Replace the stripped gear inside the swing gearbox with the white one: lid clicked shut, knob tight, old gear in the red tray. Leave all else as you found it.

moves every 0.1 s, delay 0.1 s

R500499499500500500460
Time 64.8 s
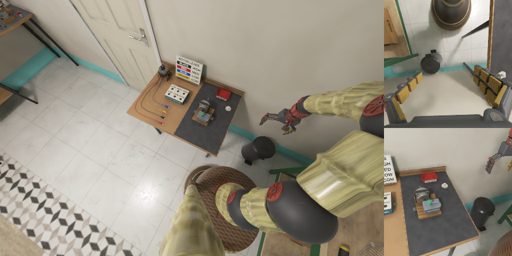C569 R627692326500600500415500552132e582545270

R496499500500502500460
R490499502500506500460
R477499505500513500500
R463499509500520500500
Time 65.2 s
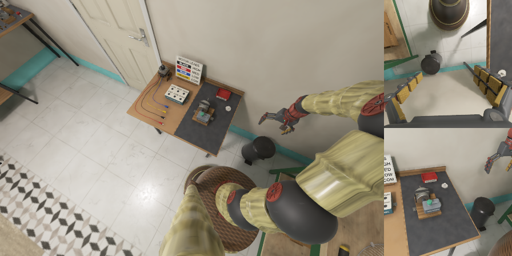C569 R622692327500600500420500560131e580544270

R451499513500527500460
R443498517501532500460
R439499518501535500460
R438499518501535501460
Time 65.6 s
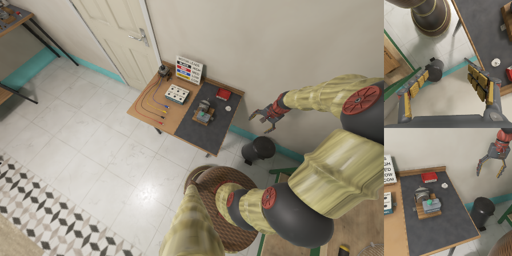C569 R604692333501600500447500585103e573543272

R438500517500535501460
R438500517500536501460
R438500518501536501466
R438499518501536501500
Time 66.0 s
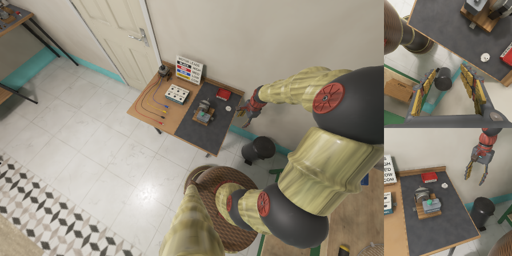C569 R576692342502600500501500600062e559543276

R438499518501536501500
R438500518501536502500
R438500518501536502500
R438499518501536501500
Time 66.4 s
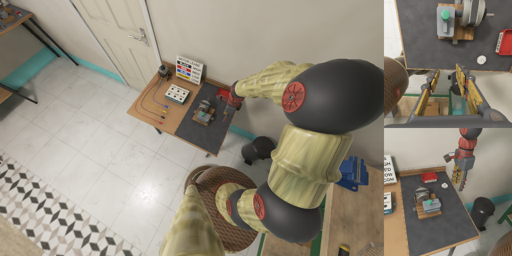C569 R550693349501600500549500587046e549544280

R441499517501534501500
R445499516501531501500
R454499513500527501500
R463499511500522501500
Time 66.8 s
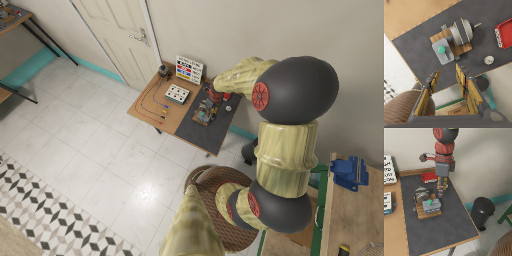C569 R528693356502600500582499557046e539547285

R474499507501516502500
R483498504501510501500
R492498501501505501500
R497498500
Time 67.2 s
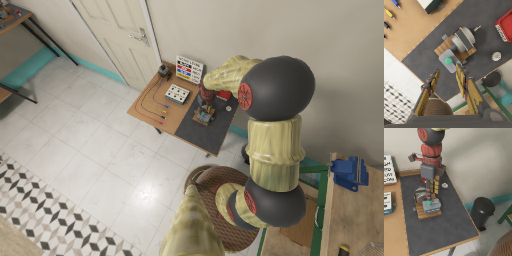C569 R520693358501600500590499543046e535549286

hold
hold
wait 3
R501497498
R501496497
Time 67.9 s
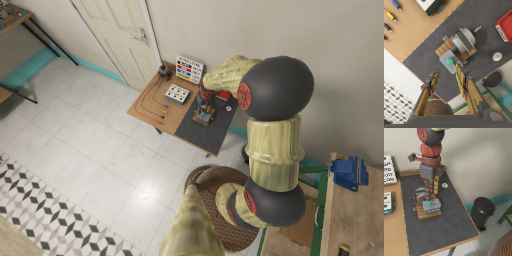C569 R520693359500600500590500543046e535549286

hold
R500498498
hold
hold
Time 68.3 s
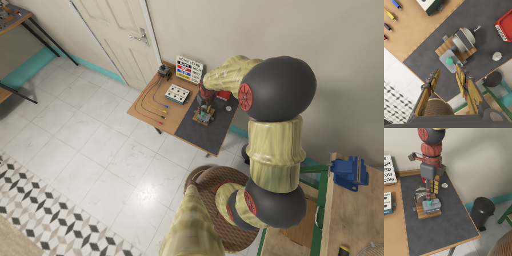C569 R520693358500600500590500543046e535548286

R500504501
R501510503
R501521506500501500500
R500526508500501500492
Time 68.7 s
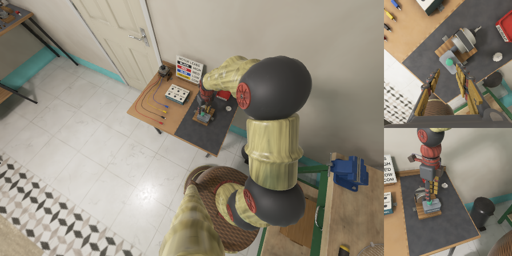C569 R520695359500600500590500543046e535550288

R500529506
R500524503
R501517499
R500510498501500500460
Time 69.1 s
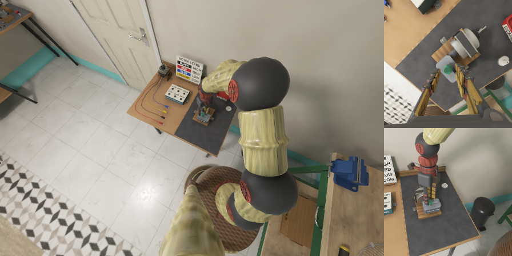C569 R520708362500600499591500542038e534558296

hold
R500500499
hold
hold
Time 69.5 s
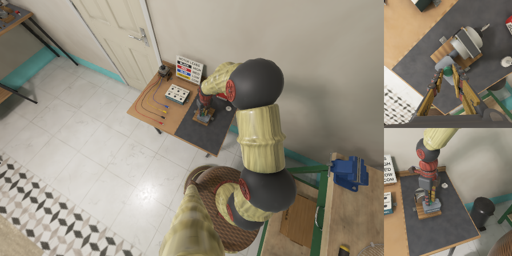C569 R520710362500600500591500542026e533559297

hold
hold
hold
R500498499500475500500
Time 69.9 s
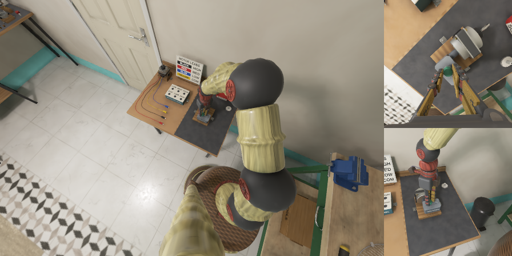C569 R520710362500600500591500542025e534559297

R500498499500450500500
R500498499500437501500
R500498499500436501500
R500498499500436501500
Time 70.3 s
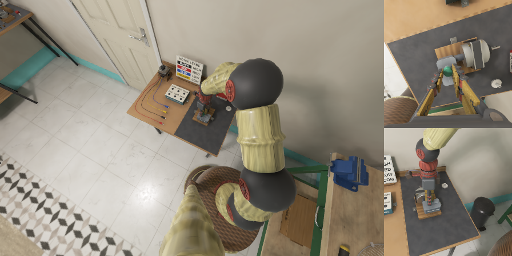C569 R520710362500600500546500589025e533559297

R500497499500436501500
R500497499500437501500
R500497499500437501500
R500497499500436501500
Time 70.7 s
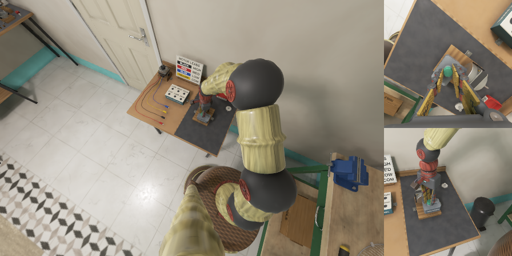C569 R520710362500600500469500595025e533559297

R500497499500436500500
R500497499500437500500
R500497499500437500500
R500497499500436500500
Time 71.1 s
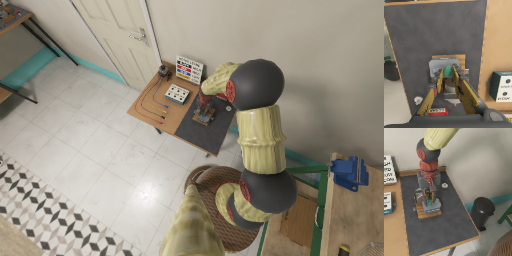C569 R520710362500600500403500525025e533559296

R500497499500436501500
R500497499499436500500
R500496499500436500500
R500496499500437501500
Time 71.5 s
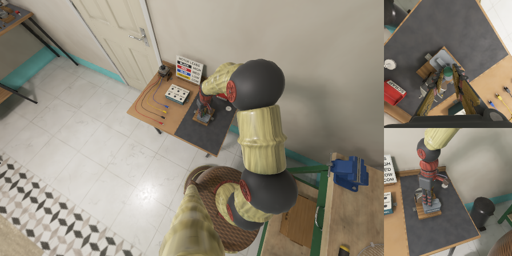C569 R520710362500600500421500439025e534559296

R500496499500437501500
R500496499500436500500
R500496499500436500500
R500496498500437501500
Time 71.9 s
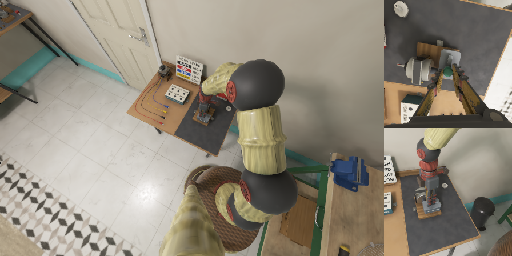C569 R520709362500600500487500401025e534559296

R500496498500437501500
R500496498500436500500
R500496498500437500500
R500496499500444500500
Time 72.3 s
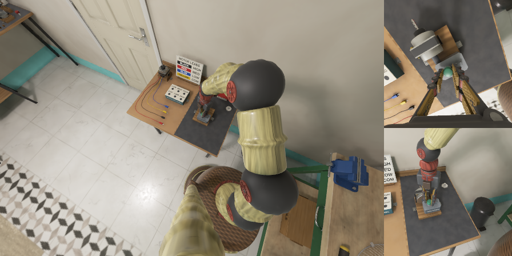C569 R520709362500600500569500428025e534559296

R500496499500453500500
R500496499500465500500
R500496499500476500500
R500496499500488500500
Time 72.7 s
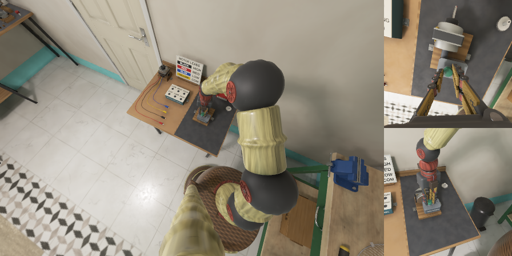C569 R520709362500600500599500487025e534559296

hold
hold
R500496499500500500510
hold
hold
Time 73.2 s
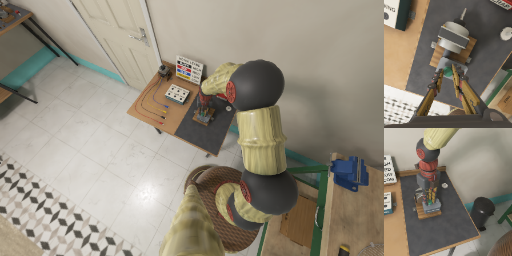C569 R520709362500600500600500498025e534559296

hold
R501498497
hold
R501499498500504500500
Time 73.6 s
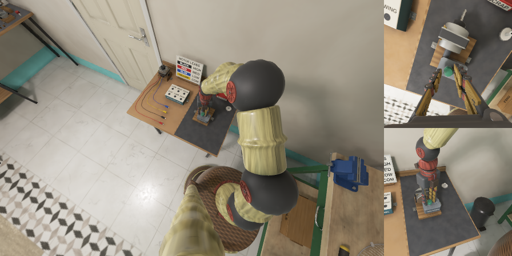C569 R520709362500600500600500498036e534558296

R500499498500525500500
R500499498500548500500
R500498498500561500500
R501498499500563500500
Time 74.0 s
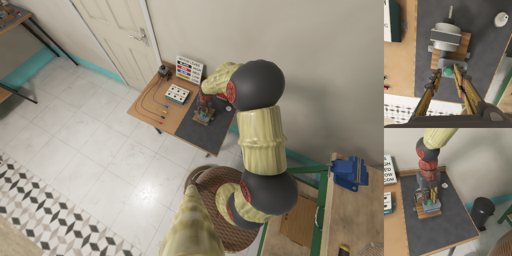C569 R520709362500600500594500465035e534559296

R501498499500563500500
R501499499500563500500
R500499499500564499500
R500499499500564499500
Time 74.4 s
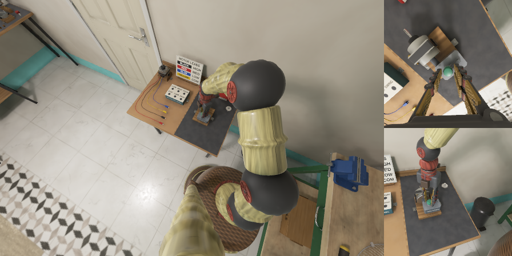C569 R520709362499600500532500405035e534559296

R500498498500564500500
R500498498501563500500
R501498499500563500500
R500499499500563500500
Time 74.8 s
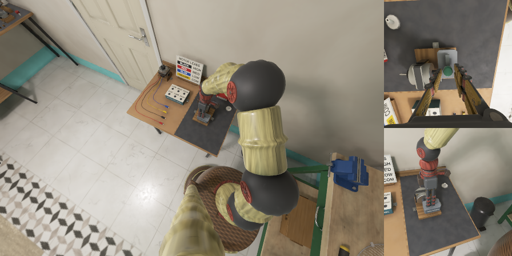C569 R520709362500600500437500422035e534559296

R500499499500564500500
R500498498500564499500
R501498498500564499500
R501498499500563500500
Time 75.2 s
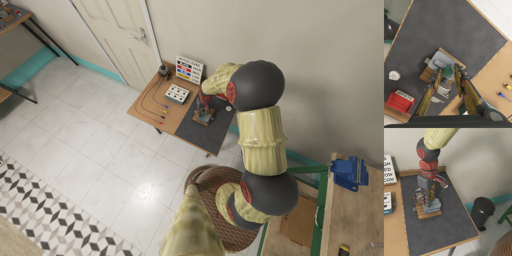C569 R520709362500600500400500502035e534559296

R500499499500563500500
R500499499500564500500
R500499498500564500500
R501498498501563500500
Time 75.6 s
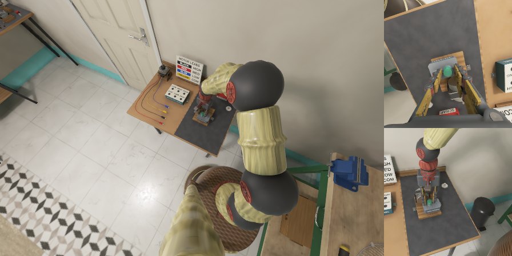C569 R520709362500600500439500579035e534559296

R501498498500563499500
R500498498500564499500
R500498499500564500500
R500499499501562500500
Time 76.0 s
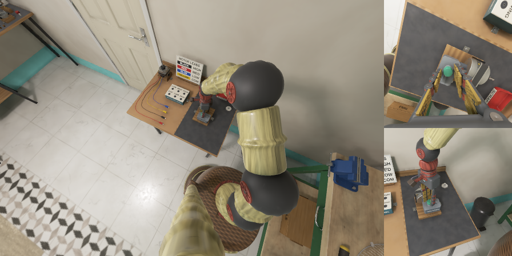C569 R520709362501600500524500597035e534559296

R501499499501555500500
R500498498500547500500
R500498498500535500500
R500498499500524500465
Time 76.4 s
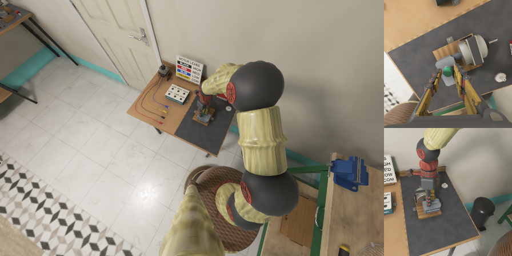C569 R520710362500600500579500561036e534559296

R500498499500512500500
R500498499
hold
hold
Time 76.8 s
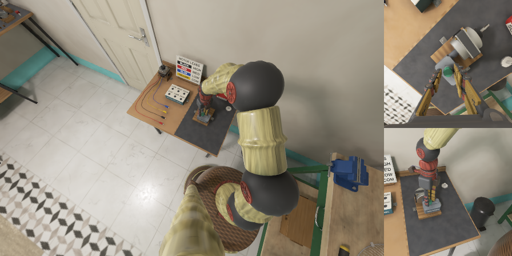C569 R520709362500600500591500542035e534559296

hold
hold
hold
hold
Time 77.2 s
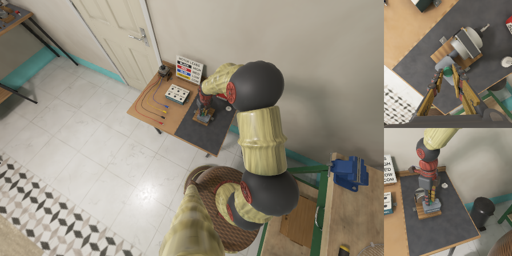C569 R520710362500600500591500542026e534559296

hold
R500498498500496500500
R500498498500475500500
R500498498500452500500
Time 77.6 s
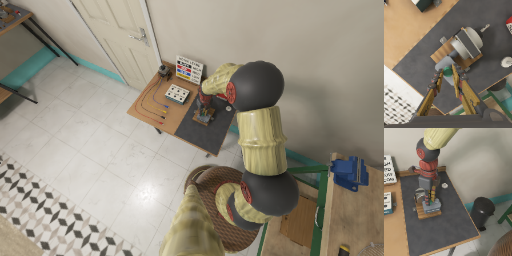C569 R520710362500600500588500547025e534559296

R500498498500439500500
R501497499500437500500
R501497499500437500500
R501497499500437500500
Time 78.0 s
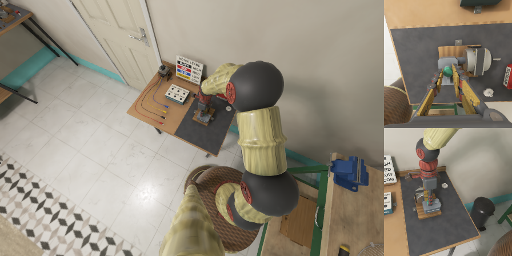C569 R520709362500600499535500594025e534559296

R501497499500436501500
R500497499500436501500
R500497499500436501500
R500497499500436500500
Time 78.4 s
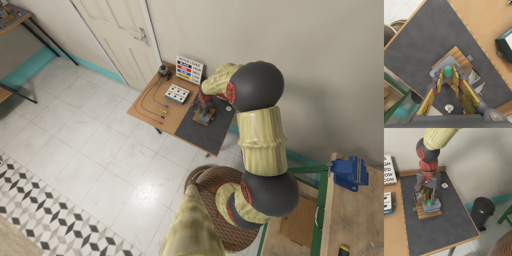C569 R520709362500600500439500579025e534559296

R500497499500437501500
R500497499500437501500
R500497499500437501500
R500496499500436501500
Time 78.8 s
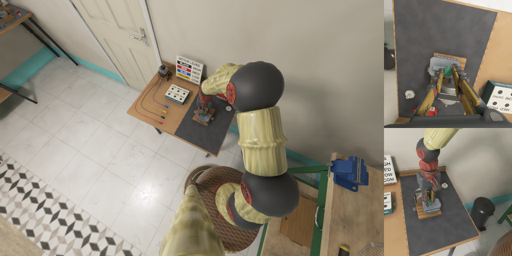C569 R520709362500600500400500502025e534559296

R500496499500436501500
R500496499500436501500
R500496499500436501500
R500496499500436501500
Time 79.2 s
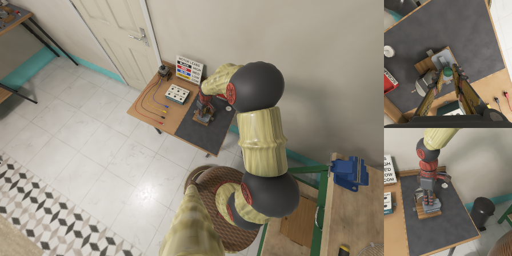C569 R520709362501600500428500431025e534559295

R499496499500437501500
R499496499499437501500
R499496499499437501500
R500496499499436501500
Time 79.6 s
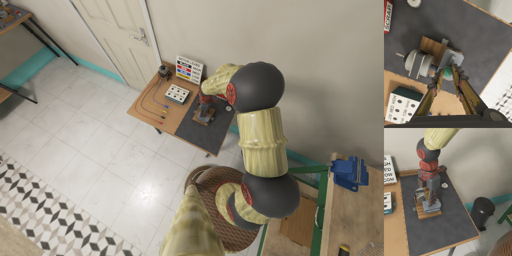C569 R520709362500600500520500402025e534559295

R500496498500436501500
R500495498500438501500
R500495498500445500500
R500495498500453500500
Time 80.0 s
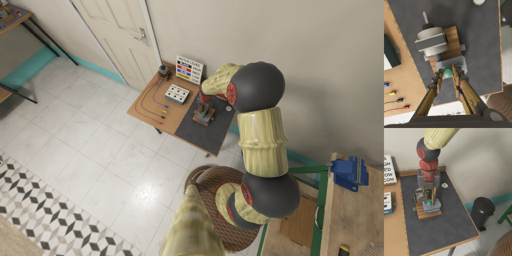C569 R520709362500600500583500445025e534559295

R500495498500465500500
R500495498500476500500
R500495498500487500500
hold
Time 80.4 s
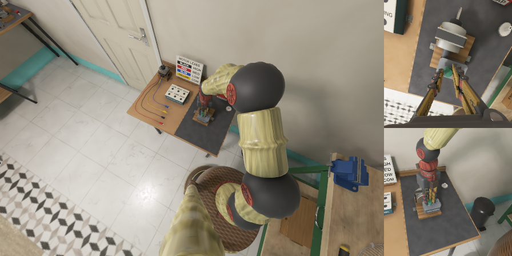C569 R520709362500600500600500494025e534559295

hold
R500495498500501500510
hold
hold
hold
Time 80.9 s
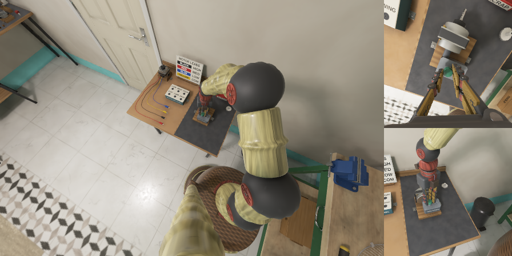C569 R520709362500600500600500498025e534559294

hold
Re498500512
R501500499499504500500
R501500500499525500500
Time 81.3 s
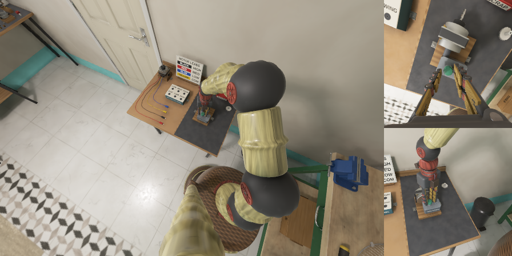C569 R520708362500600500600500498036e534558296

R501500499500548500500
R500499498501561500500
R500498498501563500500
R500498498500563500500
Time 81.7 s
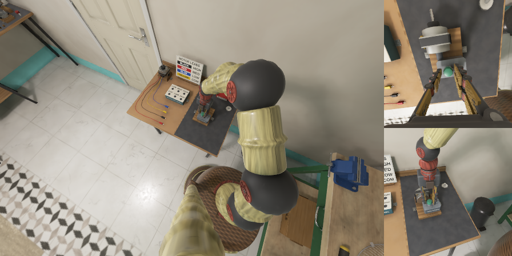C569 R520709362500600500570500428036e534558296

R501499498500563500500
R501499499500564500500
R500498499500564500500
R500498499500564499500
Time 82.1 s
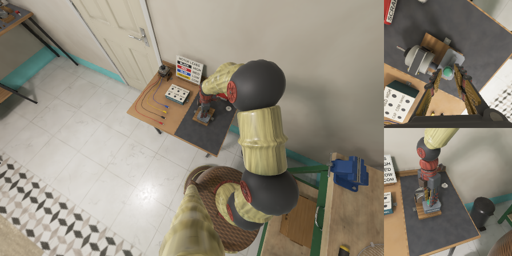C569 R520709362499600500487500401036e534559296

R500498499500563499500
R500499498500563500500
R500498499500564500500
R501498498500564500500
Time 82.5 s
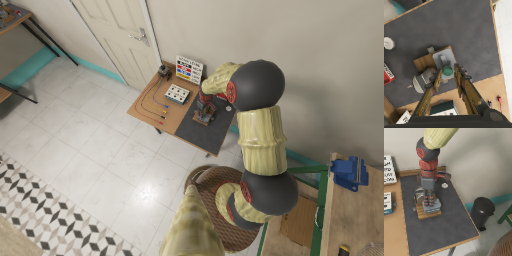C569 R520709362500600500421500439036e534559296

R501498499500563500500
R501499498500563500500
R500499499500564499500
R500498499500564499500
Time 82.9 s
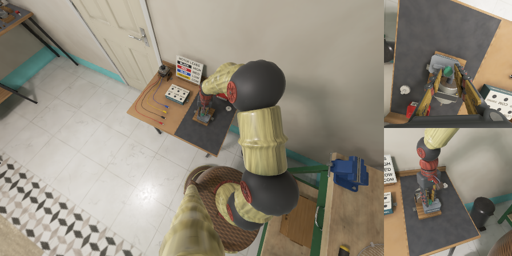C569 R520709362500600500403500523036e534559296

R500498499500563500500
R500498498501563500500
R501499498500564500500
R500498498500564500500
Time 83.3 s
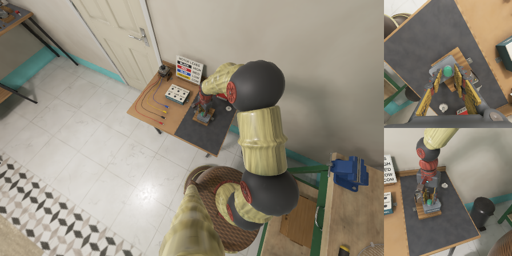C569 R520709362500600500458500591036e534559296

R500499499500564499500
R500498499500563499500
R500499499500562500500
R501498499501556500500
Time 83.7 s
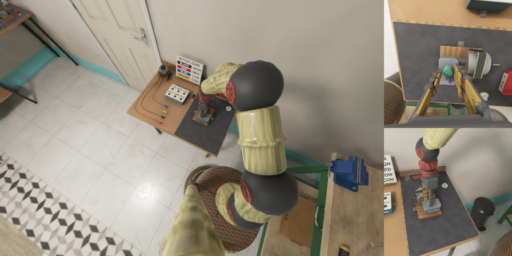C569 R520709362500600499554500584036e534559296

R501498498501547500500
R500498498500534500500
R500499498500523500465
R500499499500512500500
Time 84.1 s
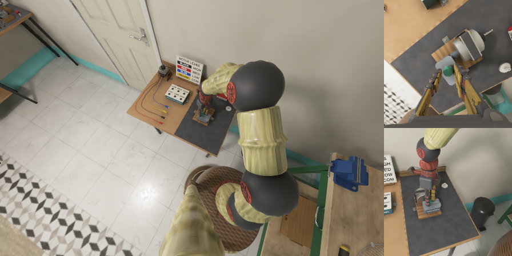C569 R520709362500600500588500548036e534559296

hold
hold
hold
hold
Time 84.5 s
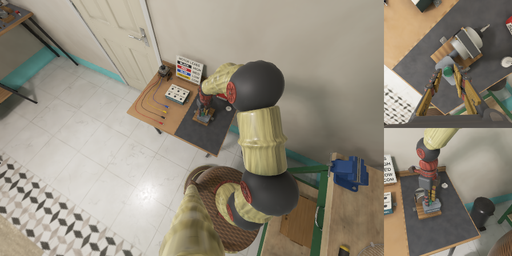C569 R520709362500600500591500542032e534559296

hold
hold
hold
hold
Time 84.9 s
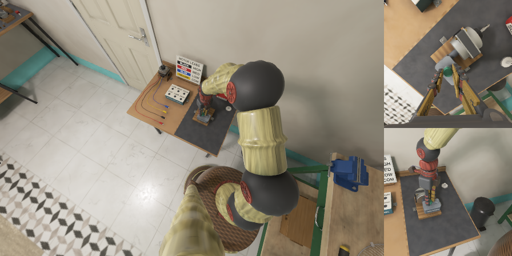C569 R520709362500600500591500542026e534559296

R500498499500496500500
R500498499500476500500
R500497499500453500500
R500497499500439500500
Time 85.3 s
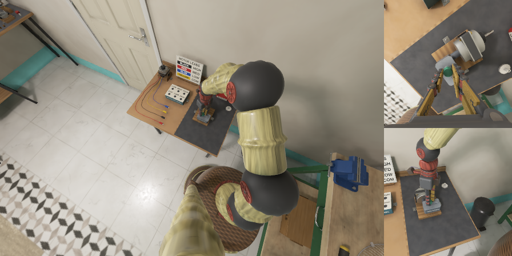C569 R520709362500600500579500561025e534559296

R500497499500436500500
R500497499500436501500
R500497499500437501500
R500497499500437501500
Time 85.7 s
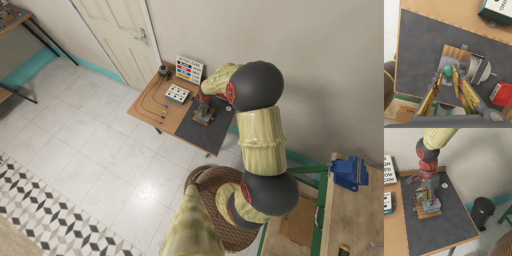C569 R520709362500600500502500600025e534559296

R500497499500436501500
R500497499500436501500
R500497499500437501500
R500496499500437500500
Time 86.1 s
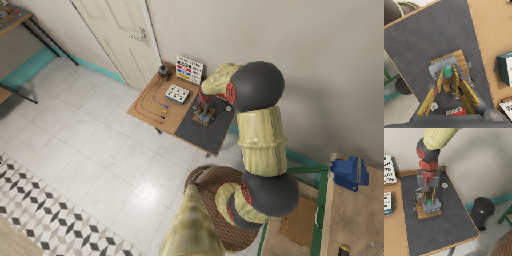C569 R520709362500600500423500564025e534559296

R500496499500436501500
R500496499500436501500
R500496499500436501500
R500496499500436501500
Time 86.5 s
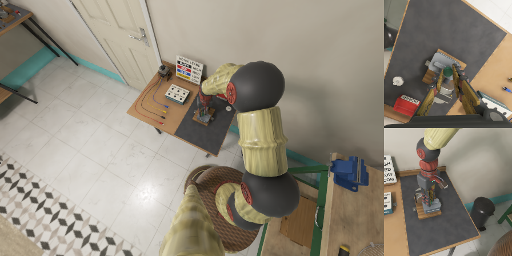C569 R520709362500600500405500469025e534559295

R500496499500437501500
R500496499500437501500
R500496499500437501500
R500496499500436501500
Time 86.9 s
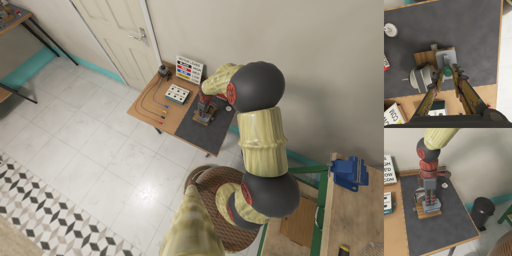C569 R520709362500600500465500406025e534559295

R500496499500436501500
R500495499500436500500
R500495499500436500500
R500495499500436500500
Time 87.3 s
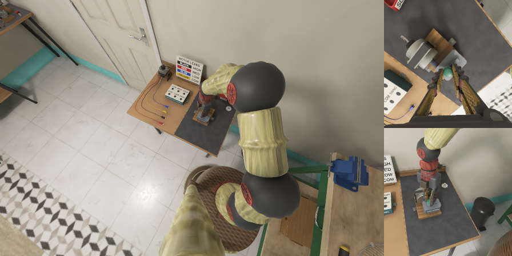C569 R520709362500600500542500409025e534559295

R500495499500438500500
R500495499500445500500
R500495499500453500500
R500495499500465500500
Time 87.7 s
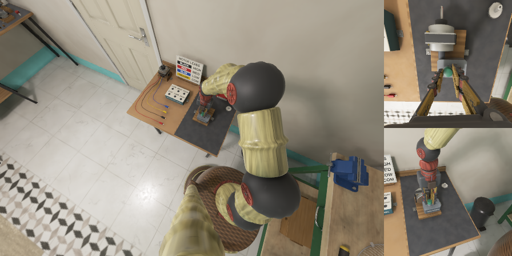C569 R520709362500600500595500469025e534559295

R500495499500476500500
R500495499500488500500
hold
hold
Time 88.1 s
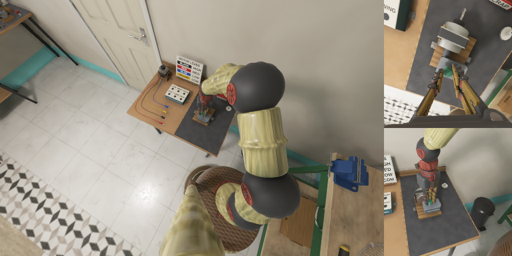C569 R520709362500600500600500498025e534559295

R500495499500500500510
hold
hold
hold
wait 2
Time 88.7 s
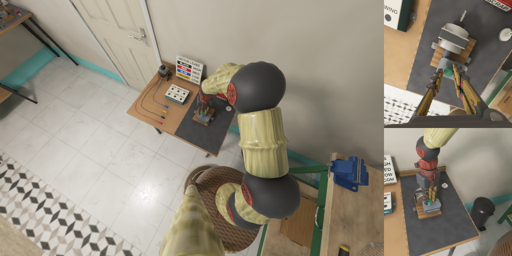C569 R520708363500600500600500498035e534559295

R501500498499504500500
R501499498500524500500
R501499498500546500500
R500498498500558500500
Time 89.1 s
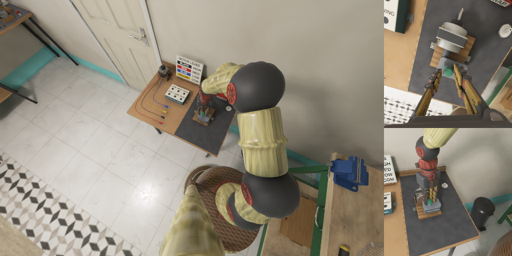C569 R520708362500600500599500486035e534559295

R500499498500560500500
R500499499500560499500
R501499498500560499500
R500498499500561500500
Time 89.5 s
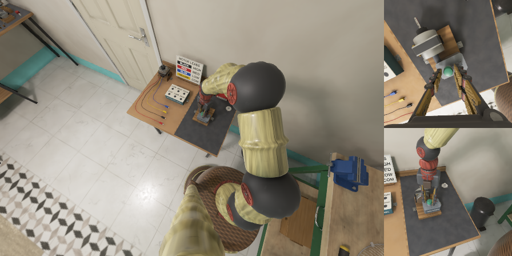C569 R520709362500600500556500417035e534559295

R500498498501561500500
R501498498500561500500
R501499498500560499500
R501499499500560500500
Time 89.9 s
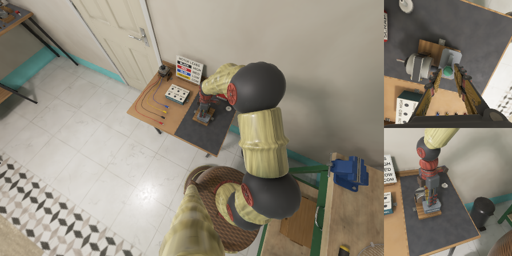C569 R520708362500600500474500403035e534559295

R500499499500560500500
R500498499500561500500
R500498498500561499500
R500498498500561500500
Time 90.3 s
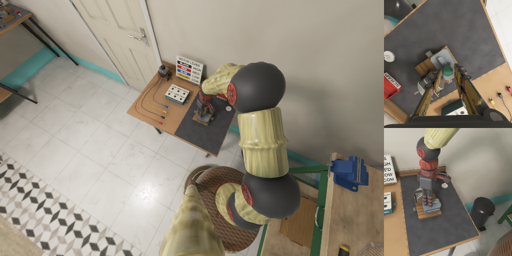C569 R520709362500600500406500466035e534559295

R500498498500560500500
R501498499500560500500
R501499499500561500500
R500499499500561500500
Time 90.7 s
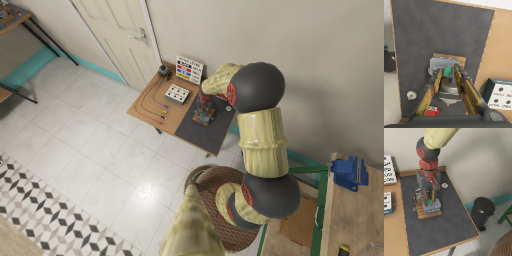C569 R520709362500600500408500539035e534559295

R500499498500561499500
R500498499500560499500
R500498499501559500500
R501498499501553500500
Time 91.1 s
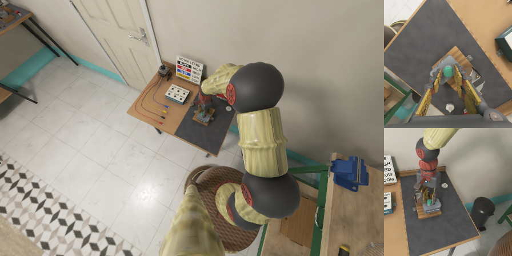C569 R520709362501600500469501595035e534559295

R501498498500545500500
R500498498500533500500
R500498499500522500465
R500498499500512500500
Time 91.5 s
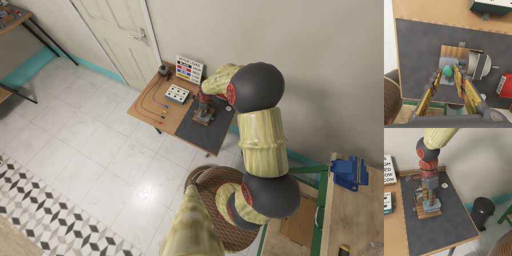C569 R520709362500600500536500593035e534559295

hold
hold
hold
hold
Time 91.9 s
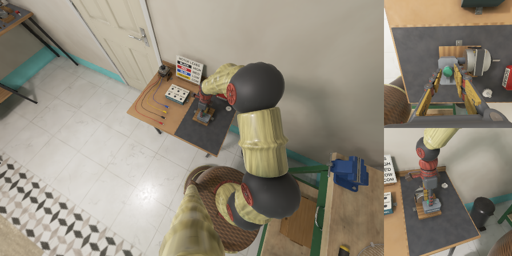C569 R520709362500600499543500590032e534559295

hold
hold
hold
hold
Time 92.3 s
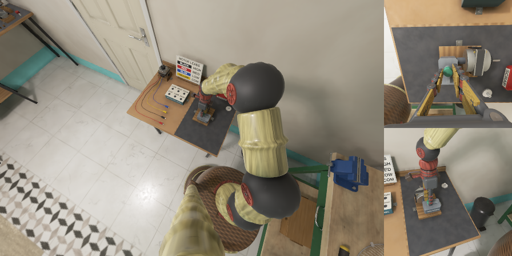C569 R520709362500600499543501590026e534559295

R500498499501496500500
R500498499501476500500
R500498499500454500500
R500498499500442500500
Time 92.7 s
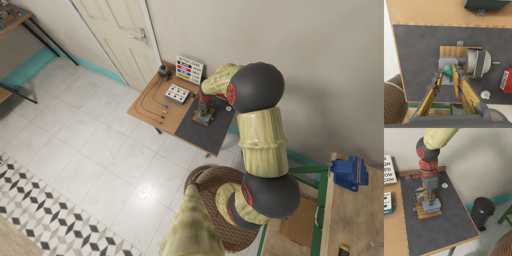C569 R520709362500600500531500595025e534559295

R500498499501440501500
R500498499500439501500
R500498499500439501500
R500498499500439500500
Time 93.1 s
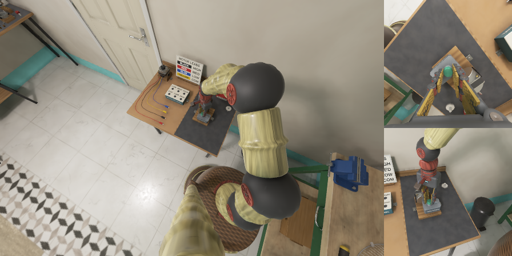C569 R520709362500600500441500581025e534559295

R500497499500440500500
R500497499500440501500
R500497499500440501500
R500497499500439501500
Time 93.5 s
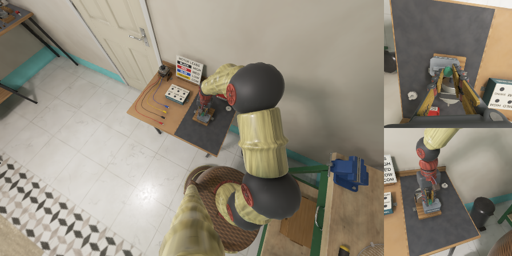C569 R520709362500600500400500509025e534559295

R500497499500439501500
R500497499500439501500
R500497499500439501500
R500497499500439501500
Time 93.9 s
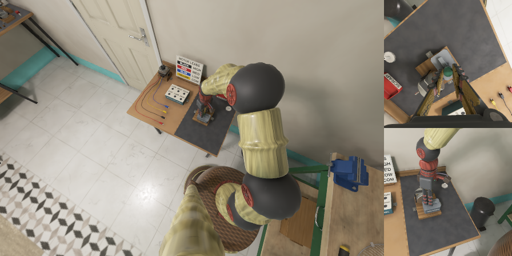C569 R520709362501600500421501439025e534559295

R500496499499440501500
R500496499499440501500
R500496499499439501500
R500496499500439501500
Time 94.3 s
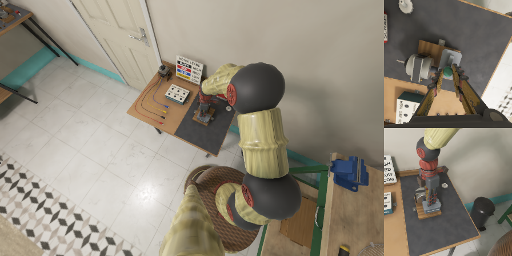C569 R520709362500600500505500400025e534559295

R500496498500440501500
R500496498500440500500
R500496498500440500500
R500496498500446500500
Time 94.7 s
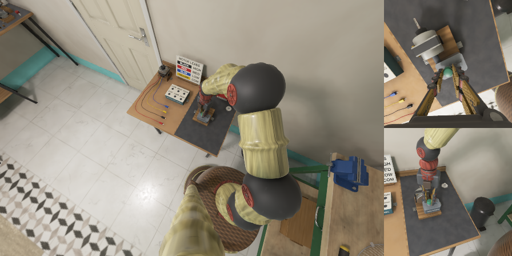C569 R520709362500600500579500438025e534559294

R500496498500455500500
R500498499500467500500
R500499499500478501500
R501499499500488501500
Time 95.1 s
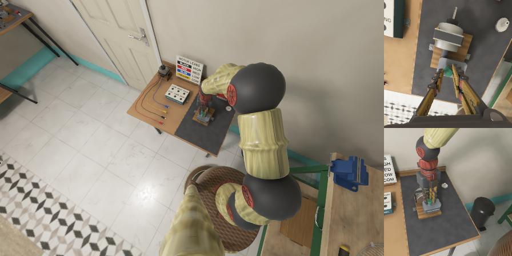C569 R520708362500600500600500492025e534559295

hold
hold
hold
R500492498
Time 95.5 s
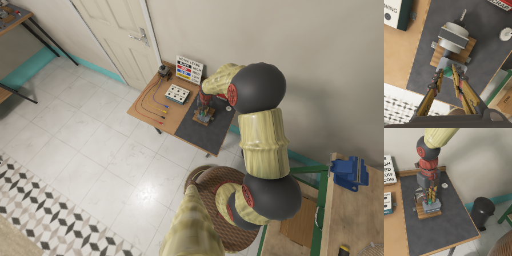C569 R520708362500600500600500498025e534559295

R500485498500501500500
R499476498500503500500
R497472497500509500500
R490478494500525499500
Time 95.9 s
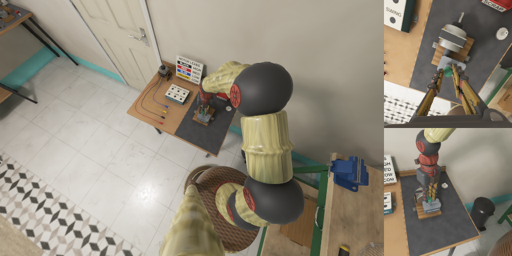C569 R520702362500600500600500495026e535556292

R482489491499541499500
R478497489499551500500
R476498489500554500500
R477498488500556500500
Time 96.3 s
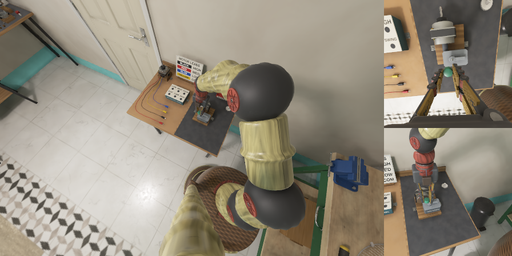C569 R513698359500600499581500441026e532553288

R477498488501556500500
R478501488501556500500
R478505488500556500500
R478516488500554500500
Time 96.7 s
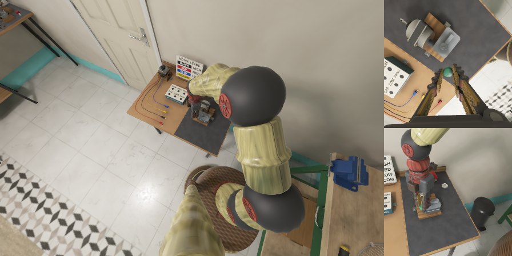C569 R502699354500600500505500400025e526553286

R480527490500549500500
R486541493500534501500
R493549496500518501500
R499548497
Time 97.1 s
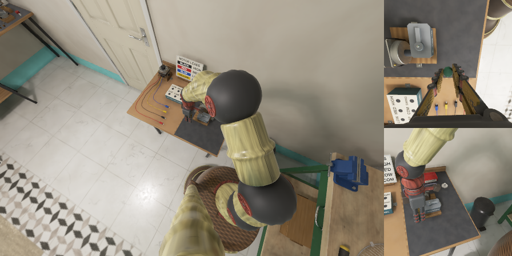C569 R496715352500600499456499410025e521562293

R501540498
R501529498
R501523497
R500514499
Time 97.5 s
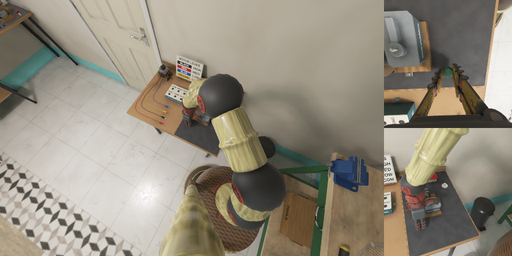C569 R496729351500600499455499411025e518571299

R501510499
R501504499
hold
hold
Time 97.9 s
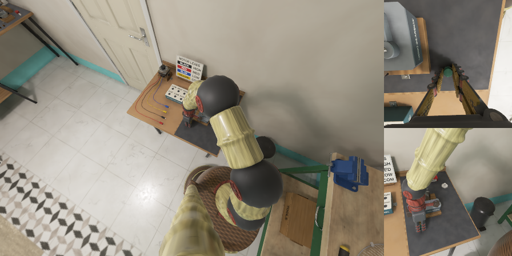C569 R496732351500600500456500410025e517573300

R500499499500500500515
R500499499
hold
hold
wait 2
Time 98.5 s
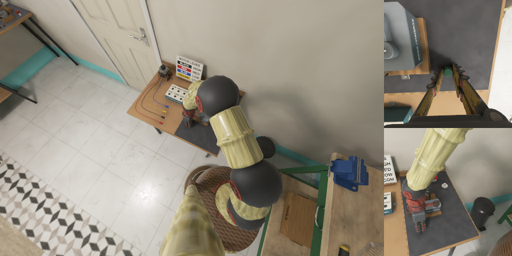C569 R496732351500600500455500410035e517573300

hold
hold
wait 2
R500492499
R500484499
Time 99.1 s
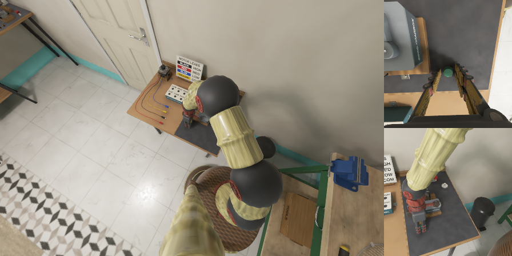C569 R496732351500600500456500410041e517573300

R500469499
R501457498
R503445500
R508442502500501500497
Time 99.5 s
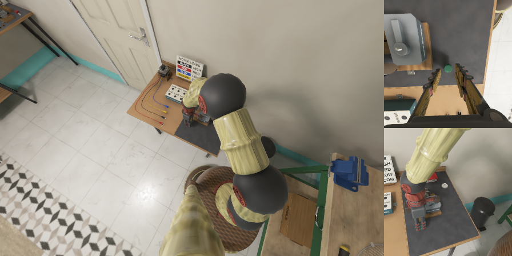C569 R496722351500600500456500410041e520566295

R521451509
R534465515
R543482519
R544492520
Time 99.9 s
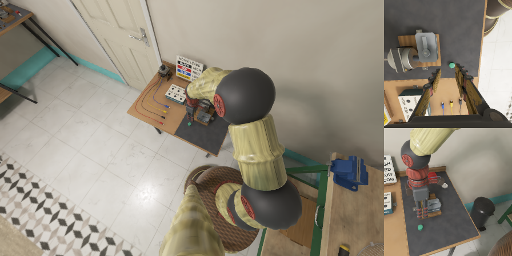C569 R503703355499600500455500411038e527555289

R538501515
R529504511
R516507505
R507506502
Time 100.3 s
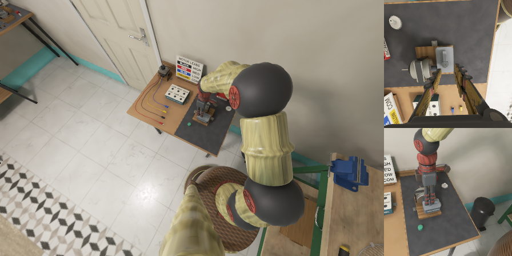C569 R518702361499600499455499411038e534556291

R501504499
hold
hold
hold
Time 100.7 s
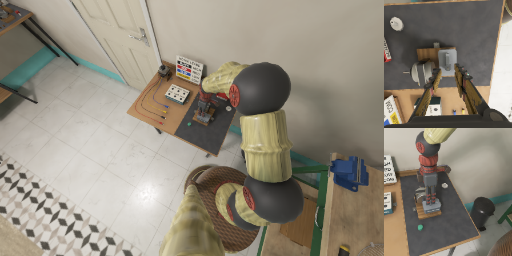C569 R520705362500600500455500411038e535557293

hold
R501503499
R501509499500499500500
R501515498
R500516498
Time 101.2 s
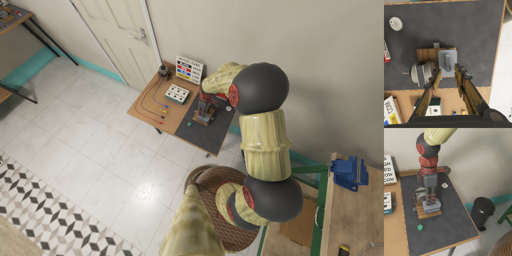C569 R520707362500600500455500411038e534558294

R500514498
R500509498501500500463
R501504498
hold
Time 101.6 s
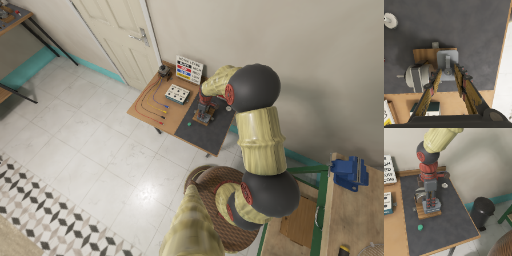C569 R520713362500600500456500410038e534562297

hold
hold
hold
R500498499
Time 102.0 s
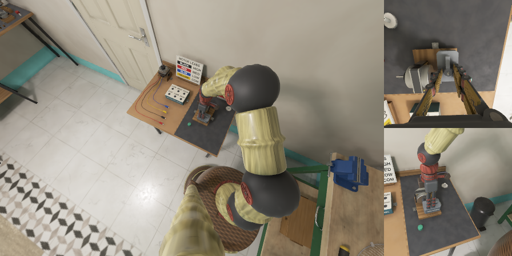C569 R520713362500600500456500410024e534562297

hold
hold
hold
hold
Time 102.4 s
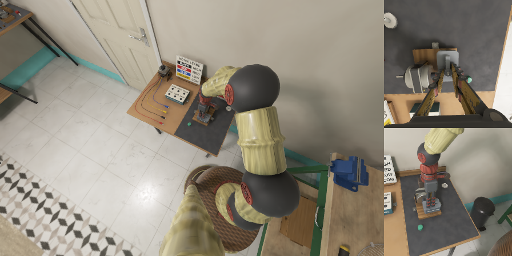C569 R520713362500600500456500410022e534562297

hold
R500494499
R500489499
R500482499
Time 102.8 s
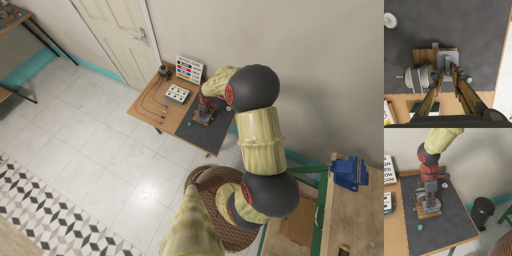C569 R520713362500600500456500410022e534562296

R500475498
R499473496
R498472492
R492479480
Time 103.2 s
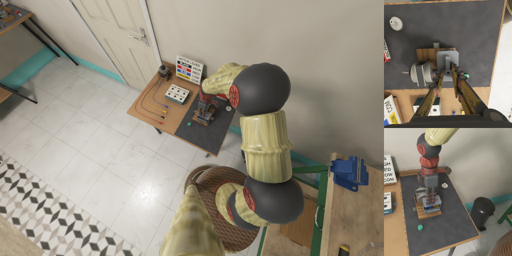C569 R520702361500600501456501410022e535555291

R487491465
R482502454
R481511451
R486528461
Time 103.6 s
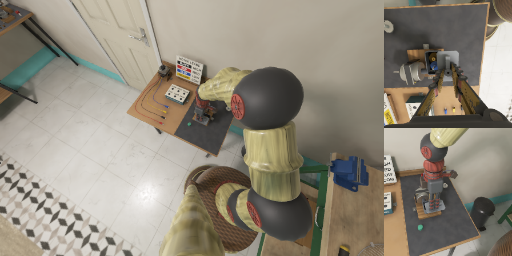C569 R513703345500600501456501410022e532551282

R492543477
R497549490
R500545497
R501535498
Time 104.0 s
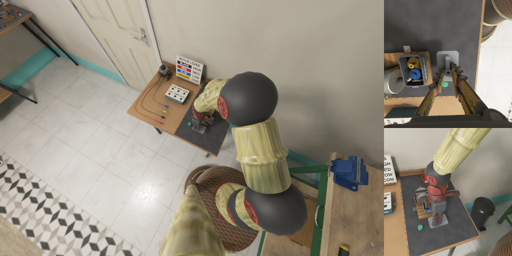C569 R511719340500600500456500410022e528558288

R501525497
R500516498
R500510499
R500505499
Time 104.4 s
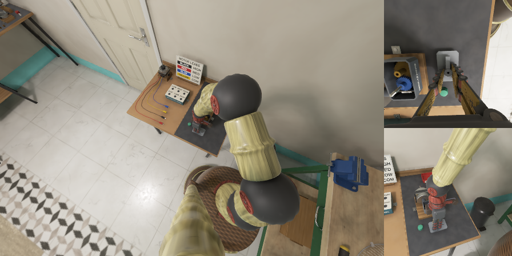C569 R511730339500600500456500410022e526567295

hold
hold
R501498499500500500516
hold
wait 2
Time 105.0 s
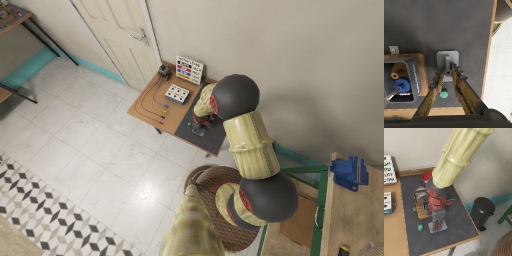C569 R511731339500600500456500410022e526567295

hold
hold
hold
hold
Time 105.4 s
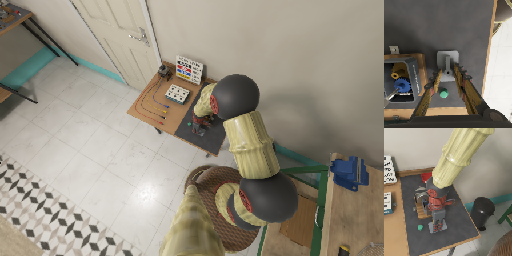C569 R511731339500600500456500410038e526567295

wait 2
R500493499
R500485499
R500471499
R500459499
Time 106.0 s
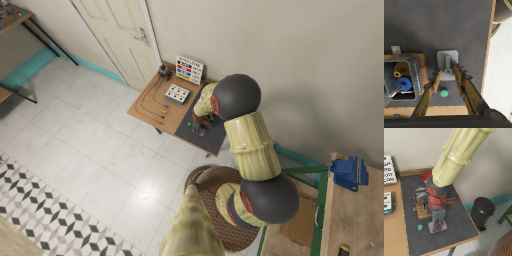C569 R511727339500600500456500410038e527563292

R501449502
R503446506499500500484
R508454519
R513467531
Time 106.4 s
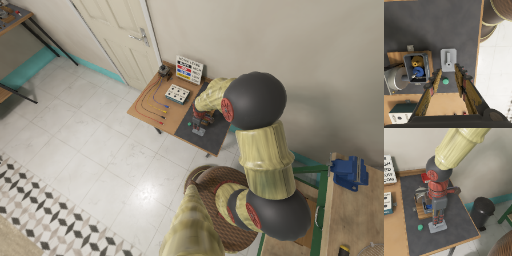C569 R511710341499600501456500410038e530554284

R517483540
R518494542
R515501535
R511504524
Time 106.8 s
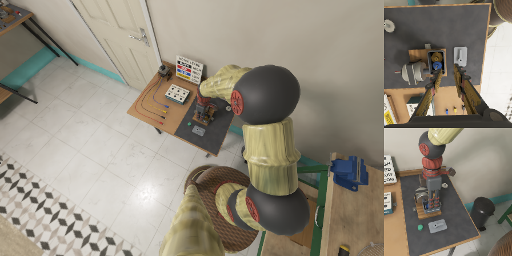C569 R518702357499600499456499410025e534555290

R507505512
R503506503
R500504500
hold
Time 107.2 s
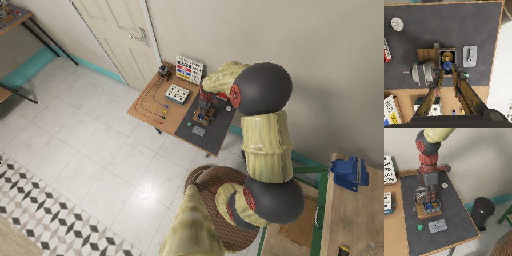C569 R520704362500600499456499410022e535557293

hold
hold
hold
R501503498
R501509498
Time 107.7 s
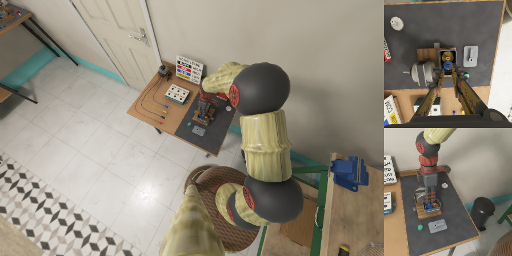C569 R520705362500600500456499410022e535558293

R500515499
R500517499501500500500
R500518499
R501517498
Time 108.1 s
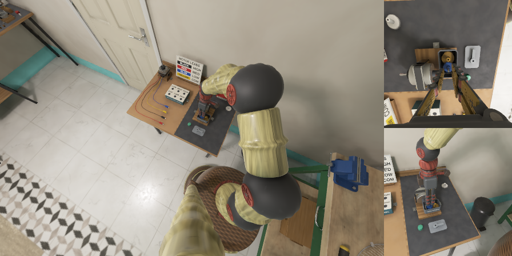C569 R520711363500600500456500410022e534561296

R500512499
R500508498500501500478
R500503498
hold
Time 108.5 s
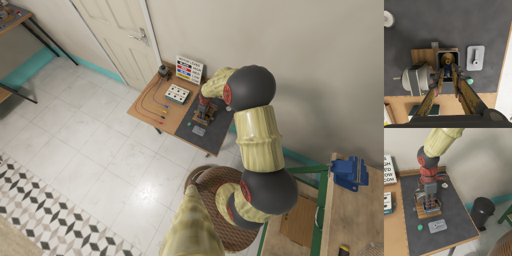C569 R520717362500600500455500411022e533565299

hold
hold
hold
hold
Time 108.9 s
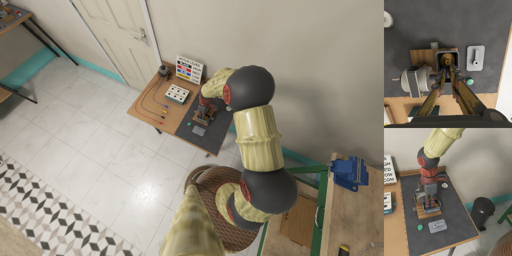C569 R520717362500600500455500411012e533565299

hold
hold
hold
hold
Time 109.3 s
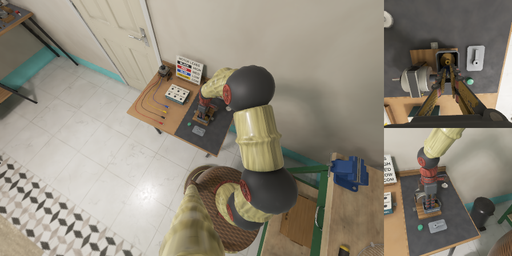C569 R520717362500600500455500411011e533565299

hold
R500492499
R500484499
R500474499
R501468499
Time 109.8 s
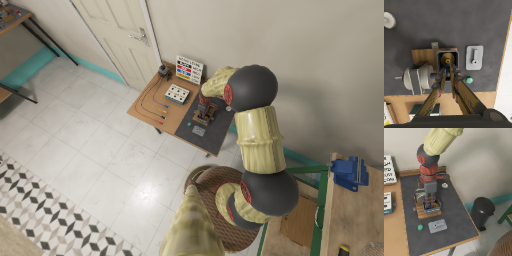C569 R520712362500600500455500411011e534562296

R501464499
R502466498
R508473493
R518481488
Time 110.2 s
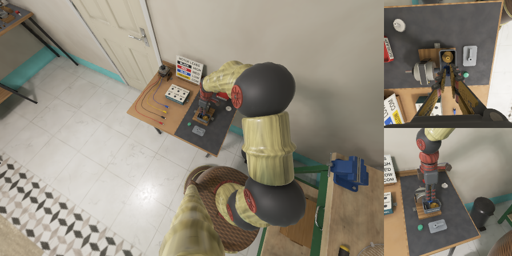C569 R522699362500600500455500411011e536554289

R532490478
R542497472500500500500
R545508469
R541519472
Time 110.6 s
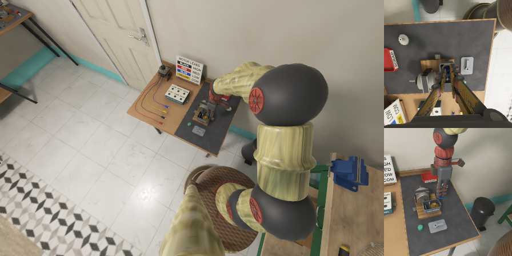C569 R534698354499600501455500411011e541550284

R528535480
R515547489
R505549495
R502543498
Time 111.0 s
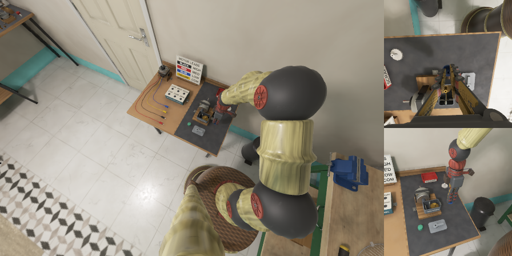C569 R544714347500600499455499411011e546555288

R501532498
R501523497
R500515498
R500510499
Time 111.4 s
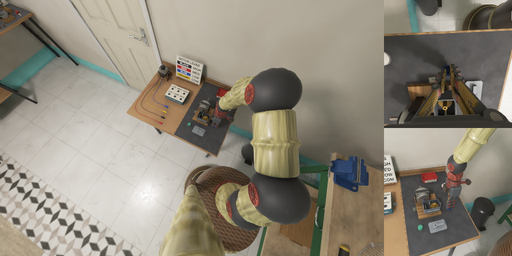C569 R544727346500600500455500411011e546565297

R500505499
hold
hold
R500499499500500500515
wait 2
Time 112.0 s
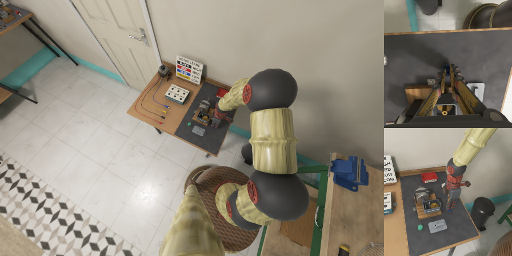C569 R544729347500600500455500411011e546566299

hold
hold
hold
hold
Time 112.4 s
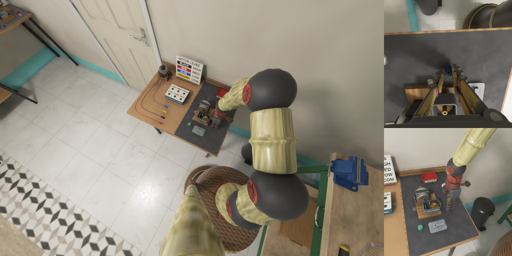C569 R544729347500600500455500411026e546566298

hold
hold
hold
R500493499
R500486499
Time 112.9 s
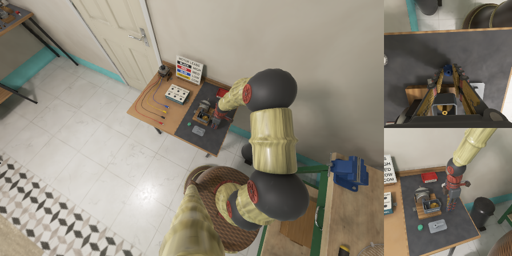C569 R544729347500600500455500411026e546566298

R500473499
R500463498
R499453500
R496449502500500500495
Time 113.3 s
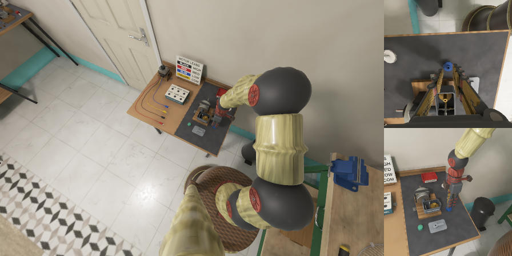C569 R544715347500600500455500411026e546557290

R487456509
R477468516
R469484521
R467494523
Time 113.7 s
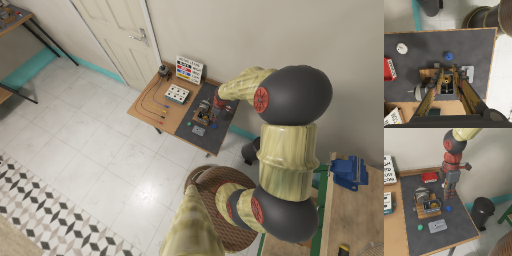C569 R536701353500600500455500411025e542552286

R472502519
R479504514
R489505506
R496506500
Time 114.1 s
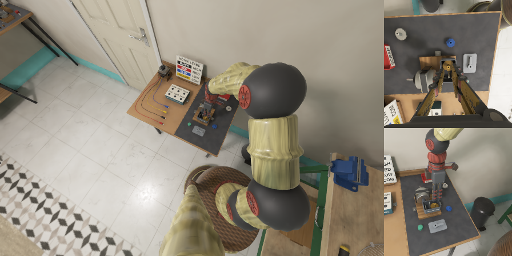C569 R527703359500600500455500411021e538555290

hold
hold
hold
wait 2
R500504499
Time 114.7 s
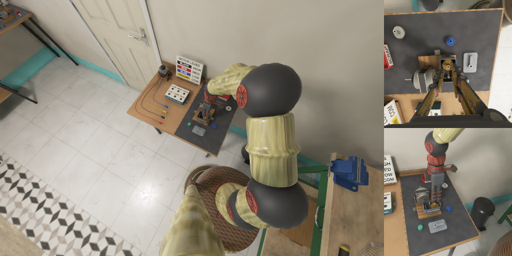C569 R527705359500600500455500411021e538556291

R501511499
R501517499
R500519499
R500519499
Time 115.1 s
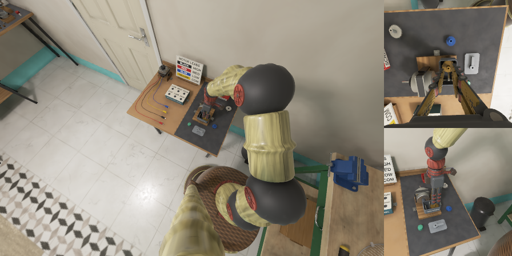C569 R527710359500600500455500411021e537558293

R500519498
R501514498
R501509498501500500479
R500503499
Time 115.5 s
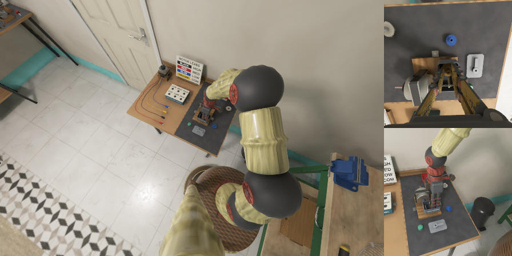C569 R527718359500600500455500411021e537564298

R500500499
hold
hold
hold
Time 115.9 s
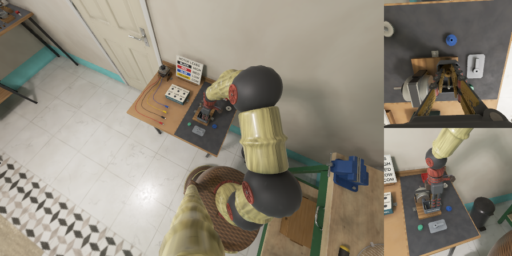C569 R527719359500600500455500411017e537564298

hold
hold
hold
hold
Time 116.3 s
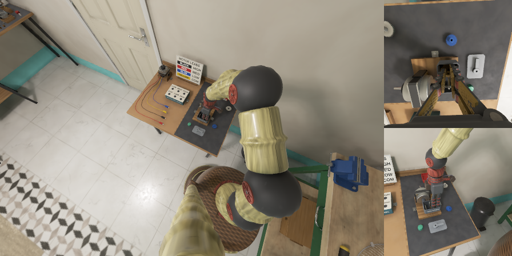C569 R527719359500600500455500411011e537564298

hold
hold
R500491499
R500483499
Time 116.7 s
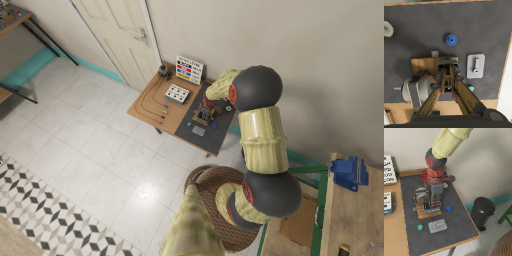C569 R527718359500600500455500411010e537563297

R500471499
R501462500
R503461502
R507467507
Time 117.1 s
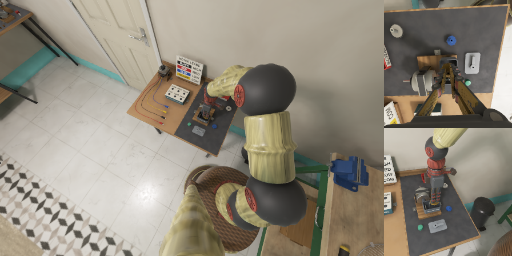C569 R527707359500600501455501411010e538558293

R515479521
R524490535
R531498545
R535499550
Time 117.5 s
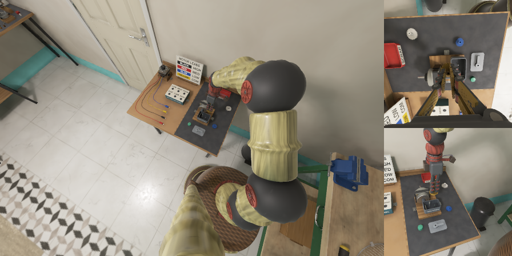C569 R536700373500600500455499411010e543558296

R537497552
R537497552
R537497552
R536498552
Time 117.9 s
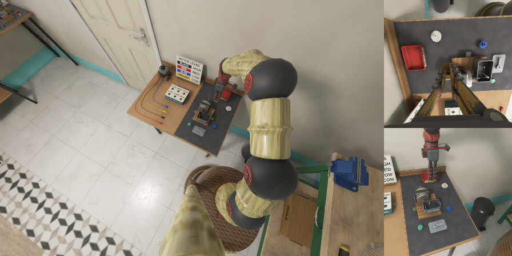C569 R551700394500600499455499411010e550569308

R536499552
R535503551
R530513544
R524525533
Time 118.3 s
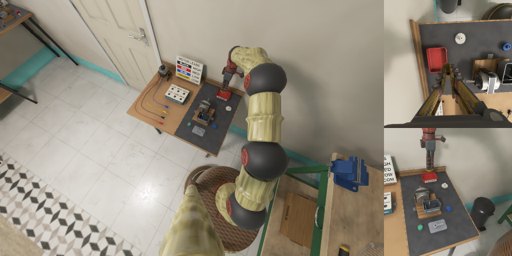C569 R563701413500600499455499411010e555580317

R514531519
R507529508
R501520501
R500512498
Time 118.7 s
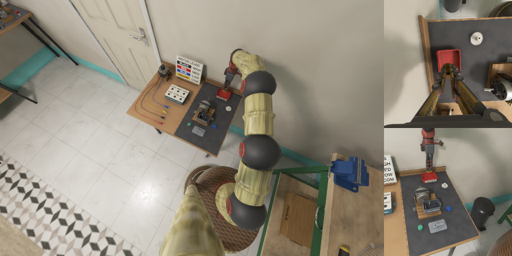C569 R569713420500600500455500411010e558595325

R499505498
hold
R500499499
hold
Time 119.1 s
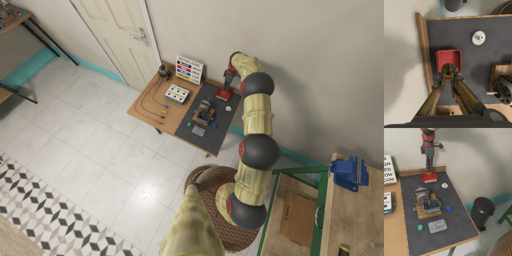C569 R568716420500600500455500411010e559598326

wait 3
R501502497
R501508496
R501517495
R501522495
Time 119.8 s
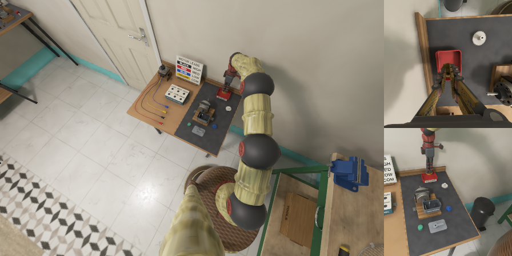C569 R569717420500600500455500411010e559598326

R501523496
R501519498
R500512498
R500507498
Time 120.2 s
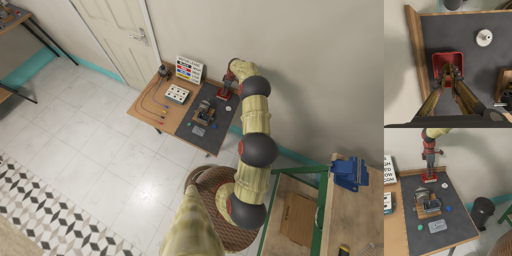C569 R569727419500600500455500411010e559604328

hold
hold
hold
hold
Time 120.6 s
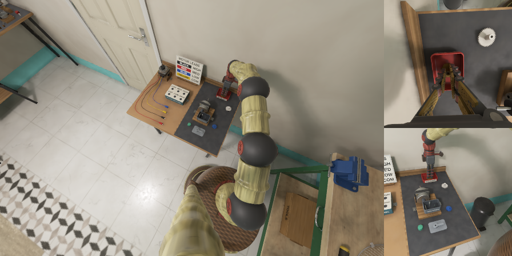C569 R569729419500600500455500411010e559605328

R500499498500500500518
hold
hold
hold
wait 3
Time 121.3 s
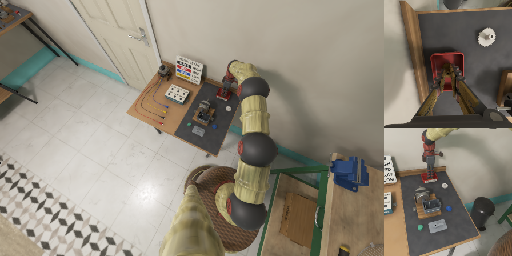C569 R569730419500600500455500411021e559605328

hold
hold
hold
R501492499
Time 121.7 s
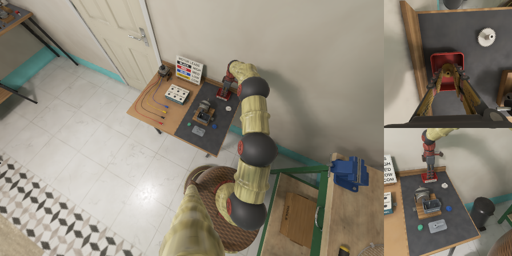C569 R569729419500600500455500411028e559605328

R501484499
R501470498
R500461494500500500506
R503461485
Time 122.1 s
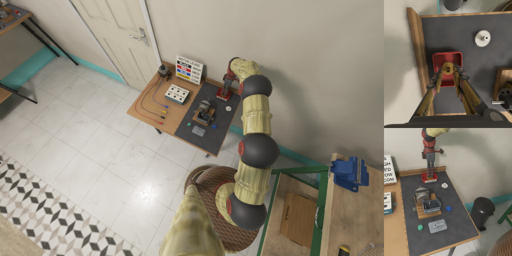C569 R569720418500600501455501411028e559598325

R506471472
R510484457
R511492446
R512498443
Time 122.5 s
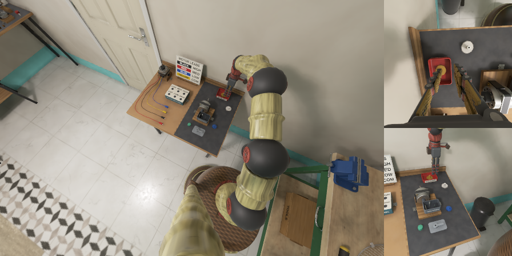C569 R572712403500600501455501411034e560582316

R511500448
R508506461
R505513474
R503515487
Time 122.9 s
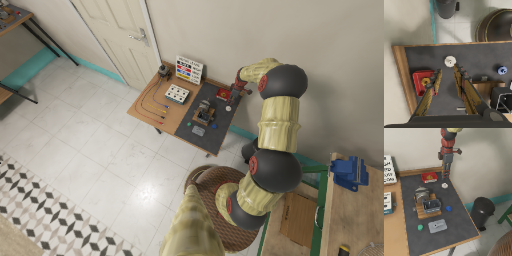C569 R576715388500600501455501411034e562575310

R501511494
R501504498
R500500498
hold
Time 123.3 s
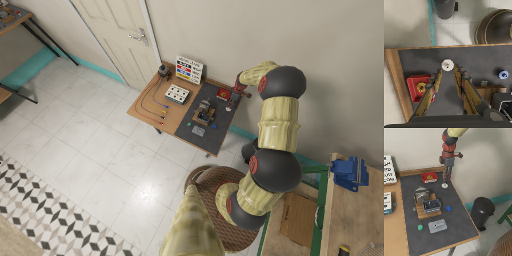C569 R576719386500600500455500411034e563576310

hold
hold
hold
R501505499
R502512500500500500489
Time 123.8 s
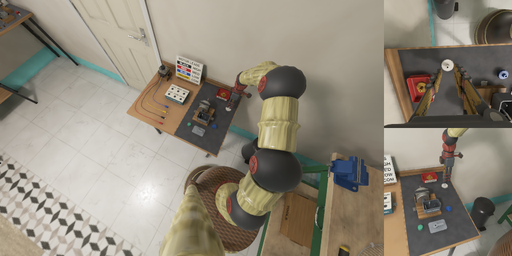C569 R576719386500600500455500411034e563576310

R502520499
R501522499
R501519498
R500512499
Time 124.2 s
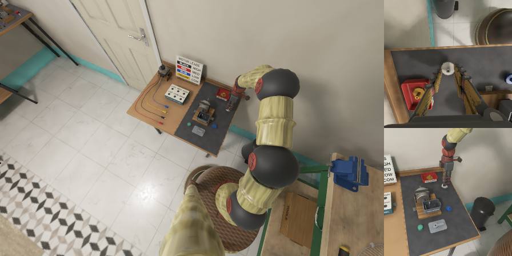C569 R576728386500600499455500411033e563581313

R500504499501500500469
hold
hold
hold
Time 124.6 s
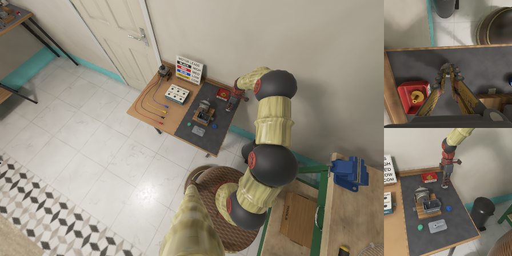C569 R576730386500600500455500411011e564584315

hold
hold
hold
hold
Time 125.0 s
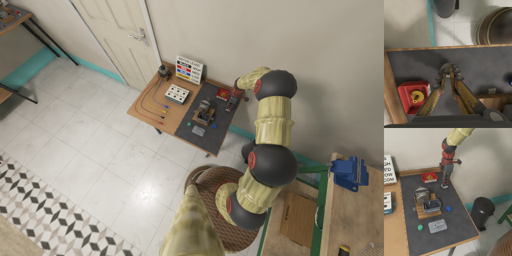C569 R576730386500600500455500411010e564584315

hold
R500492498
R501484499
R501470499
R500458498
R497446497
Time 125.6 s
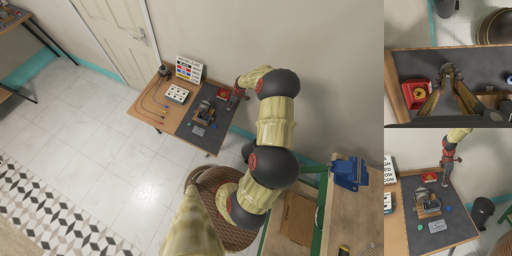C569 R576722386500600501455501411010e563577310

R493443495
R481450489
R468462481
R456478474
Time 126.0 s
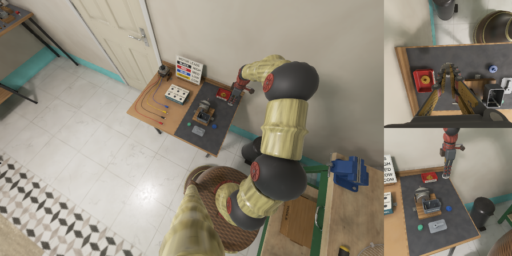C569 R571702384500600501455501411010e558563301

R449490471
R446497469
R446499469
R448498469
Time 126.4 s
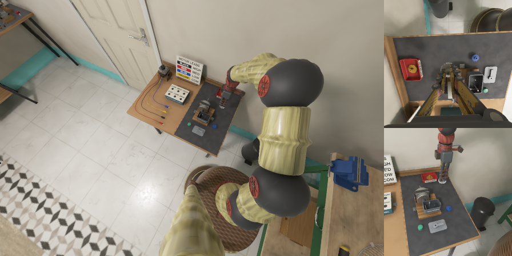C569 R553698374501600501455501411010e550558295

R450499470
R457502473
R465507479
R478515486
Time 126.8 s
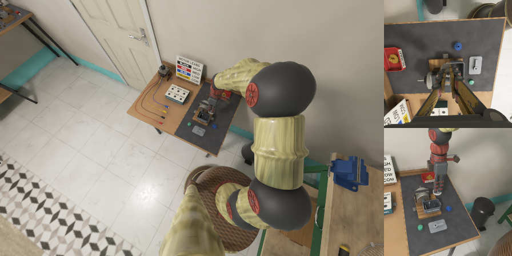C569 R533699363501600501455501411010e541554289

R489521493
R497519497
R500511499
R500504498
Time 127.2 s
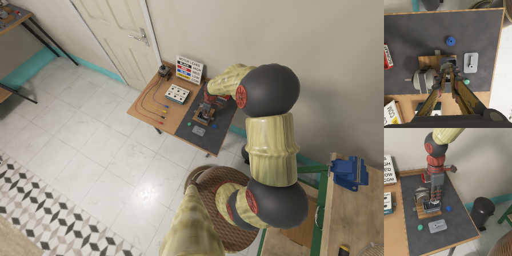C569 R527707359500600500455500411010e538557292

hold
hold
hold
R501503499
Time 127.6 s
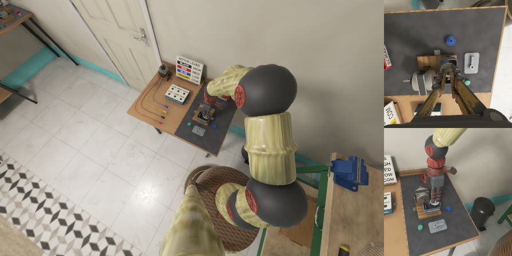C569 R527708359500600500455500411010e538558292

R501509499
R500513498
R500512499500499500500
R500509499
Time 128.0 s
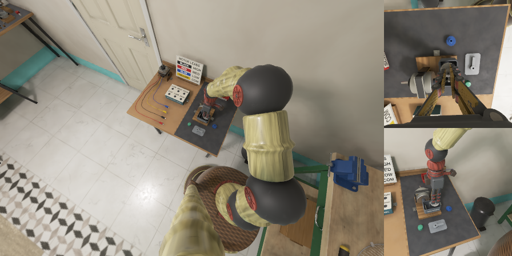C569 R527711359500600500455500411010e537560294

R500506498
R500502499
R501500499
hold
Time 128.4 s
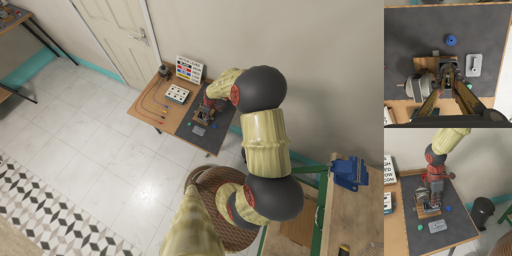C569 R527715359500600500456500410010e537562296

hold
R500502499
R500506499
R500508499
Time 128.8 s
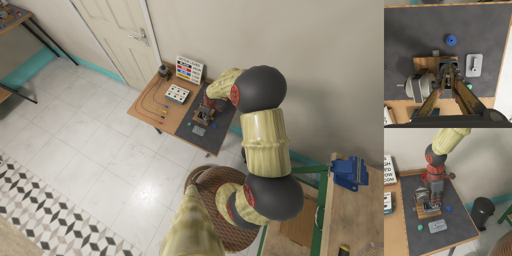C569 R527716359500600500456500410010e537563297

R501507499
hold
R500500499
hold
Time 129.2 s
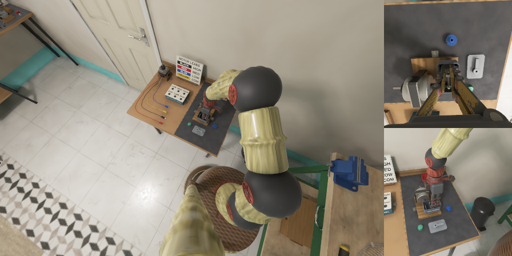C569 R527719359500600500456500410010e537564298

hold
R501499499500500500511
hold
hold
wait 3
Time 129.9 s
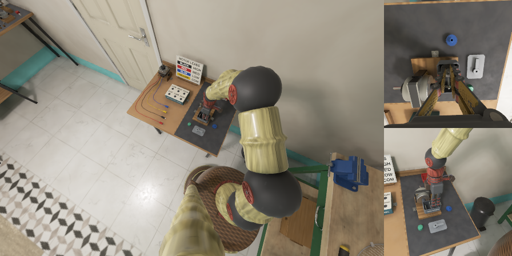C569 R527719360500600500456500410013e537565298

R500498498
hold
hold
hold
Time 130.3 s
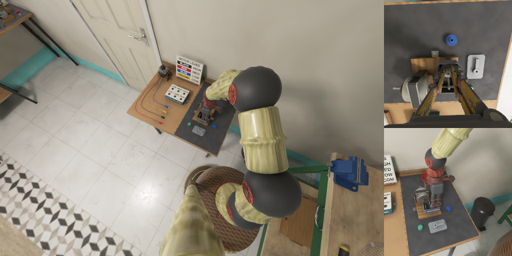C569 R527719359500600500456500410021e537564298

R500491499
R500483499
R500471499
R502464497
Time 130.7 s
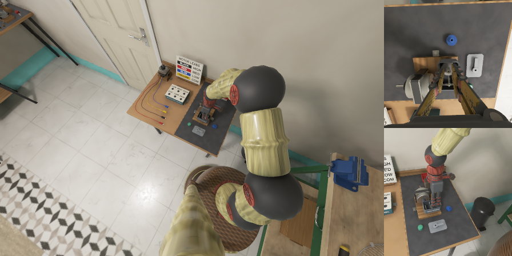C569 R527713359500600500456500410021e537561295

R507462495
R515469489500500500513
R527483480
R537496473
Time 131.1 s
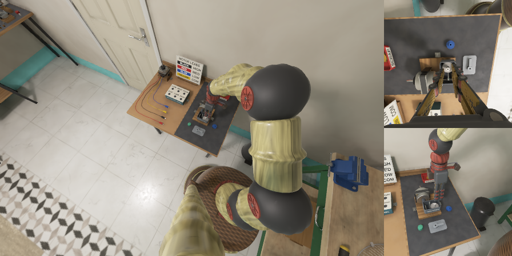C569 R531702357500600500456500410021e540554288

R537513473
R529524479
R516531488
R506530494
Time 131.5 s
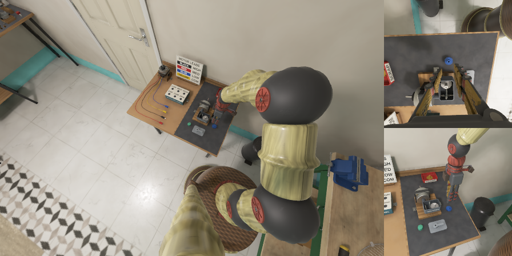C569 R544710348500600500456500410034e546555288

R501522498
R500513498
hold
hold
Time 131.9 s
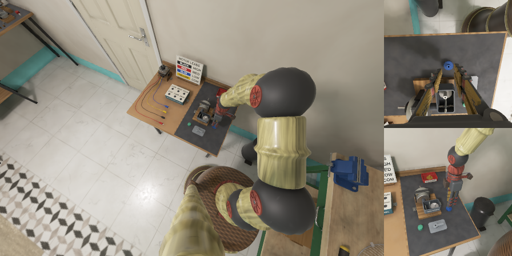C569 R544717346500600500456500410034e546559291

hold
R500499499
hold
hold
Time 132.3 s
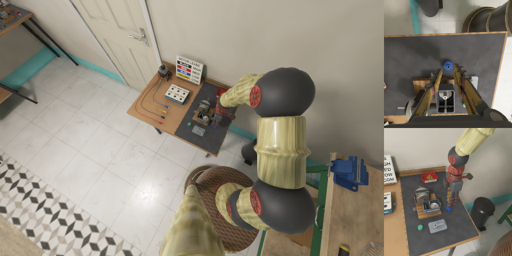C569 R544717347500600500456500410034e546559291

hold
R501504498
R501512498500501501490
R501520498
R500523498500500500500
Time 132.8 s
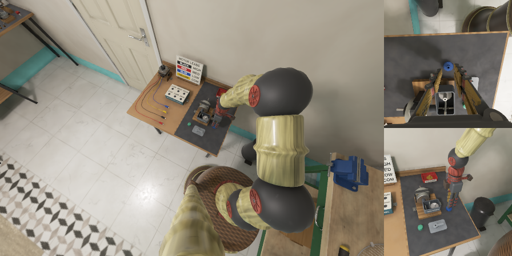C569 R544721347500600500455500411034e546562295

R500519498
R500512498
R500504499501500500471
hold
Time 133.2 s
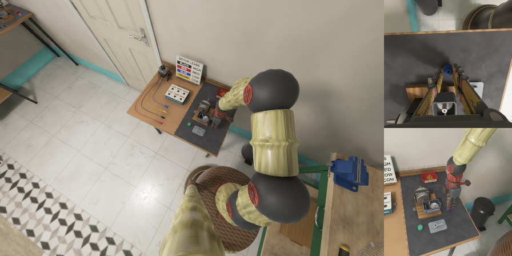C569 R544728346500600500456500410023e546566297

hold
hold
hold
hold
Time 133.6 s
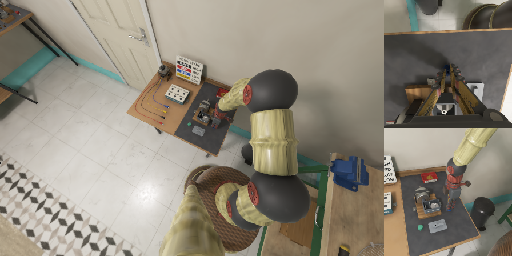C569 R544728347500600500456500410012e546566298

hold
hold
hold
R501492499
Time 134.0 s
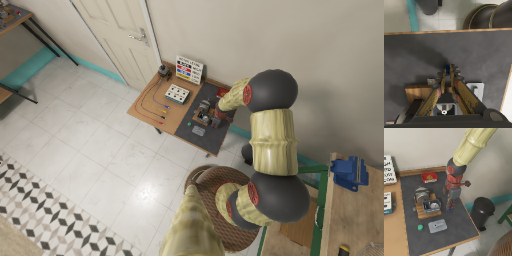C569 R544728346500600500456500410011e546566298

R501483499
R500468499
R499455499
R496444501
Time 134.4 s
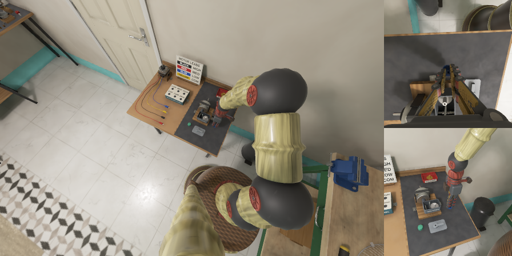C569 R544717346500600501456500410011e546559291

R491442505
R478452515
R465467523
R457483528
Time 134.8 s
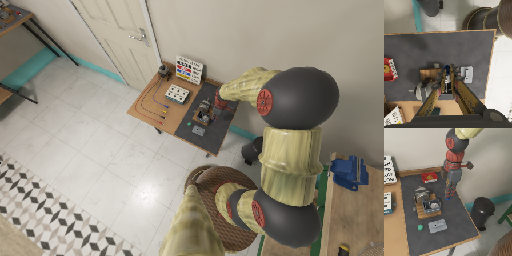C569 R538700351500600500455501411011e544550284

R457494528
R465503522
R475507515
R487509507
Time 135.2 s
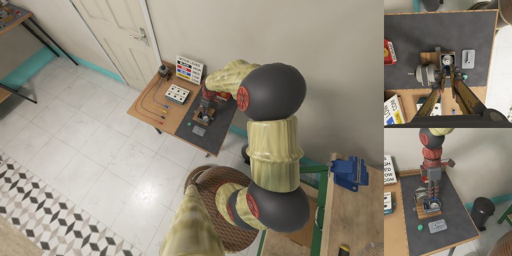C569 R522699361501600499456500410011e536554289

R495508502
R500505498
hold
hold
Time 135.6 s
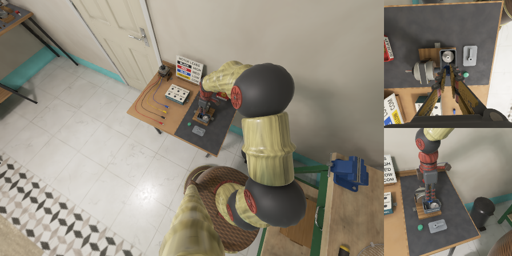C569 R520702362500600500456500410011e535556291

hold
R500503499
R499507499
R500509499
R500506499
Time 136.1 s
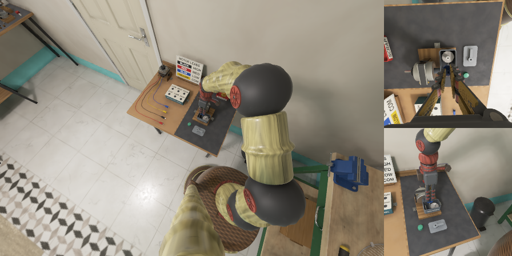C569 R520704363500600500456500410011e535558293

R500503498
hold
hold
hold
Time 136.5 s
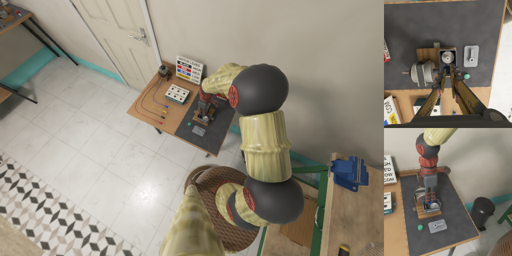C569 R520706362500600500456500410011e534558293

R501503499
R501508499
R500515499
R500518499
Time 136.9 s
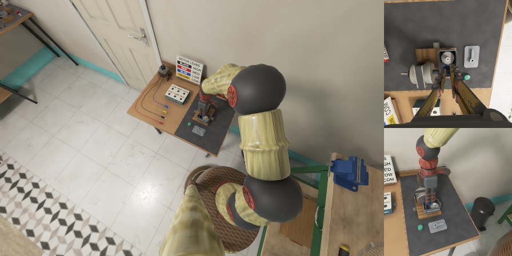C569 R520708362500600500456500410011e534559294

R500517499
R500514499
R500510499
R500507499
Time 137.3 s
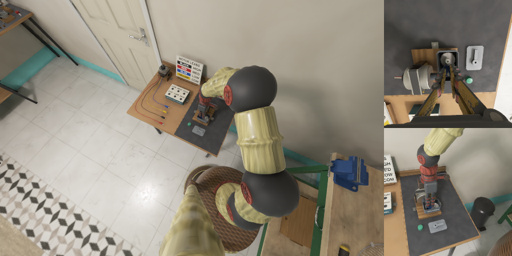C569 R520716362500600500456500410011e533564298

hold
R500500499
hold
hold
R500500499500500500511
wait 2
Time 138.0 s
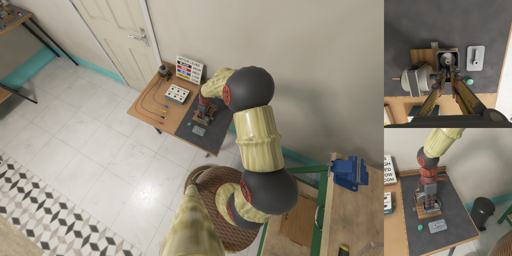C569 R520717363500600500456500410011e533565299

hold
hold
hold
hold
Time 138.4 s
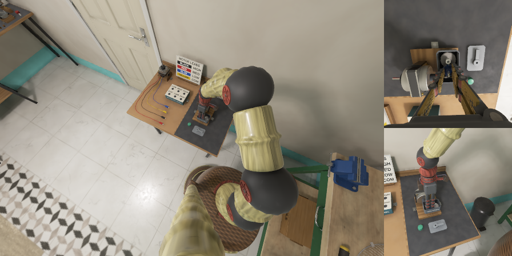C569 R520717363500600500456500410022e533565299

hold
hold
hold
R501492499
R501483499
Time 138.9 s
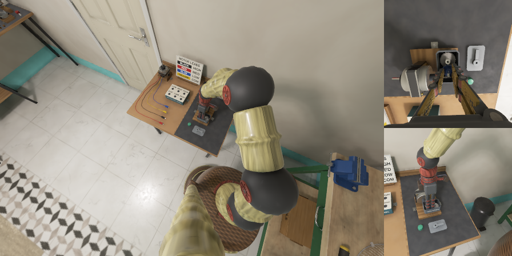C569 R520717362500600500456500410022e534565298

R500470499
R499462496500500500516
R495464487
R491475476
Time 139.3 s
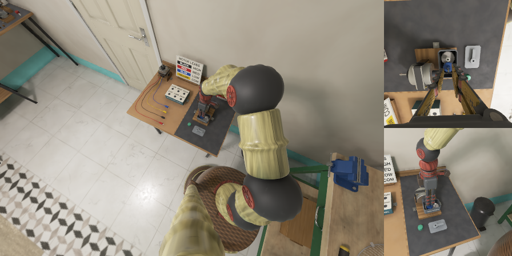C569 R520707362500600500456500410022e534559293

R485489460
R481500451
R483516453
R488529465
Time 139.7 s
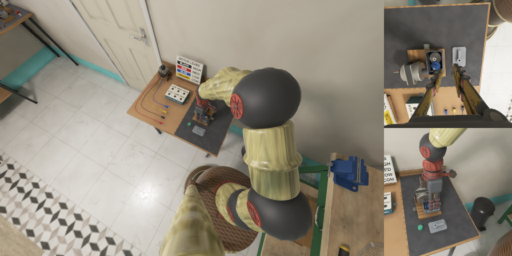C569 R514702349500600500455500410035e532552283

R494534481
R497532493
R500523498
R500513497
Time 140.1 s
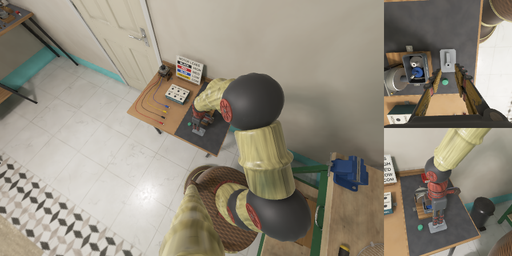C569 R511715340500600500455500410038e529557286

R500504497
hold
hold
hold
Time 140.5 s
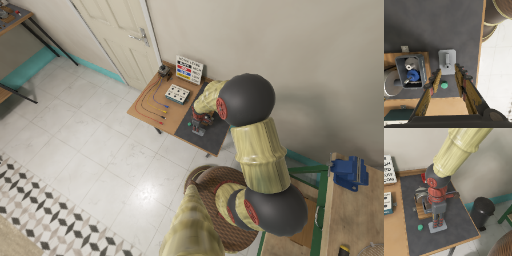C569 R511719339500600500456500410038e528559288

hold
R501505499
R501513499
R501520499
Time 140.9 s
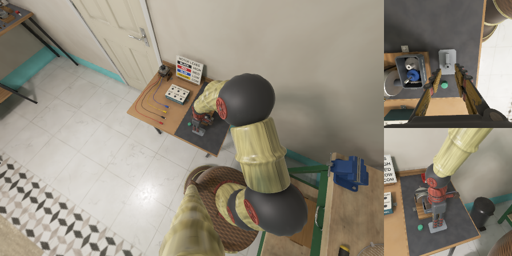C569 R511720339500600500456500410038e528560289

R500522500
R501519499
R501513498501501500462
R501505498
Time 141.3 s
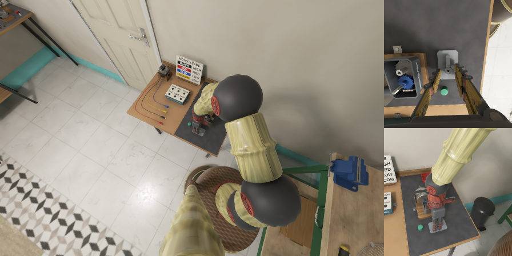C569 R511729339500600499455500410038e526567294

hold
hold
hold
hold
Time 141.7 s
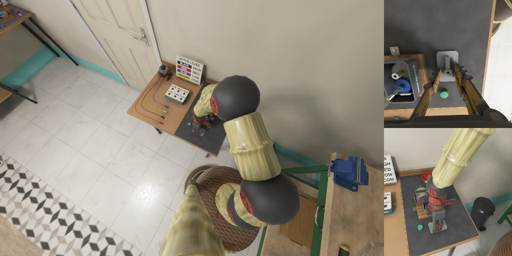C569 R511730339500600500455500411038e526567295

hold
R500498499
hold
hold
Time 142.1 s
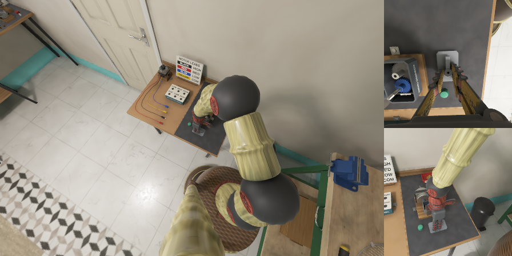C569 R511730339500600500455500411023e526567294

hold
hold
R500492499
R500483499
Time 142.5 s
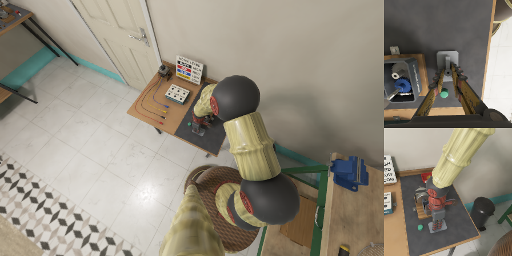C569 R511730339500600500455500411022e526567294

R500469499
R501457499
R502446501
R503442506
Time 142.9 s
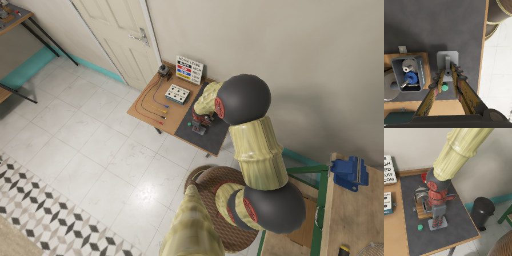C569 R511717339500600501455501411022e529556285

R508452518
R513466532
R517482543499500500500
R518494545
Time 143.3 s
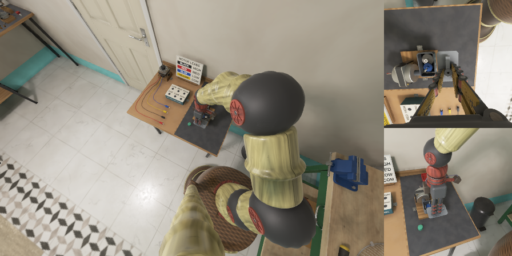C569 R514701347500600500455500411022e533551283

R515505535
R511511523
R506512509
R502509502
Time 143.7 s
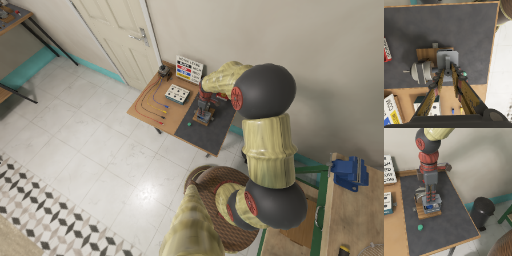C569 R520702361500600499455499411022e535556290

R500504498
hold
hold
hold
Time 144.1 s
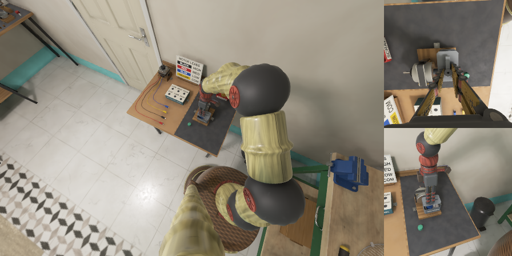C569 R520705362500600500455500411022e535558292

R501503499
R501507499500499500500
R501509498
R500507498
hold
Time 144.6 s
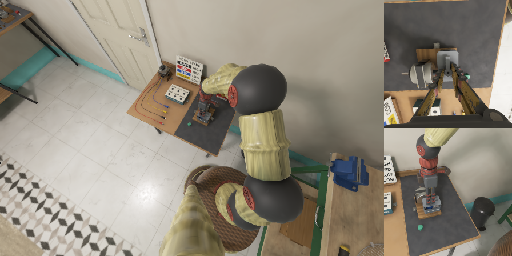C569 R520708362500600500456500410022e534560294

R500500499
hold
hold
R500503499
R500508499
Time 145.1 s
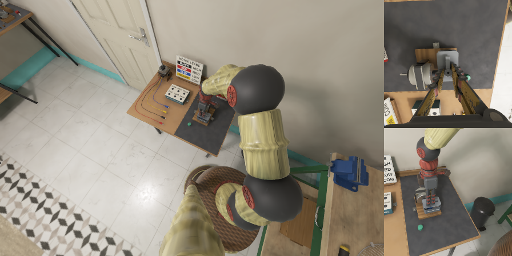C569 R520709362500600500456500410022e534560295

R500512499
R500513499
R500511499
R500511499
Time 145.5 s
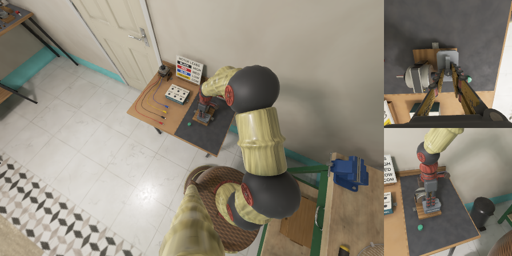C569 R520713363500600500456500410022e534563298

R500512500
hold
hold
R501506499
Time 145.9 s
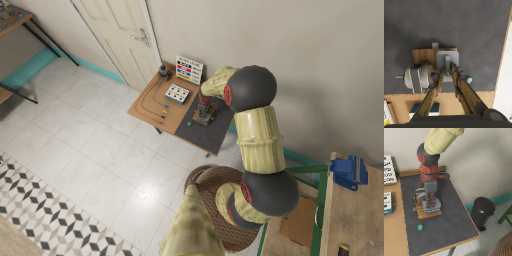C569 R520714364500600500456500410022e533564300

R501502499
R501499499
R501497499
R501496499
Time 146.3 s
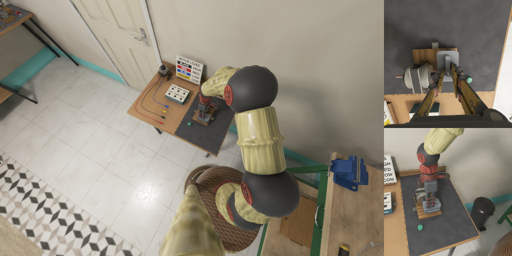C569 R520714363500600500456500410022e534563298

hold
hold
R501496499500500500516
hold
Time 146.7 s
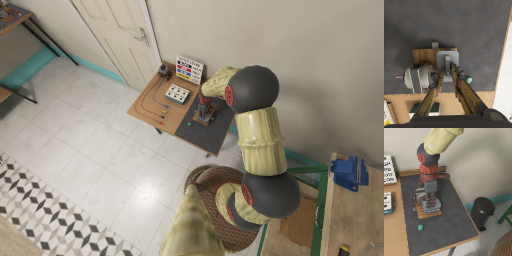C569 R521714362500600500456500410022e534563297

hold
hold
R500498499
hold
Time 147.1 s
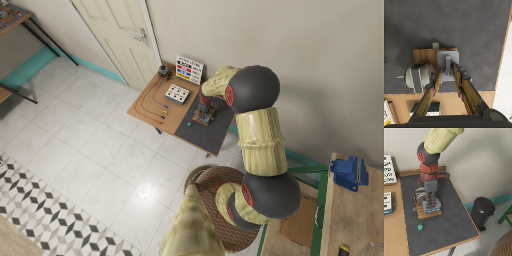C569 R520713362500600500456500410038e534563297

hold
hold
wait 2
R501492498
R500484498500499500500
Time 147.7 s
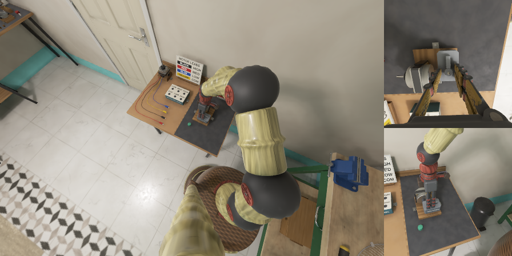C569 R520713362500600500456500410038e534562296

R498473498500495500500
R495469496500488500503
R487474494501471500500
R480486489500454500500
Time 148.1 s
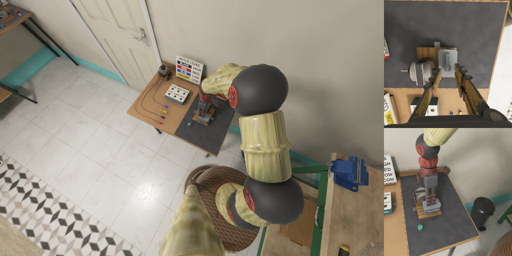C569 R519704362500600500463500407038e534557292

R476495488499445500500
R475498489499443501500
R476499488500442501500
R476499487500442501500
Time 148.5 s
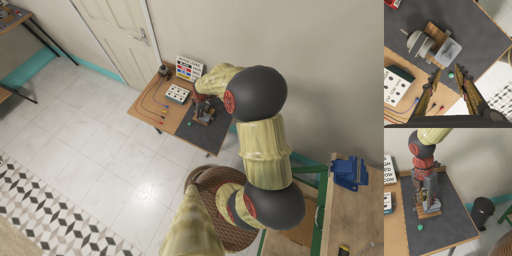C569 R509701358500600500542500409041e529555288

R476502487500442501500
R476509488500444501500
R479522489500450500500
R483532491500459500500
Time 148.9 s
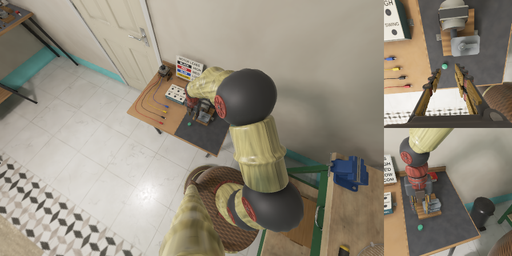C569 R500703354500600500591500459041e525556288

R490535493500475501500
R496531496500489501500
R500521498
R501512498
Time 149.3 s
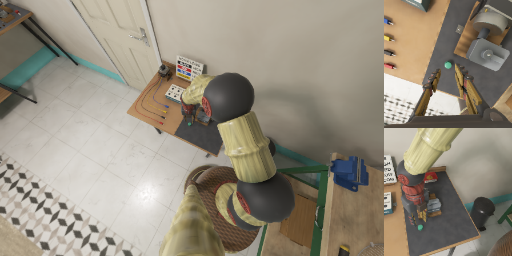C569 R496718351500600499600500498041e520565294

R501504499
hold
hold
hold
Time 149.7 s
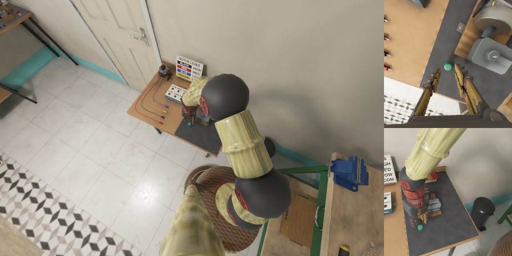C569 R496721351500600499600500498041e520566295

hold
R499505497
R498512494
R499520494500499500500
R500521497
R501519498
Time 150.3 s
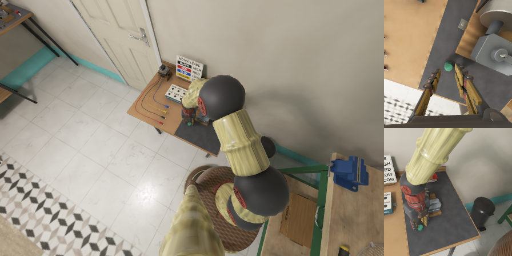C569 R495726350500600499600500498041e518569296

R501513499501500500460
R500505499
hold
hold
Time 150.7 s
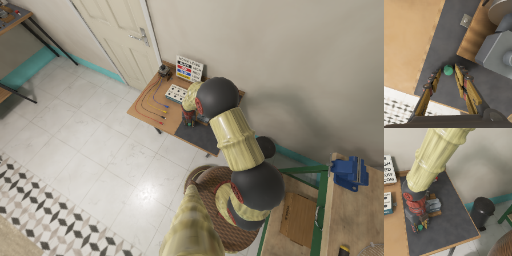C569 R495732350500600500600500499041e517573299

hold
hold
hold
hold
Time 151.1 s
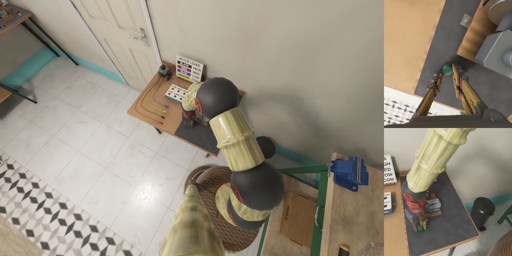C569 R495732350500600500600500499026e517573299

hold
hold
hold
hold
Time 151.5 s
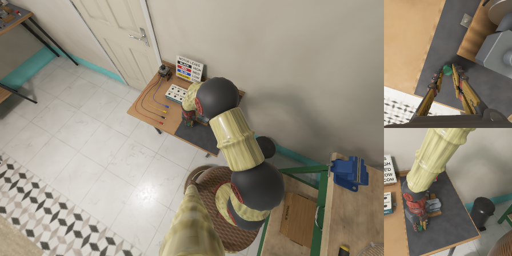C569 R495732350500600500600500499026e517573299

R501492499
R501483499
R500468499
R501456498
R504445500
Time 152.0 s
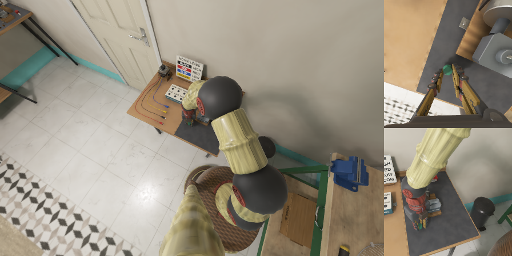C569 R495726350500600500600500499026e518569296

R509442503
R522451511
R536466517499500500500
R545482521
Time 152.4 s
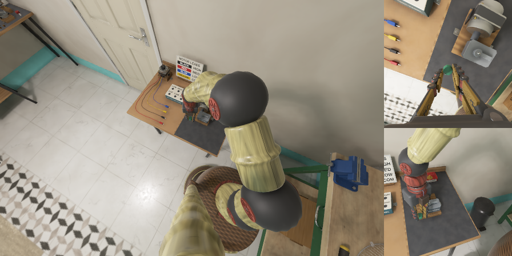C569 R501703354500600501600500499026e527555288

R546493521
R538503517
R527508511
R514510505
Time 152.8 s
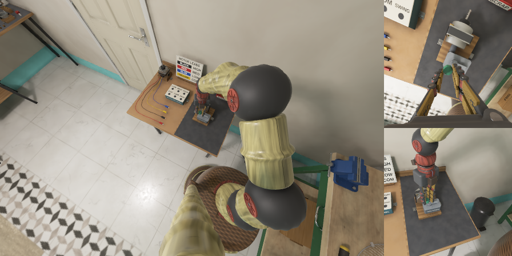C569 R516701360499600499600501498026e533556290

R505509501
R501505499
hold
hold
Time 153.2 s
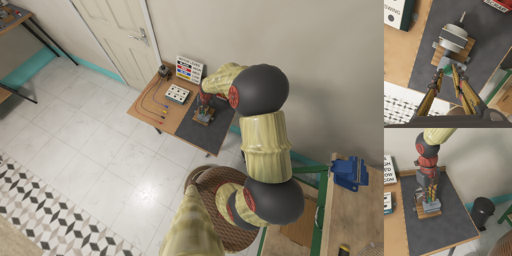C569 R520705362500600500600500498026e534558293

hold
R501500497
R501503496
R501505496
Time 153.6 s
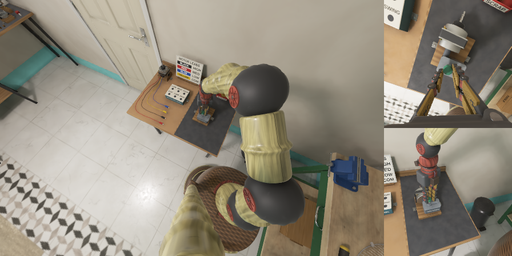C569 R520706362500600500600500498026e534558293

R501506497
R501506498
R501506498500504500500
R501506498500525500500
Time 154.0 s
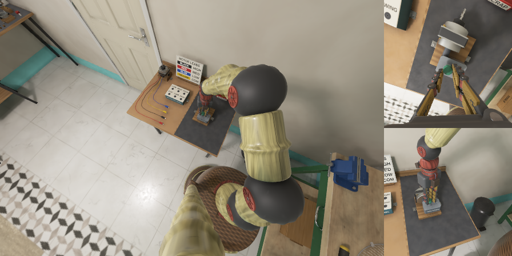C569 R520708362500600500600500498026e534559294

R501506498500548500500
R501506498500561500500
R501506497499564499500
R501506497499565500500
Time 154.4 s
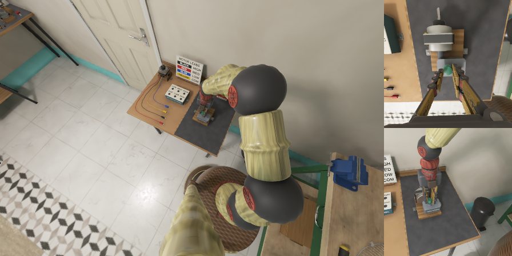C569 R520708363500600501578501438026e534560295

R500506496499565500500
R501506496500564500500
R501506496499564499500
R500506496499565500500
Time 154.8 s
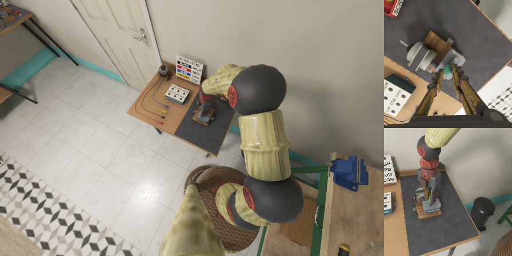C569 R520708363500600501511501401026e534559294

R500506496499565500500
R500506496500564500500
R500506496500564500500
R500506496500565500500
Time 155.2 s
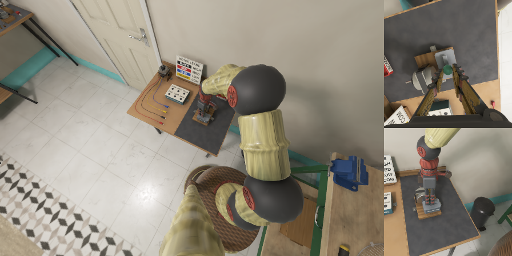C569 R520708363500600501422501438026e534560294

R500506496499565500500
R500506497499564500500
R500506497500564500500
R500506497501565500500
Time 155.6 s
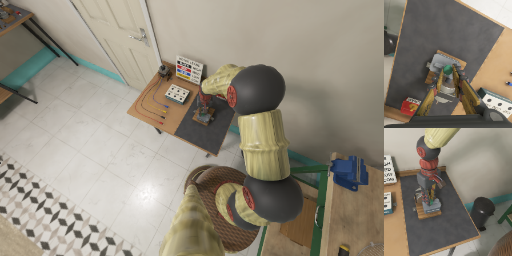C569 R520708363501600500403501522026e534560295

R500506497501565500500
R501506498500564500500
R501506498500564500500
R501506498500565500500
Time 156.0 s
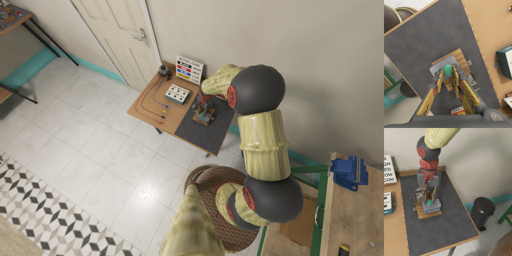C569 R520708363500600500457500590026e534560295

R501506498500565500500
R502506498500564499500
R502506498500563499500
R502506498500557499500
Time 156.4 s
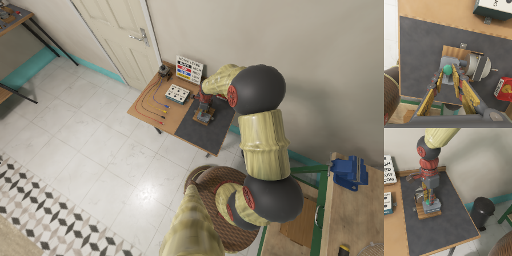C569 R520708363499600500543501590026e535560295

R503506497500548499500
R503506497500535499500
R503506496500524499500
R503506496500514499500
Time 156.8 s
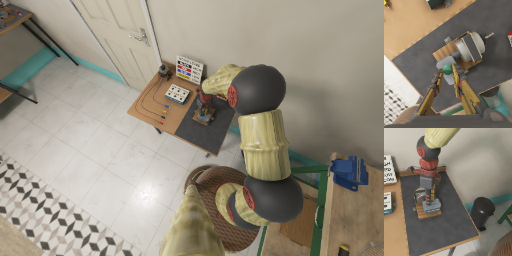C569 R520708363499600500587501549026e535560295

hold
R503506496499501499500
hold
hold
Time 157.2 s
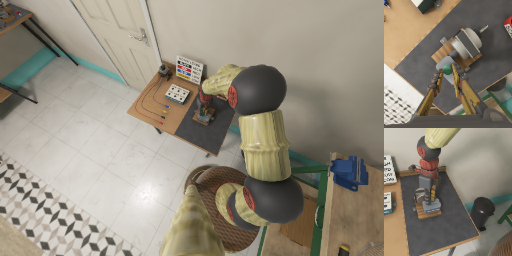C569 R520708363499600501591500542026e535560295

R503502496
R503497496
R503494496
R501491497500496500500
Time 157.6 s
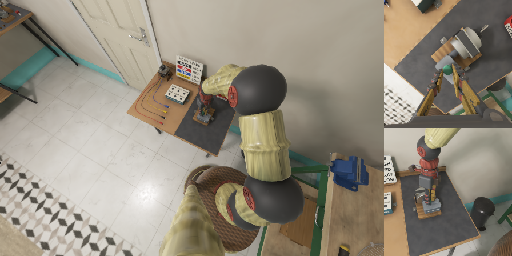C569 R521708362500600500591500542026e535559293

R499492497500475500500
R499496498500452500500
R500498499500440500500
R500499499500438500500
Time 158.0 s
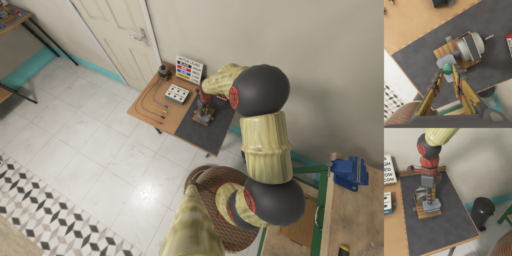C569 R520706361500600500572500570026e535558293

R500498499500437501500
R500498498500436501500
R501498498500436501500
R501498498500437500500
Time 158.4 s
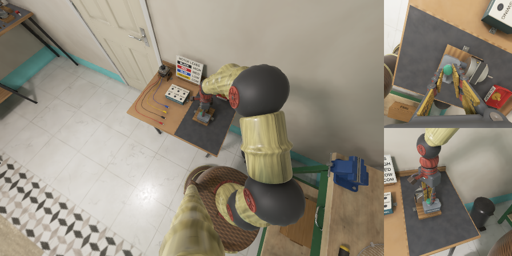C569 R520706361500600500480500598026e535558292

R501498499500437500500
R500498499500437500500
R500499499500436500500
R500498498500436500500
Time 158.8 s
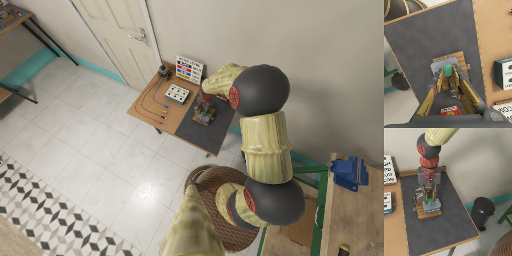C569 R520706361500600500417500555026e535558292

R500498498500436501500
R500498498500437501500
R501499499500437500500
R501499499500436500500
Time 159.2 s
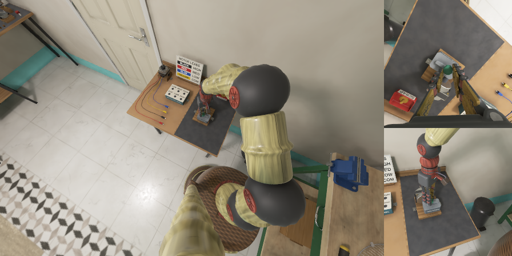C569 R520706361500600500409500459026e535558292

R500498499500436500500
R500498499500437500500
R500498498500437500500
R500498498500436501500
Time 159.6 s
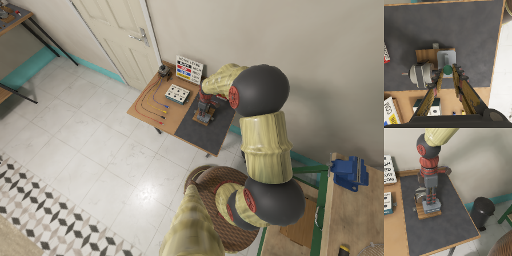C569 R520706361500600500465500406026e535558292

R500498498500436501500
R500498499500437501500
R500498499500437500500
R500498499500438500500
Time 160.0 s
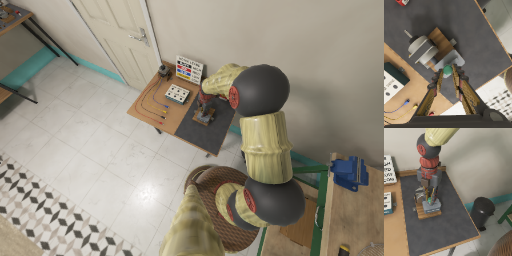C569 R520706361500600500551500414026e535558292

R500498498500444501500
R501498498500453501500
R501498498501465501500
R500498499501476500500
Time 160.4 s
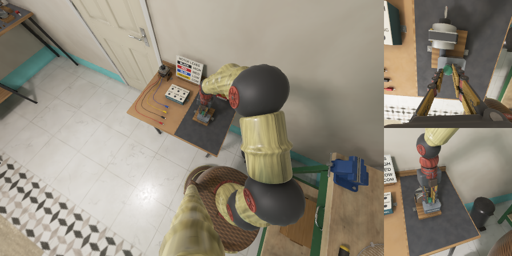C569 R520706361500600499597500476026e535558292

R500498499500488500500
hold
R501499498500499500500
hold
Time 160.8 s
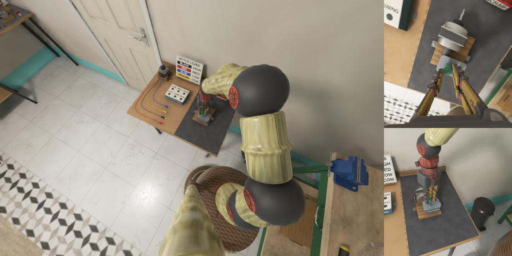C569 R520706361500600500600500498026e535558292

R500498498
hold
hold
hold
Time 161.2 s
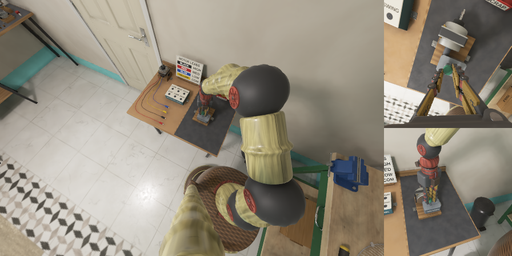C569 R520706361500600500600500498026e535558292

R501499498503500500500
R501500497506500500500
R500501496509500500500
R500501497509500500500
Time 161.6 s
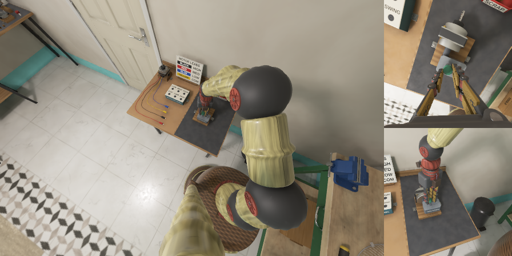C569 R520706361500600505600500498026e535557290

R500502498506500500500
R500505498
R500506499
R500505499
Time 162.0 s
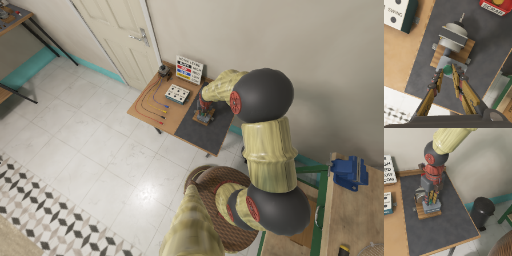C569 R520708361500599512600500498026e534557289

hold
R500500499
hold
hold
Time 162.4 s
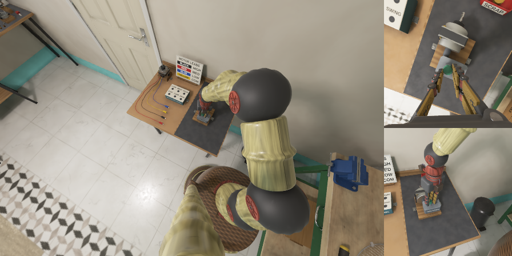C569 R520709361500599512600500498026e534557290

R499500499501519500500
R498500499501538500500
R497500500500549500500
R497500501500552501500
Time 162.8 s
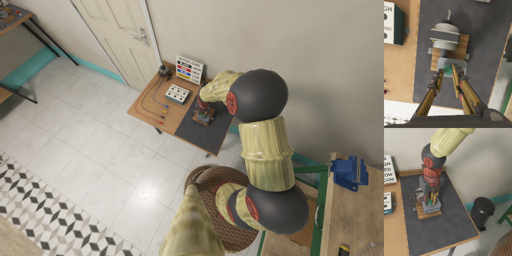C569 R519709361505599511590500457026e532558290

R498500501500554500500
R498500502500555500500
R499500502501551500500
R499500502501545500500
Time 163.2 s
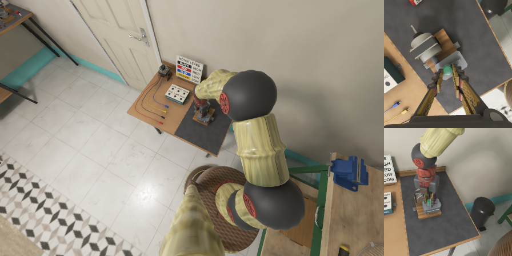C569 R519709362511599505545500411026e530560292

R500500501501535500500
R500500500501526500510
R500500500501515500500
R500500499501507500500
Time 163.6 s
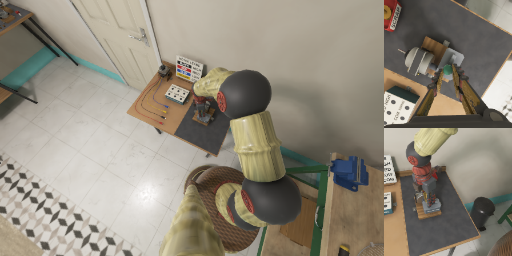C569 R518709362512599500500500400026e529563294

hold
hold
hold
hold
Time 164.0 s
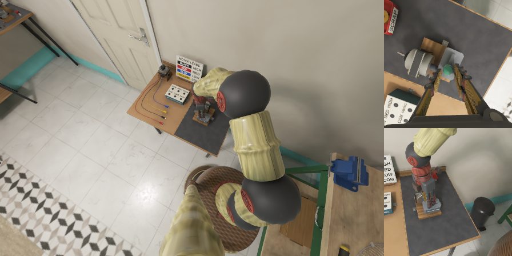C569 R518710362512599500498501400036e529563294

R502497498500486501500
R503497497499465503500
R504497496498450504500
R503497497498447504500
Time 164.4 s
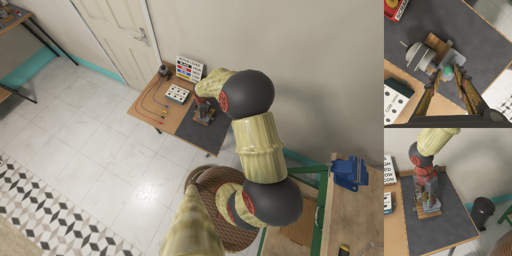C569 R519710362509600503529500404036e530562293

R503497499498447504500
R503498500497447503500
R502498500497449503500
R501498500497455502500
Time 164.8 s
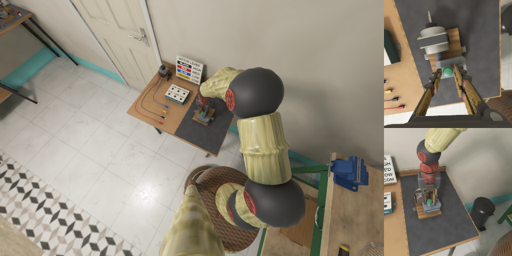C569 R520709362501600503590500457036e534560293

R501498500497463501500
R501497500498473500500
R500498499499483500464
hold
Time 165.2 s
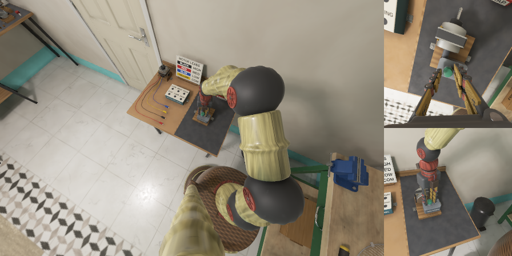C569 R520709362500600500600500494036e534560294

R500498498500498500500
hold
hold
hold
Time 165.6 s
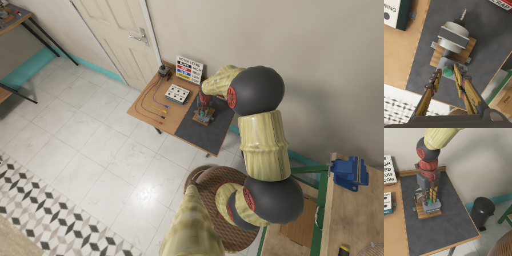C569 R520709362500600500600500498036e534560294

hold
hold
hold
hold
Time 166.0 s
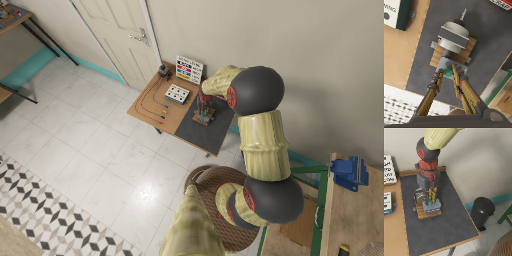C569 R520709362500600500600500498026e534560294

hold
hold
R501498499500511500500
R501498499500535500500
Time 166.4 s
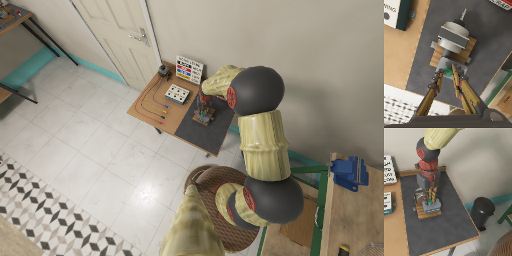C569 R520709362500600500600500497025e534560294

R501498499500555500500
R500499499500562500500
R500499499500563500500
R500499499500564499500
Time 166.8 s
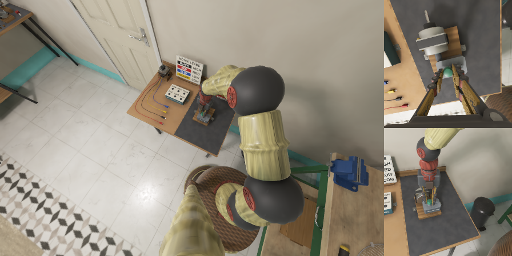C569 R520709362500600500564500423025e534561294

R500499499500564499500
R500499499500564500500
R500499499500564500500
R500499499500563500500
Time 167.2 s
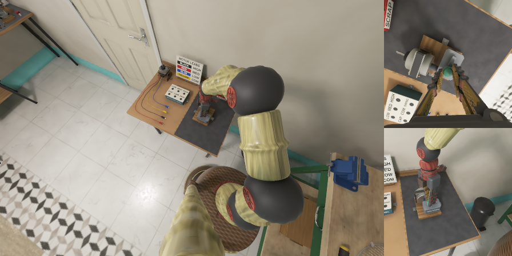C569 R520709362500600500479500402025e534561294

R500499499500563500500
R500499499500564500500
R500499499500564500500
R500499499500564499500
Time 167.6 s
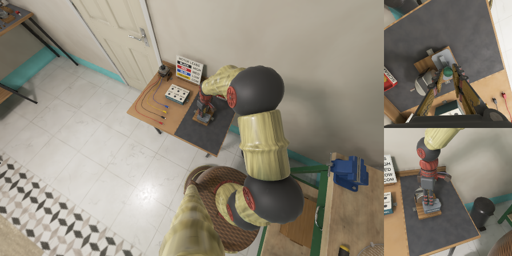C569 R520709362500600500410500456025e534561294

R500499499500564499500
R500499499500564500500
R500499499501563500500
R500499499500563499500
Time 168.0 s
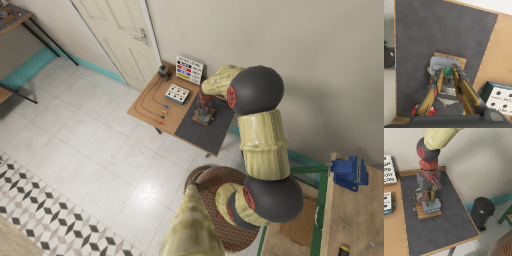C569 R520709362500600500405500532025e534561295

R500499499500564499500
R500499499500564499500
R500499499500564499500
R500499499500563499500
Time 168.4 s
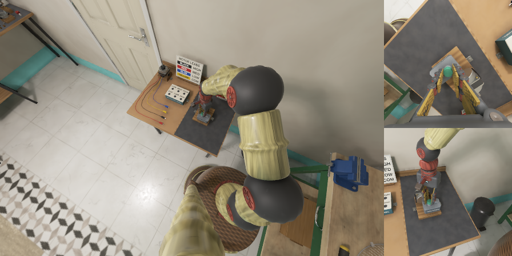C569 R520709362500600500477500597025e534561295

R500499499500563499500
R500499499500564500500
R500499499501561500500
R501499499500553499500
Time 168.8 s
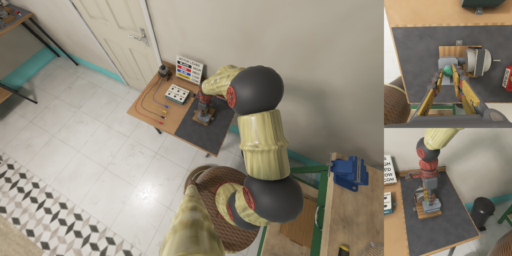C569 R520709362500600500561500580025e534561295

R501499499500542499500
R501499499500530500500
R500499499501519500500
hold
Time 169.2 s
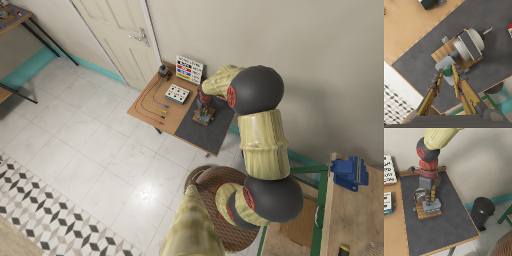C569 R520709362500600500590500544025e534561295

hold
hold
R501499499500500500510
hold
hold
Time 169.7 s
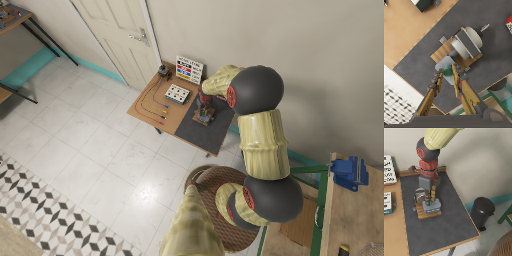C569 R520709362500600499591501542025e534561295

hold
hold
hold
R500497498501488500500
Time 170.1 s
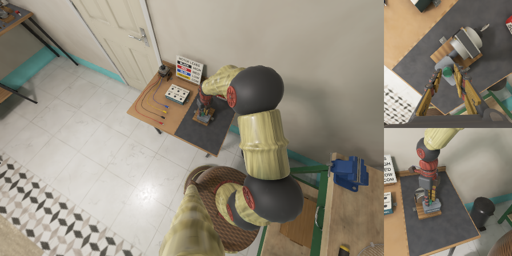C569 R520710362500600500591500542035e534561294

R500498498501465500500
R500498498500446500500
R500498499500438500500
R500498499500437500500
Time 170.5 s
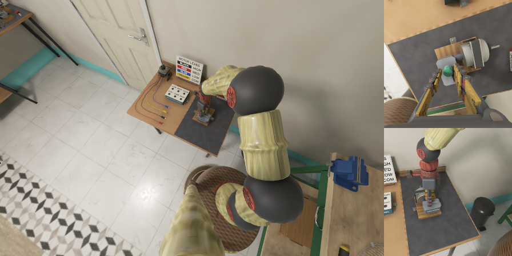C569 R520709362500600500557500582035e534561294

R500498499500436500500
R500498498500436500500
R501498499500436501500
R501499498500437501500
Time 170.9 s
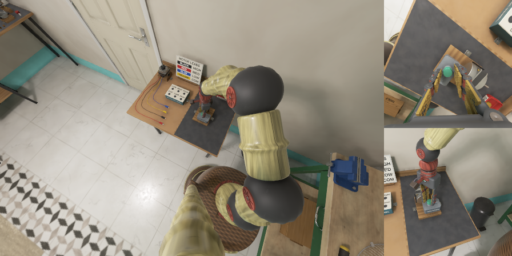C569 R520709362500600500471500596035e534561294

R501499499500437500500
R500498499500436500500
R500498499500436500500
R500498499500437500500
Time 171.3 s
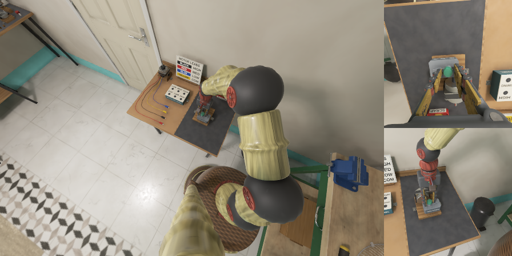C569 R520709362500600500407500537035e534561294

R501498498500437500500
R500498498500436500500
R500498498500436500500
R500498499500436500500
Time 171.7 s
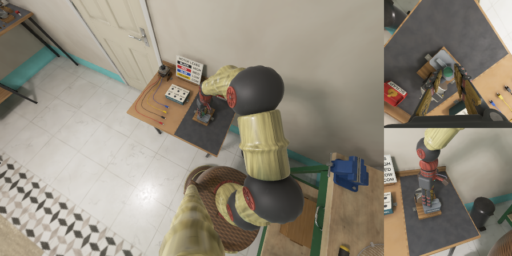C569 R520709362500600500419500441035e534561294

R501498499500437501500
R501498499500437501500
R501498499500437500500
R500498499500436500500
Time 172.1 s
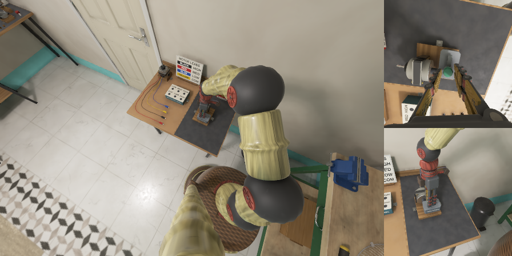C569 R520709362500600500496500400035e534561294

R499498499500436500500
R500498498500436501500
R500498498500437501500
R501498498500440500500
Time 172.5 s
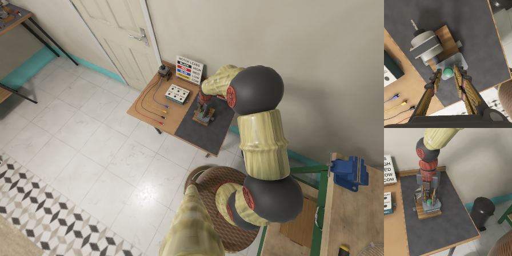C569 R520709362500600500568500427035e534561294

R501498499501448500500
R500498499500458500500
R500498499500470501500
R500499499500481500465
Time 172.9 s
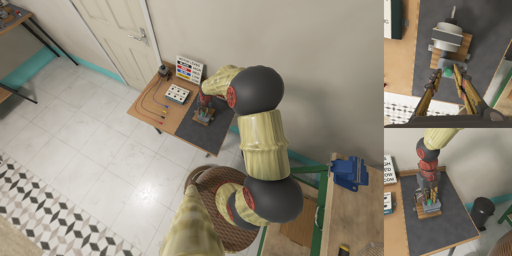C569 R520709362500600500599500487035e534561294

R501499498500491500500
hold
hold
hold
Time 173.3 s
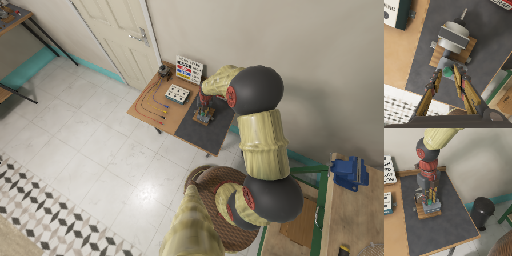C569 R520709362500600500600500499030e534561294

hold
hold
hold
hold
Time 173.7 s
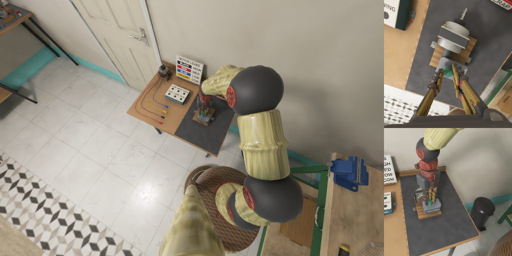C569 R520709362500600500600500499026e534561294

hold
R500498499501512500500
R500498499501535500500
R500498499500554500500
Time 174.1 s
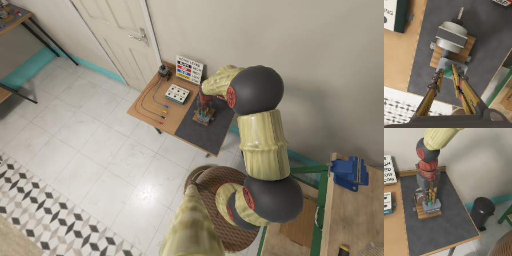C569 R520709362500600500598500478025e534561294

R501498499500562500500
R500498499500564500500
R500498499500564500500
R500498499500563499500
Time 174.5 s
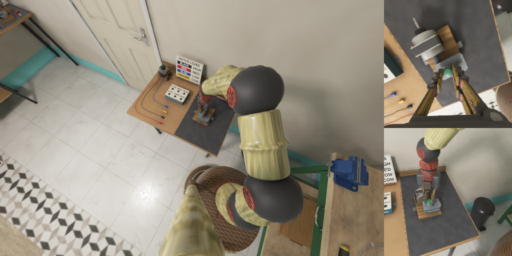C569 R520709362500600500554500416025e534561294

R500498499500563499500
R500498499500564499500
R500498499500564500500
R500498499500564500500
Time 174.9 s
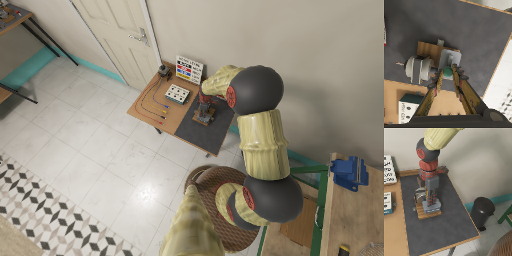C569 R520709362500600500458500409025e534561294

R500498499500564500500
R500498499500564500500
R500498499500563499500
R500498499500563499500
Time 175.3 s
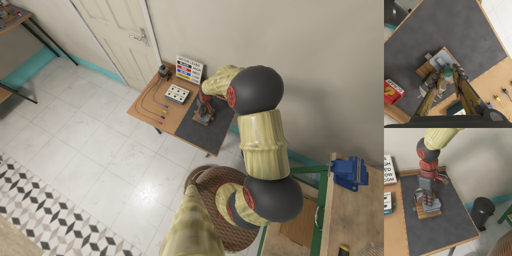C569 R520710362500600500403500477025e534561295

R500498499501564499500
R500498499501564499500
R500498499501564499500
R500498499500563500500
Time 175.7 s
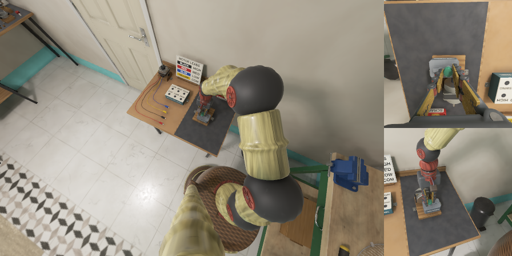C569 R520710362500600500415500552025e534561295

R500498499500563500500
R500498499500564499500
R500498499500564499500
R500498499500564500500
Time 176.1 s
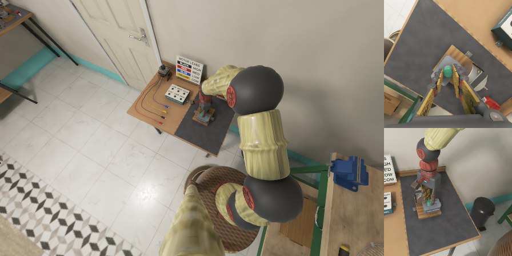C569 R520710362500600500488500599025e534561295

R500498499500564500500
R500498499500560500500
R500498499500552500500
R500498499500542500500
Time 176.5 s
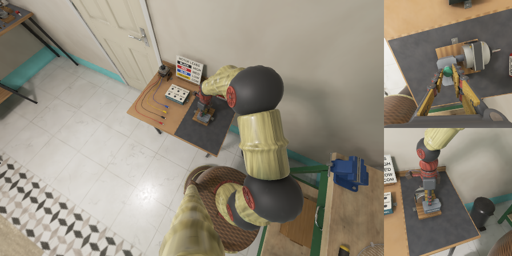C569 R520710362500600500567500574025e534561295

R500498499500531500500
R500498499500519500500
R500498499500509500500
hold
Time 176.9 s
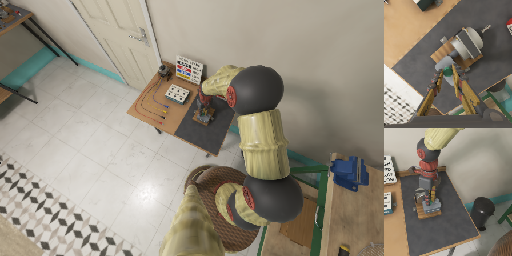C569 R520710362500600500591501542025e534561295

hold
R500498499500499500510
hold
hold
hold
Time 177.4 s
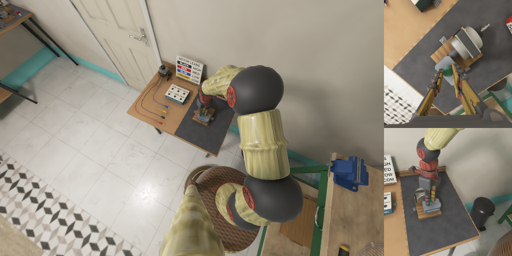C569 R520710362499600500591501542028e534561295

R501499498
hold
R501498498500497500500
R501498498500478500500
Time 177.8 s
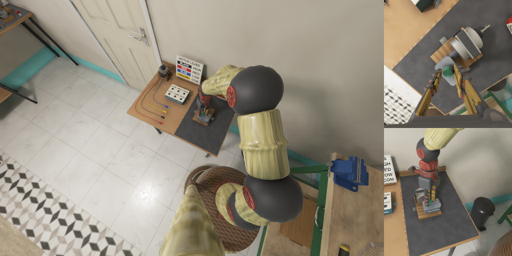C569 R520710362500600500591501542036e534561295

R500498498500454500500
R500498499500440500500
R500498499501437500500
R501498499500437501500
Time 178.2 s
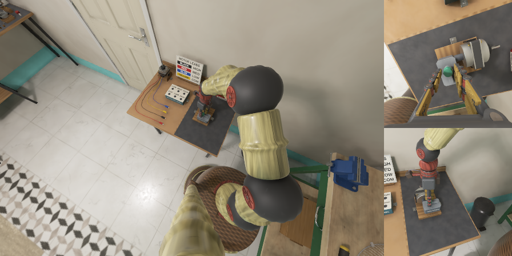C569 R520710362500600499557500582036e534561295

R501498498500436501500
R501498499500436500500
R500498498500436500500
R500498498500437500500
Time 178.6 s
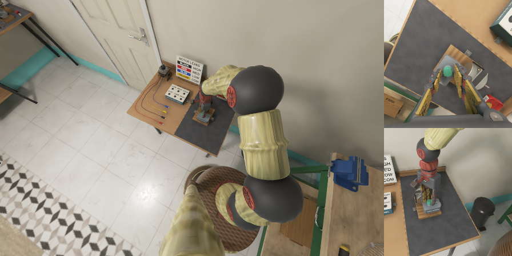C569 R520710362500600500460500592036e534561294

R500498499500437501500
R500499499500436501500
R500499499500436500500
R501498499500437500500
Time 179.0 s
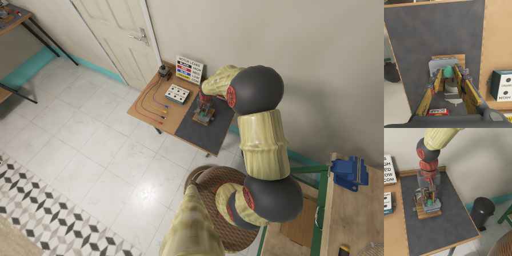C569 R520710362500600500407500537036e534561295

R500498499500437500500
R501498499500436500500
R500498498500436500500
R500498498500437501500
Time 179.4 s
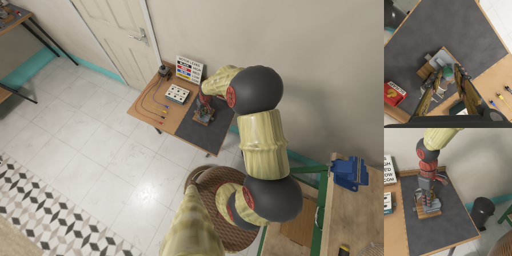C569 R520710362500600500413500450036e534561295

R500498498500437501500
R501498499500436500500
R501498499500436500500
R500498499500437500500
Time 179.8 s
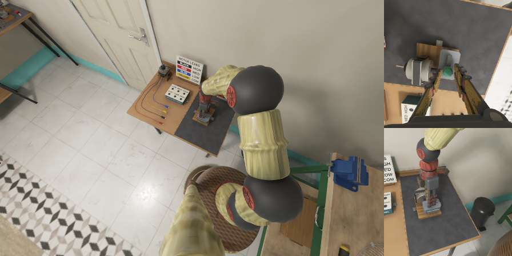C569 R520710362500600500496500400036e534561295

R500498498500437501500
R500498499500436501500
R501498499500437501500
R500498499500444500500
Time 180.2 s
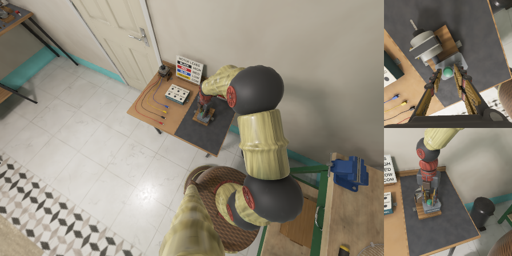C569 R520710362500600500576500435036e534561295

R500498498501452500500
R500498498501464500500
R501498498500475500465
R500498499500487500500
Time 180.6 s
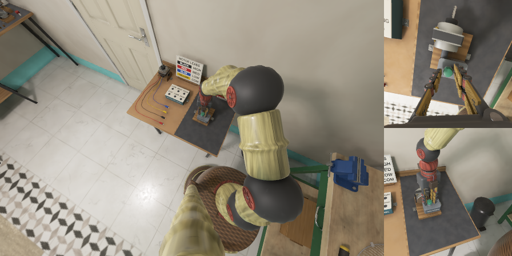C569 R520709362500600500600500491036e534561294

hold
hold
hold
hold
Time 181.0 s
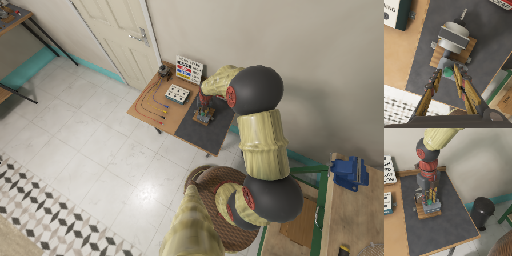C569 R520710362500600500600500498031e534561294

hold
hold
hold
hold
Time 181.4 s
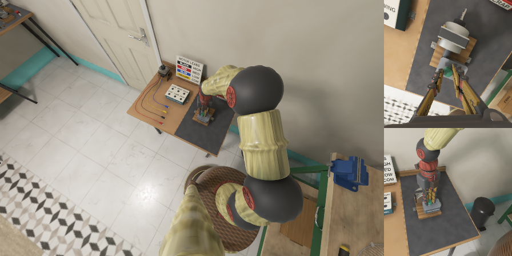C569 R520710362500600500600500498026e534561294

R501498499500502500500
R501498499500522500500
R501498498500546500500
R501498498500560500500
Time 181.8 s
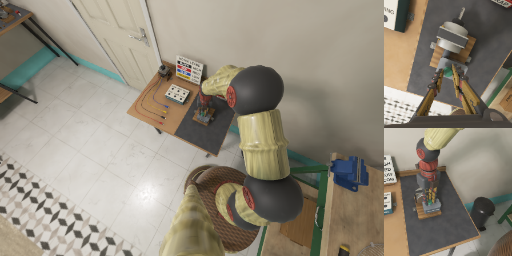C569 R520709362500600500599500487025e534561294

R500498498500563500500
R500498498500564500500
R500499498500564500500
R500499498500564500500
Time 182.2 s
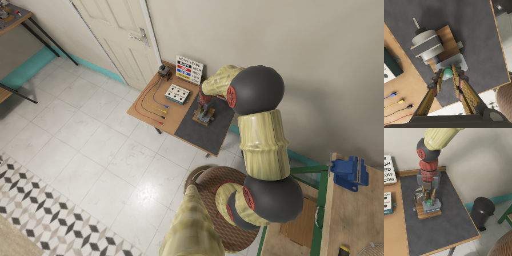C569 R520710362500600500554500416025e534560294

R500499499500564499500
R500499499500563499500
R500499499500563500500
R500499499500564500500
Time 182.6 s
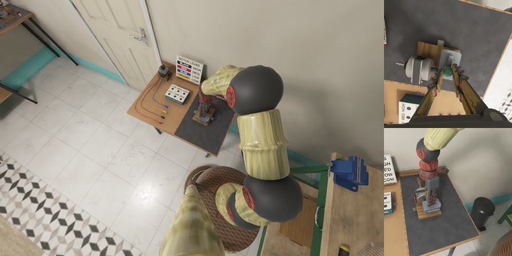C569 R520710362500600500458500409025e534561295

R500499499500564500500
R500499499501564500500
R500499499501564500500
R500499499501564500500
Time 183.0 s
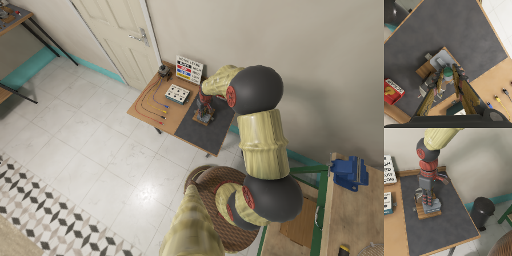C569 R520710362500600500406500466025e534561295

R500499499500563499500
R500499499500563499500
R500499499500564499500
R500499499500564499500
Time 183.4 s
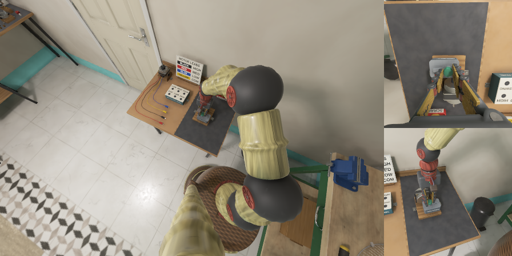C569 R520710362500600500415500552025e534561295

R500499499500564499500
R500499499500563499500
R501499499500563499500
R501499499500564500500
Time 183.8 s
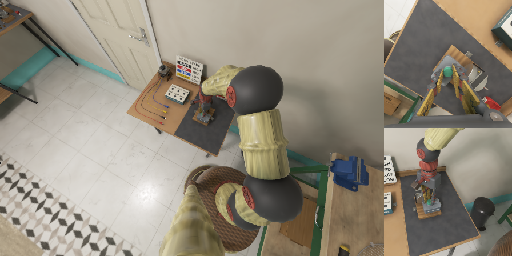C569 R520710362500600500499500600025e534561295

R501499499500563500500
R501499499500556499500
R501499499500548499500
R501499499500536499500
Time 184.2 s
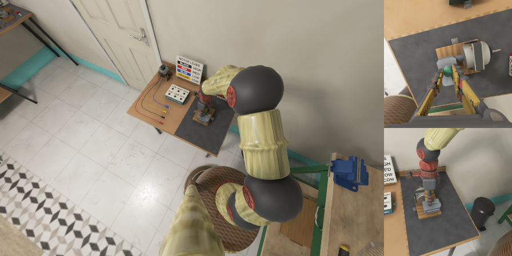C569 R520710362500600500573500568025e534561295

R501499499500525500500
R501499499500513500500
hold
R501499499500501500500
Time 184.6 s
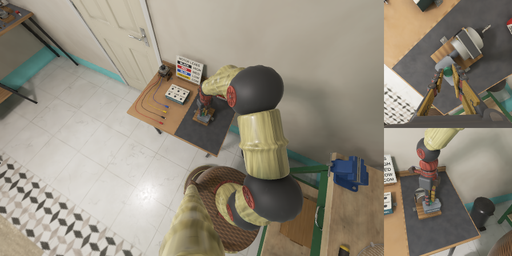C569 R520710362500600500590501543025e535561295

hold
R501499499500500499510
hold
hold
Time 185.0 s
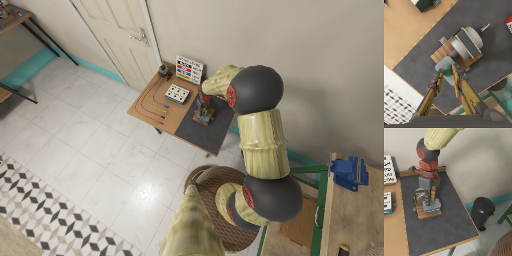C569 R520710362500600499591500542025e534561295

hold
R501499498501499500500
R500498498
R500497498500497500500
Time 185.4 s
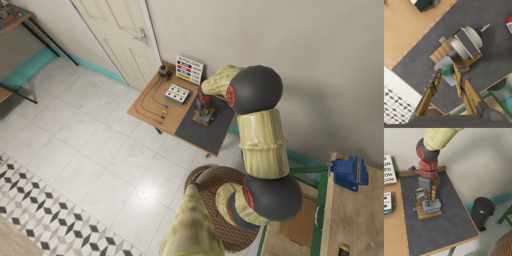C569 R520710362500600500591500542035e534561294

R500497499500479500500
R500498499500457500500
R500498499500444500500
R500498498500441501500
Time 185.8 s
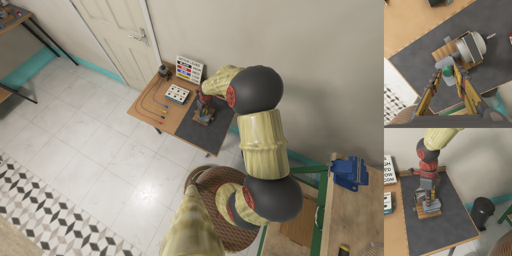C569 R520710362500600500568500574035e534561295

R500498498500441501500
R501498498500441500500
R501498499500440500500
R500498499500440501500
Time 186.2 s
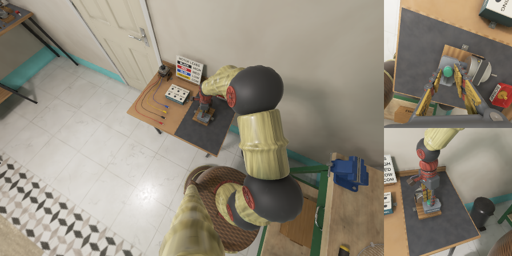C569 R520710362500600500491500600035e534561295

R500499499500441501500
R500498499500441500500
R501498499500441500500
R500498499500441500500
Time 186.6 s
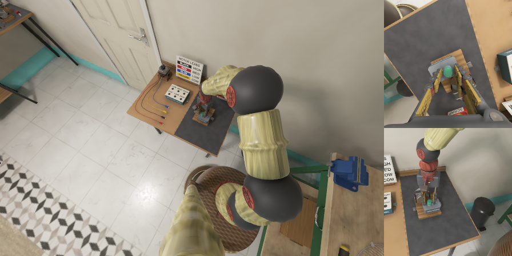C569 R520710362500600500426500567035e534561295

R501498498500441501500
R500498498500441501500
R501498499500447500500
R500499499500455500500
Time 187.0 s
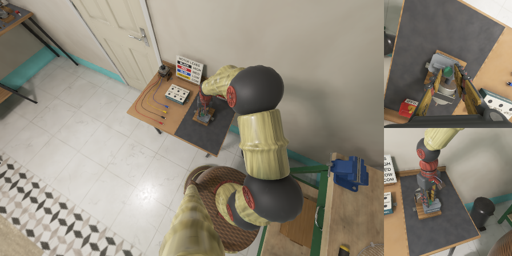C569 R520710362500600500400500491035e534561295

R500498499500467500500
R500498499500477500465
R501498498501487500500
hold
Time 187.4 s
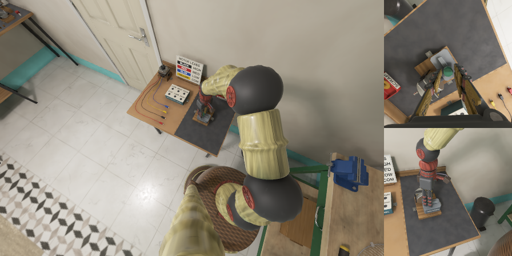C569 R520710362500600500419500441035e534561295

hold
R500498499
hold
hold
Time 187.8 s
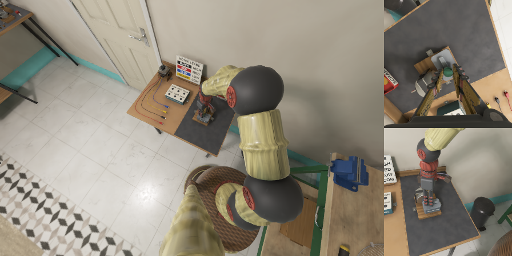C569 R520710362500600500420500440026e534561294

hold
hold
hold
R500498499500503500500
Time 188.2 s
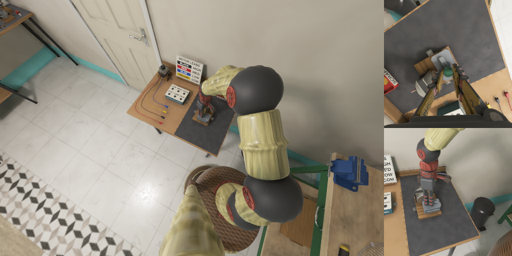C569 R520710362500600500420500440026e534561295

R500498499500521500500
R500498499500543500500
R500498499500556500500
R500498499500560500500
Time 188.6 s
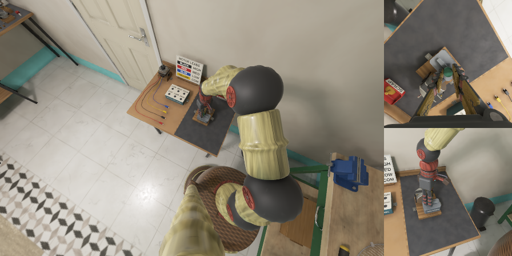C569 R520710362500600500403500475025e534561295

R500498499500560500500
R500498500500559500500
R500498500500559499500
R500498500500560499500
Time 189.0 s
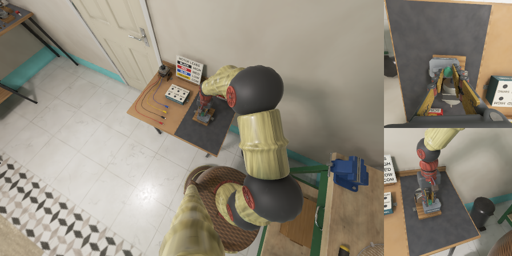C569 R520710362500600500411500546025e534561295

R500498500501560499500
R501498499501559499500
R501498499500559499500
R501498499500559500500
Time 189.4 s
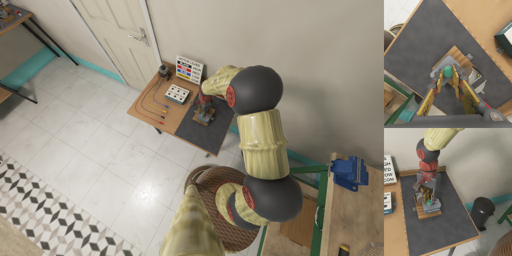C569 R520710362500600500485500599025e534561295

R501498499500560500500
R501498499500559499500
R501499499500553499500
R501499499500545499500
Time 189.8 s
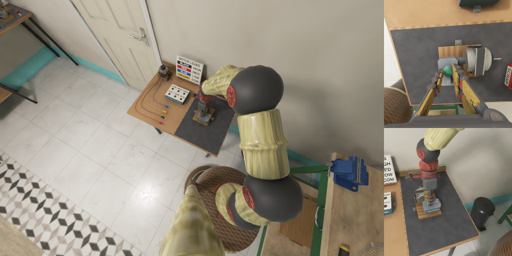C569 R520710362500600499563500578025e534561295

R501498499501534500500
R501498499501524500500
R501498499500514500500
hold
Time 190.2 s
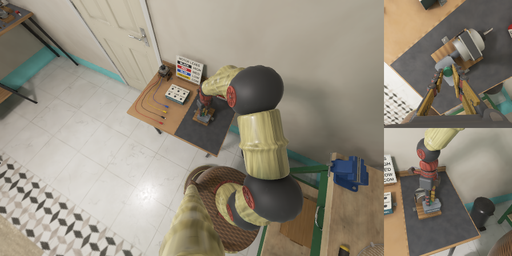C569 R520710362500600500589500545026e534561295

hold
R501498499501501500515
hold
hold
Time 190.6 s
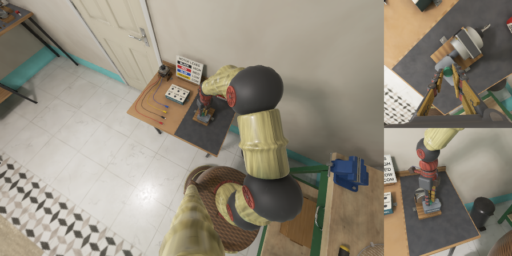C569 R520710362500600500590500543025e534561295

hold
hold
hold
hold
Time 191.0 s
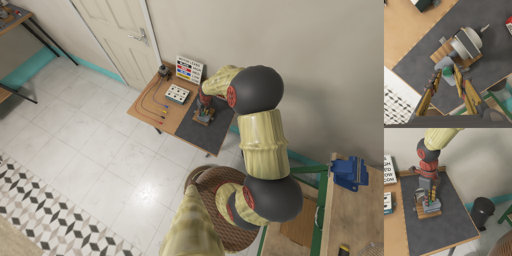C569 R520710362500600500591500542041e534561295

R500493498
R500485498
R500471495
R501461491500500500540
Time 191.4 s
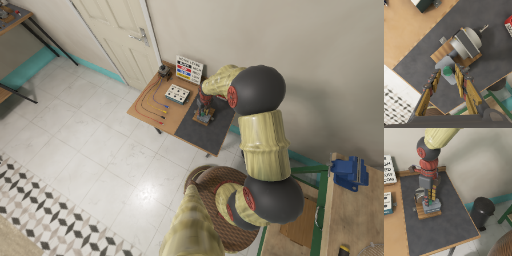C569 R520708362500600500591500542041e535559293

R503454484
R505455478
R505462476
R504471478
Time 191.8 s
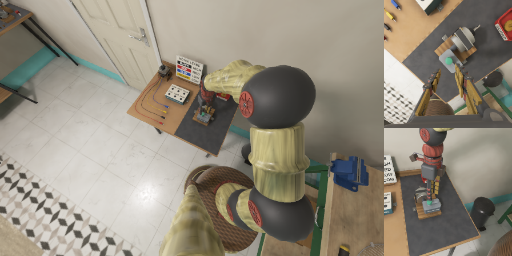C569 R521689356500600501591500542045e538547278

R502481484
R502488490
R501494495
R501496498
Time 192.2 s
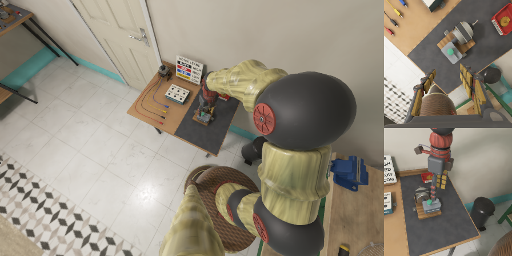C569 R522683350500600500591500542078e539543273

hold
hold
hold
hold
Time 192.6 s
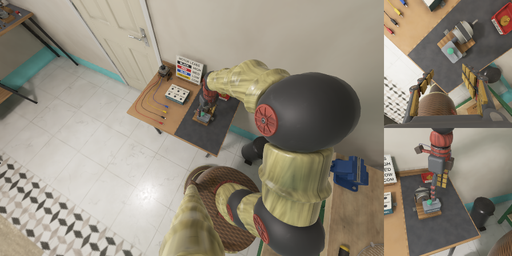C569 R522682350500600500591500542081e539543273

hold
hold
hold
hold
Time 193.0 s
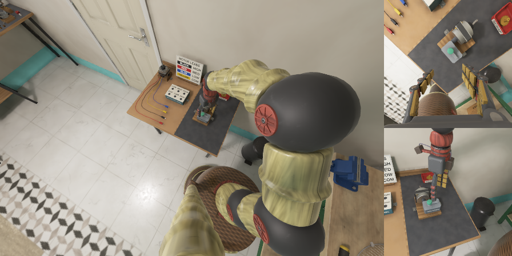C569 R522682350500600500591500542081e539543273

hold
hold
hold
hold
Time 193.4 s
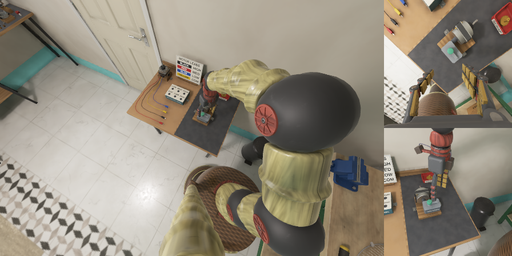C569 R522682350500600500591500542081e539543273

done
